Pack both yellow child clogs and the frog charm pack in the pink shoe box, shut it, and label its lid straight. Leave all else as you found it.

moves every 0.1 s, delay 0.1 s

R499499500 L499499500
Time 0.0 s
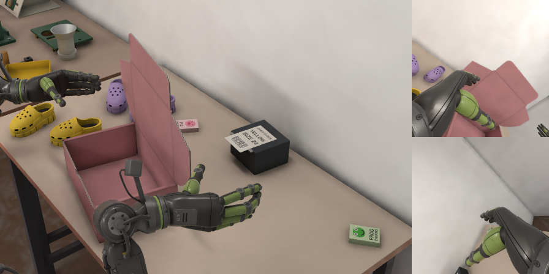C535 R505673454553508585585502447096t515488623i521606624m504606625r487607622l472604602e468735391 L418686557582502443443508418096t515512623i521394624m504394625r487393622l472396602e324748543

R503495496
R510489489501501501500
R517481482
R522473477500501501500
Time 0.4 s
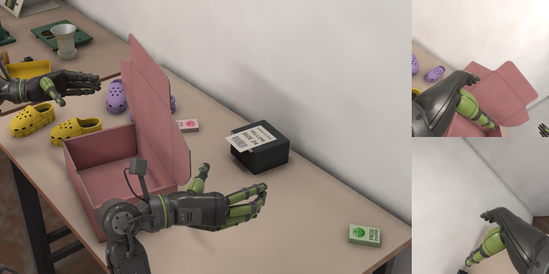C535 R508670451553508584584503446096t515488623i521606624m504606625r487607622l472604602e469734390 L418686557582502443443508418096t515512623i521394624m504394625r487393622l472396602e324748543

R524469474499500500500
R524471473499499499500e506481486
R520478476e503487487
R515486481500500499500e500493490
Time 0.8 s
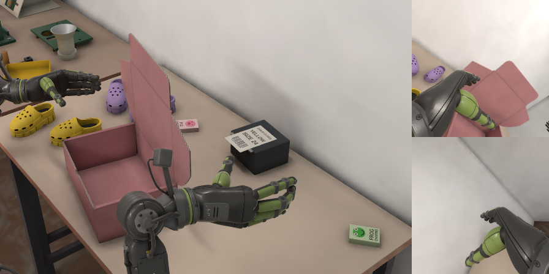C535 R519658440553509585585502447096t515488623i521606624m504606625r487607622l472604602e472726386 L418686557582502443443508418096t515512623i521394624m504394625r487393622l472396602e324748543

R509493489e499498495
R503497496
hold
R498499500
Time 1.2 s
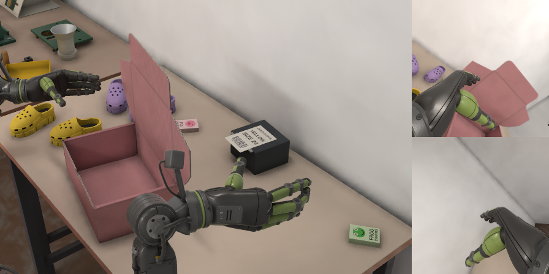C535 R523655436553508585585502447096t515488623i521606624m504606625r487607622l472604602e473724384 L418686557582502443443508418096t515512623i521394624m504394625r487393622l472396602e324748543

hold
B504502506
B514509521
B526517539
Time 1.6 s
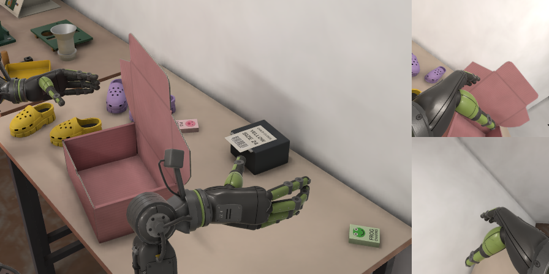C535 R523655437552508585585502447096t515488623i521606624m504606625r487607622l472604602e473724385 L418686558582502443443508418096t515512623i521394624m504394625r487393622l472396602e324748543

B535523551
R501500508500500500500 B538525554
R500499502 L500500501 B533522548
B522514533
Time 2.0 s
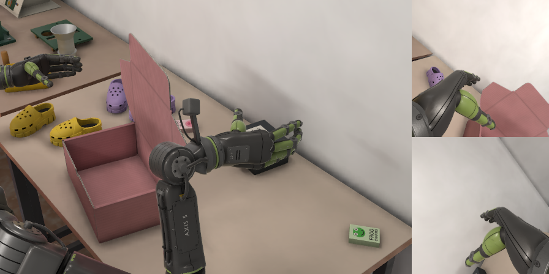C535 R524656484538508592592502462096t515488623i521606624m504606625r487607622l472604602e483724418 L402687586590502457457507410096t515512623i521394624m504394625r487393622l472396602e312748553

B509506514
hold
hold
hold
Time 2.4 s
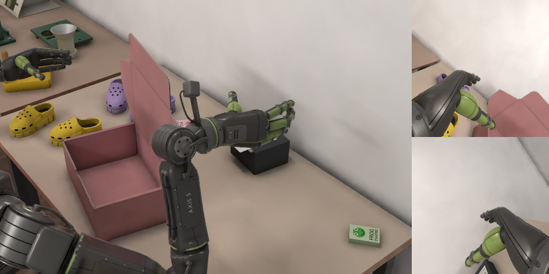C535 R523655494535507594594502465096t515488623i521606624m504606625r487607622l472604602e485724432 L396686591592502461461508408096t515512623i521394624m504394625r487393622l472396602e307748557

hold
hold
hold
hold
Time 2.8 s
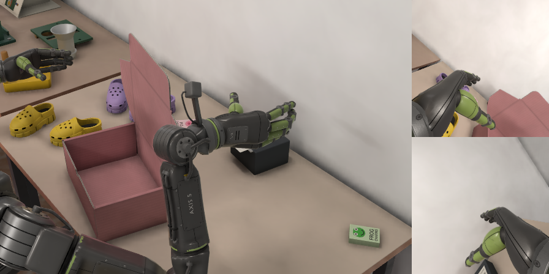C535 R523656494534508594594502465096t515488623i521606624m504606625r487607622l472604602e485724432 L397686591592502461461508408096t515512623i521394624m504394625r487393622l472396602e307748557

hold
R502500500497498498500t500511501i500489501m500488500r500488500l500491504 L499499501497501502500t500496501i500502501m500501500r500504500l500503501
R504502501493496496500 L499499503492502505500t500485504i500508503m500504501
R507504501490495495500t500513501i500487500m500488500r500489500l500493503 L498499504489502507500t500495501i500502501m500502500
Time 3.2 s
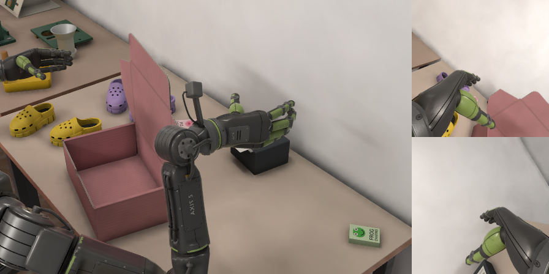C535 R524656494533510594594499467091t515494624i521599626m504600625r488600622l472599605e485724432 L397686591591503459459504409096t515510624i521395625m504394625r488396622l472398603e307747558

R509505501487494494500t500505501i500499500m500499500r500495500l500496502 L498498504487503508500t500501500i500501500m500503500
R509505501486493493500t501520500i500491501m500495500r500495500l501496502 L498498504486504509500
R509505501486493492500t500506500i500496500m500498500 L498499504485504509500
R509505502486493492500t501519499i500488500m500493500 L498499505485503510500
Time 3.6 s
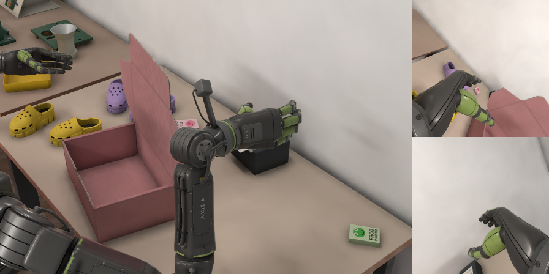C535 R528659495525526593596484478066t515510625i521589626m504592625r488591622l472593608e485722426 L396686593589505454456480413093t515507624i521402626m504398625r487397622l472399603e306740563

R509505502487492493500t499492499i500502499m500498500l500499501 L498499505486503510500t500501500
R509505502486492493500 L498498505486503509500
R509506501486493493500 L498499504485504509500
R509506501486493493500i500502500 L498499504485504509500e509484510
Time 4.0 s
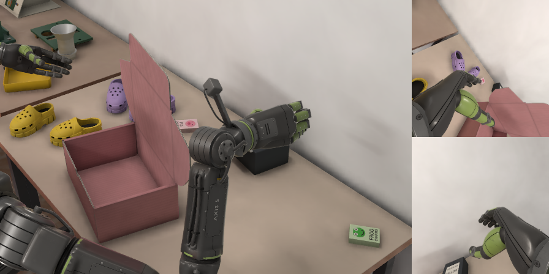C535 R532663496519543588595470494067t515507624i521588625m504589625r488590622l473591609e485718421 L396686594585506448456455423094t515508624i521402627m504398625r487397622l472399603e306732569

R510507501487493492500 L498499505486503509500
R511508501487493492500 L499499505486503509500
R511510501486493493500 L498499504485503509500
R511510500486492493500 L498499504485503509500
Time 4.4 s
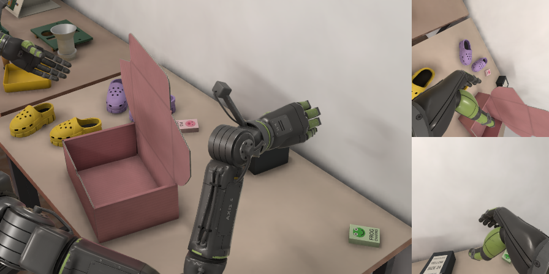C535 R537667496516559579591460512070t514504624i521590625m504589625r488590622l473590609e486714418 L396686596581505442460432438094t515509624i521402627m504398625r487397622l472399603e309725573

R511511500486492493500 L498499504486503510500
R512512500486493492500 L498499504486502510500
R512514500487492492500 L498500503485501510500
R512515499487492493500 L498501503485501510500
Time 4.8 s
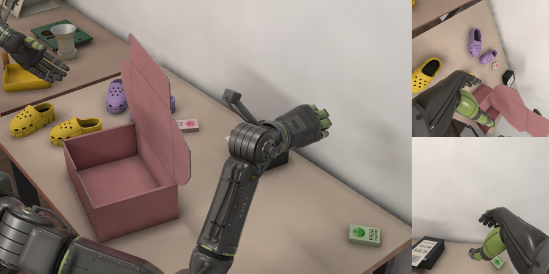C535 R542673496514572568585455529070t514504624i521590625m504589625r488590622l473590609e487709417 L395686598578504438468417455094t515509624i521402627m504398625r487397622l472399603e313717576

R513516498486492493500 L498500502486500509500e501483505
R514517498486492493500 L498500502486499510500e496481504
R514519498486492493500 L497501503486499510500e498481504
R514520497486492492500 L497501503486498510500e499481504
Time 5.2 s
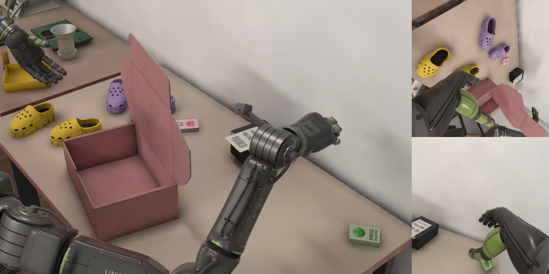C535 R549681495515583554575455549070t514504624i521590625m504589625r488590622l473590609e488707419 L395687599578502437482405475094t515509624i521402627m504398625r487397622l472399603e314710578

R515521497487492492500 L497501502486498511500e499483502
R516522497487492493500 L497501501487498511500e501484502
R516523497486492493500 L498502501487497511500e502485502
R516523497486492493500 L498502501487496511500e501487501
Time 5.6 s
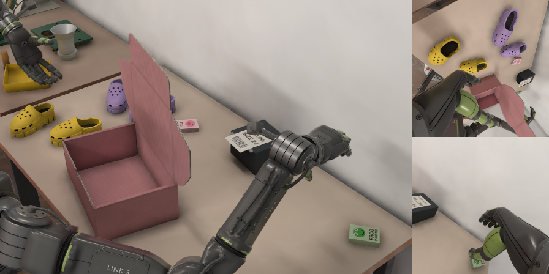C535 R557693493519591536561460568070t514504624i521590625m504589625r488590622l473590609e489706422 L394688600579502439501400498094t515509624i521402627m504398625r487397622l472399603e314702580

R515523496486492493500 L497501501487496511500e501485501
R515524496486492492500 L497502500487496511500
R516524496486492492500 L497502500487496511500e502487501
R517527497486492493500 L497503500487496512500
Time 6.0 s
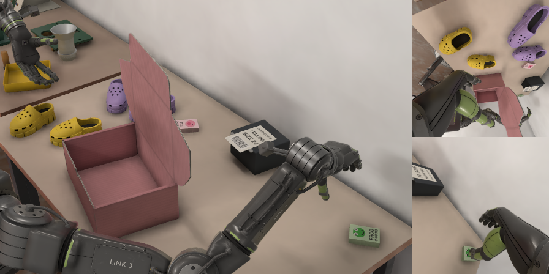C535 R565704491526595519548470582070t514504624i521590625m504589625r488590622l473590609e489705426 L394689600582504444517403519094t515509624i521402627m504398625r487397622l472399603e315697580

R517526496486492493500 L497501500488495512500
R516527496486492493500 L498502499488495512500
R516529495487492493500 L498503499489495512500
R517530495487492493500 L497503499489494511500
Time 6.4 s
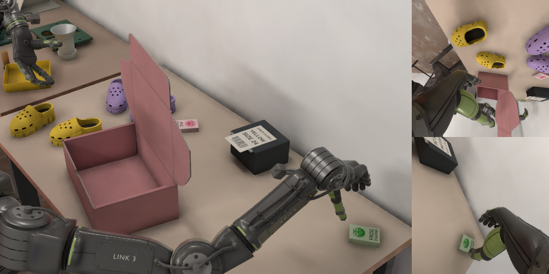C535 R574717489535594502535485592070t514504624i521590625m504589625r488590622l473590609e490705433 L393691601585509449533414539094t515509624i521402627m504398625r487397622l472399603e317693580

R516528496487493493500 L497502499489494511500
R512522497490495494500 L497503499488494512500e498484499
R508515497493496496500 L498503499488493512500
R503506498 L497503499489492511500
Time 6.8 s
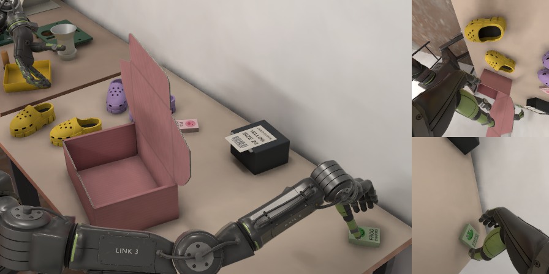C535 R581729486543590490526499597070t514504624i521590625m504589625r488590622l473590609e491705439 L393692601588517455543429556094t515509624i521402627m504398625r487397622l472399603e318689580

R499501500 L497504499490493510500
L497503500493494507500
L498502500495496505500
L498500499497498503500
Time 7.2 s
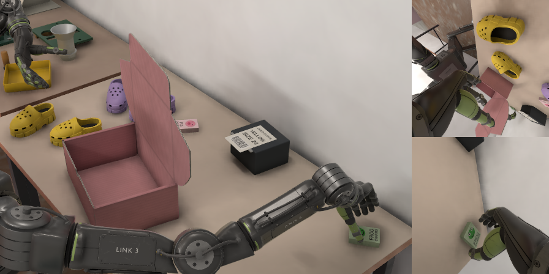C535 R581731486544589489524500597070t514504624i521590625m504589625r488590622l473590609e491705440 L393694601589523461545443569094t515509624i521402627m504398625r487397622l472399603e318689580

hold
hold
L499499500
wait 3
R498497499 L498499499
L497498499
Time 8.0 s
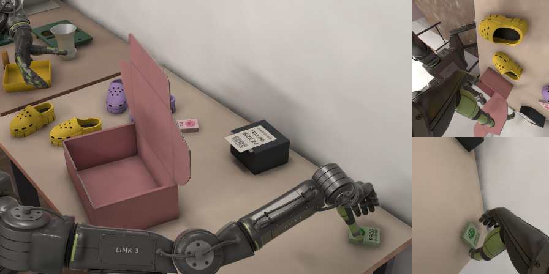C535 R581731486544589489524500597070t514504624i521590625m504589625r488590622l473590609e491705440 L393694601589524462545445571094t515509624i521402627m504398625r487397622l472399603e318689580

R498497500
hold
hold
hold
R505500502 L499501499498497502500
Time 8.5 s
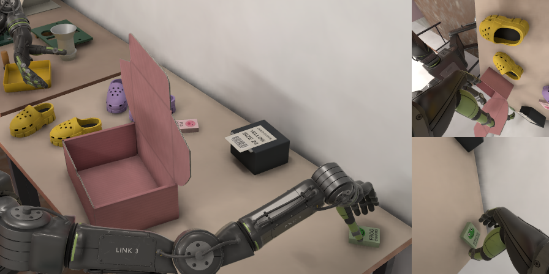C535 R581730486544589489525500597070t514504624i521590625m504589625r488590622l473590609e491705439 L392694601589524462545445571094t515509624i521402627m504398625r487397622l472399603e317689580

R511502504 L498502500495494505500
R509506504 L497504501493492507500
R505509501499501499500 L497505501491490508500
R503510499 L497504500491488508500
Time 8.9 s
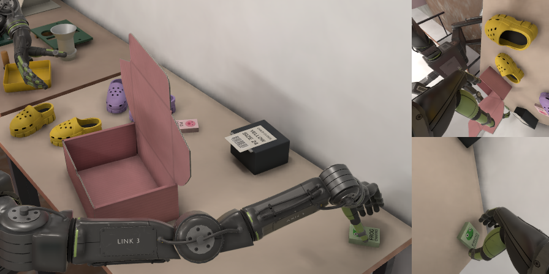C535 R585732488544589489524500597070t514504624i521590625m504589625r488590622l473590609e491701446 L392696601590528467543453577094t515509624i521402627m504398625r487397622l472399603e316690580

R502509498 L497504500492487508500
R500505499 L498505500492487508500
L498505502492486508500
R499499500 L497505502493485507500e484500498
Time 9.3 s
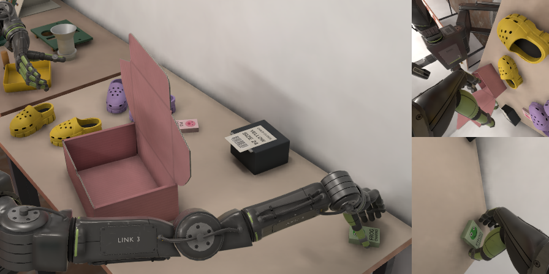C535 R586737487544589488525500597070t514504624i521590625m504589625r488590622l473590609e491700448 L392699602591537482530471591094t515509624i521402627m504398625r487397622l472399603e311691580

L497506502494485507500e483500497
L497505502495485506500e485500498
L498505503495485506500
L498505503495484506500
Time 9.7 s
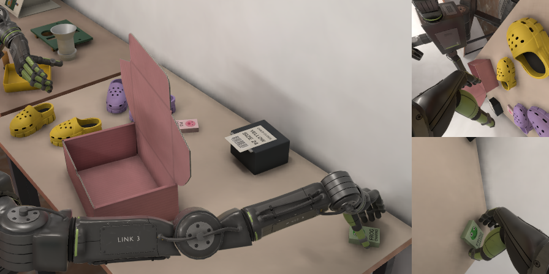C535 R586737487544589488525500597070t514504624i521590625m504589625r488590622l473590609e491700448 L391702604589546499510482598094t515509624i521402627m504398625r487397622l472399603e303692578

L498506503495484506500
L498505503495484506500
L499505503495484505500
L499505503494485505500
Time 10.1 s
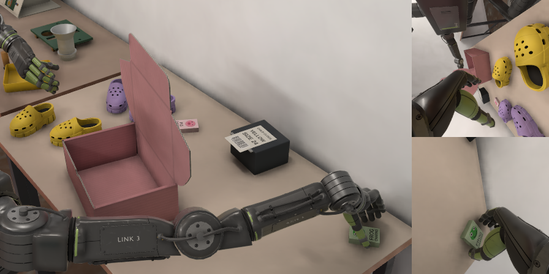C535 R586737487544589488525500597070t514504624i521590625m504589625r488590622l473590609e491700448 L390705606582555517487489599094t515509624i521402627m504398625r487397622l472399603e297692576

L498505504494485505500
L499504504494484505500
L499505504493484505500
L499505504492485505500
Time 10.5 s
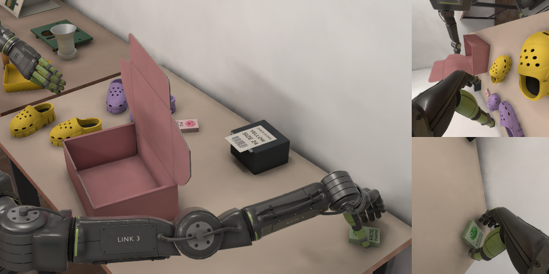C535 R586737487544589488525500597070t514504624i521590625m504589625r488590622l473590609e491700448 L390708609571564530464497593094t515509624i521402627m504398625r487397622l472399603e292692575

L499505504492486504500
L499506504492486504500
L499506505491486504500
L499506505490486504500
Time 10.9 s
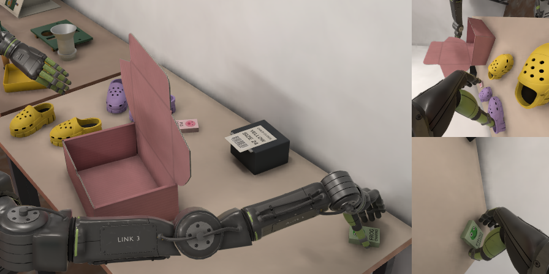C535 R586737487544589488525500597070t514504624i521590625m504589625r488590622l473590609e491700448 L390711611559573535444505583094t515509624i521402627m504398625r487397622l472399603e290691574

L499507505489486503500
L499507505489487503500
L499508505490489503500
L499508504492491501500
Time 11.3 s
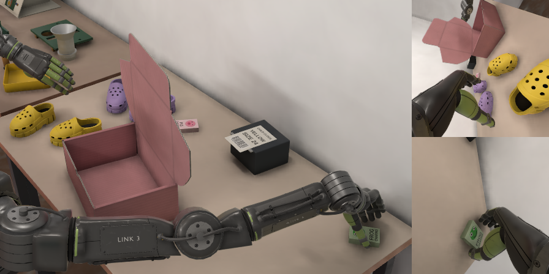C535 R586737487544589488525500597070t514504624i521590625m504589625r488590622l473590609e491700448 L389715613548581534430513570094t515509624i521402627m504398625r487397622l472399603e290691574

L499508502494494501500
L499504501497497501500
L499501500
hold
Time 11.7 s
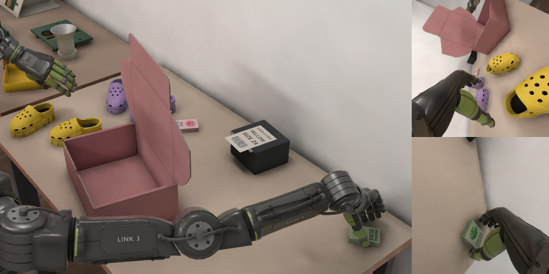C535 R586737487544589488525500597070t514504624i521590625m504589625r488590622l473590609e491700448 L389718615543585531423517561094t515509624i521402627m504398625r487397622l472399603e291691574

hold
Rt501506500i500494500m500495500r500495500l500496500
Rl500496500
Rt500506500i500495500m500495500r500495500l500497500
Rt500505500i500495500m500495500r500495500l499501499
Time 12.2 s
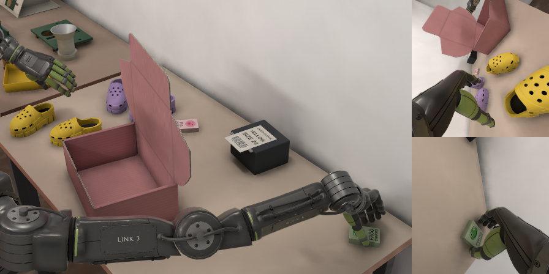C535 R586737487544589488525500597061t515509624i521584625m504585625r488586622l474583611e491700448 L389718615543585531423517561094t515509624i521402627m504398625r487397622l472399603e291691574

Rt500505500i500495500m500495500r500495500l499503498
Rt500504500i500495500m500495500r500495500l499504498
Rt500504500i500495500m500495500r500495500l499508498
Rt500504500i500495500m500495500r500495500
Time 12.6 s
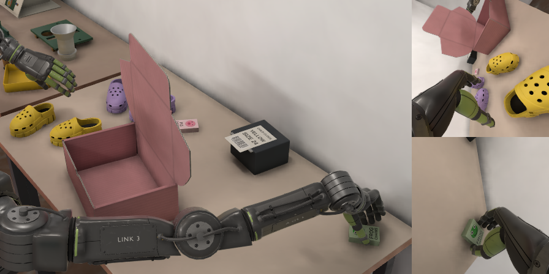C535 R586737487544589488525500597050t515514624i521579625m504579625r488580622l474582611e491700448 L389718614543585531423517561094t515509624i521402627m504398625r487397622l472399603e291691574

Rt500504500i500495500m500495500r500495500
Rt500499500i501500500m500495500r500495500
Ri500501500m500495500r500495500
Rt500501500i500499500m500499500r500495500l500501500
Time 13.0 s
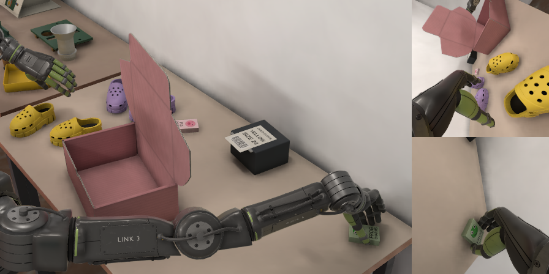C535 R586737487544589488525500597045t515516624i521576625m504574626r488574622l473590609e491700448 L389718614543585531423517561094t515509624i521402627m504398625r487397622l472399603e291691574

Rt500507500i499496500
Rt500510499i500495499m500500499
Rm500498499r500499500
Rt501510499i500494499m500496499r500499500
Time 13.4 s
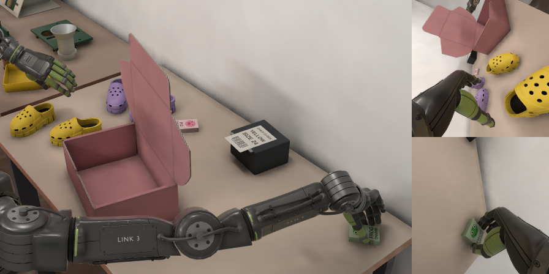C535 R586736487544589488525500597043t515517624i521575625m504574625r488570622l473590609e491700448 L389718614543585531423517561094t515509624i521402627m504398625r487397622l472399603e291691574

R499499499t501510499
R499503499t501511498i500493499
R499508499t501511498i500492499m500496499r500499500
hold
R499507498
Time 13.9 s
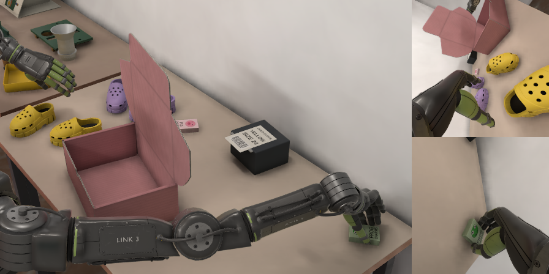C535 R586737487545589489525500597042t514517624i521574625m504573625r488569622l473590609e491701448 L389718614543585531423517561094t515509624i521402627m504398625r487397622l472399603e291691574

hold
hold
hold
R499496498t501506500i500497500m500499500l500501500
R499486499t500499500i500499500m500499500l500501500
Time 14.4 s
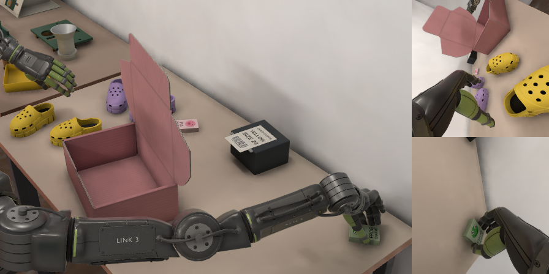C535 R586737487545588489525499597042t514517624i521574625m503573625r488568622l473590609e490701448 L389718615543585531423517561094t515509624i521402627m504398625r487397622l472399603e291691574

R499478500t500497500i500502500m500502500r500502500l500502499
R498476500t500496500i500504500m500505500r500505500l500503499
R497485499t500490500i500511500m500513500r500516500l500508497
R498495499t501489500i500513500m500514500r500516500l499510496
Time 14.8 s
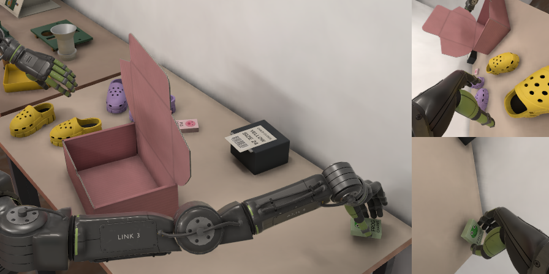C535 R586730487544589488525500597046t514514624i521577625m503574625r488570622l473590609e491696449 L389718615543585531423517561094t515509624i521402627m504398625r487397622l472399603e291691574

Rt501492500m500511500r500515500l500505498
Rl500499501
Rl500495502
R495501501500497500500m501501500l500494502
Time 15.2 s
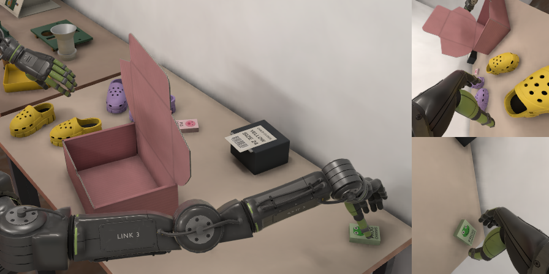C535 R586729487544589488525500597069t515505624i521589626m503588625r488587622l472598606e491696449 L389718615543585531423517561094t515509624i521402627m504398625r487397622l472399603e291691574

R492504503500495500500r500501500
R495509502500496500500l500498501
R499512500
R501512499500499500500
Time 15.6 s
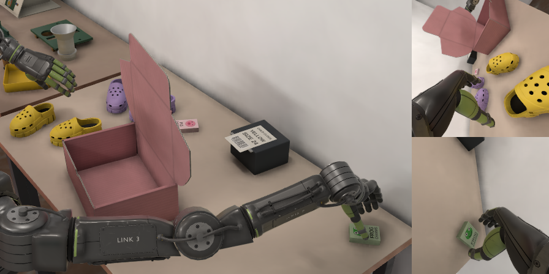C535 R584732488545589490520501598071t515504624i521590625m504589625r488590622l472592608e491699447 L389718614543585531423517561094t515509624i521402627m504398625r487397622l472399603e291691574

R501510499
R500505500
hold
hold
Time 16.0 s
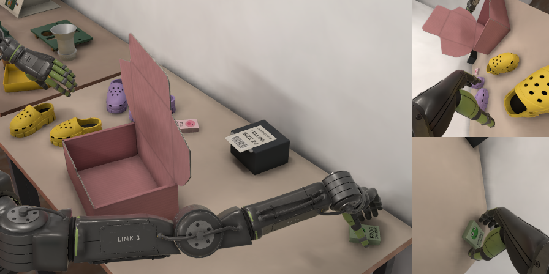C535 R585736488545589490520501598071t515504624i521590625m504589625r488590622l472591609e491699449 L389718615543585531423517561094t515509624i521402627m504398625r487397622l472399603e291691574

hold
Rt500506500i500495500m500495500r500496500l500494501
hold
Rt500506500i500495500m500495500r500496500l500495500
Rt500505500i500495500m500495500r500495500l500496500
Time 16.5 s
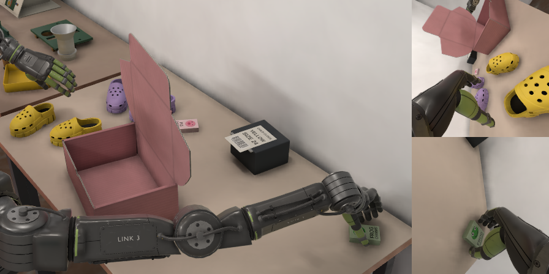C535 R585736488545589490520501598063t515508624i521586625m504586625r488587622l472586610e491700449 L389718614543585531423517561094t515509624i521402627m504398625r487397622l472399603e291691574

Rt500505500i500495500m500495500r500495500l500496500
Rt500504500i500495500m500495500r500495500l500496500
Rt500504500i500495500m500495500r500495500l500496500
Rt500504500i500495500m500495500r500495500l500496500
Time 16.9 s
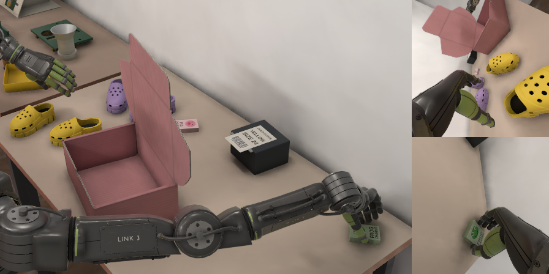C535 R585736488545589490520501598051t515514624i521579625m504579625r488581622l472580609e491700449 L389718614543585531423517561094t515509624i521402627m504398625r487397622l472399603e291691574

Rt500504500i500495500m500496500r500495500l500496500
Rt500504500i500495500m500496500r500495500l500496500
Rt500499500i499500500m500496500r500495500l500496500
Rm500496500r500494500l500496500
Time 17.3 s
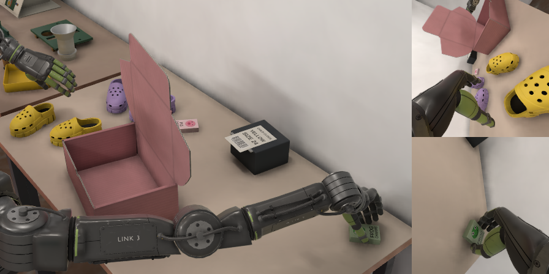C535 R585736488545589490520501598044t515516624i521575626m504574625r488574622l472575609e491700449 L389718614543585531423517561094t515509624i521402627m504398625r487397622l472399603e291691574

Rm500496500r500494500l500496500
Rt500505500i500497500m500501500r500497500
Rt501510499i500494499m500500499
Rt501512499i500494499
Rt501512499i500493499m500496500r500499500l500499500
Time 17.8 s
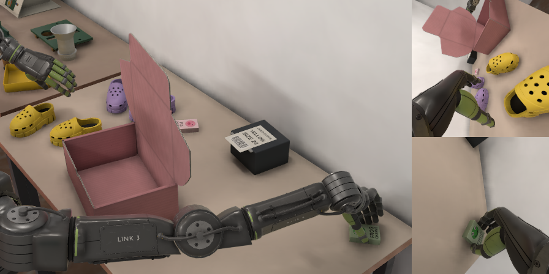C535 R585736488545589490520501598043t515516624i521575626m504573625r488569622l472571609e491699449 L389718614543585531423517561094t515509624i521402627m504398625r487397622l472399603e291691574

Ri500492499m500496500
R500501499t501512498i500491499l500499500
R501507499501499500500
R501509499500498500500
hold
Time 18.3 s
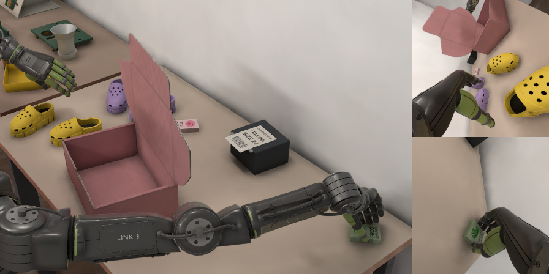C535 R586736488545589492519500598041t515517624i521574626m504571625r488568622l472570609e490698450 L389718614543585531423517561094t515509624i521402627m504398625r487397622l472399603e291691574

R500508499
hold
hold
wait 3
R500497498t501507499i500497499m500499500
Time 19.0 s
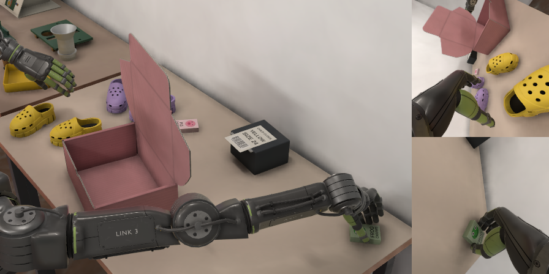C535 R586737488546589492518500598041t515516624i521573626m504571624r488568622l472570609e490695452 L388718614543585531423517561094t515509624i521402627m504398625r487397622l472399603e291691574

R499487498t500501500i500500501m500500501
R499479500t500497500i500502500m500502500r500502500l500502500
R498477499t500495500i500503500m500504500r500505500l500505500
R497484500t500490500i500511499m500512500r500516500l500516500
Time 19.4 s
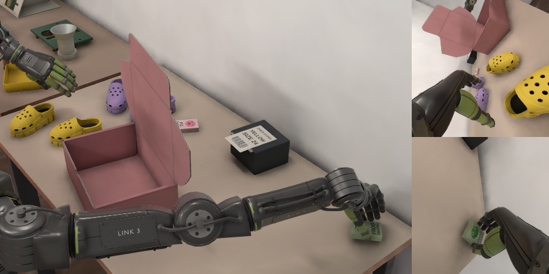C535 R586733488545589491518501598043t515516624i521575626m504572625r488568622l472570609e490693452 L389718615543585531423517561094t515509624i521402627m504398625r487397622l472399603e291691574

Rt500489500i500514499m500516500r500516500l500518500
Rt500492500r500515500l501513499
Ri500505500r500509499
Rt500499500l500502499
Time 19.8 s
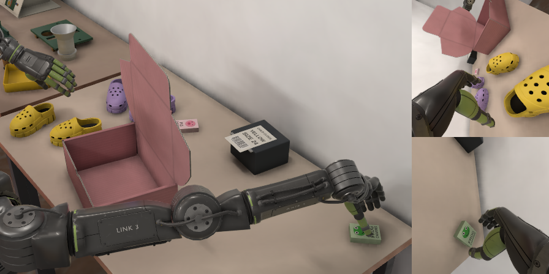C535 R585729488545589491518501598068t515505624i521588625m504587625r488585622l472589609e490691452 L389718615543585531423517561094t515509624i521402627m504398625r487397622l472399603e291691574

R498499499r500502500l500502499
R496503500500498500500l500501500
R494507501500497500500l500501500
R496510501500497500500
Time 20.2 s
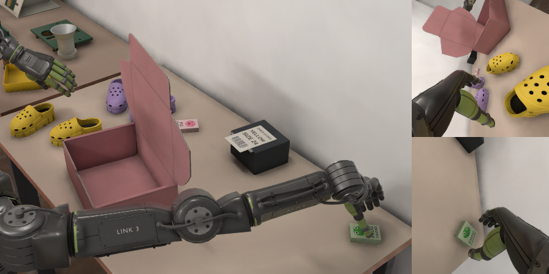C535 R585730488545589492517501599071t515504624i521590625m504589625r488590622l472591608e490693451 L389718615543585531423517561094t515509624i521402627m504398625r487397622l472399603e291691574

R500511499
R502510499
R500509500e499490509
R499504500e499495505
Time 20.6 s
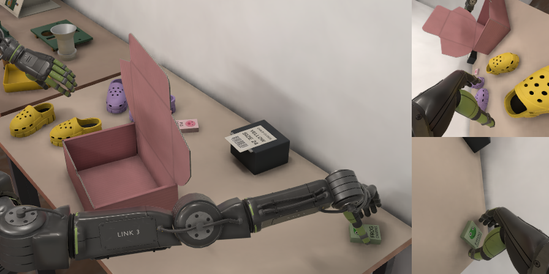C535 R585734488545589493514501599071t515504624i521590625m504589625r488590622l473590609e490694452 L389718614543585531423517561094t515509624i521402627m504398625r487397622l472399603e291691574

Re500498502 L499499499
hold
hold
hold
hold
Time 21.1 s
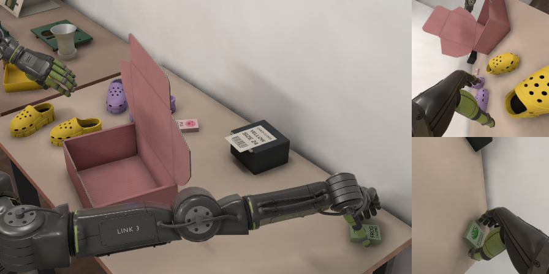C535 R585736488545589493514501599071t515504624i521590625m504589625r488590622l473590609e490692453 L389718614543585531423517561094t515509624i521402627m504398625r487397622l472399603e291691574

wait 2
L499499500
hold
B500499500
Re499494504 L498499500
R499499500e497489507
Re498488507 B500499500
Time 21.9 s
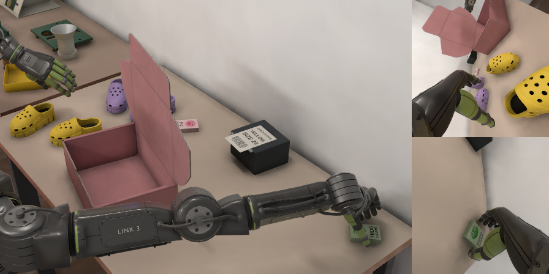C535 R586737488545589493514501599071t515504624i521590625m504589625r488590622l473590609e490692453 L389718614543585531423517561094t515509624i521402627m504398625r487397622l472399603e291691574

R498497501
Re500499501 L498499500
R499499499e498497502
R498498500e498495503 B500499500
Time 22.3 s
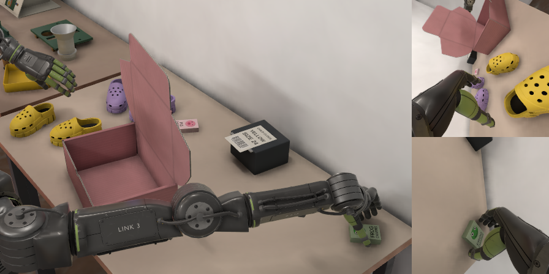C535 R586736488545589493514501599071t515504624i521590625m504589625r488590622l473590609e490691454 L389718614543585531423517561094t515509624i521402627m504398625r487397622l472399603e291691574

Re501499502
L499499500
hold
hold
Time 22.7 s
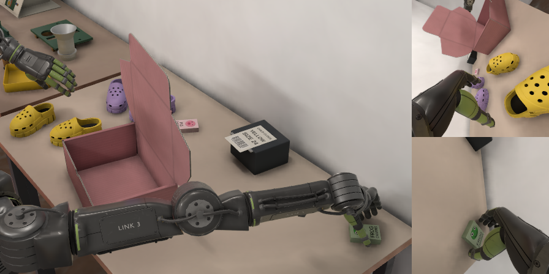C535 R586736489545589493514501599071t515504624i521590625m504589625r488590622l473590609e490690454 L389718614543585531423517561094t515509624i521402627m504398625r487397622l472399603e291691574

R498498500 B500499500
hold
L499499499
hold
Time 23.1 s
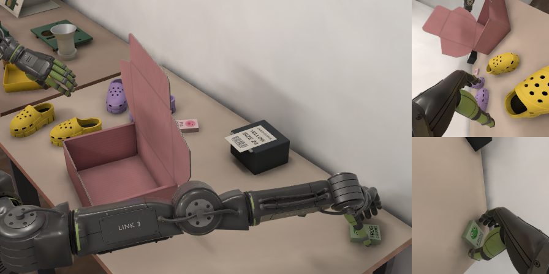C535 R586736488545589493514501599071t515504624i521590625m504589625r488590622l473590609e491690454 L389718614543585531423517561094t515509624i521402627m504398625r487397622l472399603e291691573

hold
R498499500t500505500i500495500m500495500r500496500l500496500
R498500501l500496500
Rt500505500i500495500m500495500r500496500l500497500
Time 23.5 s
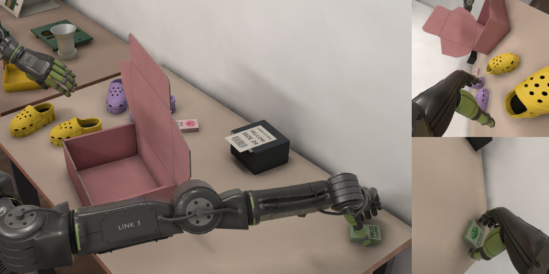C535 R586737489545589493514501599066t515506624i521587625m504586625r488588622l473587610e490689454 L389718614543585531423517561094t515509624i521402627m504398625r487397622l472399603e291691573

R499500500t500505500i500495500m500495500r500495500l499501499
R499503499t500505500i500495500m500495500r500495500l499503498
R499506498500499500500t500505500i500495500m500495500r500495500e502517492
R499504499t500504500i500495500m500495500r500495500l499508498e502517492
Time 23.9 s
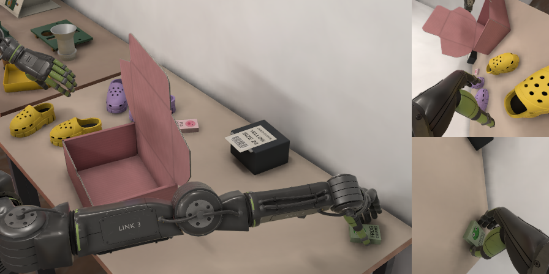C535 R586738489545589493514501599054t515512624i521581625m504580625r488582622l473583611e491690454 L389718614543585531423517561094t515509624i521402627m504398625r487397622l472399603e291691573

Rt500504500i501495500m500495500r500495500
Rt500504500i501495500m500495500r500495500
Rt500504500i501495500m500495500r500495500
R499503497t500499500m500501500r500495500
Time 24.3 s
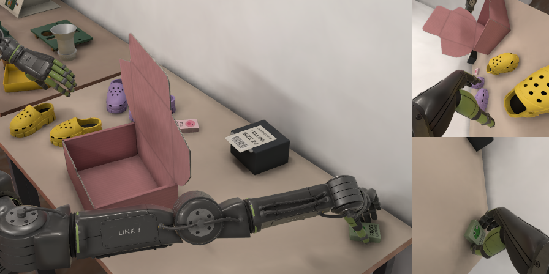C535 R586738489546589494513500599047t515515624i520579625m504575625r488576622l472590609e491694452 L389718614543585531423517561094t515509624i521402627m504398625r487397622l472399603e291691573

Ri501495500m500501500r500495500
Ri501499500r500494500
Rt500505500i501498500m500497500r500499500
Rt501510499i500496499m500496499
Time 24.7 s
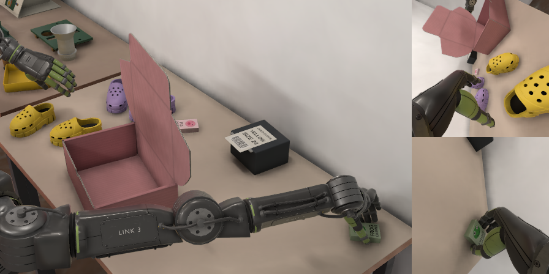C535 R586738489546589494513500599049t515514624i520579625m504576625r488570622l472590609e491694452 L389718614543585531423517561094t515509624i521402627m504398625r487397622l472399603e291691573

Rt501513498i500494499m500496499
R499502498t500510499i500493500m500495499
R498494502499500500500t500510499i501494500m500493499r500499500e502509494
R495485508t500509499e501517489
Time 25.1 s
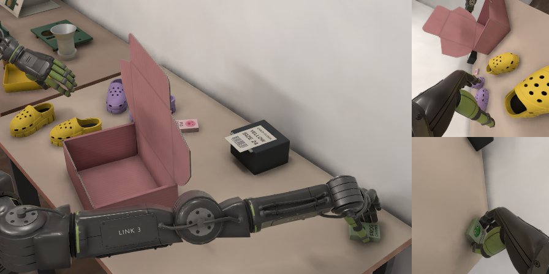C535 R586738489546589494513500599043t515518624i520577625m504576626r488571622l472590609e491694452 L389718614543585531423517561094t515509624i521402627m504398625r487397622l472399603e291691573

R488477519500500499500t500510498m500493498e499520488 Le500500501
R480474528501499498500t500511498
R476473533502499497500
R472480534501498498500
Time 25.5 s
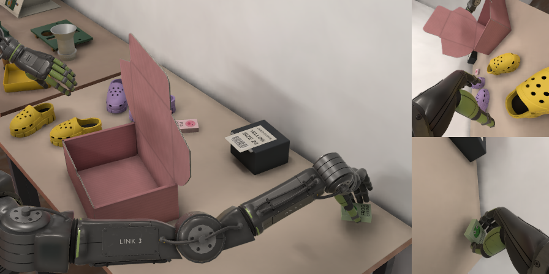C535 R580728498548588494513499599043t515518624i521576625m504575625r488570622l472590609e491702447 L389718614543585531423517561094t515509624i521402627m504398625r487397622l472399603e291691573

R466481529501498499500
R460485522502497500500
R456487512501494501500
R456485506500492502500
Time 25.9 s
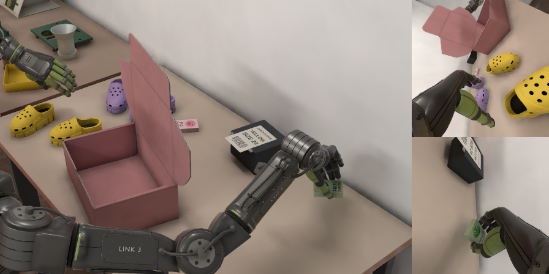C535 R567722510549587497510498600043t515518624i521576625m504575625r488570622l472590609e491709443 L389718614543585531423517561094t515509624i521402627m504398625r487397622l472399603e291691573

R461478505499489503500
R468473507499487503500
R478475506499489502500
R485482504499493501500
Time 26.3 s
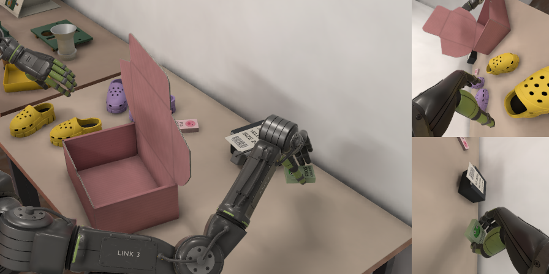C535 R549712513546588504492499600043t515518624i521576625m504575625r488570622l472590609e491709439 L389718614543585531423517561094t515509624i521402627m504398625r487397622l472399603e291691573

R493490502499496501500
hold
R499499499
hold
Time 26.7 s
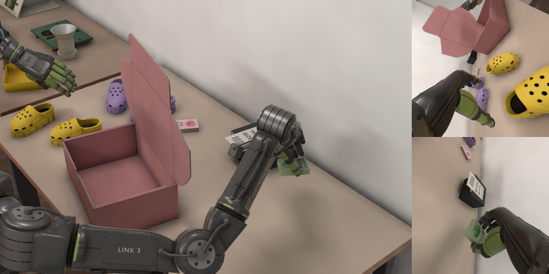C535 R546709514545589505487501599043t515518624i521576625m504575625r488570622l472590609e491707441 L389718614543585531423517561094t515509624i521402627m504398625r487397622l472399603e291691573

hold
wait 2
R500499500
Rt499511498m501493498
R500499499
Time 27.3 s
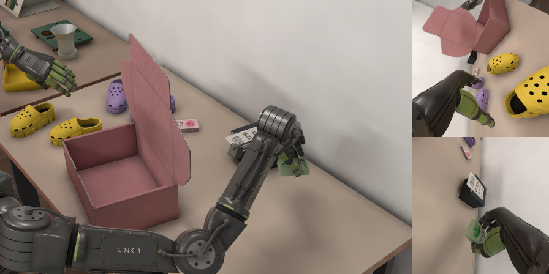C535 R546709514545589505487500599043t515518624i521576625m504575625r488570622l472590609e491707441 L389718614543585531423517561094t515509624i521402627m504398625r487397622l472399603e291691573

hold
hold
hold
B498502497
B493509487
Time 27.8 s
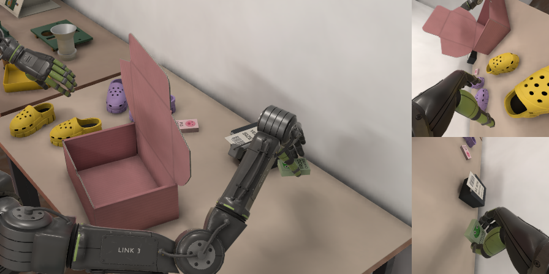C535 R546709514545589506487500599043t515518624i521576625m504575625r488570622l472590609e491707441 L389718614543585531423517561094t515509624i521402627m504398625r487397622l472399603e291691573

B485519474
B478529461
B472537450
B467544441
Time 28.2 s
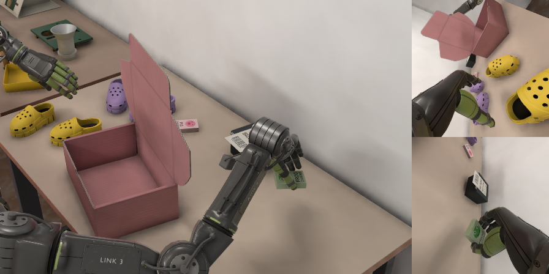C535 R543710503545589503493501600043t515518624i521576625m504575625r488570622l472590609e480707431 L391718612545585528426517565094t515509624i521402627m504398625r487397622l472399603e289691578

B464548435
R499499501 B463550432
B463551432
B465549434
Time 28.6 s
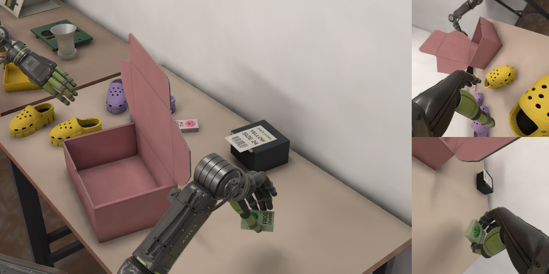C535 R518709465545589493514500599043t515518624i521576625m504575625r488570622l472590609e446707409 L393718603550585518442517579094t515509624i521402627m504398625r487397622l472399603e288691589

B468544440
B472538449
B478529460
B484520471
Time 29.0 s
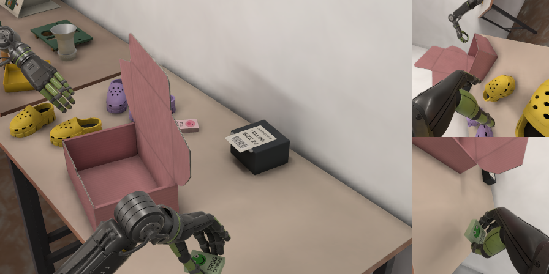C535 R491709436543589485532500595043t515518624i521576625m504575625r488570622l472590609e411707395 L394718595553585509458517589094t515509624i521402627m504398625r487397622l472399603e289691601

B492511484
hold
hold
hold
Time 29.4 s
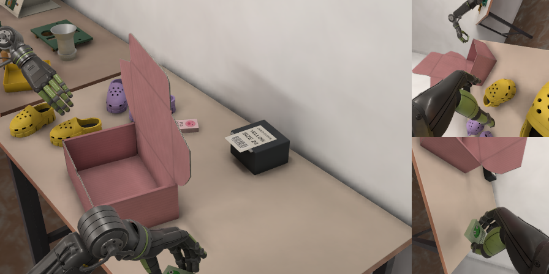C535 R483709429542589483537500593043t515518624i521576625m504575625r488570622l472590609e399707392 L394718593553585506463517591094t515509624i521402627m504398625r487397622l472399603e290691605

hold
Rt501511499i499495500m500493499
hold
hold
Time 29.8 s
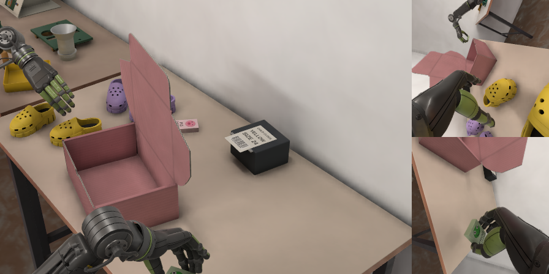C535 R484709428542589483537500593043t515518624i521576625m504575625r488570622l472590609e400707392 L395718593553585506463517591094t515509624i521402627m504398625r487397622l472399603e290691605

hold
hold
hold
R492498509502500499500 L502496495499501499500
R484498518504499497500 L504494491
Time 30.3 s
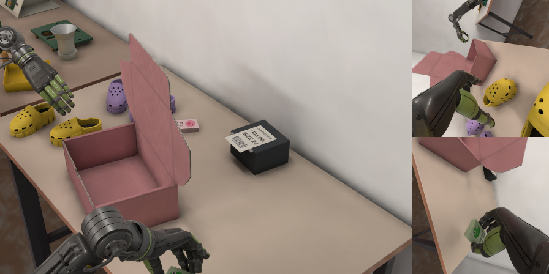C535 R483710428542589483537500593043t515518625i520576626m504575626r488570622l472590609e400707392 L395718593553585506463517591094t515509624i521402627m504398625r487397622l472399603e290691605

R478499527505499495500 L503497490500502500500
R473498534506499495500 L501499491501503500500
R471497539506497495500 L500500495
R472497541506495495500
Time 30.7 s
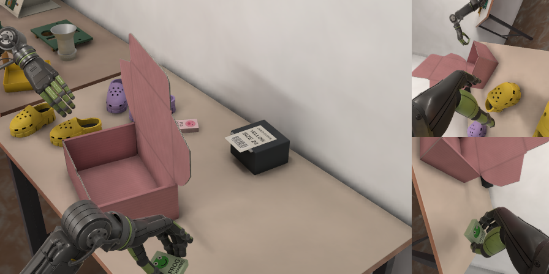C535 R475709440548587490536491593043t515518625i520576626m504575626r488570622l472590609e397712389 L397717589553584504466518592094t515509624i521402627m504398625r487397622l472399603e292691605

R474496543506492496500
R475494543505489496500
R476493543504488496500 L499499499500500501500
R477494543503487497500
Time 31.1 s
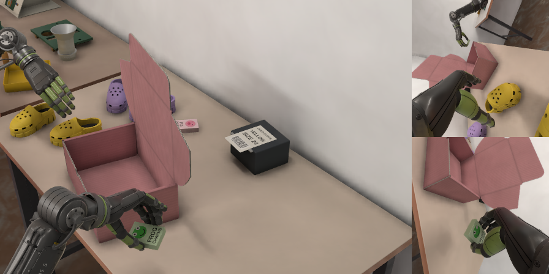C535 R465708457554584501526483595043t515518625i520576626m504575626r488570622l472590609e396717391 L397717589554584504466517592094t515509624i521402627m504398625r487397622l472399603e292691604

R479493543502486497500t499511498i500496499
R479494544500485497500
R480495544499485498500
R480496545498486500500
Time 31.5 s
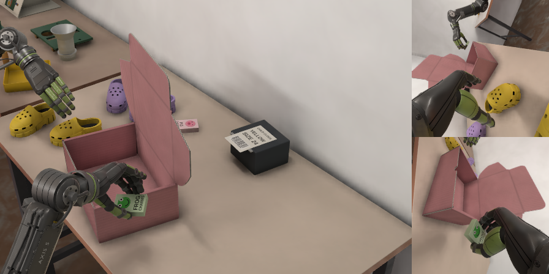C535 R454705479556581516502479598043t515518624i520576625m504575626r488570622l472590609e400719400 L397717588553585504466517592094t515509624i521402627m504398625r487397622l472399603e292691604

R481498545496486501500
R481499545494486501500
R482501546493487502500
R482502546492487503500
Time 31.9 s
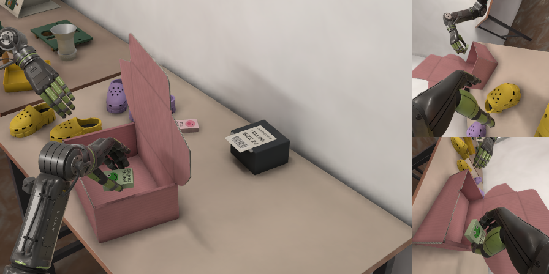C535 R446705500551583523481485597043t515518624i520576625m504575626r488570622l472590609e405716416 L397717588553585504466517592094t515509624i521402627m504398625r487397622l472399603e292691604

R483503543491487503500
R485503539491489502500
R488502531494491502500
R492501520496494501500
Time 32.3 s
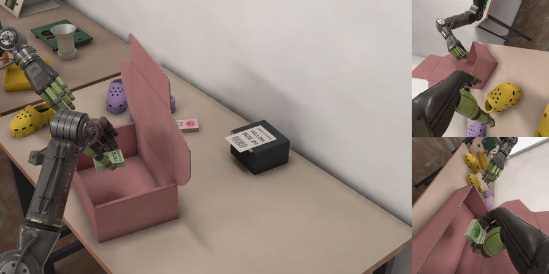C535 R438707520544588520464497593043t515518624i520576625m504575626r488570622l472590609e407710434 L397717589553585504466517592094t515509624i521402627m504398625r487397622l472399603e292691604

R496500508
R499499501500499500500
hold
L500499499
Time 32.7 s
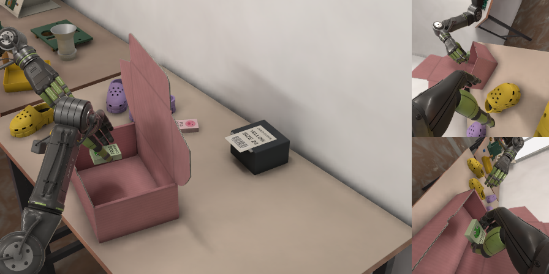C535 R436707525542589519459500591043t515518624i520576625m504575626r488570622l472590609e407707440 L397717589553585504466517592094t515509624i521402627m504398625r487397622l472399603e292691604

hold
hold
L500499498
hold
R500499498 L500498498
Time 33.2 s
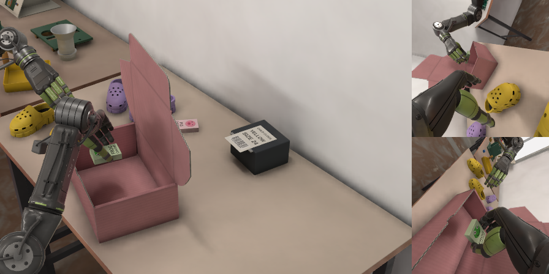C535 R436707526541589519458500591043t515518624i520576625m504575626r488570622l472590609e407707440 L397717589553585504466517592094t515509624i521402627m504398625r487397622l472399603e292691604

L500498498
hold
hold
R500509497 L503506496500501500500t500495500i500498499m500504500r500505500l501520506
R500520496 L507513493500502500500
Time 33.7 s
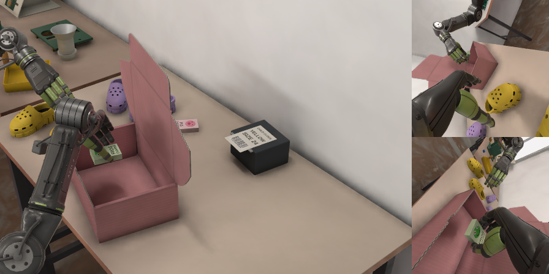C535 R436707525541589519458500591043t515518624i520576625m504575626r488570622l472590609e407707440 L397717588553585504466517592094t515509624i521402627m504398625r487397622l472399603e292691604

R501530496 L510521494t500495500i500498499m500505500r500505500l501516504
R501535498 L510526498t500495500i500497498m500505500r500505500l500508501
R501538499 L509526500t500495500i500496498m500505500r500505500l500505500
R500536499 L507521499t500495500i500492498m500505500r500505500l500505500
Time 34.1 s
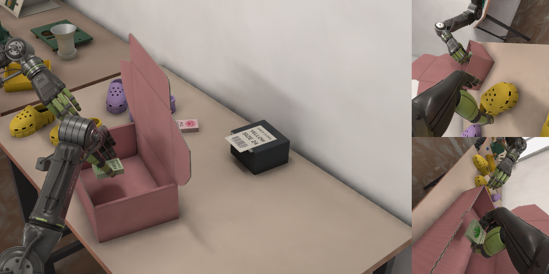C535 R437720524541589519458500591043t515518624i520576625m504575626r488570622l472590609e406715437 L401726587553585503467517593083t515502624i521405627m504404625r488403622l473419609e296694604

R500528499 L505516499t500495500i500491498m500505500r500505500l500505500
R500521499 L504512499t500495500m500505500r500505500l500505500
R499516499 L502505499t500495500m500505500r500505500l500505500
R499512499 Lt500495500m500505500r500505500l500505500
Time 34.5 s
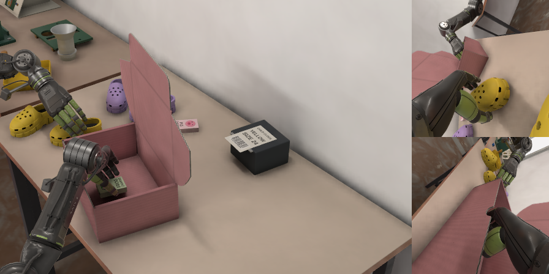C535 R437733525542589519458500591043t515518624i520576625m504575626r488570622l472590609e403723434 L404735587553585502467518593077t515496624i521398626m504410625r488410622l473426609e298697603

R499506498 Lt500495500m500505500r500505500l500505500
Lt500496500m500505500r500505500l500505500
R500499499 Lt500496500m500505500r500505500l500505500
L500499499t500496500m500505500r500505500l500505500
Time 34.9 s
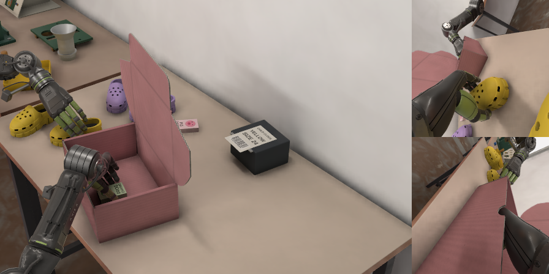C535 R437737524542589519458500591043t515518624i520576625m504575626r488570622l472590609e403725433 L404735587553585503467518593068t515490624i521398626m504416625r488416621l472432609e298698603

Lt500496500m500505500r500505500l500505500
Lt500496500m500505500r500505500l500505500
Lt500498500i500499500m500501500r500492500l500479501
Lt500493499i500502500m500501499l500473500
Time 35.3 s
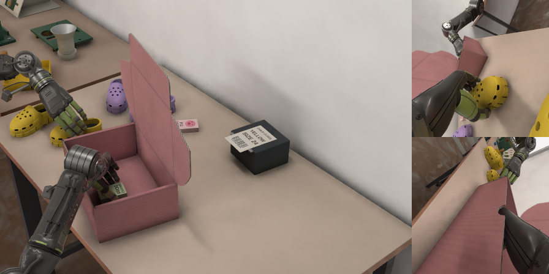C535 R437737524541589519458500591043t515518624i520576625m504575626r488570622l472590609e403725433 L404735587553585503467518593063t515487624i521398625m504420626r488422622l472438609e299698603

Lt500489499i500504501m500502499
Li500504501m500504499
Lt500490499i500505501m500508499r500502500l500500499
Lt500492499m500509499
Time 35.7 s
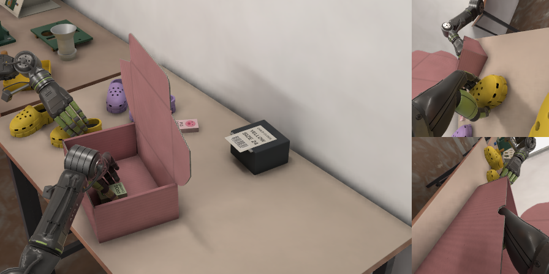C535 R437737524541589519458500591043t515518624i520576625m504575626r488570622l472590609e403725434 L404735587553585503467517593059t516483624i521401626m504418625r488413622l472412609e299698603

hold
hold
Rt500506500i500498500m500496499 Lt500487498i500503501m501510498
Rt500501500i500500501m500499500 Lt500485498i500504501m501511498
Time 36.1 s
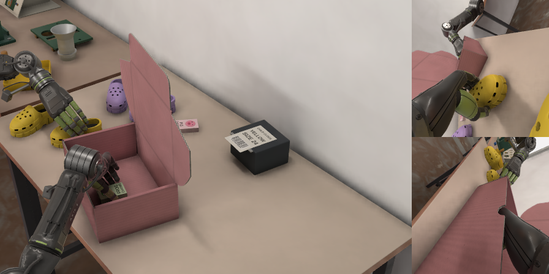C535 R437737524541589519458500591043t515518624i520576625m504575626r488570622l472590609e403725434 L404735587553585503467517593056t516483624i521405627m503419626r488415622l472414609e299698603

Rt500498500i500502500m500502500r500502500l500502499
Rt500496500i500505500m500505500r500505500l500504498
Rt500490499i500511499m500512499r500516500l500508497 Lt499486497i500501500m500512497r500501500l500501500
Rt500487499i500514499m500515499r500518500l499511495 Li500501500
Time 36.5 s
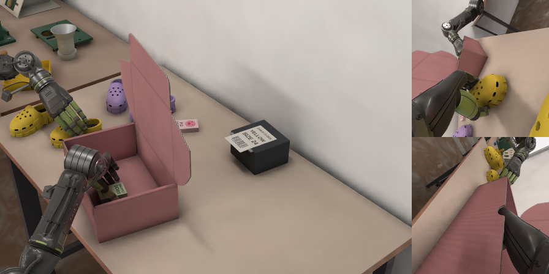C535 R437737524541589519458500591046t515515625i520577626m504576626r488571622l473590609e403725434 L404735587553585503467517593053t516482624i520409628m504418626r488415622l472414609e299698603

Rt500491500i501512500m500510500r500515500l499507497
Ri501505500m500504500r500507499l500501500
Ri501500500l500497501
Ri500498500l500496502
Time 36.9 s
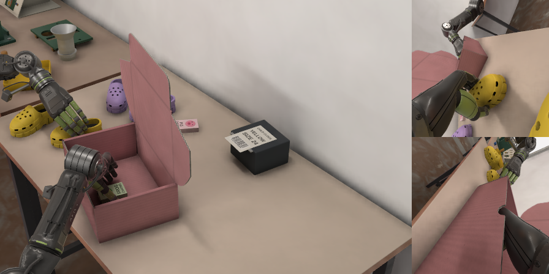C535 R437737524541589519458500591073t515503624i521592625m504591626r488590622l473597606e403725434 L404735587553585503467517593053t516481624i520410628m503418626r488416622l472415609e299698603

hold
hold
hold
hold
R501494497501502500500
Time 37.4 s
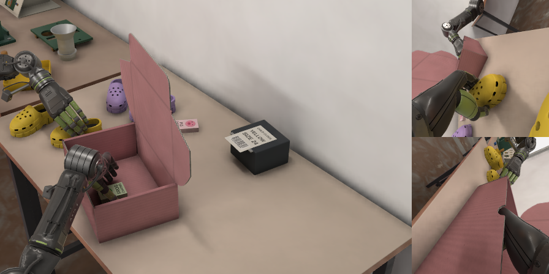C535 R437737524541589519458500591072t515503624i521590625m504590625r488591621l472593608e403725434 L404735587553585503467517593053t516481624i520410628m503418626r488416622l472415609e299698603

R505485494503505501500 Lt498487498m502513498
R509476490505509501500 L500492497
R512472487507512501500 L502482493
R513471485508514502500 L506470485500500499500
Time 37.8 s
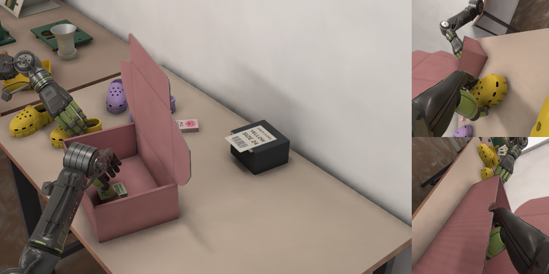C535 R439731522542589519465496594072t515503624i521590625m504590625r488591621l472593608e403723432 L404734587553585503467517593053t515482624i520410628m504418626r488416622l472415609e299697603

R513471484509515502500 L510462476499500499500
R513471483510515502500 L514459470498500499500
R512472482509515502500 L516460467498499499500
R510472481510515501500 L517461464498499499500
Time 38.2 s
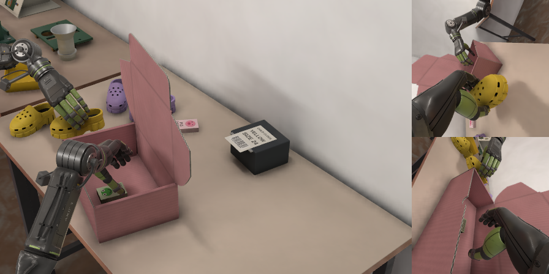C535 R445719516544587522487482598072t515503624i521590625m504590625r488591621l472593608e404722426 L408719578554584501467519593051t515481624i520410628m505419626r488416622l472415609e303691602

R509472480510514501500 L518464462498499499500
R508472479510514502500 L521470460498499499500e524480488
R507472478511514501500 L523476458
R506472478511514501500 L526484456500499501500
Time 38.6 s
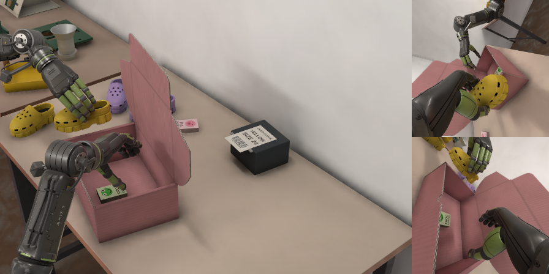C535 R450706508547585525509467594072t515503624i521590625m504590625r488591621l472593608e404721421 L417704561554584500466522591051t515481624i520410628m505419626r488416622l472415609e313683598

R506472477511513501500 L528494454500499502500
R505471477511513501500 L528500453501499501500
R504472477511513501500 L526502454502498500500
R503471477511514501500 L525501453502498500500t499487498i500501500m500512497r500501500l500501500
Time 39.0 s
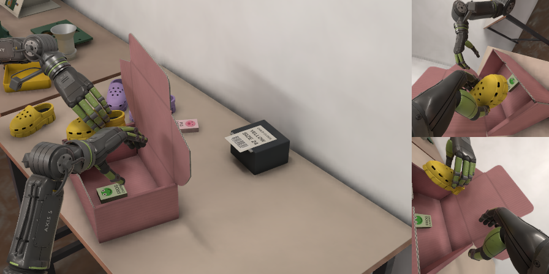C535 R453694498551581529528452583072t515503624i521590625m504590625r488591621l472593608e404720415 L429701541552585501464521591051t515481624i520410628m505419626r488416622l472415609e328677588

R503471475511514501500 L525501453502498499500
R503470475511514501500 L525501454502497499500
R502469474511514501500 L524502455501497499500
R501468472510514500500 L520503463501498498500
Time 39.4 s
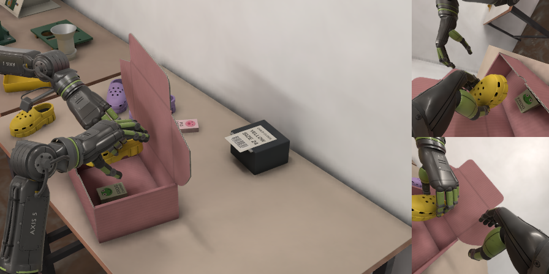C535 R455682487555577532545440566072t515503624i521590625m504590625r488591621l472593608e404719412 L441703521552585505461518590050t515480624i520411628m504420626r488417622l472416609e341672574

R500468470510514501500 L514505475501499498500
R499467469510514501500 L508504487501499499500
R498467468509514501500
R498472471507512501500 L499498500
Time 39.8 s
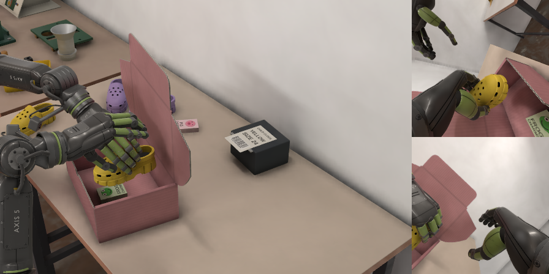C535 R456670475560573532557433547072t515503624i521590625m504590625r488591621l472593608e404714410 L448705509553585508459517590050t515480624i520411628m504420626r488417622l472416609e348672563

R498479478505508501500
R499488487503505500500
R499495495
hold
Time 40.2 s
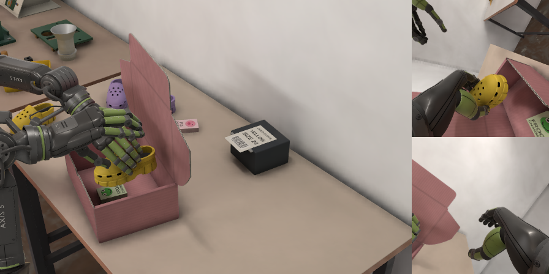C535 R456659463564571530564429530072t515503624i521590625m504590625r488591621l472593608e405709408 L449705508553585508459517590050t515480624i520411628m504420626r488417622l472416609e348672563

R498498501500500500500
hold
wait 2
R498499502 L498499502t500486497m500513497
hold
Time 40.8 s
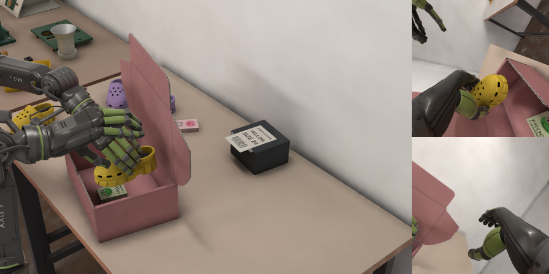C535 R456659463564571529564429529072t515503624i521590625m504590625r488591621l472593608e405709408 L449705508553585508459517590050t515480624i520411628m504420626r488417622l472416609e348672563

R498499502 L498498502
L498498501
hold
hold
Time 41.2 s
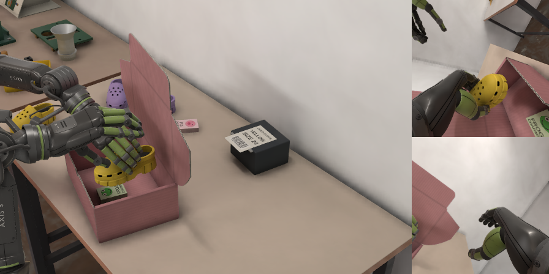C535 R456659463564571529564429529072t515503624i521590625m504590625r488591621l472593608e405709408 L449705509553585508459517590050t516480624i520411628m503420626r488417622l472416609e348672563

L498503501502502501500
L497509502505505502500
L497519503507507502500
L497529503508508502500
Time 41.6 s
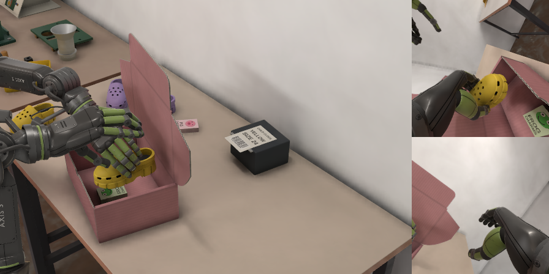C535 R456659463564571529564429529072t515503624i521590625m504590625r488591621l472593608e405709408 L448708509552585510463512592050t516480624i520411628m503420626r488417622l472416609e349673563

L498537503506506502500t498487498m501513497
L499539502
L500534501
L499527501
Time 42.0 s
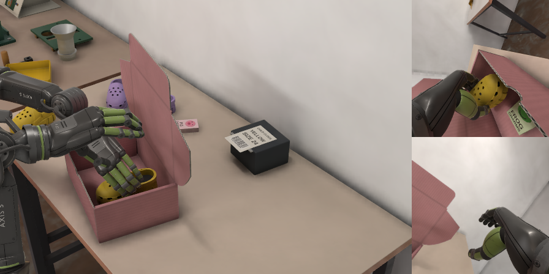C535 R456659463564571529564429529072t515503624i521590625m504590625r488591621l472593608e405709408 L448725510550586512469505595050t515480624i520411628m504420626r488417622l472416609e351680563

L499520501
L499515501
L499508500
L498502500
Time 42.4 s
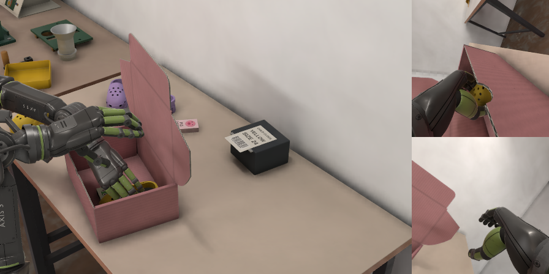C535 R456659463564571529564429529072t515503624i521590625m504590625r488591621l472593608e405709408 L448733511551585512469505595050t515480624i520411628m504420626r488417622l472416609e351685563

L498499500
hold
Lt499489498m501511498r500501500
Lt499495499m500505499
Lt500501500i500499500m500499500r500499500l500499500
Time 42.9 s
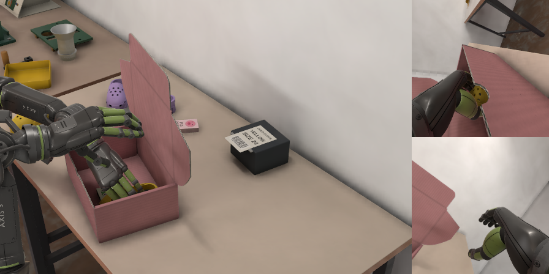C535 R456659463564571529564429529072t515503624i521590625m504590625r488591621l472593608e405709408 L448734510551585512469505595050t515480624i520411628m504419626r488418622l472416609e351686563

Lt500503500i500497500m500497500r500496500l500497500
Lt500505500i500495500m500496500r500494500l501497500
Lt500523500i500492499m500483500r500486500l500487497
Lt500526500i500490498m500480500r500484500l500485495
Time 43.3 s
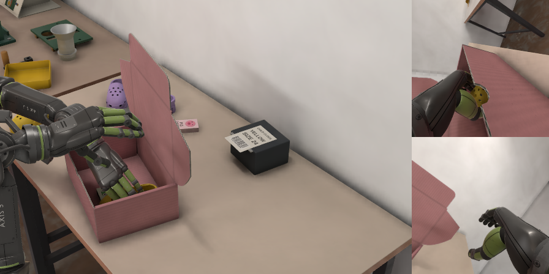C535 R456659463564571529564429529072t515503624i521590625m504590625r488591621l472593608e405709408 L448734510551585512469505595059t515485625i520407628m504415626r488413622l472412609e351686563

Lt500520499i500491497m500485499r500487500
Li500493498
hold
hold
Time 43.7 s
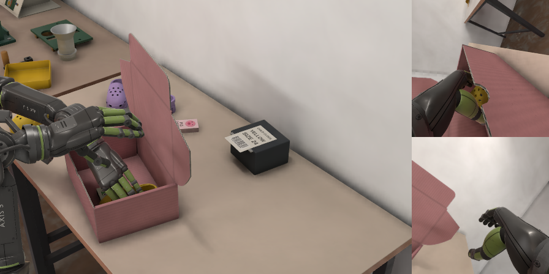C535 R456659463564571529564429529072t515503624i521590625m504590625r488591621l472593608e405709408 L448734510551585512469505595096t515509624i521395624m504397625r488398622l472399604e351686563

Li500502501
Li500503501
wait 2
L498490501
L496478502
L491466507
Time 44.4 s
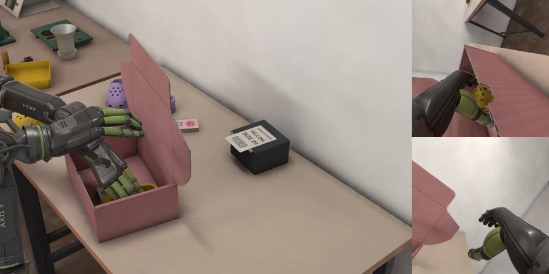C535 R456659463564571529564429529072t515503624i521590625m504590625r488591621l472593608e405709408 L448732511550585512469505595096t515509624i521398625m504397625r488397622l472399604e351685563

L484460514501498499500
L476462522501497499500
L469469527501496499500
L466478531501496499500
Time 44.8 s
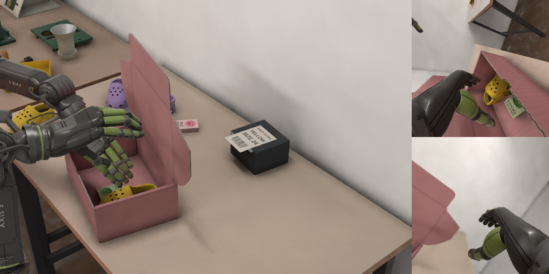C535 R456659463564571530564429529072t515503624i521590625m504590625r488591621l472593608e405709408 L440715518551585515467504594096t515509624i521398625m504397625r488397622l472399604e345675570

L464484533501496499500
L463488535501495499500
L463491536501495499500
L463493536501495499500
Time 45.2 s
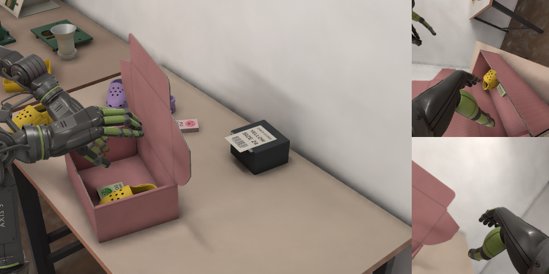C535 R456659464564571530564429529072t515503624i521590625m504590625r488591621l472593608e405709408 L427709531552583519461503592096t515509624i521398625m504397625r488397622l472399604e329668584

L464495537501495500500
L464496538501494500500e458499520
L465498538500494500500e457502518
L466500538500494500500
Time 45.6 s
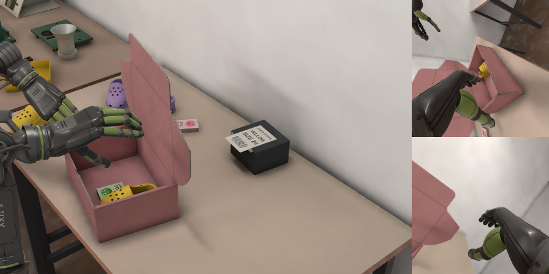C535 R456659464564571530564429529072t515503624i521590625m504590625r488591621l472593608e405709408 L409707550551582525452502588096t515509624i521398625m504397625r488397622l472399604e310667595

L466501538500494500500
L466503539500494500500
L467504538500493500500
L467505537500493501500
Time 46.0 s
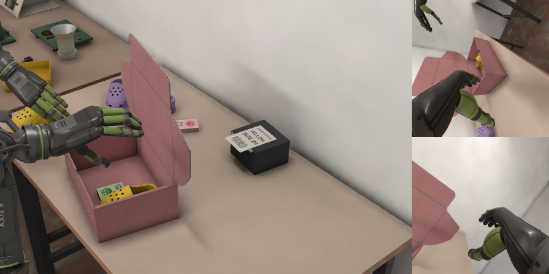C535 R456659464564571530564429529072t515503624i521590625m504590625r488591621l472593608e405709408 L396708565550582529446503584096t515509624i521398625m504397625r488397622l472399604e291672602

L466506537500492502500
L465508536499491502500
L466510535499490503500
L468511533499490503500
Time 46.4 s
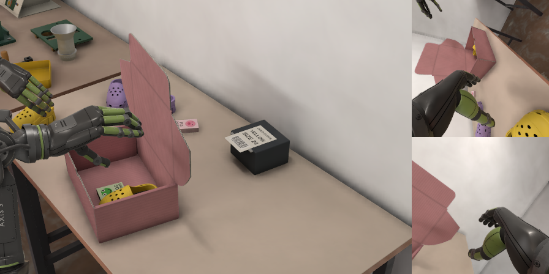C535 R456659464564571529564429529072t515503624i521590625m504590625r488591621l472593608e405709408 L379711584543583535434503575096t515509624i521398625m504397625r488397622l472399604e273680604

L469512531499490503500
L475510524499492503500
L483506516499494503500
L491503509500496502500
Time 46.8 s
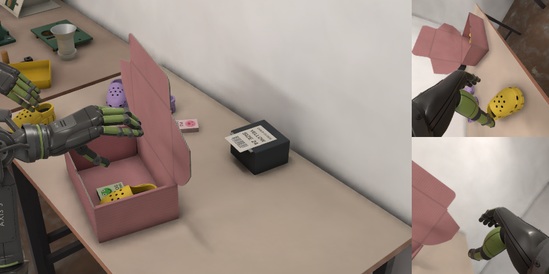C535 R455659464564571529564429529072t515503624i521590625m504590625r488591621l472593608e405709408 L366716596535585539425501566096t515509624i521398625m504397625r488397622l472399604e260687602

hold
hold
hold
hold
hold
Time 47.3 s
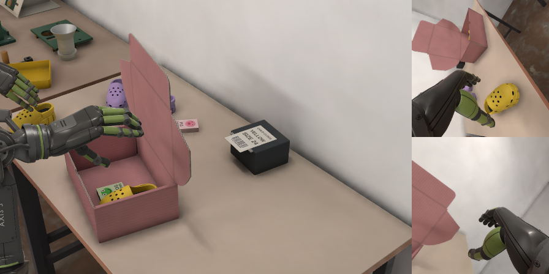C535 R456659464564571529564429529072t515503624i521590625m504590625r488591621l472593608e405709408 L365717598533586540423500564096t515509624i521398625m504397625r488397622l472399604e258688602

hold
L501498498
hold
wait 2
L503510503t500494500i500504500m500505500r500504500l500504502
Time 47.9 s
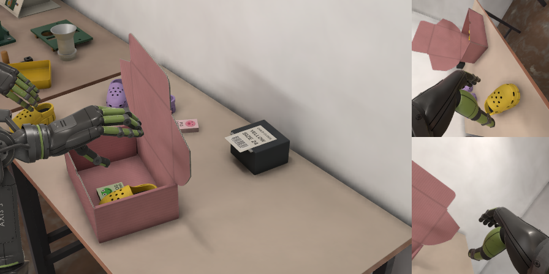C535 R456659464564571529564429529072t515503624i521590625m504590625r488591621l472593608e405709408 L365717598533586540423500564096t515509624i521398625m504397625r488397622l472399604e259688602

L506522507500501499500
L508530509t500495500i501504500m500505500r500504500l500504502
L507532509t500495500i501504500m500505500r500504500l500505502e503500500
L506527507t500494500i500504500m500505500r500504500
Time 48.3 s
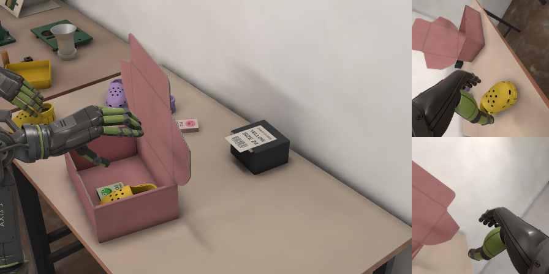C535 R456659464564571529564429529072t515503624i521590625m504590625r488591621l472593608e405709408 L367723600534586539424500565087t515503624i520402626m504402625r488401622l472403606e260689602

L504518505i500504500m500505500r500504500l500503501
L501510502t500495500i500504500m500505500r500504500l500507501
Lt500495500i500504500m500505500r500504500l500509501
Lt500495500i500504500m500505500r500504500l500508501
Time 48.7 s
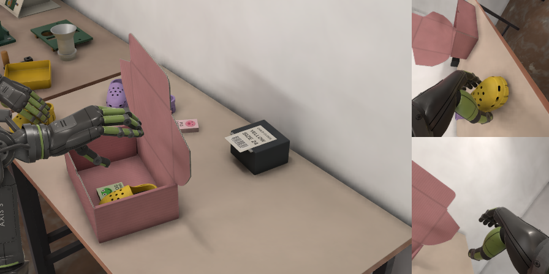C535 R456659464564571529564429529072t515503624i521590625m504590625r488591621l472593608e405709408 L370735603534586539424500565075t515497624i521407626m504408625r488406622l472408608e261689602

Lt500495500i500504500m500505500r500504500l500506500
R499499499 Lt500495500i500504500m500505500r500504500l500506500
Lt500495500i500504500m500505500r500505500l500505500
Lt500495500i500504500m500505500r500504500l500506500
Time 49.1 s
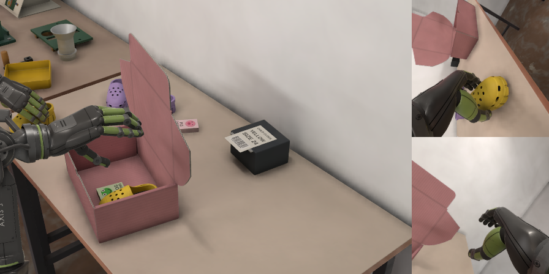C535 R456659464564571529564429529072t515503624i521590625m504590625r488591621l472593608e405709408 L370735603534585539424500565063t515491624i521413626m504415625r488411622l473420609e261689602

Lt500496500i500504500m500505500r500505500l500506500
Lt500496500i500504500m500505500r500505500l500505500
Lt500496500i500505500m500505500r500505500l500505500
Lt500496500i500505500m500505500r500505500l500505500
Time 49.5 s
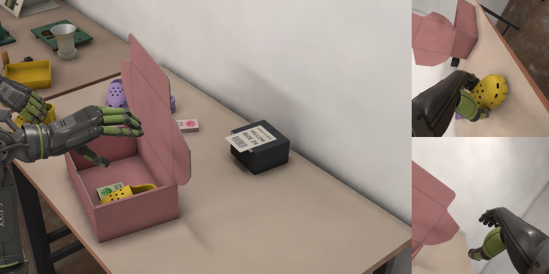C535 R456659464564571529564429529072t515503624i521590625m504590625r488591621l472593608e405709408 L370735603534585539424500565053t515486624i521417626m504420625r488416622l472426609e261689602

Lt499501500i500501500m500499500r500505500l500505500
Lt500491499i500504499m500502499r500506500l500494500
Lt501480497i500508499m500504499r500502499
Lt502472494i500512498m500507498r500503499
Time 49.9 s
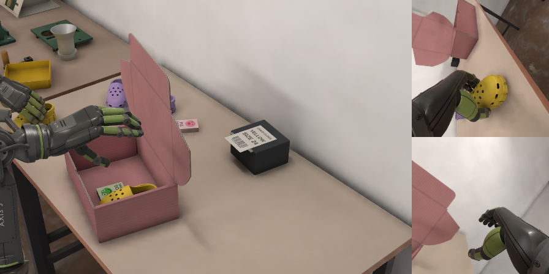C535 R456659464564571529564429529072t515503624i521590625m504590625r488591621l472593608e405709408 L370735603534585539424500565050t515486624i521420626m504422625r488422622l472431609e261689602

hold
Lt501473494i500515498m500509498l500501500
Lt501474494
R499499501 L501498498
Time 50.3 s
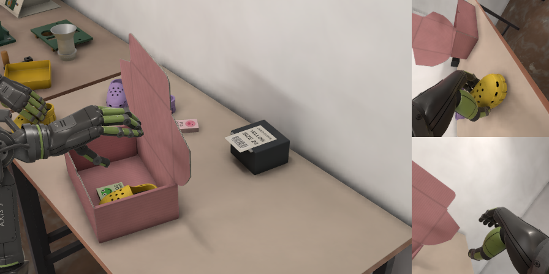C535 R456659464564571529564429529072t515503624i521590625m504590625r488591621l472593608e405709408 L370735603534585539424500565047t516483624i521420625m504423625r488422621l472425609e261689602

R500496509 L505492494501501500500
R501494520 L511484488501502500500
R501492533 L520478480501504500500
R502491541500500499500 L527475474502505500500
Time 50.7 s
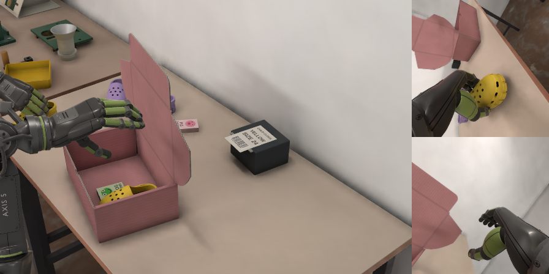C535 R456657468564571529564429529072t515503624i521590625m504590625r488591621l472593608e407708412 L372731600534585540425500566047t516483624i521421625m504423625r488422621l472425609e264687603

R502490546 L530474471502506499500
R501491547501500499500 L531474469502506499500
R499491547501501498500 L531474468501506499500e537478497
R499490546 L530474467500507499500
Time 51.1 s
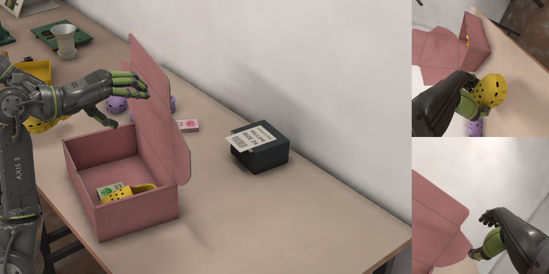C535 R457653491565570530564429529072t515503624i521590625m504590625r488591621l472593608e409702428 L387720586539584538432498573047t516483624i521421625m504423625r488422621l472425609e278680604

R499489547 L530475468500507499500t500474494m501509498
R499489546500500499500 L530476468500508499500
R498489544501500498500 L530476468499508499500
R498490539e494482523 L530477467499508499500e520493494
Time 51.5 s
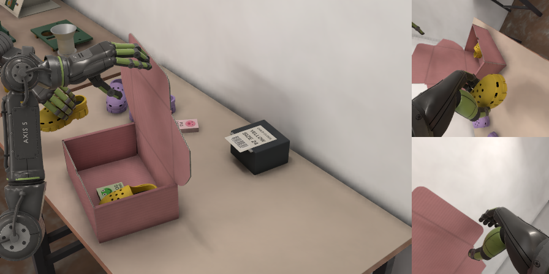C535 R457649512566569529563428529072t515503624i521590625m504590625r488591621l472593608e408695444 L401709572543584533440499580047t516483624i521421625m504423625r488422621l472425609e294672601

R499492530e496481512 L531479466499508499500e537488485
R500495518501499499500e497489508 L533483465499507500500
R501497507e499496503 L535488464500507500500
L535495464500507501500
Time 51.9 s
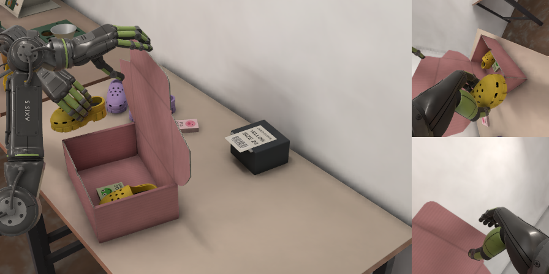C535 R457647525567568530562427528072t515503624i521590625m504590625r488591621l472593608e405688451 L416702557547584526450501586047t516483624i521421625m504423625r488422621l472425609e311667595

R499498499 L534500467500506501500
L530508470500505501500
L523505477500503501500
L515503484500502501500
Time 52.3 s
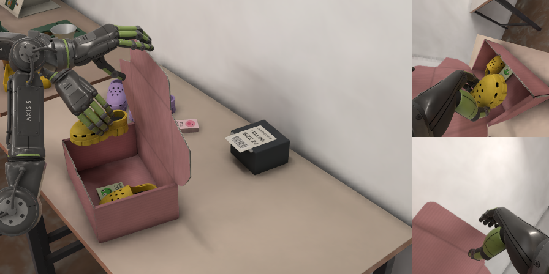C535 R457647525567568530562427528072t515503624i521590625m504590625r488591621l472593608e405688452 L429703545547585522457500590047t516483624i521421625m504423625r488422621l472425609e328666585

L507500492
hold
L499498500500500499500
L498499500
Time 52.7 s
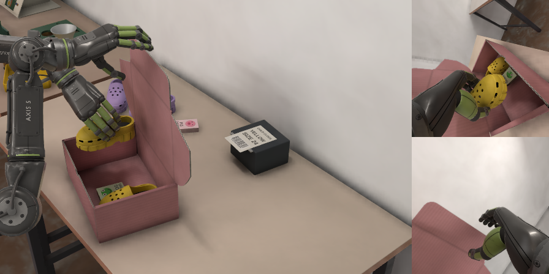C535 R457647525567568530562427528072t515503624i521590625m504590625r488591621l472593608e405688452 L434704540547586521459500591047t516483624i521421625m504423625r488422621l472425609e333667580

hold
L499499500
hold
R499499498
hold
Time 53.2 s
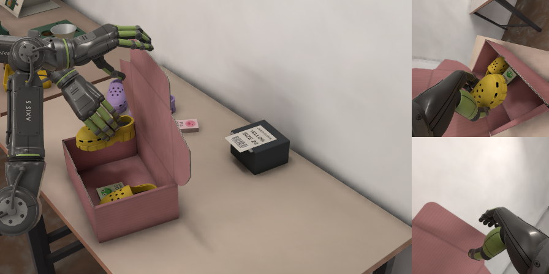C535 R457647525567568530562427528072t515503624i521590625m504590625r488591621l472593608e405688452 L434704540547586521459500591047t516483624i521421625m504423625r488422621l472425609e333667581

R500499498
hold
hold
hold
L499509500501501499500
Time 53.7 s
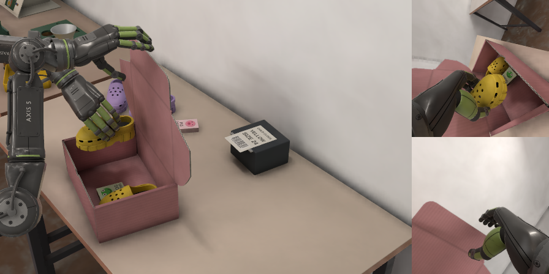C535 R457647524567568530562427528072t515503624i521590625m504590625r488591621l472593608e406688451 L434704540547586521459500591047t516483624i521421625m504423625r488422621l472425609e333667581

L499521501501502499500
L500531502501502499500
L500536502
L500538501500501499500
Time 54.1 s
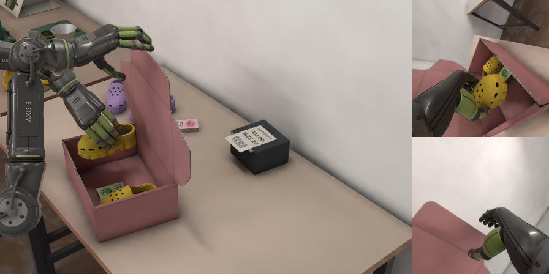C535 R457647524567568530562427528072t515503624i521590625m504590625r488591621l472593608e406688451 L434713541548585521461500592047t516483624i521421625m504423625r488422621l472425609e333671582

L500536500
L500529500
L500522500
L500515499
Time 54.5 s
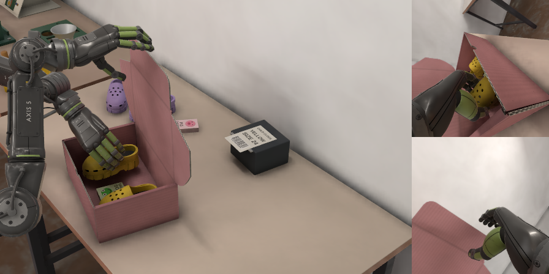C535 R457647524567568530562427528072t515503624i521590625m504590625r488591621l472593608e406688451 L434727541549585521461500592047t516483624i521421625m504423625r488422621l472425609e334679584

L499513499
L499509499
L499507500
L499506500
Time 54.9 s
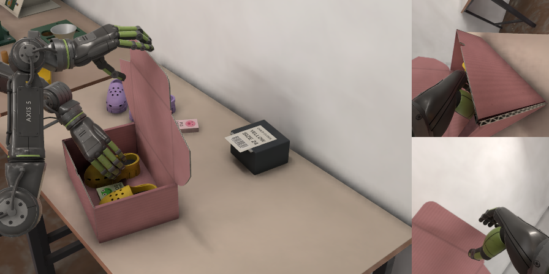C535 R457647524567568530562427528072t515503624i521590625m504590625r488591621l472593608e406688451 L434734541550584520461500592047t516483624i521421625m504423625r488423621l472425609e334682584

L499505500501500501500
hold
hold
R508503504
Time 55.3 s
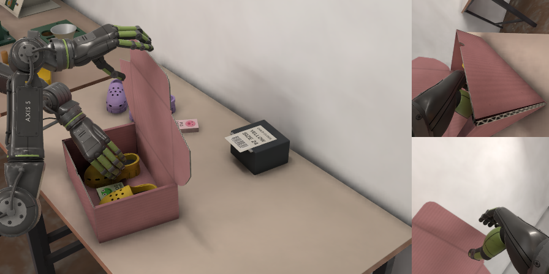C535 R457647524567568530562427528072t515503624i521590625m504590625r488591621l472593608e406688451 L434734541550584520461501592047t515483624i521421625m504423625r487423621l472425609e334682584

R518508508
R526514511
R529517513
R524521510
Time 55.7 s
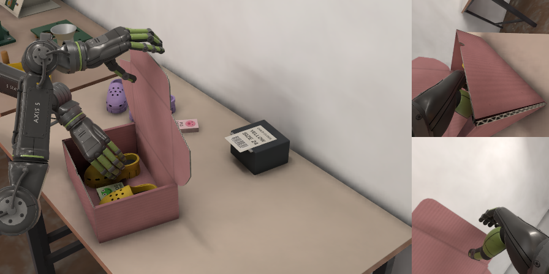C535 R464650527566568530562427528072t515503624i521590625m504590625r488591621l472593608e405689453 L434735541550584520461501592047t515483624i521421625m504423625r487423621l472425609e334682584

R516523507
R508519503502500496500
R503513501504500492500
R498507498505500488500
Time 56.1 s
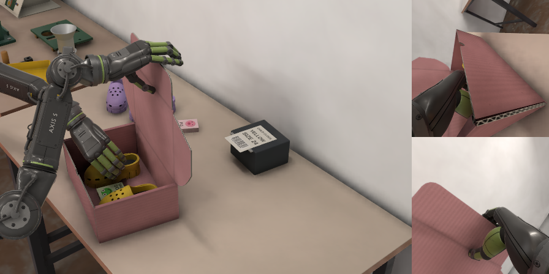C535 R472660531568567531561425528072t515503624i521590625m504590625r488591621l472593608e405695454 L434734541550584520461501592047t515483624i521421625m504423625r487423621l472425609e334682584

R494504496506500486500
R493505496507500485500l500498501
R493505496508500485500e499528488
R494506496508500485500e498527490
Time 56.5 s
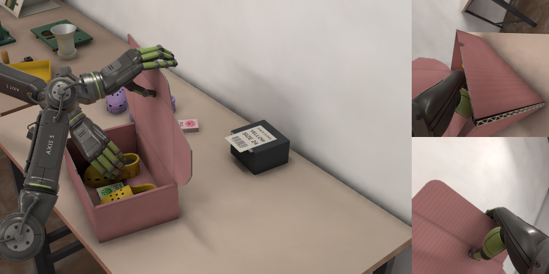C535 R470660530580549536544413521072t515504624i521590625m504590625r488591621l472595607e405705449 L434734541550584520461501592047t515483624i521421625m504423625r487423621l472425609e334682584

R495507497508501485500l500496502e495528493
R496509497508501485500t501500500l500495502
R497510498507500486500l500494502
R499509498506500489500t501499500
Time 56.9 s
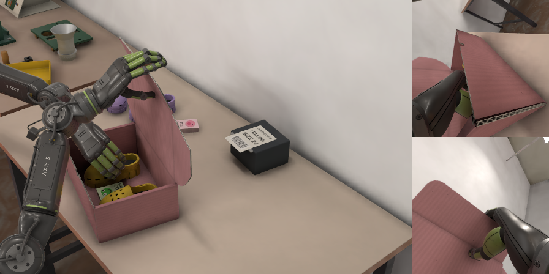C535 R467660529588525540523403511071t515504624i521590625m504590625r488591621l472595607e404716446 L434735541550584520461501592047t515483624i521421625m504423625r487423621l472425609e334683584

R500508499505501493500t501498500l500494502
Rl500493502
R502505500502500499500
Rl500494502
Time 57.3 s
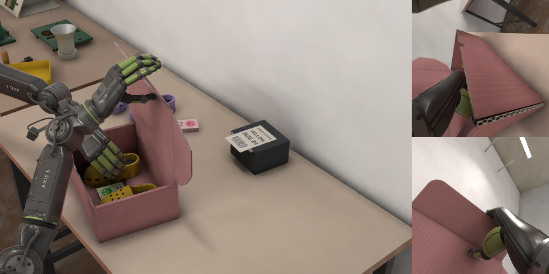C535 R466661528590513541511401507072t515504624i521590625m504590625r488591621l472593608e402721446 L434735541550584520461501592047t515483624i521421625m504423625r487423621l472425609e334683584

Rl500495502
R501505499t500492500i500506500m500506500r500506500l500498501
R495509496t500483498i500513500m500516500r500515500l500506498 Li499514498m500510498r502503500
R489513493t500486499l500508496
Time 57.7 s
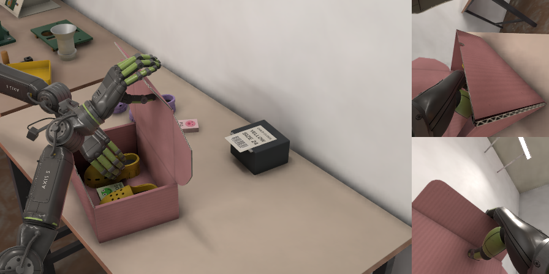C535 R466662528590512541511401507076t516501625i521592625m504592626r488592621l472593608e402722445 L434735541550584520461501592047t515483624i521421625m504423625r487423621l472425609e334683584

R486517492i500508499r500509500l500508496
R487520493i500502499l500506496 L499505500
R490523494
R493525495l500502498e493516491
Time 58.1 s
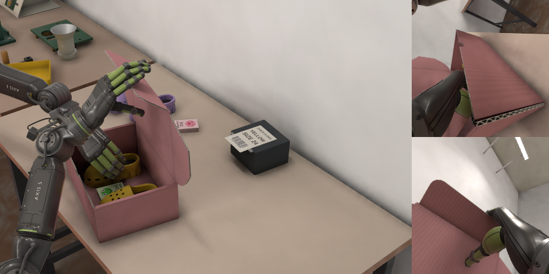C535 R460667525590512541511401506096t516487623i521607624m504606626r488607621l472604602e400728442 L434735541550584520462501592047t515483624i520421625m504423625r488422622l472425609e334683584

R496525497500501501500t499500500e493514492
R498524498500500502500e493513494
R500522498499500503500l499502499e495511495
R500517498498500504500e497507496
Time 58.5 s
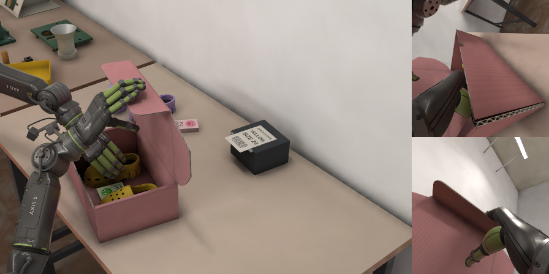C535 R457676524590513541512401506096t515487623i521604625m504606625r488607622l473603603e397735438 L434735541550584520462501592047t515483624i520421625m503423625r488422622l472425609e334683584

R500507498l499501499e500501498
R501495499499501502500i499503499e503494500
R502478500499501503500e509483505
R503464500499500504500l500499501
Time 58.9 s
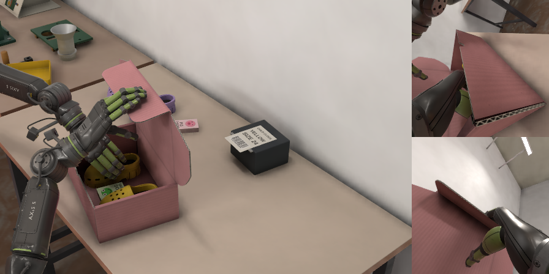C535 R457681524590518541516402508096t515487623i521605625m504606625r488607622l472604602e397735438 L434735541550584520462501592047t515483624i520421625m503423625r488422622l472425609e334683584

R503464500499500504500 L499505500
R502474500499500503500l500499501
R500485500i500499500l500501500
hold
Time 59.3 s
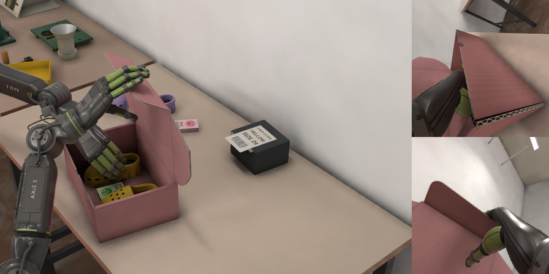C535 R458668524588524540522403510096t515487623i520607624m504606625r488607622l472604603e401725441 L434735541550584520462501592047t515483624i520421625m503423625r488422622l472425609e334683584

R500499499500500500500
hold
Ri501500501 Lt502473494i501514498r500503500
hold
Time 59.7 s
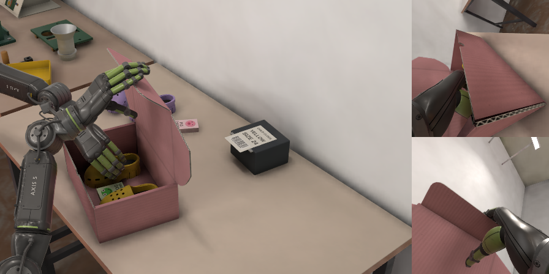C535 R458666524588524540522403510096t515487623i520606624m504606625r488607622l472603603e402724441 L434735541550584520462501592047t515483624i520421625m503423625r488422622l472425609e334683584

hold
R489497495499500503500t500510502m500494500r500494500l500495503 Lt502480496i500510499m500507498r500502500
R477496490497500505500t500516502m500488500r500488500l500490505 Lt500493500i500504500m500502500r500501500
R466493484496500507500m500489500r500488500l500490505e504493493 Lt500501500i500499500m500499500r500499500l500499500
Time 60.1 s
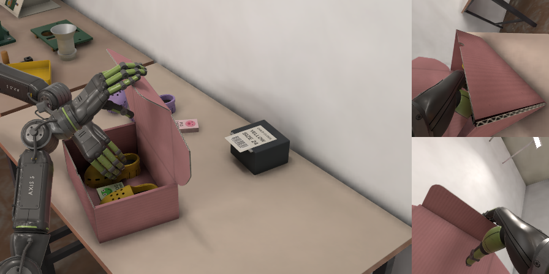C535 R456666524588526540524403510096t515489623i521605625m504605625r488605622l472602604e402724441 L434735541550584520462501592047t515484624i521421625m503423625r488422622l472425609e334683584

R462493480497500510500m500489500r500488500l500496502e505490494 Lt500503500i500497500m500497500r500496500l500496500
R476499479502500512500t501504500m500495500r500501500l500496502e502498496 Lt500504500i500494500m500495500r500494500l500494500
R495506478507499513500t500500499m500495500 L499502500t500511500i500488500m500489500r500488500l500485499
R506509479510499513500t500501498m500496500l500497501 L499488500t501511500i501488500m501491500r500492500
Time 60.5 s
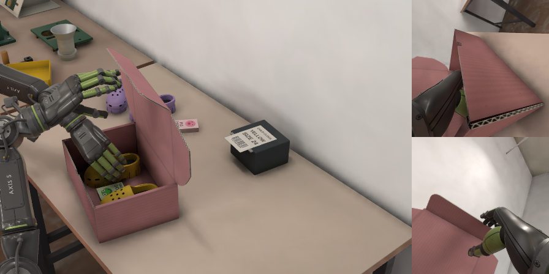C535 R443666515582540541539409511078t515505626i521604625m504591625r488594622l473592608e403722439 L434736541549584521462500592056t515488624i520416625m503419625r488417622l472420609e334683584

R508508480511499513500t500499500i500495502r500499500l500501500 L499473500t500506500i501496500
R508508481512499513500t501515500i499486503m500493499l500501500 L498459501498499499500t500501500i501503500
R510508481512499513500t500501500i500490501m500499500r500495500l500499500 L497449502496499499500t500498500
R513509479512499513500t500499499i500492499m500501500r500495500 L497445505495499499500
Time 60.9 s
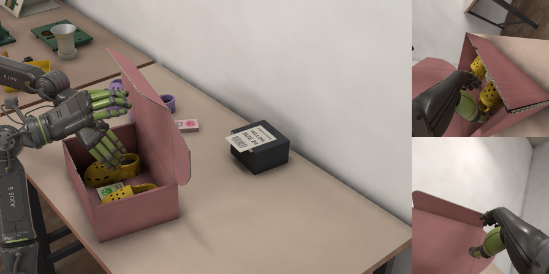C535 R447670506572548550557418497064t516511625i521595627m504585625r488595622l473591608e402727436 L434723542550585520461502592071t515496625i521410625m504411625r488411622l472409608e333679584

R516509476512499513500i500496498r500495500 L497447507493498498500
R519508473512499512500t500505500i500503500m500499500r500496500e496508484 L496450510489497497500
R522507471512499511500t501522498i500495501m500494499e497506481 L494454514485496496500
R526507468513498511500t500499500i500497500m500501500 L493463515484496495500
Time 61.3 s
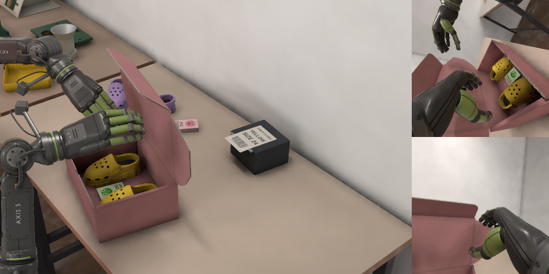C535 R454674496561551561572432484064t515510625i521592626m504586625r488589622l473590609e400731431 L433700545552585510458516589069t515495625i521411625m504411625r488411622l472409608e330673586

R529506467514498510500 L494475516484496495500
R529505470514498510500 L494483516483495495500
R526506476514498511500 L494488516483495495500
R523505483514498510500t500498500 L494493516483496495500
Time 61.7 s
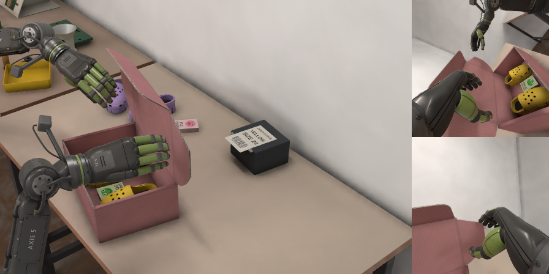C535 R467677483551546573582449475065t515508625i521588626m504587625r488588622l473590609e398734423 L431690552558581492454541579069t515495625i521412625m504411625r488411622l472409608e323676591

R521505487513498510500 L494496516483496495500
R519505492513498511500 L494499516483495495500
R517505495513498511500 L494501515484495495500
R516505498513498511500 L494503515484496495500
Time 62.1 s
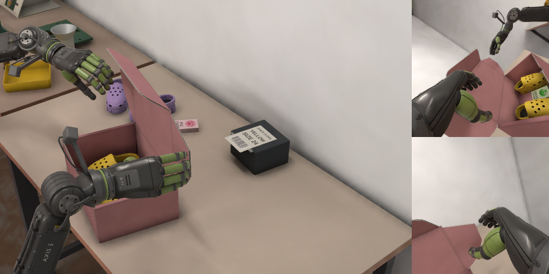C535 R476680478541537583590470469066t515507625i521588626m504587625r488588622l473590609e398734424 L429688558565572477452563562069t515495625i521412625m504411625r488411622l472409608e316685597

R515505500513498511500 L494503514483496496500
R515505501513498510500 L494503514483495496500
R514505502512498509500 L494503513483495496500
R511503503509499508500 L494503512483495497500
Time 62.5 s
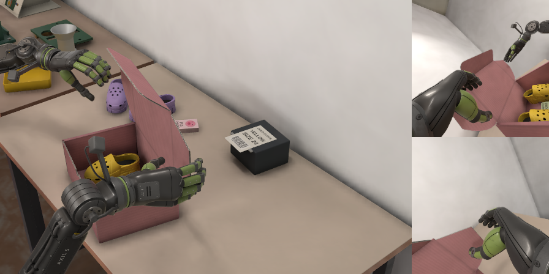C535 R482682479533527590594489469066t515507625i521588626m504587625r488588622l473590609e399733428 L427689564571562466453577543069t515495625i521412625m504411625r488411622l472409608e310696600

R508501504506500506500 L494503512483495497500
R503500502503500503500 L495503511484495497500
L495504510484495497500
R499499499 L495504509483495498500
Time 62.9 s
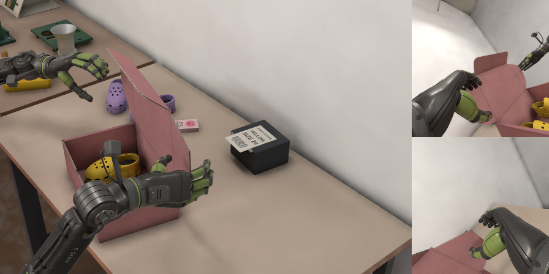C535 R486683480530521593595501470066t515507625i521588626m504587625r488588622l473590609e399732431 L425691570577547457455588515069t515495625i521412625m504411625r488411622l472409608e305707600

L495504508483495499500
L496504508483495499500
L496504507483495499500
L496505505483495499500r500501500
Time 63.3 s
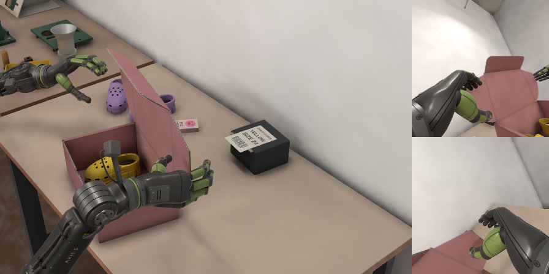C535 R486683480530521593595500470066t515507625i521588626m504587625r488588622l473590609e399732431 L423693574582533453456589487069t515495625i521412625m504411625r488411622l472409608e302717599

L496505505483495500500
L496505504483495501500
L497504503483495501500
L497504502483495502500
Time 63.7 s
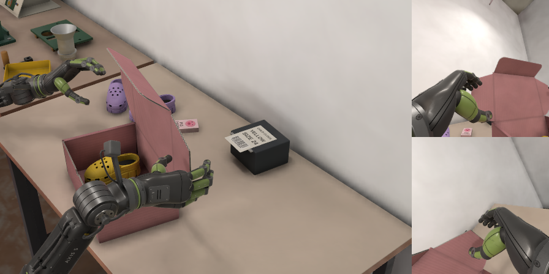C535 R486683480530521593595500470066t515507625i521588626m504587625r488588622l473590609e399732431 L422695576585521453458582461069t515495625i521412625m504411625r488411622l472409608e300726596

L497504502484496503500
L498503502484496503500
L499503503483495503500
L499500504483495504500
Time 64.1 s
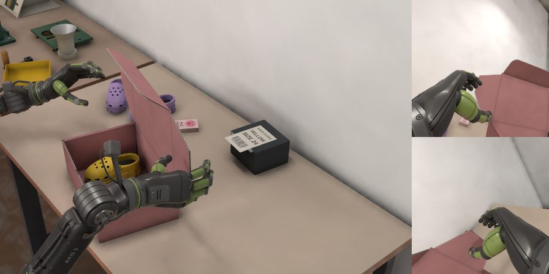C535 R486683480530521593595500470066t515507625i521588626m504587625r488588622l473590609e399732431 L421697578588513454458567439069t515495625i521412625m504411625r488411622l472409608e298732593

L500498504484495505500
L502496506484495506500
L503494507484495506500
L505491509485496508500
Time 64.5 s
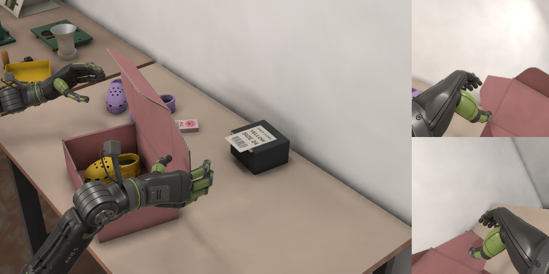C535 R486683480530521593595500470066t515507625i521588626m504587625r488588622l473590609e399732431 L422696580590509458459548423069t515495625i521412625m504411625r488411622l472409608e299733592

L507488511486497509500
L510484514487497511500
L512482514487497512500e515464510
L516480512487497512500
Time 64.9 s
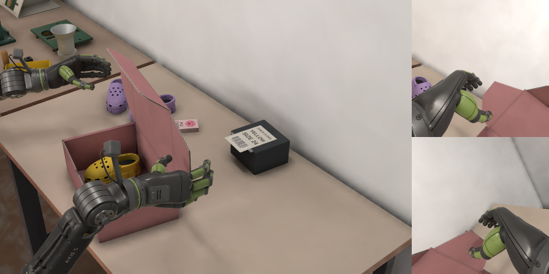C535 R486683480530521593595500469066t515507625i521588626m504587625r488588622l473590609e399732431 L426691586591514460458521412069t515495625i521412625m504411625r488411622l472409608e304724596

L519481510488497511500
L520486502492498508500
L519492497496499504500
L511496497
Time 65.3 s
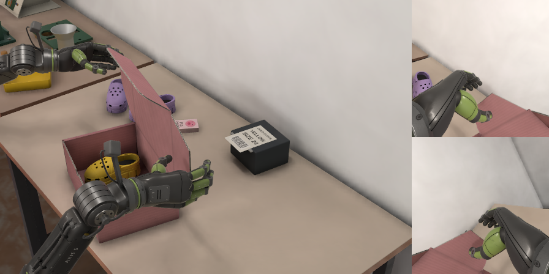C535 R486683480530521593595500469066t515507625i521588626m504587625r488588622l473590609e399732431 L434685589590520461460502409069t515495625i521412625m504411625r488411622l472409608e314711596

hold
L498498500500500500500
hold
hold
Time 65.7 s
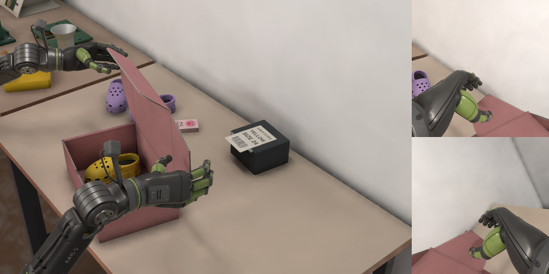C535 R486683480530521593595500470066t515507625i521588626m504587625r488588622l473590609e399732431 L437685588590521461460500408069t515495625i521412625m504411625r488411622l472409608e317710595

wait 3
L499499500
hold
hold
Rt500505500i500496500m500494500r500494500l500494501 Lt500495500i500506500m500506500r500506500l500508501
Rt500511500i500490500m500488500r500488500l500486500 Lt500489500i500512500m500512500r500512500l500515501
Rt500511500i500490500m500488500r500488500l500487500 Lt500489500i500512500m500512500r500512500l500514501
Rt500510500i500489500m500488500r500488500l500490500 Lt500489500i500512500m500512500r500512500l500511500
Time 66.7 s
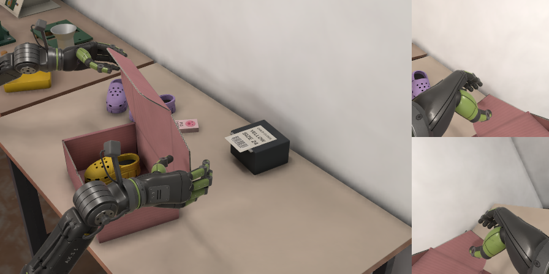C535 R486683480530521593595500470057t515511625i521583626m504582625r488583622l473583610e399732431 L437685588590521461460500408058t515490625i521417625m504417625r488417622l472417609e317710595

Rt500509500i500495500m500495500r500495500l500495500 Lt500490500i500505500m500505500r500505500l500505500
Rt500503500i500494500m500495500r500495500 Li500505500m500505500r500505500
Rt500503500i500495500 Lt500497500i500503500m500504500
Rt500503499i500496499 Lt500498500m500502500
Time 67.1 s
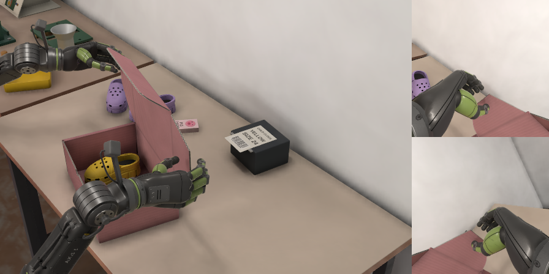C535 R486683480530521593595500470035t515522625i521573626m504571625r488572622l473572609e399732431 L437685588590521461460500408035t515478625i521428625m504427625r488428622l472428609e317710595

R499499501t501511497i500494498m500497499 Lt501489498i499507499m500504499
R498498507500499499500t500501500i500499500m500499500 L503499495t500499500i500501500m500501500
R498498513500498499500m500501500 L508499490500501500500
R498498516500498500500i500502501 L510499487500502500500
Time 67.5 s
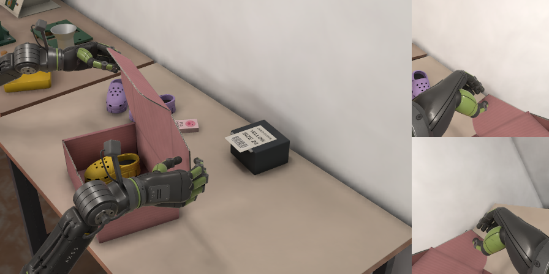C535 R486683482529521593595500470024t516529623i521567625m504568625r488570622l473572609e399732431 L438685588590521461460500408024t516471624i521434625m504432625r488430622l472428609e317711595

R497499516500498500500m500501500 L510499487500503500500
R497498516500498500500 L510499486
R497498516500498500500 L510499487500502500500e511496494
R497498516500498500500 L510499486500502500500e510497494
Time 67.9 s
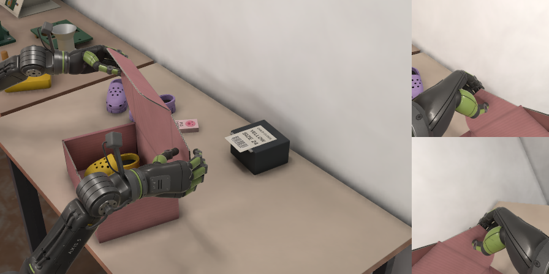C535 R485683489526521594596500473030t515524625i521569626m504570625r488570622l473572609e400731435 L442685582588521458457500410030t515475625i521431625m504431625r488430622l472428609e322710592

R497498515 L509499488e511499493
R496498511500503500500 L505500490500496500500e510501493
R495498506500509500500 L500499493500491500500e509505492
R493499501500514500500 L496499493500487500500l501501500e511507490
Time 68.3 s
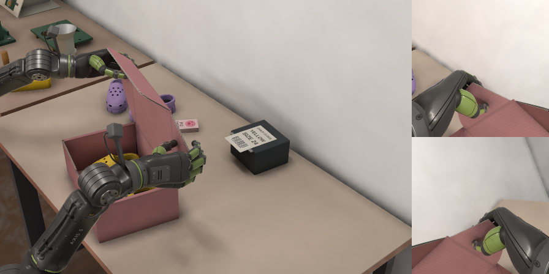C535 R484683495526521594596500473030t515524625i521569626m504570625r488570622l473573609e399730439 L447685577588521458457500410030t515476625i521431625m504431625r488430622l472427609e326710589

R492499499500516500500e494508506 L494499495500483500500e512506488
R492499498500518500500l500498500e496506501 L493498495500482499500l501502500e514505487
R491499497501519500500e497504501 L493498495500482499500l500503500e515503486
R490499497501519500500l500497500e498502503 L492499495499481500500e517501484
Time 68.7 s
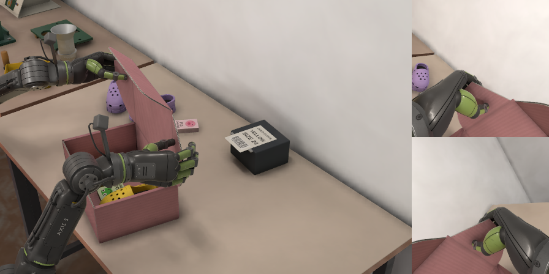C535 R482683495547521585588500452031t515524625i521569626m504570625r488570622l472573609e397734441 L445685576596521479479501402031t515476625i521431625m504431625r488430622l472427609e331712585

R490499497500519500500e500499504 L491498494499481500500t500498499e518499483
R490499497500519500500t500502499e502496505 L491499493500481499500e518498482
R489498498500518500500t500503499e503493505 L491499493500481499500
R488498499500516500500t500505499e504491505 L491498492500483500500t500496499
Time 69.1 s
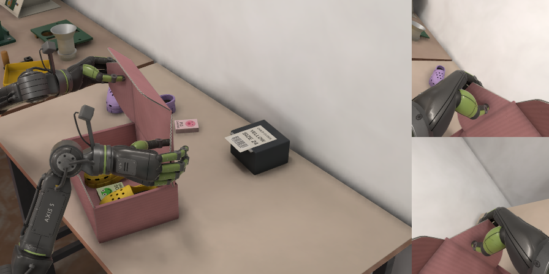C535 R479683493569521569570500429033t515521625i521569626m504570625r488570622l473572609e397734443 L442685575598521506506500400033t515478624i521431625m504431625r488430622l472428609e338712578

R487498501500514500500t500506499e504491504 L491498490500485500500t501495499
R484498503500510500500t500504499i500499500r500496500e504492502 L491499486499490500500t501494499
R482498505t501507499i500496499m500499500r500494500l500499500e501496503 L492499483t501494500l501502499
R487499505500501501500t501509499i500495499m500497500r499500500e500499504 L495498488500499500500
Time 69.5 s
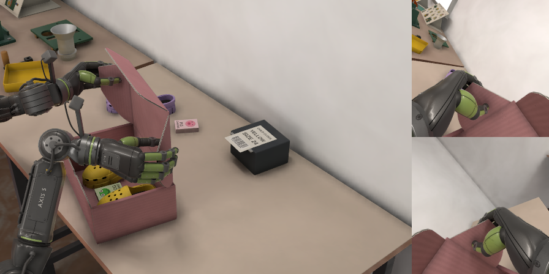C535 R474683493582520553555500416031t515523624i521569626m504570625r488569622l472572609e398731444 L438685571594521527527500404030t515476624i521431625m504431625r488430622l472428609e344711571

Rt500499501i500501500m500500501r500503500l501500500 L498499496500499500500t500501501
R499499502500500500500m500501500 Ll500502500
Rl500499500 Lt500502500
R498498500l500498500 L499498499
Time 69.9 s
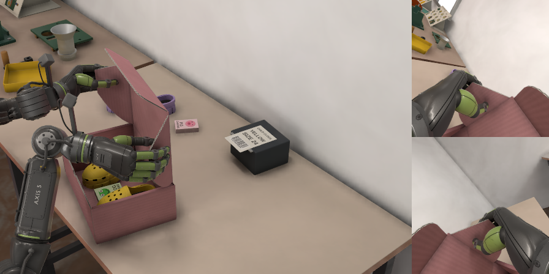C535 R472683494583521552554500416027t515526624i521568625m504569626r488569622l472573609e398731444 L437685569594521528528500404028t515474624i521431625m504431625r488430622l473429608e345711570

R497498500t500506500i500495500m500495500r500495500l500499500 L498498498t500495500i500505500m500505500r500505500l500501501
R493499503500498500500i500495500l501500500 L497499492500502500500t500495500l500500501
R487499506500496500500t500506500i500495500m500495500r500495500 L496499486500505500500t500495500i500505500m500505500r500505500
R485499508500495500500t500505500i500501500m500495500r500495500 L496499484500506500500t500496500i500501500m500505500r500505500
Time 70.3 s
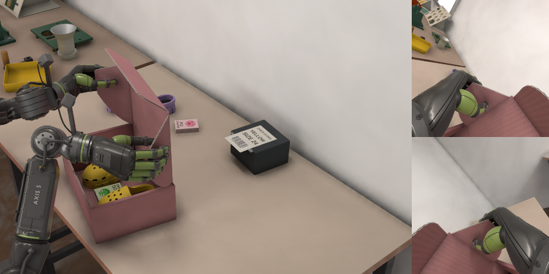C535 R471683494582521553554500416025t515527625i521566625m504567625r488567622l472573609e398731444 L437685568594521527528501404025t515473624i521433626m504434625r488432622l472428609e345711570

R487500509500494500500t500505500i500501500m500495500r500495500 L497500485500506500500t500496500m500505500r500505500
R488500510500494500500t500505500m500499500r500499499 L500500485499506500500t500496500i500499500m500501500r500501499l500500499
R490499511500494501500t500505500 L502500485499506500500t500496500l500499500
R492499512500494501500t500505500 L503500486500506500500t500496500l500499500
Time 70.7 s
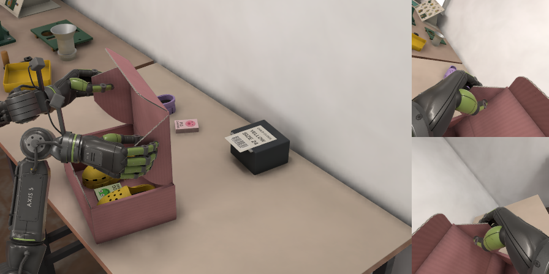C535 R464683498577520560562500421015t515535625i521565625m504563626r488563622l473573609e397733444 L436685560596521518518500402016t515467624i521436626m504437626r488437622l473429609e345713570

R494499511500495500500t500505500m500499499 L504500488500505500500t500496500m500501499
R496500507500497500500t500505500 L502500492500503500500t500496500
Rt500501499i500498499m500498499 Lt499496500r500499500
Rt501506497i500495499m500496499 L500499499500501500500t499496500
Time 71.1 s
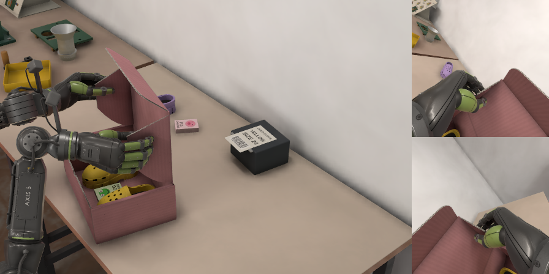C535 R462683502573521565567500426010t515540625i521566626m504565626r488564621l473573609e396733446 L437685555597521511512500401013t516462624i521434626m504435626r488436621l472428609e346713568

Rt501512494i500491498m500494498r500499500 L500499500t500496500
Rt502516493i500489497m500493498r500498500l500499500 Lt501497498i499504499m500502499
R499499500 Lt501495498i499506499m500503499
Rr500498500 Lt501494497i500508498m500505498
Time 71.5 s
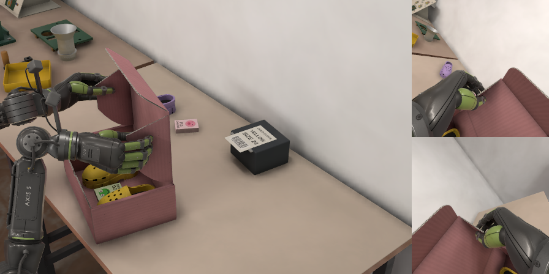C535 R462683502573521565567500426002t516547622i521564625m504563625r488563621l473573609e396733446 L437685555597521511511500401009t515458624i521434626m504435626r488435621l472428609e345713569

Rt501510496l500499500 Lt500494498m500505499
R498500500r500498500 L498500499t500494498i500507498
R491504498499499501500e499503495 L492504496500500502500t500494498i499508498m500505499e498500503
R484508495498499502500r500498499l500499500e498506493 L485509492500500504500t500494498r500501500l500501500e496503504
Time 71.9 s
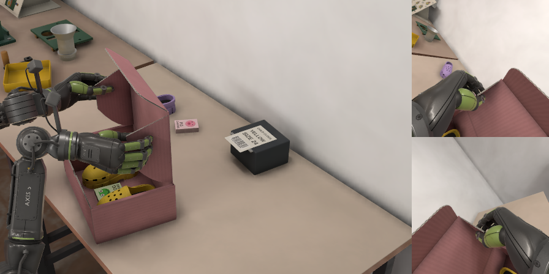C535 R462683502573521565567500425001t516547622i521564625m504563625r488561621l473572609e396734445 L437685555597521511511500401003t516454622i521436625m504437625r488435621l472428609e345714569

R481512493497499503500e496508493 L481513490499501505500t501493498i499509498m500506498e495507503
R480515492497500504500e495510494 L481516490499501505500t501492497e495509502
R481517493496500505500 L482518491499501505500t501491496i499510497m500506497r500501500l500501500
R483519493496499505500 L484520492499501506500t501490496i499511497
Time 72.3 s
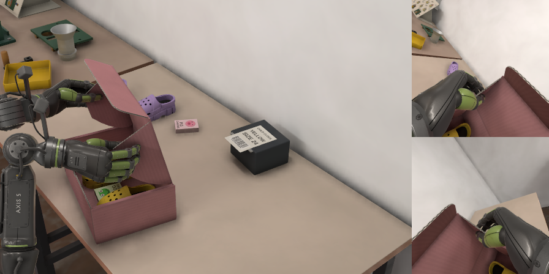C535 R454687499572526564567500426001t516547622i522563625m503562625r488559620l473571609e395737442 L429689552596526511511500401002t515453623i521436626m504437626r488436621l472428609e343716570

R486520492497499504500 L485520495499500506500t501490495m500506497r500501500
R490519490497500504500 L486520498499500505500t502488495i500511497m500505498r500501500l500501500
R493517490497500504500 L489518501500501505500r500501500
R495516491497499503500 L490517503500501504500r500501500l500501500
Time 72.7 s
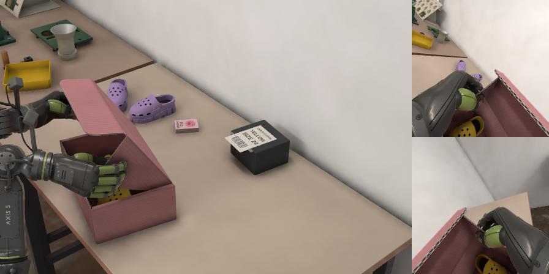C535 R448695495570532563567500426000t516547622i522562624m504561625r488559620l473571609e392742439 L422697550594532511511500401000t515454622i521438625m504440624r488437621l472429609e341720571

R497514492497500503500t502511495l500499500 L492515503499500504500e493505506
R498511493 L494512503
R500508494t501513494 L496508503t500486494r500501500l500501500
Ri499495499l500499500e501500494
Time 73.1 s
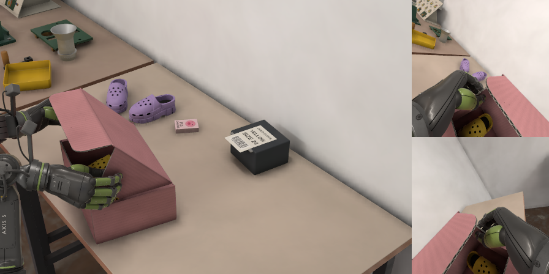C535 R446701492569536563568500426000t518545623i522560624m504559624r488559620l473570609e390745436 L419703550593536510510500401000t518455623i522440625m504441624r488438621l472430609e338723573

Ri499496499 L499503503500499502500t498485493i499507498m500502500r500501500l500501500
Rt498515493 Lr500501500l500501500
Rl500499500 Lr500501500l500502500
Rt498511495i500497499m500499499 Lt497485493r500501500
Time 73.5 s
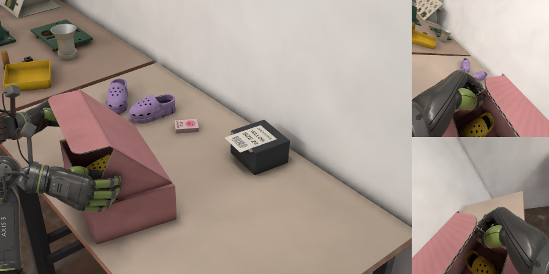C535 R446701492569536563568500426000t518545623i521560624m504559624r488559620l472569609e390745435 L418703550592537510510500401000t518455623i521440625m504441624r488439621l472432609e338723573

Rt499504499i500499500m500499500 Lr500501500
Rt500499500i500501500m500501500r500501500l500502500 Lr500501500l500502500
Rt500497500i500503500m500504500r500504500l500504500 Lt497485493r500501500
Rt499496499i500506500m500506500r500506500l500506500 Lr500501500
R501500498500500501500t497477500i500518501m500516501r500515501l500516500 Lr500501500l500502500
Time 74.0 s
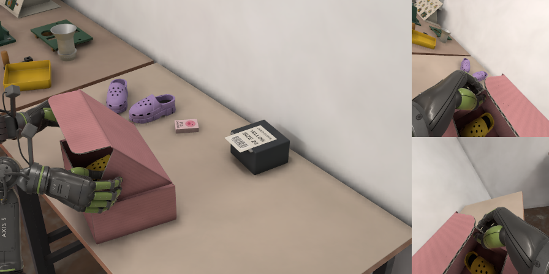C535 R446702491569537562567500426006t519541624i521562624m504561624r488562620l472571609e390745434 L418703550592537510510500401000t518454623i521440625m504441624r488440621l472434609e338723573

Rt496468499i500519501m500517501r500518501l501514500
Rt496474500i500512501m500514501r500513501l501507500
Rt498489500r500507500l500499500 Lt496486493r500501500l500502500
Rt499500501
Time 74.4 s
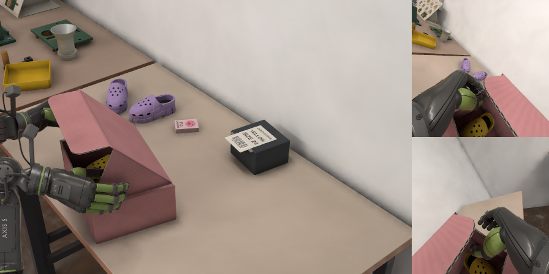C535 R446702491568537563567501426053t515512623i521580625m504579625r488579622l473585609e390745434 L418703550592537510511500401000t517454623i521440625m504441625r488441621l472436609e338723573

hold
Lr500501500l500502500
Ri500501500
hold
R498498499 Lt496486494r500501500l501502500
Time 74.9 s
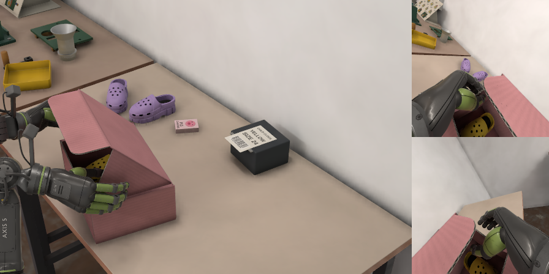C535 R446702491568537563567501426052t515513624i521580626m504580625r488581621l472583610e390745434 L418703551592537510511500401000t517454623i521440625m504441625r488442621l472439609e338723573

R491496493499496500500
R483493486498492501500
R481490479498488502500
R483489475499485502500
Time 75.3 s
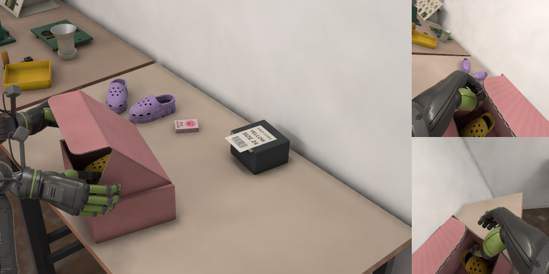C535 R441700486563539567573500432052t515513624i521580626m504580625r488581621l472583610e390746431 L418703551592537510511500401000t517454623i521440625m504441625r488443621l473440609e338723573

R490487474499484501500e499498469
R496484476499483500500e501494469
R492479485496485498500 Lt495486493m501502499r500502499l500501500
R483474496492488497500
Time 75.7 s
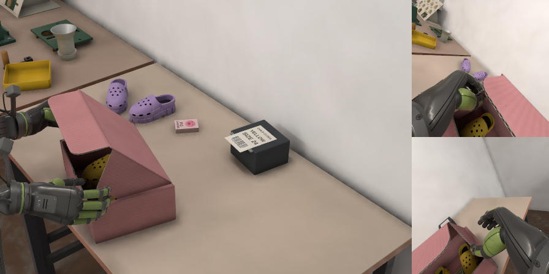C535 R437695477546541579586500449052t515513624i521580626m504580625r488581621l472583610e390745419 L418703551592537510511500401000t516454623i521440625m504441625r488443621l473440609e338723574

R474467507488491495500e526464504
R469464515486494493500e532448502
R468464517486495493500e531435494
R469465516486494493500e524423483
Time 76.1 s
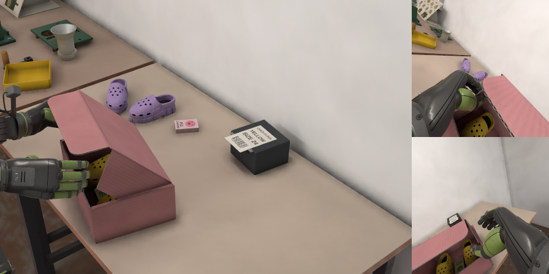C535 R425681479539552576592484464052t515513624i521581626m504580625r488581621l472583610e400729418 L418704551592537510511500401000t516454623i521440625m505441624r488443621l473441609e338723574

R472467517486494493500e516423483
R475468518486494492500e508429493
R480470521488492491500e502444499 Le499500501
R487473523489490490500e498456499
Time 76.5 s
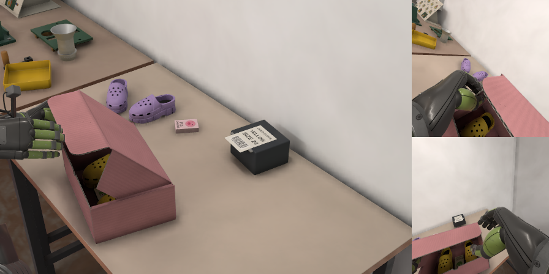C535 R415669485539562568592469476052t515513624i521581626m504580625r488581621l472583610e408696413 L418704551592537510511500401000t516454623i521440625m505441624r488443621l473441609e338723573

R497478525491489488500e496469494
R506483526494489488500e497484492
R514489526496488488500
R519494527497487488500
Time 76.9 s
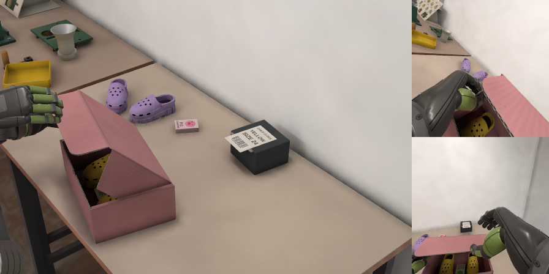C535 R414659497540564566586449497052t515513624i521581626m504580625r488581621l472583610e407682412 L418704551592537510511500401000t516454623i521440625m505441624r488443621l473441609e338723574

R520499528496487489500e503519504
R518501528495487489500
R514503529493487490500
R509505528491488491500
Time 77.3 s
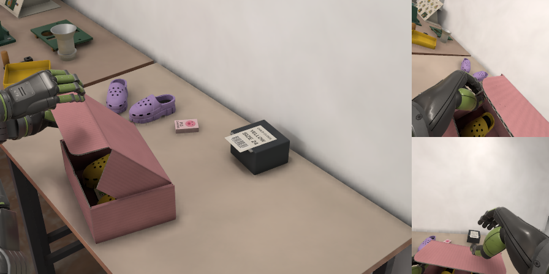C535 R422659509537563568575437518052t515513624i521581626m504580625r488581621l472583610e408688413 L418704551592537510511500401000t516454623i521440625m505441624r488443621l473441609e338723574

R506508528489489491500
R503509528488489492500
R500509527488489493500
R499509526488490493500
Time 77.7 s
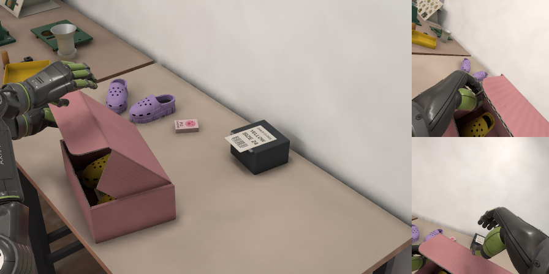C535 R425663521534570562562433541052t515513624i521581626m504580625r488581621l472583610e409688418 L418704551592537510511500401000t516454623i521440625m505441624r488443621l473441609e338723574

R499510526487491493500
R499511526487491493500 Lt495487494r500502499
R498510521490492495500
R497509514493495497500e500496507
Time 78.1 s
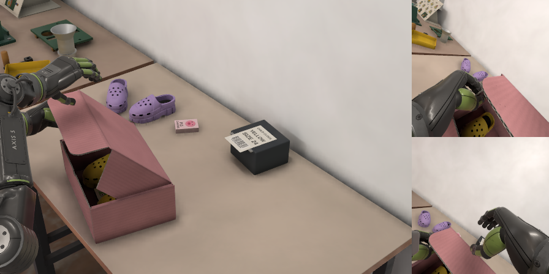C535 R425668532533578553548438562052t515513624i521581626m504580625r488581621l472583610e409685426 L418704551592537510511500401000t516454623i521440625m505441624r488443621l473441609e338723574

R495510506496497498500
R492510500499499499500
R494508497
hold
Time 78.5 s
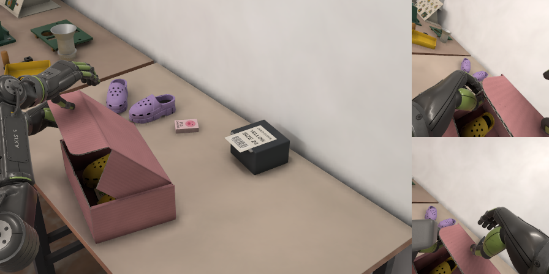C535 R423673534533580550544440567052t515513624i521581626m504580625r488581621l472583610e409685428 L418704551592537510511500401000t516455623i521440625m505441624r487443621l473441609e338723574

R499500500
Rt500499500
Lm500501500
Rt500498500
hold
R499500502
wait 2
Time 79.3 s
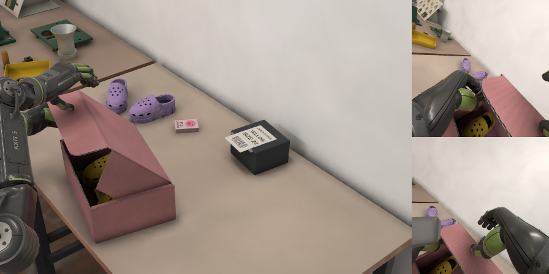C535 R423673534533580550545440566052t515514624i521581626m504580625r488581621l472583610e409686428 L418704551592537510511500401000t515455623i521440625m505440625r487443621l473441609e338723574

hold
Lt497492497i500504499
Lt499499500i500501500m500501500r500501500
Lt500502500i500498500m500498500r500498500l500498500
Lt500503500i500496500m500496500r500496500l500496500
Rt501499501 Lt499512500i500491500m500491500r500491500l500490500
Lt499529500i500480500m500480500r500480501l500481500
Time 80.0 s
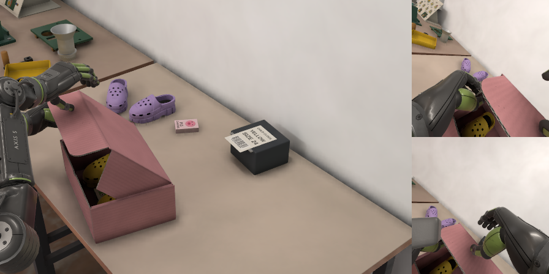C535 R423673534533580550545440567052t515513624i521581626m504580625r488581621l472583610e409686428 L418704551592538510511500401004t516457623i521438625m505439625r487442621l473440609e337723574

Lt500534501i500474501m500475501r500475501l497474500
Rt501499500 Li500483500m500482500l500480500
Lr500489500
Lt500504500
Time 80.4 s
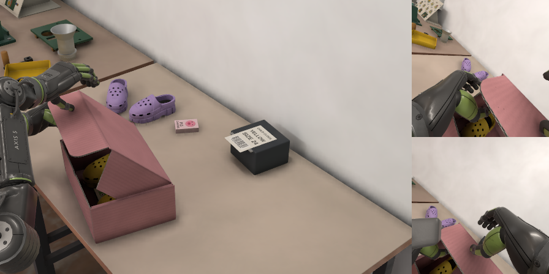C535 R423673534533580550545440567053t515513625i521581626m504580625r488581621l472583610e409686428 L418704551592538510511500401061t515490624i521413626m505414625r487417622l471413610e337723574

Ll500499500
Lm499500500r500499500
Rt500500499
hold
hold
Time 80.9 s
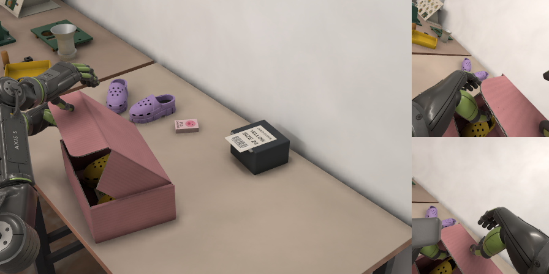C535 R423673534533580550544440566053t515513625i521581626m504580625r488581621l472583610e409686428 L418704551592538510511500401067t515494624i521412625m504412625r487413622l472410609e337723574

hold
L495498499500502500500
L484495498500506501500
Rt500500501 L474492499500509502500
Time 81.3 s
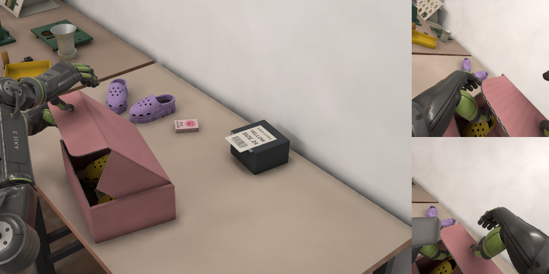C535 R423673534533580550545440566053t515513624i521581626m504580625r488581621l472583610e409686428 L418704551592538510511500401067t515494624i521412625m504412625r487412622l472410609e337723574

L469489503500513502500
L471488507500516502500
R499499500 L475486513500517502500
L483486517501517501500
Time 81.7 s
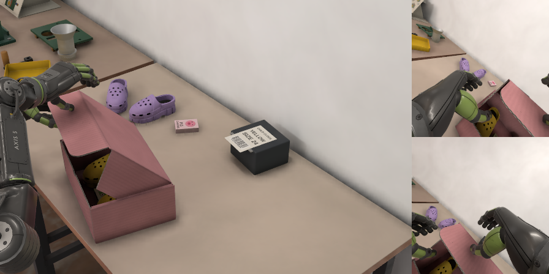C535 R422673534533580550544440566052t515513625i521581626m504580625r488581621l472583610e409686428 L406700551591540492491500400067t515494624i521412625m504412625r487412622l472410609e327724583

L494490519504516502500e463493526
L504494518506515504500
Rt500500499 L513497518508515505500
L518500517510514504500
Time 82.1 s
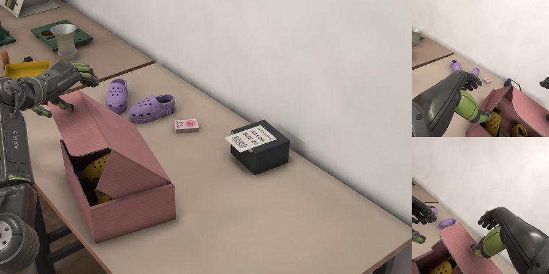C535 R422673534533580550544440567052t515513625i521581626m504580625r488581621l472583610e409686428 L403696559585545472467504406067t515494624i521412625m504412625r487412622l472410609e312721594

L520502515511514504500
L522503511511514504500
L523504509510514504500
L523506507510514504500
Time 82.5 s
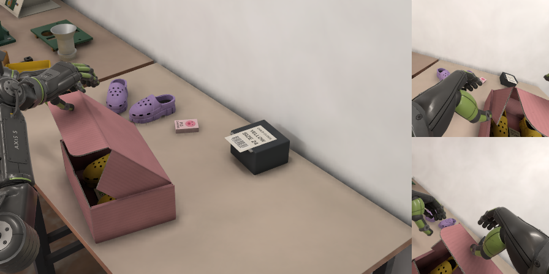C535 R422673534533580550545440566052t515514624i521581626m504580625r488581621l472583610e409686428 L411698565574556462446515417067t515494624i521412625m504412625r487412622l472410609e308718597

L524506506511514504500
L524506504511514503500e511489499
Rt500500501 L523506503511514503500
L522506503511513502500
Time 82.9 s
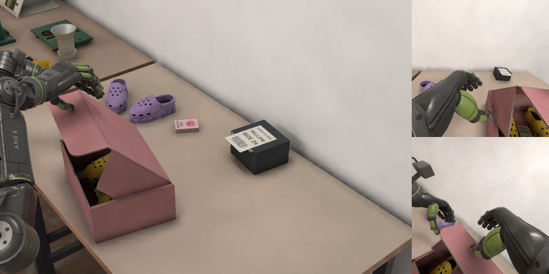C535 R423673534533580550545440566052t515514624i521581626m504580625r488581621l472583610e409686428 L421701568561566456428523434067t515494624i521412625m504412625r487412622l472410609e311714597

L520505502512513502500
Rt500499500 L518505502512513501500
L517505501513513501500
L516504501513512501500
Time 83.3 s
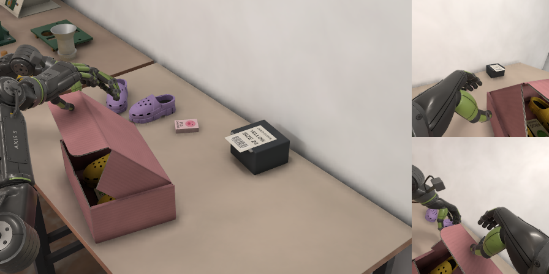C535 R422673534533580550545440566052t515514625i521581626m504580625r488581621l472583610e409686428 L429704569551574456417529453067t515494624i521412625m504412625r487412622l472410609e318710595

L515503500513512500500
L514504500513512500500
Rt499498500 L514503500514512500500
L513503500514512499500
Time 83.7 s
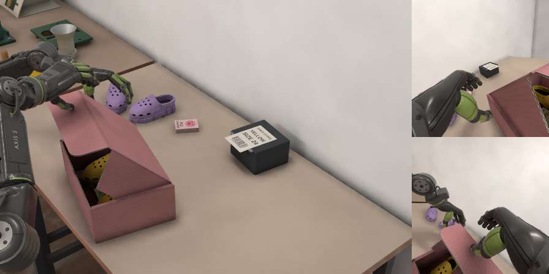C535 R422673534533580550545440566052t515514624i521581626m504580625r488581621l472583610e409686428 L436707570542582462410535476067t515494624i521412625m504412625r487412622l472410609e325706591

L512503499514512499500
L512504499513512500500
L512504498513512500500
L512504498514512499500
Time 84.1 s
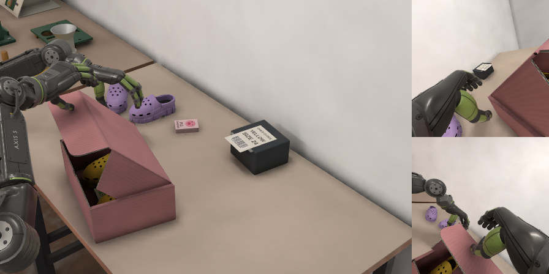C535 R422673534533580550545440566052t515514624i521581626m504580625r488581621l472583610e409686428 L443710571536590473408538504067t515494624i521412625m504412625r487412622l472410609e333703586

L512505498513512499500
L511507498512511500500
L508508497509508500500
Rt499498500 L505507496506505500500
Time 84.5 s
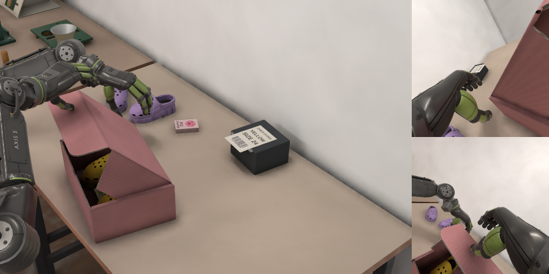C535 R422673534533580550545440566052t515514624i521581626m504580625r488581621l472583610e409686428 L448713570532593484411535528067t515494624i521412625m504412625r487412622l472410609e340699579

hold
hold
hold
Rt499497500 L497509499
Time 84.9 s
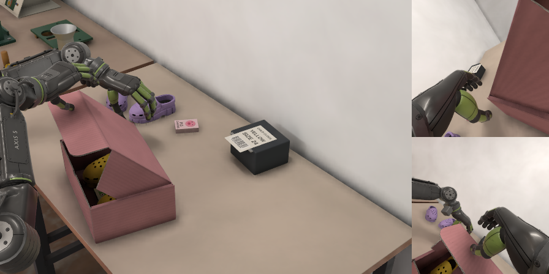C535 R423673534533580550545440566052t515514624i521581626m504580625r488581621l472583610e409686428 L450715569531594488412534533067t515494624i521412625m504412625r487412622l472410609e342698577

L494519498
L492524498500501500500
Rt500498500 L492523497
L491517496e490512508
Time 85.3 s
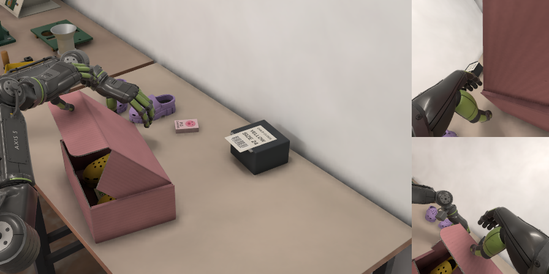C535 R423673534533580550545440566053t515513624i521581626m504580625r488581621l472583610e409686428 L448722569531594488412534534067t515494624i521412625m504412625r487412622l472410609e340703579

R499501499 L490509496
R499507499499500500500 L493502497
R498515500498500501500
R498521500497501502500 L499499499
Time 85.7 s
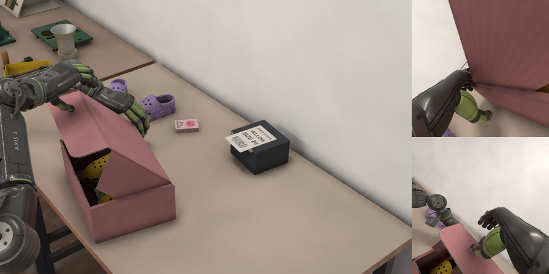C535 R422674534533580550545440567052t515514624i521581626m504580625r488581621l472583610e409686428 L445727568532594488412534534067t515494624i521412625m504412625r487412622l472410609e336707582

R499523501496501503500
R502522503493500505500 Li500501500
R506521505491500506500
R508520506489500507500e499493512
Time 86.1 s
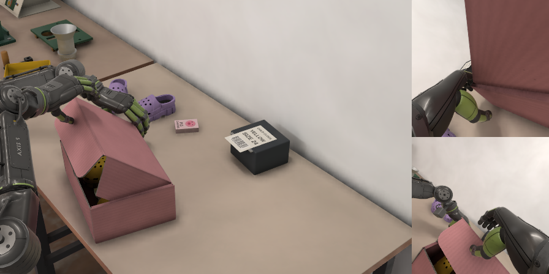C535 R422683534529585544548448570054t516511624i521581626m504580625r488581621l472583610e409689429 L444727568531594488412534534067t515494624i521412625m504412625r487412622l472410609e336707582

R508520505489500507500
R506519503493500505500t497504500 Li500501501
R504520501498501501500t496507500
R502523498504501497500t495509500
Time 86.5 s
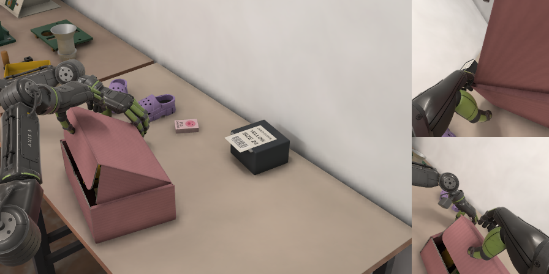C535 R424690536521593531552462577059t518506624i521581626m504580625r488581621l472583610e409687433 L444727568531594488412534534067t515494624i521412625m504412625r487412622l472410609e336708582

R499526496508500494500t494511500 Li500503500
R497527495510500492500t494513500
R496526496511500492500t493514499 Li501504500
R497521497509500493500t493515499 Li502504500
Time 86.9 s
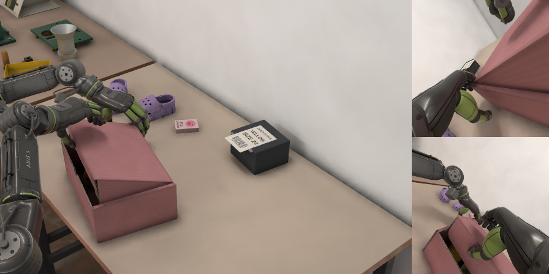C535 R423700535526589538550453573059t518506624i521581626m504580625r488581621l472583610e409696428 L445727568531594488412534534067t515494624i520411625m504412625r487412622l472410609e336707582

R499515497507500495500t494516499
R501508499504500497500t495515499
Rt496514499
Li503504501
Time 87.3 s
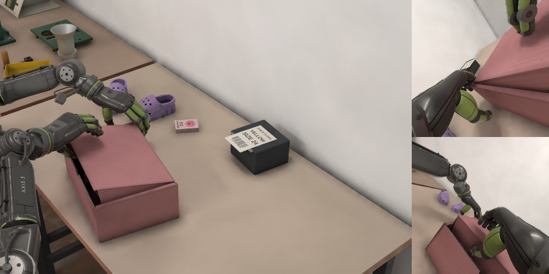C535 R421706534531583546547444568054t515512624i521581626m504580625r488581621l472583610e409704423 L445727568531594488412533533067t515494624i520412625m504412625r487412622l472410609e336707582

hold
R502500500 Li503505501
hold
Rt498504501i500506500m500506500r500506500l500505500
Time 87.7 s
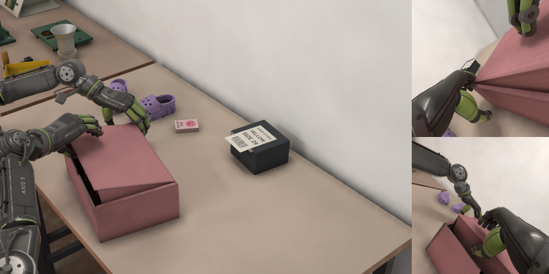C535 R421707534532583547547444568051t513515624i521581626m504580625r488581621l472583610e409704423 L445727568531594488412534533067t515494624i521411625m504412625r487412622l472410609e336707582

R502498500498500501500t498497501i500510500m500510500r500510500l501507499 Li502506500
R501497499494500504500t499495501
R501496498490500507500t498495500l500504499
R500496497487500508500t497497500
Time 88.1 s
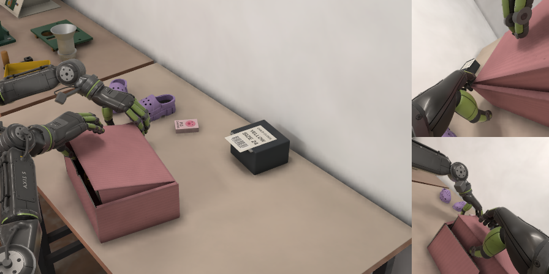C535 R421707534527587541549450571067t515508625i521590626m504589625r488590621l473590609e409702424 L445727568531594487412534533066t515494624i521414625m504412625r487412622l472410609e336707582

R500495497487500508500t496499500e502476511
R499497497489500507500t496500500l500501500 Li501502500
R497503496492500505500t497500499
R495510496t499500499 Li501500500
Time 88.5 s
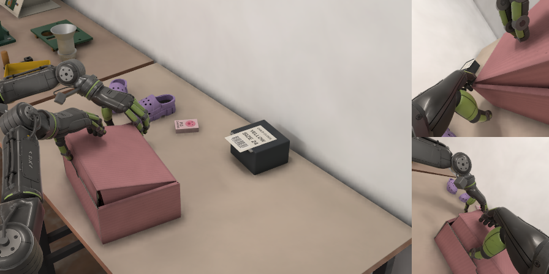C535 R420706532517595525554470578071t513505625i521590626m504590625r488591621l472592608e409693429 L445727568531594487412534534065t515494624i522416625m504412625r487412622l472410609e336707582

R495513497499499501500t502499500 Li500499500
R496516498i500499500
R497516499t502499500i500498500m501498500
R497516499i500498500 Li500499500
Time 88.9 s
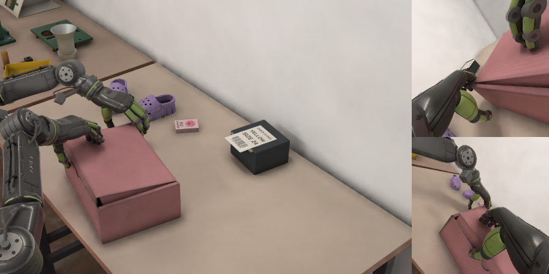C535 R419712531516596524554472579073t514504625i521592625m503592625r488591621l473591608e409695428 L444727568531594487412534534066t515494624i522414625m504412625r487412622l472410609e336708582

R497515499i500498500
R497514499 Li500499501
R498509499i500499500m501497501
Ri500501500m501496501
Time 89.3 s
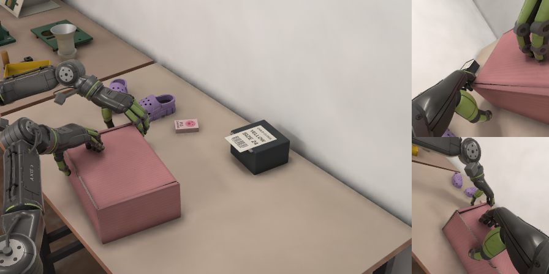C535 R419717531516596524554471579073t514504624i521590625m503593625r488591621l473591608e409698427 L444727568531594487412534534066t515494624i521413626m504412625r487412622l472410609e336708582

Li500501500
Rm501495501
R498502500m501494501 L500497500
R498492500 L505488503
R499479500m502493501 L508476505
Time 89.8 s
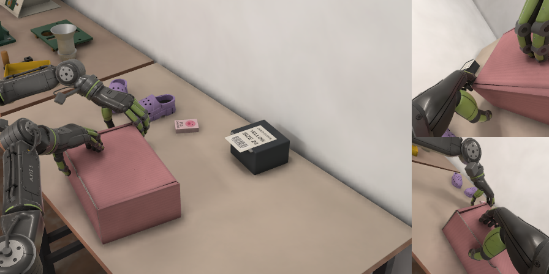C535 R419716531516596524554471579073t514504624i521591625m504593625r488591621l473591608e409698427 L445727568531594488412534534066t515494624i521413626m504412625r487412622l472410609e336707582

R500462500m500499500 L501463506
R500455500m499502499e499472508 L490454507499499499500
R499461500m499503499e499476507 L474456508e484484518
R500473500m500502500 L461462507499499500500
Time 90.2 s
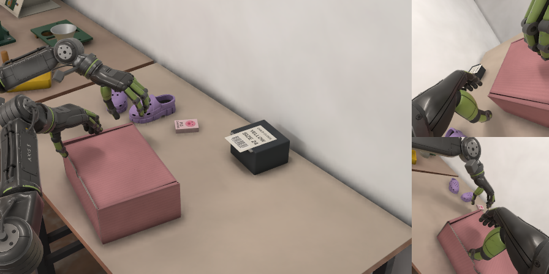C535 R419701531515596523554472580071t514504624i521591625m504588625r488591621l473591608e409690430 L444711571532594487412535533066t515494624i521413626m504412625r487412622l472410609e339700581

R500485500 L458462506
R500497500m500501500 L459465503
L459462501
L459462500501501500500
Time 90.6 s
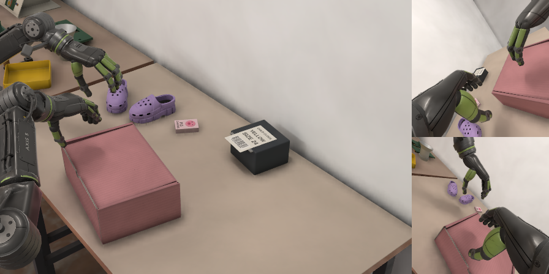C535 R419696531515596523554473580072t514504624i521591625m504590625r488591621l473591608e409686431 L426694573532594487412535532066t515494624i521413626m504412625r487412622l472410609e326695591

L458465500
L459471501500501501500
L467480502500501501500
L477488502
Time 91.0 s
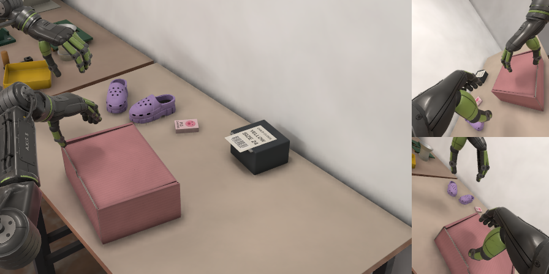C535 R419696531515596523554472580072t514504624i521591625m504590625r488591621l473591608e409686431 L409680574532594488412535534066t515494624i521413626m504412625r487412622l472410609e316691597

L488495500
L496498499
hold
hold
hold
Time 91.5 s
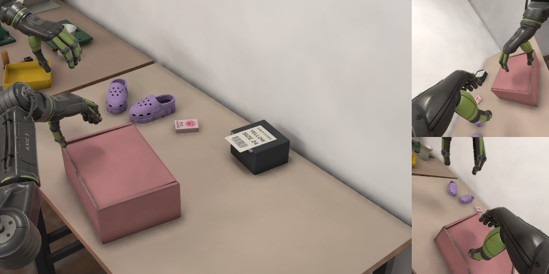C535 R419696531515596523554472580072t514504624i521591625m504590625r488591621l473591608e409686431 L404678575532594488412534534066t515494624i521413626m504412625r487412622l472410609e312690599

hold
R499498497 L500499498
hold
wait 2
B500499500
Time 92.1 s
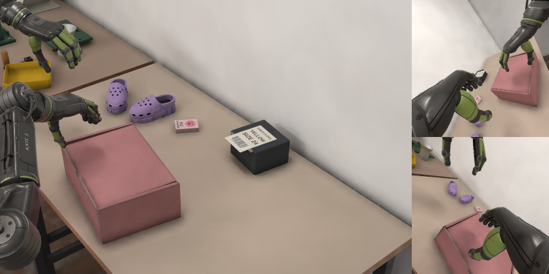C535 R419696531515596523554472580072t514504624i521591625m504590625r488591621l473591608e409686431 L404678575532594488412534534066t515494624i521413626m504412625r487412622l472410609e312690599

B504494504
B511484511
L502499497 B520472520
B527462526
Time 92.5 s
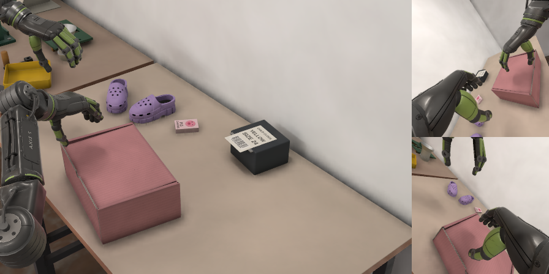C535 R421695532515596523552472581072t514504624i521591625m504590625r488591621l473591608e413686430 L406678575533594488412535532066t515494624i521413626m504412625r487412622l472410609e314690597

B531456530
B534452532
B535452533
B533454533
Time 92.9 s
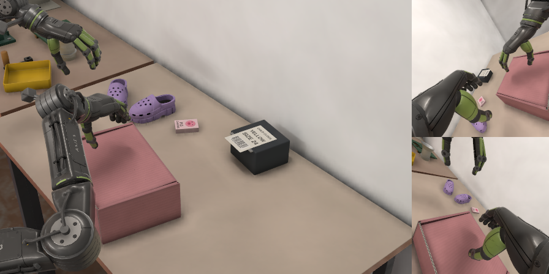C535 R438696531512596525544472585072t514504624i521591625m504590625r488591621l473591608e436687430 L419678573533594491409534524066t515494624i521413626m504412625r487412622l472410609e323690588

B528460529
B523468523
B516477516
B508489508
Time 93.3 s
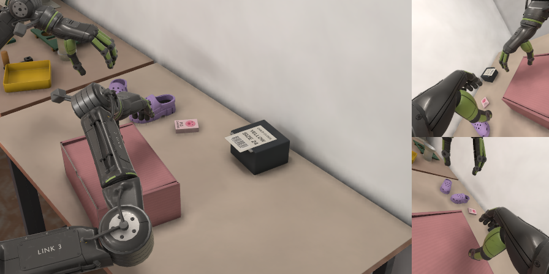C535 R451696533510596526537472589072t514504624i521591625m504590625r488591621l473591608e459686433 L429678573533594494407534516066t515494624i521413626m504412625r487412622l472410609e332690579

hold
hold
hold
hold
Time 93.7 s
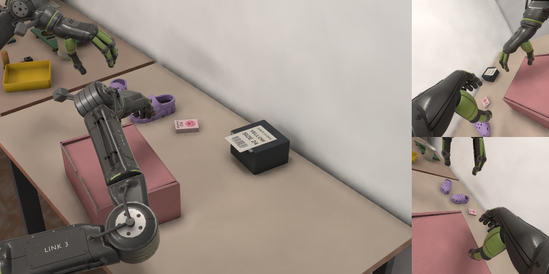C535 R451695534510596526536472589072t514504624i521591625m504590625r488591621l473591608e463686434 L428678574534594494407534515066t515494624i521413626m504412625r487412622l472410609e333690578

R503500498500501500500
hold
hold
hold
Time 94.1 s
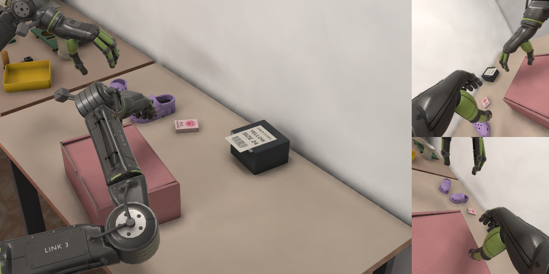C535 R452696534510596525537472589072t514504624i521591625m504590625r488591621l473591608e463686434 L429678573534594494407534515066t515494624i521413626m504412625r487412622l472410609e334690578

R505497503500504499500t501507500i500493500m500493500r500492500l500493501
R511496507501509497500t501512500i500488500m500488500r500488500l500488501
R516496510501513496500t500512500i500488500m500488500r500488500
R520497512501516495500t500501500i500499500m500499500r500495500l500497499 L500499499
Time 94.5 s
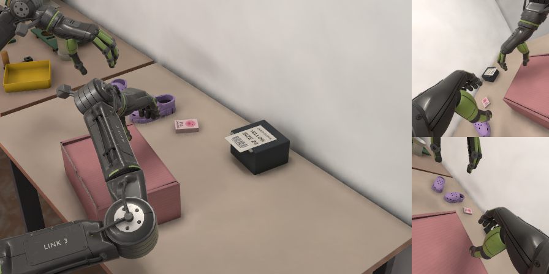C535 R455695536515596525544471585055t515512624i521582625m504582625r488582621l473581611e462685436 L429678574534594494407534515066t515494624i521413626m504412625r487412622l472410609e334690578

R523499513502517495500t500507500i500496500m500499500r500496500l500498499
R526500511502517495500t500503500i500496500m500496500
R532503508503517494500m500495500
R537506504505516493500t500503500m500498500
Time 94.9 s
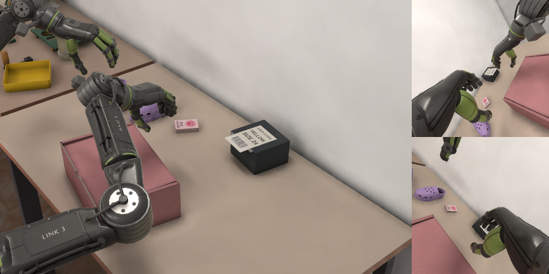C535 R467695542528594521562465570045t515518625i521576625m504577625r488576621l473578609e459683443 L429678574534594494407534515066t515494624i521413626m504412625r487412622l472410609e334690578

R542511501507514492500t501512498i500494499m500498499e501509500
R546516499509513492500t500501500i500499500m500499500e503512495
R546519499511511491500t500497500i500501500
R542519500511508491500
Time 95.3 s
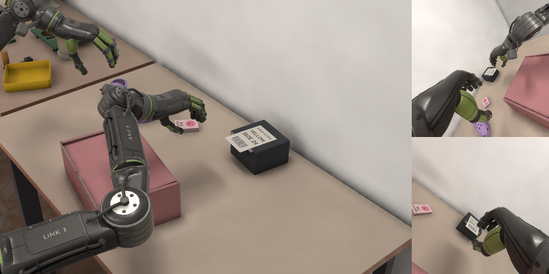C535 R487701543543587524571451551036t515523624i521573625m504575625r488576621l473577609e459686444 L429678574534594494407534515066t515494624i521413626m504412625r487412622l472410609e334690578

R532516501509506492500
R522510500507504494500
R510504500
hold
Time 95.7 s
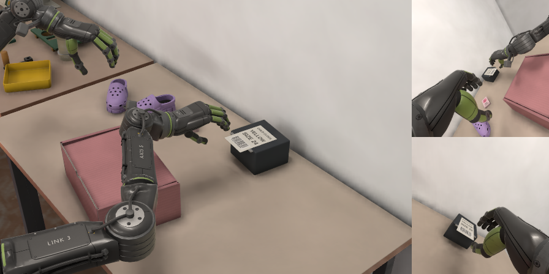C535 R500707544553579530569439539042t515518624i521575625m504575625r488576621l473578609e460694443 L429678574534594494407534515066t515494624i521413626m504412625r487412622l472410609e334690578

hold
hold
R505509502t500505500i500495500m500495500r500495500l500496500
R511519506
R516527509m500495500r500495500l500496500
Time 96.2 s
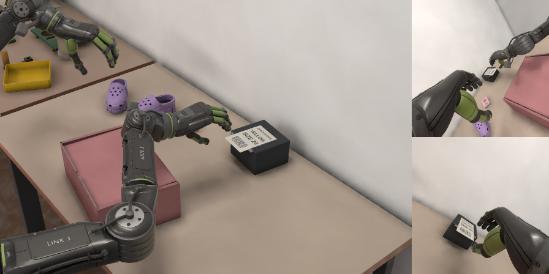C535 R501708545554579530569438539040t515519624i521574625m504574625r488575621l473577609e460695444 L429678574534594494407534515066t515494624i521413626m504412625r487412622l472410609e334690578

R518529511t500504500i500496500m500495500r500495500l500496500e494511512
R519523510i500496500m500495500r500495500l500496500
R519510510t500504500i500496500m500495500r500495500l500496500
R517503509t500504500i500495500m500495500r500495500l500495500
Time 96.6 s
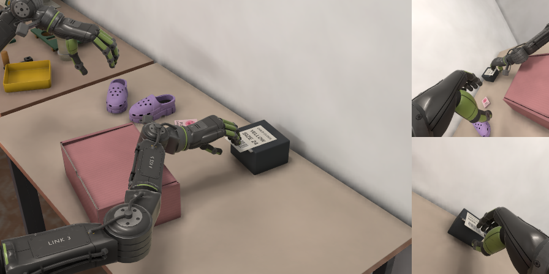C535 R509720550553579530569439539028t515525624i521568625m504567625r488568621l473571609e457700448 L429679574534594494407534515066t515494624i521413626m504412625r487412622l472410609e334690578

R514500506t500504500i500496500m500495500r500495500l500495500
R507499502t500504500i500495500m500495500r500495500l500495500
R502498500t499504500i500495500m500495500r500495500l500495500
Rt499504500i500495500m500495500r500495500l500495500
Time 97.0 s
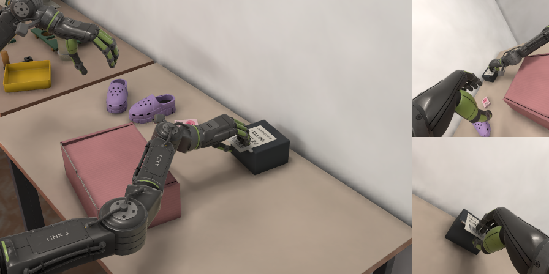C535 R515722553553579530569439539018t516529624i521563625m504561625r488562621l473565609e455701453 L429678574534594494407534515066t515494624i521413626m504412625r487412622l472410609e334690578

Rt500504500i500495500m500495500r500495500l500495500
Rt500505500i500495500m500499500r500495500l500495500
Rt500501500i500495500m500500499r500495500l500495500
Ri500495500r500495500l500495500
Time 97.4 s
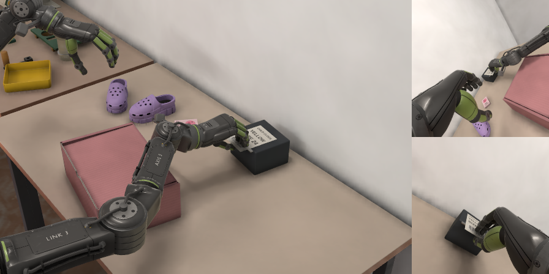C535 R515721553554579530569438539010t515532625i521557625m504558626r488556622l472559609e455700454 L429678574534594494407534515066t515494624i521413626m504412625r487412622l472410609e334690578

Rt501506498i500498499m500497499l500495500
Rt502515495i500495497m500495498
Rt502523492i499491496m500494498r500498499
Rt502518494i499492497
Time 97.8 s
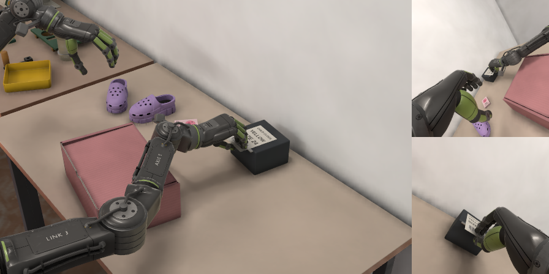C535 R515721553554579530569438539009t515532625i521555626m504557625r487551622l472553609e455700453 L429678574534594494407534515066t515494624i521413626m504412625r487412622l472410609e334690578

R501500499t502512497i499494498
R502500500t502510497i500492497r501495498
R503498500t502511497
R503497500t502514495i500491496m500495498l500499500
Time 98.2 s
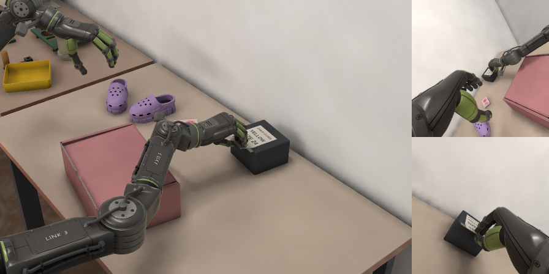C535 R515720553554579530568438539002t515538623i521554625m504555625r487552622l472552609e455700454 L429678574534594494407534515066t515494624i521413626m504412625r487412622l472410609e334690578

Rt502514495i499491496
R502500500t502514495i499490496
Rt502515494
Rt502516494i499490496m501496499
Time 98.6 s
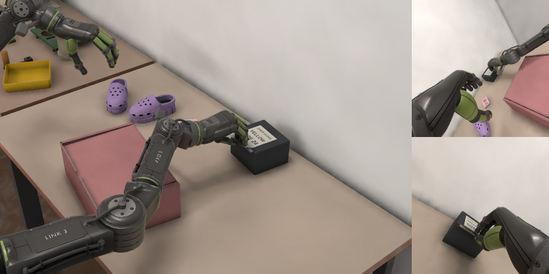C535 R516719553554579530568438539000t515540623i521552624m504553624r488551621l472551609e454699454 L429678574534594494407534515066t515494624i521413626m504412625r487412622l472410609e334690578

hold
hold
R497495497
R494488495
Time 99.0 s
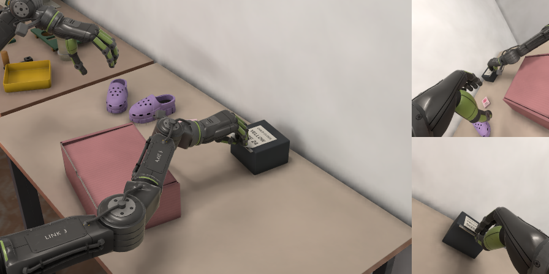C535 R516719553554579530568438539000t515540623i521552624m504553625r488551621l472551609e454699454 L429678574534594494407534515066t515494624i521413626m504412625r487412622l472410609e334690578

R489478492t502516494i499488495m500495497r501496498l500499500
R486471490
R487465492t502513495m500494497r500499500e504482494
R490462494e502478496 Le500498500
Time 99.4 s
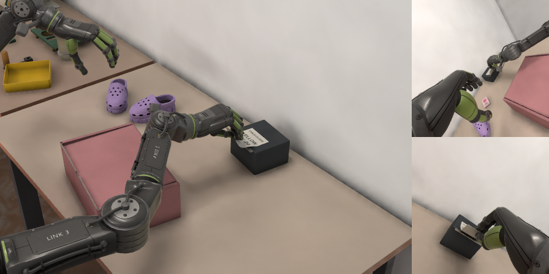C535 R512711551554579530568438539000t515543622i520553625m504553625r488548620l472551609e457696451 L429678574534594494407534515066t515494624i521413626m504412625r487412622l472410609e334690578

R492466495
R494477495
R497486497
hold
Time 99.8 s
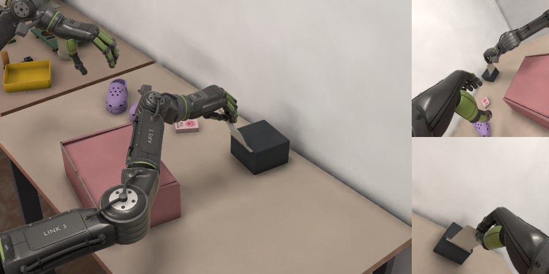C535 R508698549554579530569438539000t515542622i520552625m504553625r488548620l472550609e457689449 L429679574534594494407534515066t515494624i521413626m504412625r487412622l472410609e333690578

hold
hold
R490497494501500499500 L499505492498502499500t500488500i500510499m500512500r500511500l500511500
R479495490 L499513485497505497500
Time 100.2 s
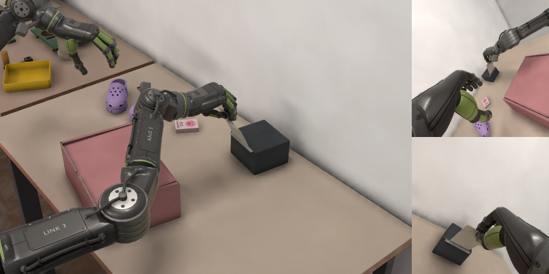C535 R508697549554579530569439539000t515542622i520552625m504553625r488548620l472550609e457688449 L429678574534594494407534515066t515494624i521413626m504412625r487412622l472410609e333690578

R469494486501501499500 L501521478496508495500t500489500i500511500m500512500r500512500l500510499
R461494483501501498500e505498487 L503526473496510494500t500490500i500512500m500512500r500512500l500510499
R457493482502501498500e504496489 L506530471497511493500t500491500i500512500m500512500r500513500l500512500
R456492481502502498500t502512496i500487495e502496494 L509531471499512492500t500490500i500512500m500511500r500511500l500512500
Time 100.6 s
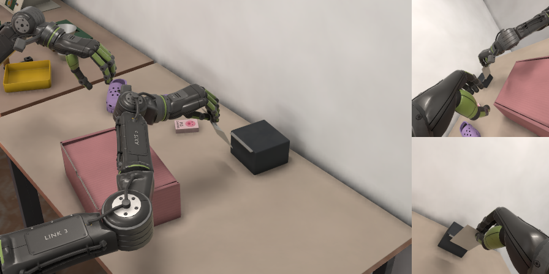C535 R495695544556577531567436537000t515542622i520552625m504553625r488548620l472550609e460688444 L429687565539591485412541523039t515480625i521427626m504427625r487427622l472425609e331699579

R454490481503505499500e499495502 L510530474500512492500t500491500i500505500m500505500l500505500
R454489482503507499500e496494509 L510528479500510494500t500496500i500504500m500503500l500503500
R454487484504508499500e493494516 L507523485500507496500i500501500m501500500
R454487485504509498500e490492521 L504515490500505497500t500496498i500504499m500503499
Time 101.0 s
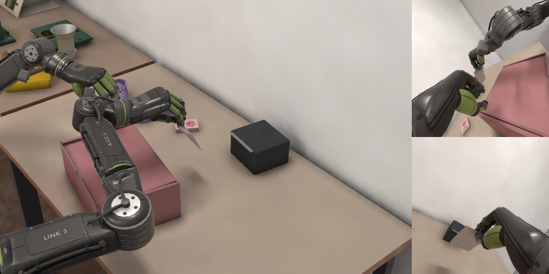C535 R476691536560574531568433530000t515542623i522551625m504553625r488548620l472550609e459686444 L434700554546586477422551537018t515470625i521437625m504437625r487438622l472435609e331711577

R452490485503505496500e490491519 L502507495t500499500i500501500m501500500
R452494486501500495500e491486514 L501502498t500494498i500503499m500501499
R454497487499496494500e488460507 Lt501490497i499505498m500502499
R459501488498495493500e482440502 Lt501486496i499507498m500503499
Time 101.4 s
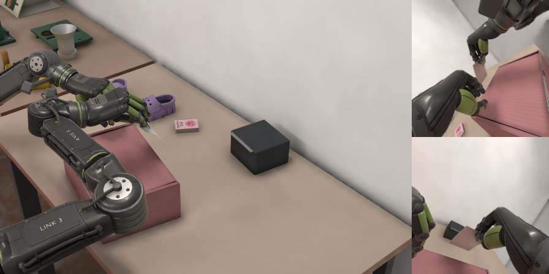C535 R455687530565569531566428522000t515542623i522551625m504553625r488548620l472550609e456682451 L435705551547585475425553540014t515467624i521440625m504438625r487438622l472436609e331715576

R471504489498497495500e482451501 Lt501490498
R482506492499498497500e486472503 Lt500496499i500502500m500502500
R492504496e493487502 Lt499511504i501494502m500498502
hold
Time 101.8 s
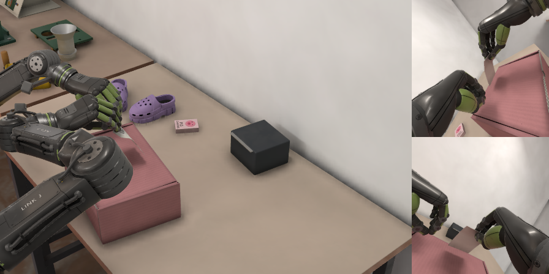C535 R442688526569564533558423527000t515542623i522551625m504553625r488548620l472550609e449662452 L435705551547585475425553540000t516456621i520445624m504441624r487438622l472436609e331714576

Lm500497501
hold
R499500499
R499505498e498498501
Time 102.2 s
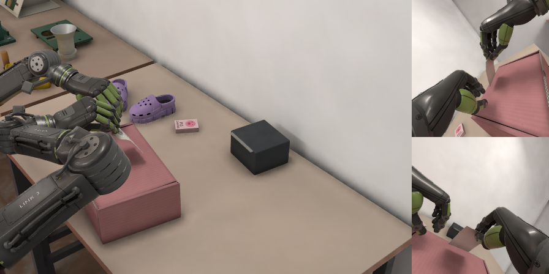C535 R442689526569564533558423528000t515542623i522551625m504553625r488548620l472550609e448661452 L435705551547585475425553540013t515467625i521439625m504439625r487438622l472436609e331714576

R498510497501500500500e496495502
R497512496e494493504
R496513496501500500500e493492505
R494513495e490491507
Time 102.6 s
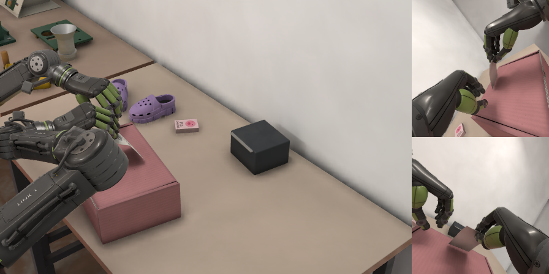C535 R441693525569564534558423527000t515542623i522551625m504553625r488548620l472550609e447660453 L435705551547585475425553540014t515467625i521439625m504438625r487438622l472436609e331714576

R492513494e487489508
R490512494m500493496e486489509
R490512494e486490509 L500499497
R492512494e486492510 L505499488
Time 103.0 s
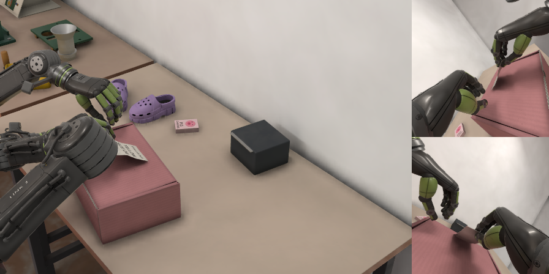C535 R437699523569564534558423527000t515542623i522551625m504553625r488548620l472550609e441655456 L435705551547585475425553540014t515467625i521439625m504438625r487438622l472436609e331714576

R493513495e487494510 L511500478
R494514495e488497511 L516501469
R494514496e489499511 L519501464
R494513496e490500510 L519501463
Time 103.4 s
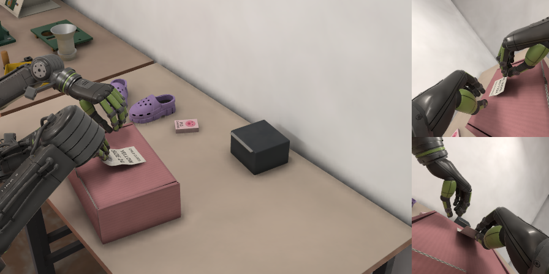C535 R434706522569564534558423526000t515542623i522551625m503553625r488548620l472550609e436652460 L439705543547585475425553540014t515467625i521439625m504438625r487438622l472436609e336714575

R495511496e491501509 L517502465
R497506497501501500500e494501506 L512507475500499500500
L507512486
L505515495
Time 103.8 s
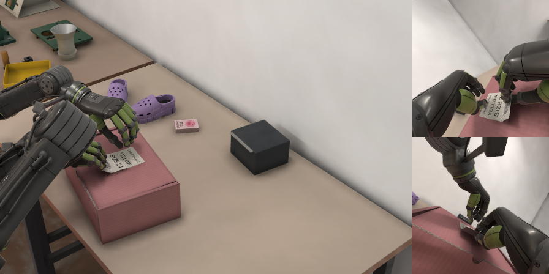C535 R432710520569563534558423526000t515541623i522551625m503553625r488549621l472550609e432652464 L447707529547585475425553539014t515467625i521439625m504438625r487438622l472436609e344715573

L505514500
L509509504
Rt501514495i498487494m501493497r500497499l500499500 L512504507
L514503508t498504500
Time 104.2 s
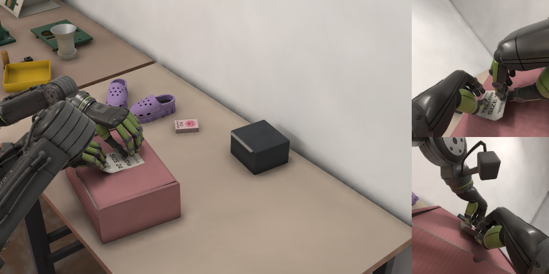C535 R432711520569563534558423525000t515541623i522551625m503552624r488549621l472550609e432652464 L449712529547585475425553539011t517465624i521439625m504438625r487438622l472436609e345718571

L513503508
L508503505501500500500t497507501
Lt496508502
L501502500t495509502
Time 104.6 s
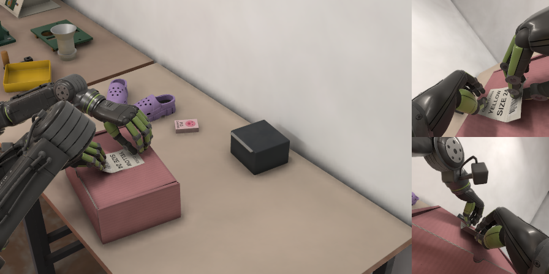C535 R432711520569563534558423525000t515541624i522551625m503552625r487548621l472549609e432652464 L454713532547585475425553539009t518463623i521439625m504438625r487438622l472436609e349717570

Lt495510502
Rt500511496i498490496m501496498 Lt494511502
Rt500504499i499497499m500499500r500499500 Lt494511502
Rt500499500i500501500m500501500r500501500l500501500 Lt494512502
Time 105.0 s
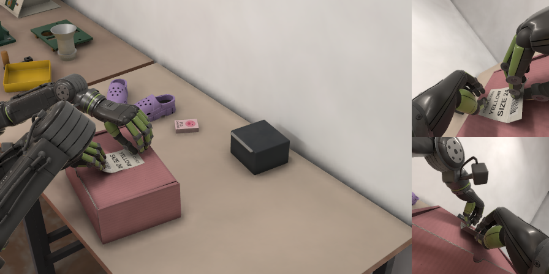C535 R432711520569563534558423525000t515541624i521551625m503552625r487548621l472549609e432652464 L454713532547585475425553539010t517464623i521439625m504438625r487438622l472436609e349717570

Rt500497500i501503500m500503500r500503500l500504500 Lt494513502
Rt500495500i501505500m500505500r500505500l500505500
Rt500492500i500509500m500508500r500512500l500511500 Lt494514503
Rt500491500r500511500
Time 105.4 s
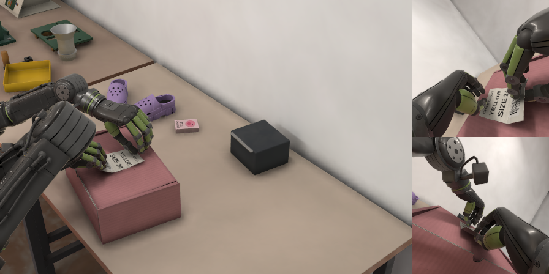C535 R432711520569563534558423525002t515538624i522554625m503555625r487551621l472553609e432652464 L454713532547585475425553539012t516465623i521439625m504438625r487438622l472436609e349717570

Rt500492500 Lt494514503
Rt499494500l500504500 Lt493515502
hold
Lt493516502
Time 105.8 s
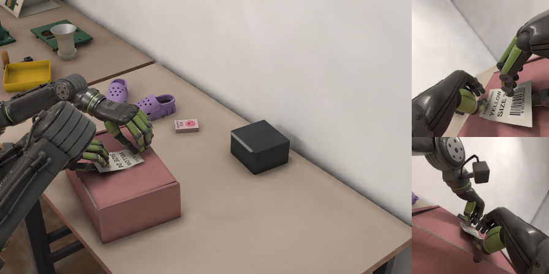C535 R433711520569563534558423525017t515529624i522561625m503561625r487562621l472562609e432652464 L455712532547584475425554539012t516465624i521439625m504438625r487438622l472436609e349717570

Rt499499501
hold
Rt499501501 Lt493517502
R498498499
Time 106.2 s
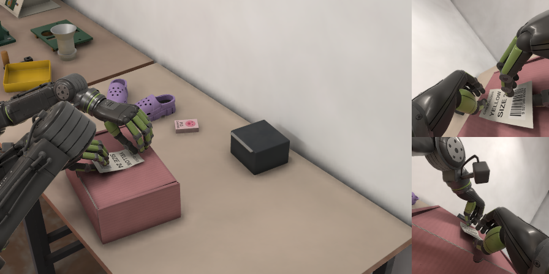C535 R432711520569563534558423525019t515528624i522562625m503561625r487562621l472563609e432652464 L454712532547584475425554539012t515466624i521439625m504438625r487438622l472436609e349717570

R493496496t500502500e491491501
R486493492e483484502 Lt494517501
R480490490499499500500t500501500m501500500e480482502 Lt493517501
R483490491499499501500t500502499e485484498
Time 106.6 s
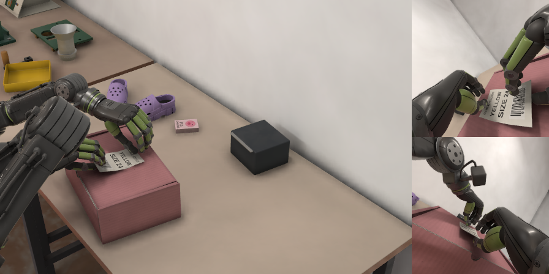C535 R431710519569563534558423525017t515530625i522562625m503561625r487562621l472563609e428649465 L455712532547584475425554539013t515466624i521439625m504438625r487438622l472436609e349717570

R498492497497496505500e504488484 Lt495517502
R514493503494493508500t500501500
R523492506493491510500 Lt496517502
R525492507492490511500e535499455 Lt496517502
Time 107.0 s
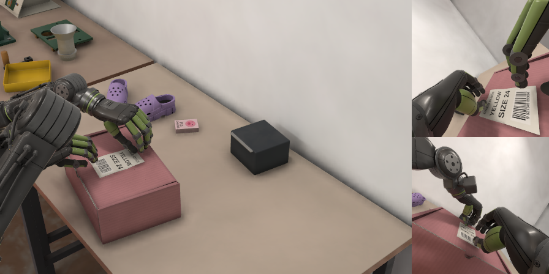C535 R427706518563569535561428533015t515532624i522562625m504561625r487562621l472563609e429643458 L454712532548584475425554539014t513468624i521439625m504438625r487438622l472436609e349717570

R525492507492490511500 Lt497517502
R524494507493491510500
R520501507496493507500 Lt497516502
R517509507498496504500
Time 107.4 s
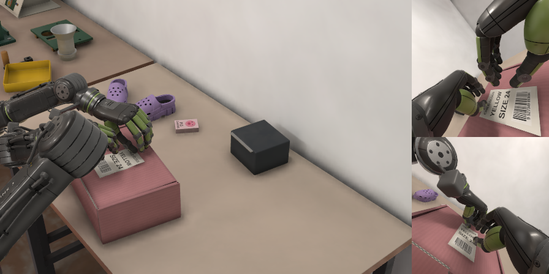C535 R437703521546582534565443550015t515532625i522562625m504561625r487562621l472563609e442644440 L455712532548584475425554539015t514468624i521439625m504438625r487438622l472436609e349717570

R514516506499498502500 Lt498516502
R510518505
R500513500 Lt498515502
R490507495e496499507
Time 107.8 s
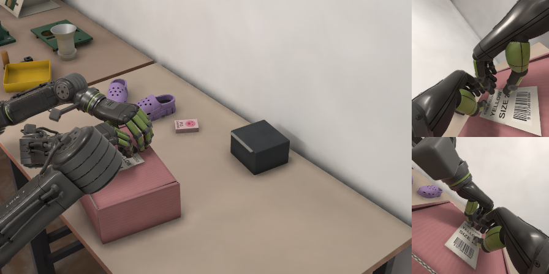C535 R444710524541585534565447554015t515532625i522562625m504561625r487562621l472563609e447649438 L455712532548584475425554539015t514468624i521439625m504438625r487438622l472436609e349717570

R484503492
R483499491 Lt498514502
R485492492
R488485494t500498500
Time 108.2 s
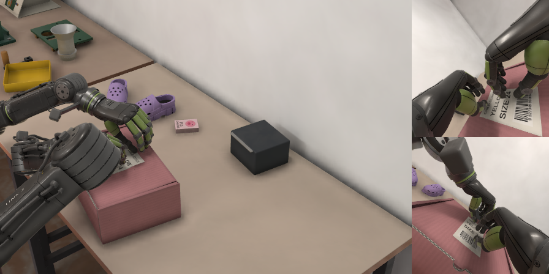C535 R438711521541585534565447554013t515533624i522562625m504561625r487562621l472563609e446648440 L455712532548584475425554539015t514468624i521439625m504438625r487438622l472436609e349717570

R493481496 Lt499513503
R497482498t500500499e494489492 L500505500
R499488499t500501500 L500499500
L500493500t499513502
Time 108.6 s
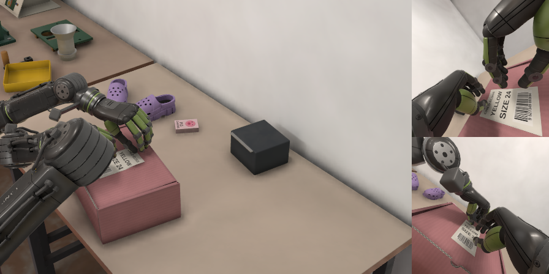C535 R434705519541585534565447554015t515532624i522562625m504561625r487562621l472563609e444644437 L455712532548584475425554539015t515468625i521439625m504438625r487438622l472436609e349717570

L500489500t499511501
L499488500t500505500
L498491499t501494499
Lt501489498
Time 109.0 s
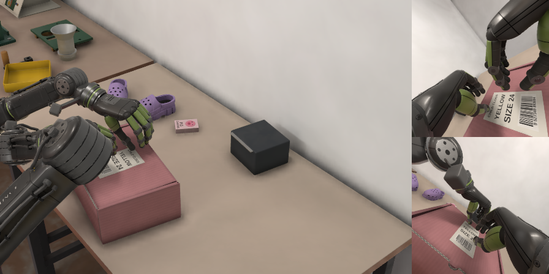C535 R435704519541585534565447554014t515533624i522562625m504561625r487562621l472563609e443643437 L455708533547585476425553539027t513480627i521439625m504438625r487438622l472436609e350714570

Lt501490498
Lt501494499
R500498498t500493500i499506500m500506500r500506500l501507500 L500499498
R501494489t500484500i499515500m500516500r501512500l500515500 L500501490
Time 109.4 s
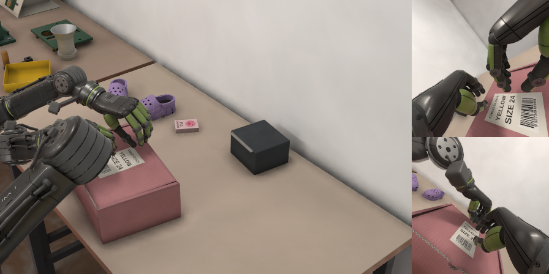C535 R434703519541585534565447554014t515533624i522562625m504561625r487562621l472563609e443643437 L455708532547585476425553540017t515470625i521439625m504438625r487438622l472436609e350714570

R503488479r500512500l500514500 L500503481
R504483473i500509500r500510500 L500505477
R505482470 L500506478
R505481469e501495460 L500509486
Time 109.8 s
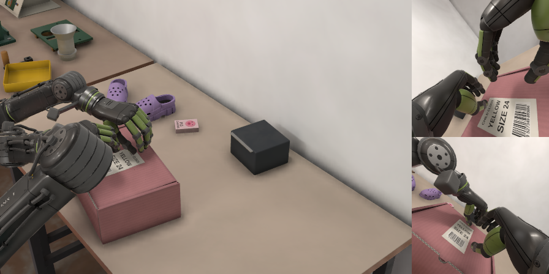C535 R436699512541585534565447554044t515518624i521576625m504577625r487575621l472578609e445642428 L455709526547585476425553539015t515468625i521439625m504438625r487438622l472436609e351715569

R505481470e499496459 L501510494
R504482471 L505508500
R505482471 L508505503
R505485475 L510504504
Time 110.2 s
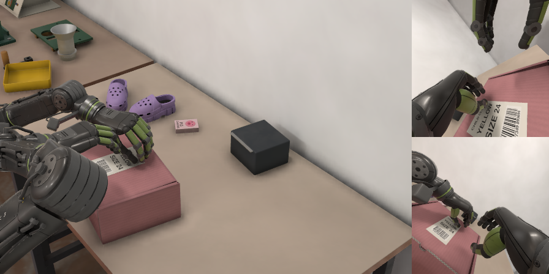C535 R438691499541584534565446554045t515517624i521577625m504577625r487577621l472579609e445641410 L456712523547585475425553539012t516465624i521439625m504438625r487438622l472436609e352717568

R504488481 L509503504t498504501
R502493490499501501500 L506499503t497505501
R500498497 L502494503t496506501
L499488503t496506501
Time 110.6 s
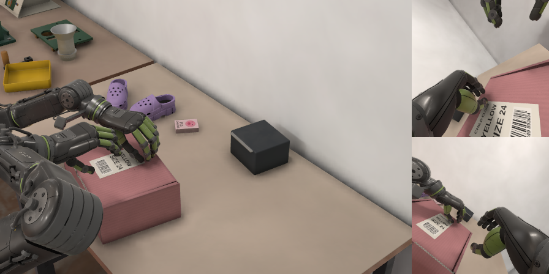C535 R440686490541584534565446554045t515517624i521577625m504577625r487577621l472579609e445643398 L459713524547585475425553539011t517464624i521439625m504438625r487438622l472436609e355717567

L498484502t499503500
L498488500t501499500
hold
hold
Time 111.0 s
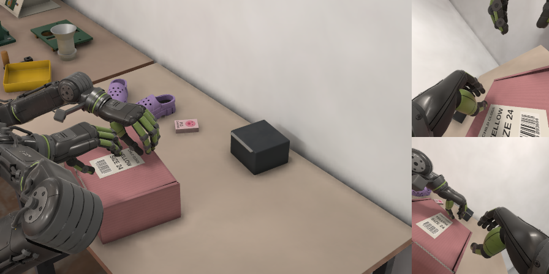C535 R440686490541585533566447554045t515517624i521577625m504577625r487577621l472579609e445643398 L459708525547585476425553539016t514470625i521439625m504438625r487438622l472436609e355714568

hold
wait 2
L498499501
R498499501
hold
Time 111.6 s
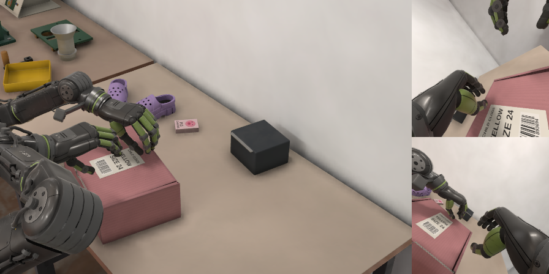C535 R440686490541585533566447554045t515517624i521577625m504577625r487577621l472579609e445643398 L459708525547585476425553540015t515468625i521439625m504438625r487438622l472436609e355714568

R499499500
hold
L498498500t500505500i500494500m500495500r500495500l500495500
L492495505t500515500i500484500m500485500r501490500l500487501e493496505
L484490511r501490500l500487500
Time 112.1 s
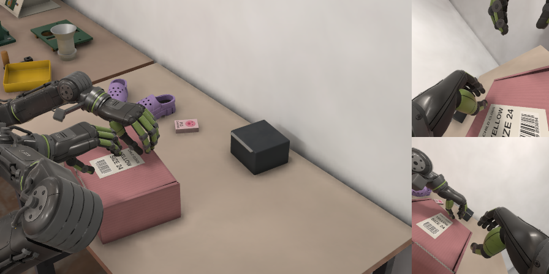C535 R440686490541585533566447554045t515517624i521577625m504577625r487577621l472579609e445643398 L459708525547585476425553540017t515469625i521438625m504437625r487437622l472435609e355714568

L476484518r500490500l500490500
L470480522
L467479524
L467479525
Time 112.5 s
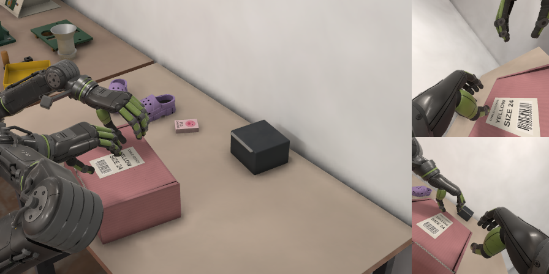C535 R440686490541585533566447554045t515517624i521577625m504577625r487577621l472579609e445643398 L449702532547585476425553539045t515483625i521423625m504424625r488424622l472421610e347711572

L467479525
L467479525
L468479523
L471481521
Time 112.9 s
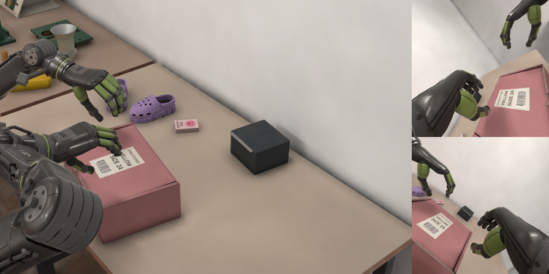C535 R440686490541585533566447554045t515517624i521577625m504577625r487577621l472579609e445643398 L435693544547585476425553539045t515483625i521423625m504423625r487423622l472421610e335708577

L478485516
L485490511
L493495505
L498497501
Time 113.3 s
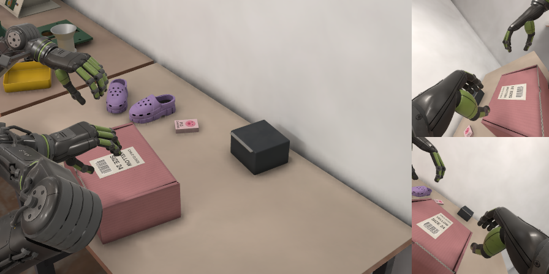C535 R440686491541585533566447554045t515517624i521577625m504577625r487577621l472579609e445643398 L425687551547585476425553540045t515483625i521423625m504423625r487423622l472421610e328706578

hold
hold
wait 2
L500500499
Le497497501
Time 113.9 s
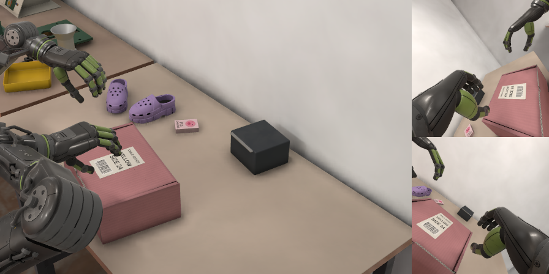C535 R440686490541585533566447554045t515517624i521577625m504577625r487577621l472579609e445643398 L425686552547585476425553540045t515483625i521423625m504423625r487423622l472421610e328706578

L500499498
hold
hold
hold
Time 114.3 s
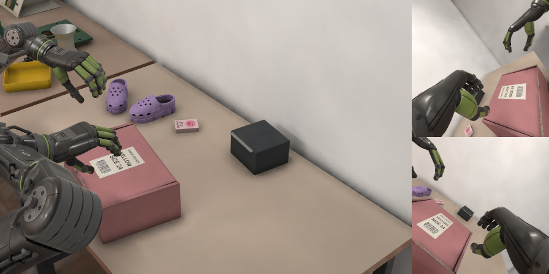C535 R440686490541585533566447554045t515517624i521577625m504577625r487577621l472579609e445643398 L425686552547585476425553540045t515483625i521423625m504423625r487423622l472421610e327705579

hold
hold
hold
hold
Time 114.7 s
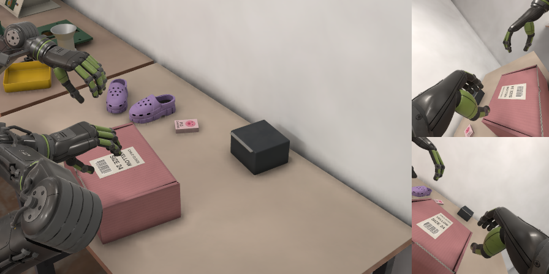C535 R440686491541585533566447554045t515517624i521577625m504577625r487577621l472579609e445643398 L425686552547585476425553540045t515483625i521423625m504423625r487423622l472421610e327705579

hold
hold
hold
hold
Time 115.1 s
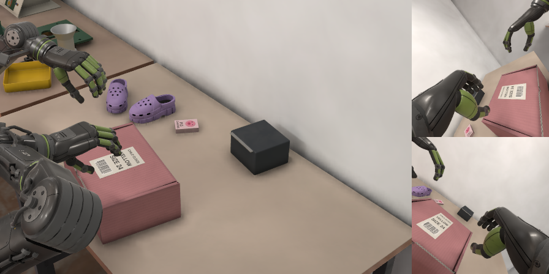C535 R440686490541585533566447554045t515517624i521577625m504577625r487577621l472579609e445643398 L425686552547585476425553540045t515483625i521423625m504423625r487423622l472421610e327705579

done
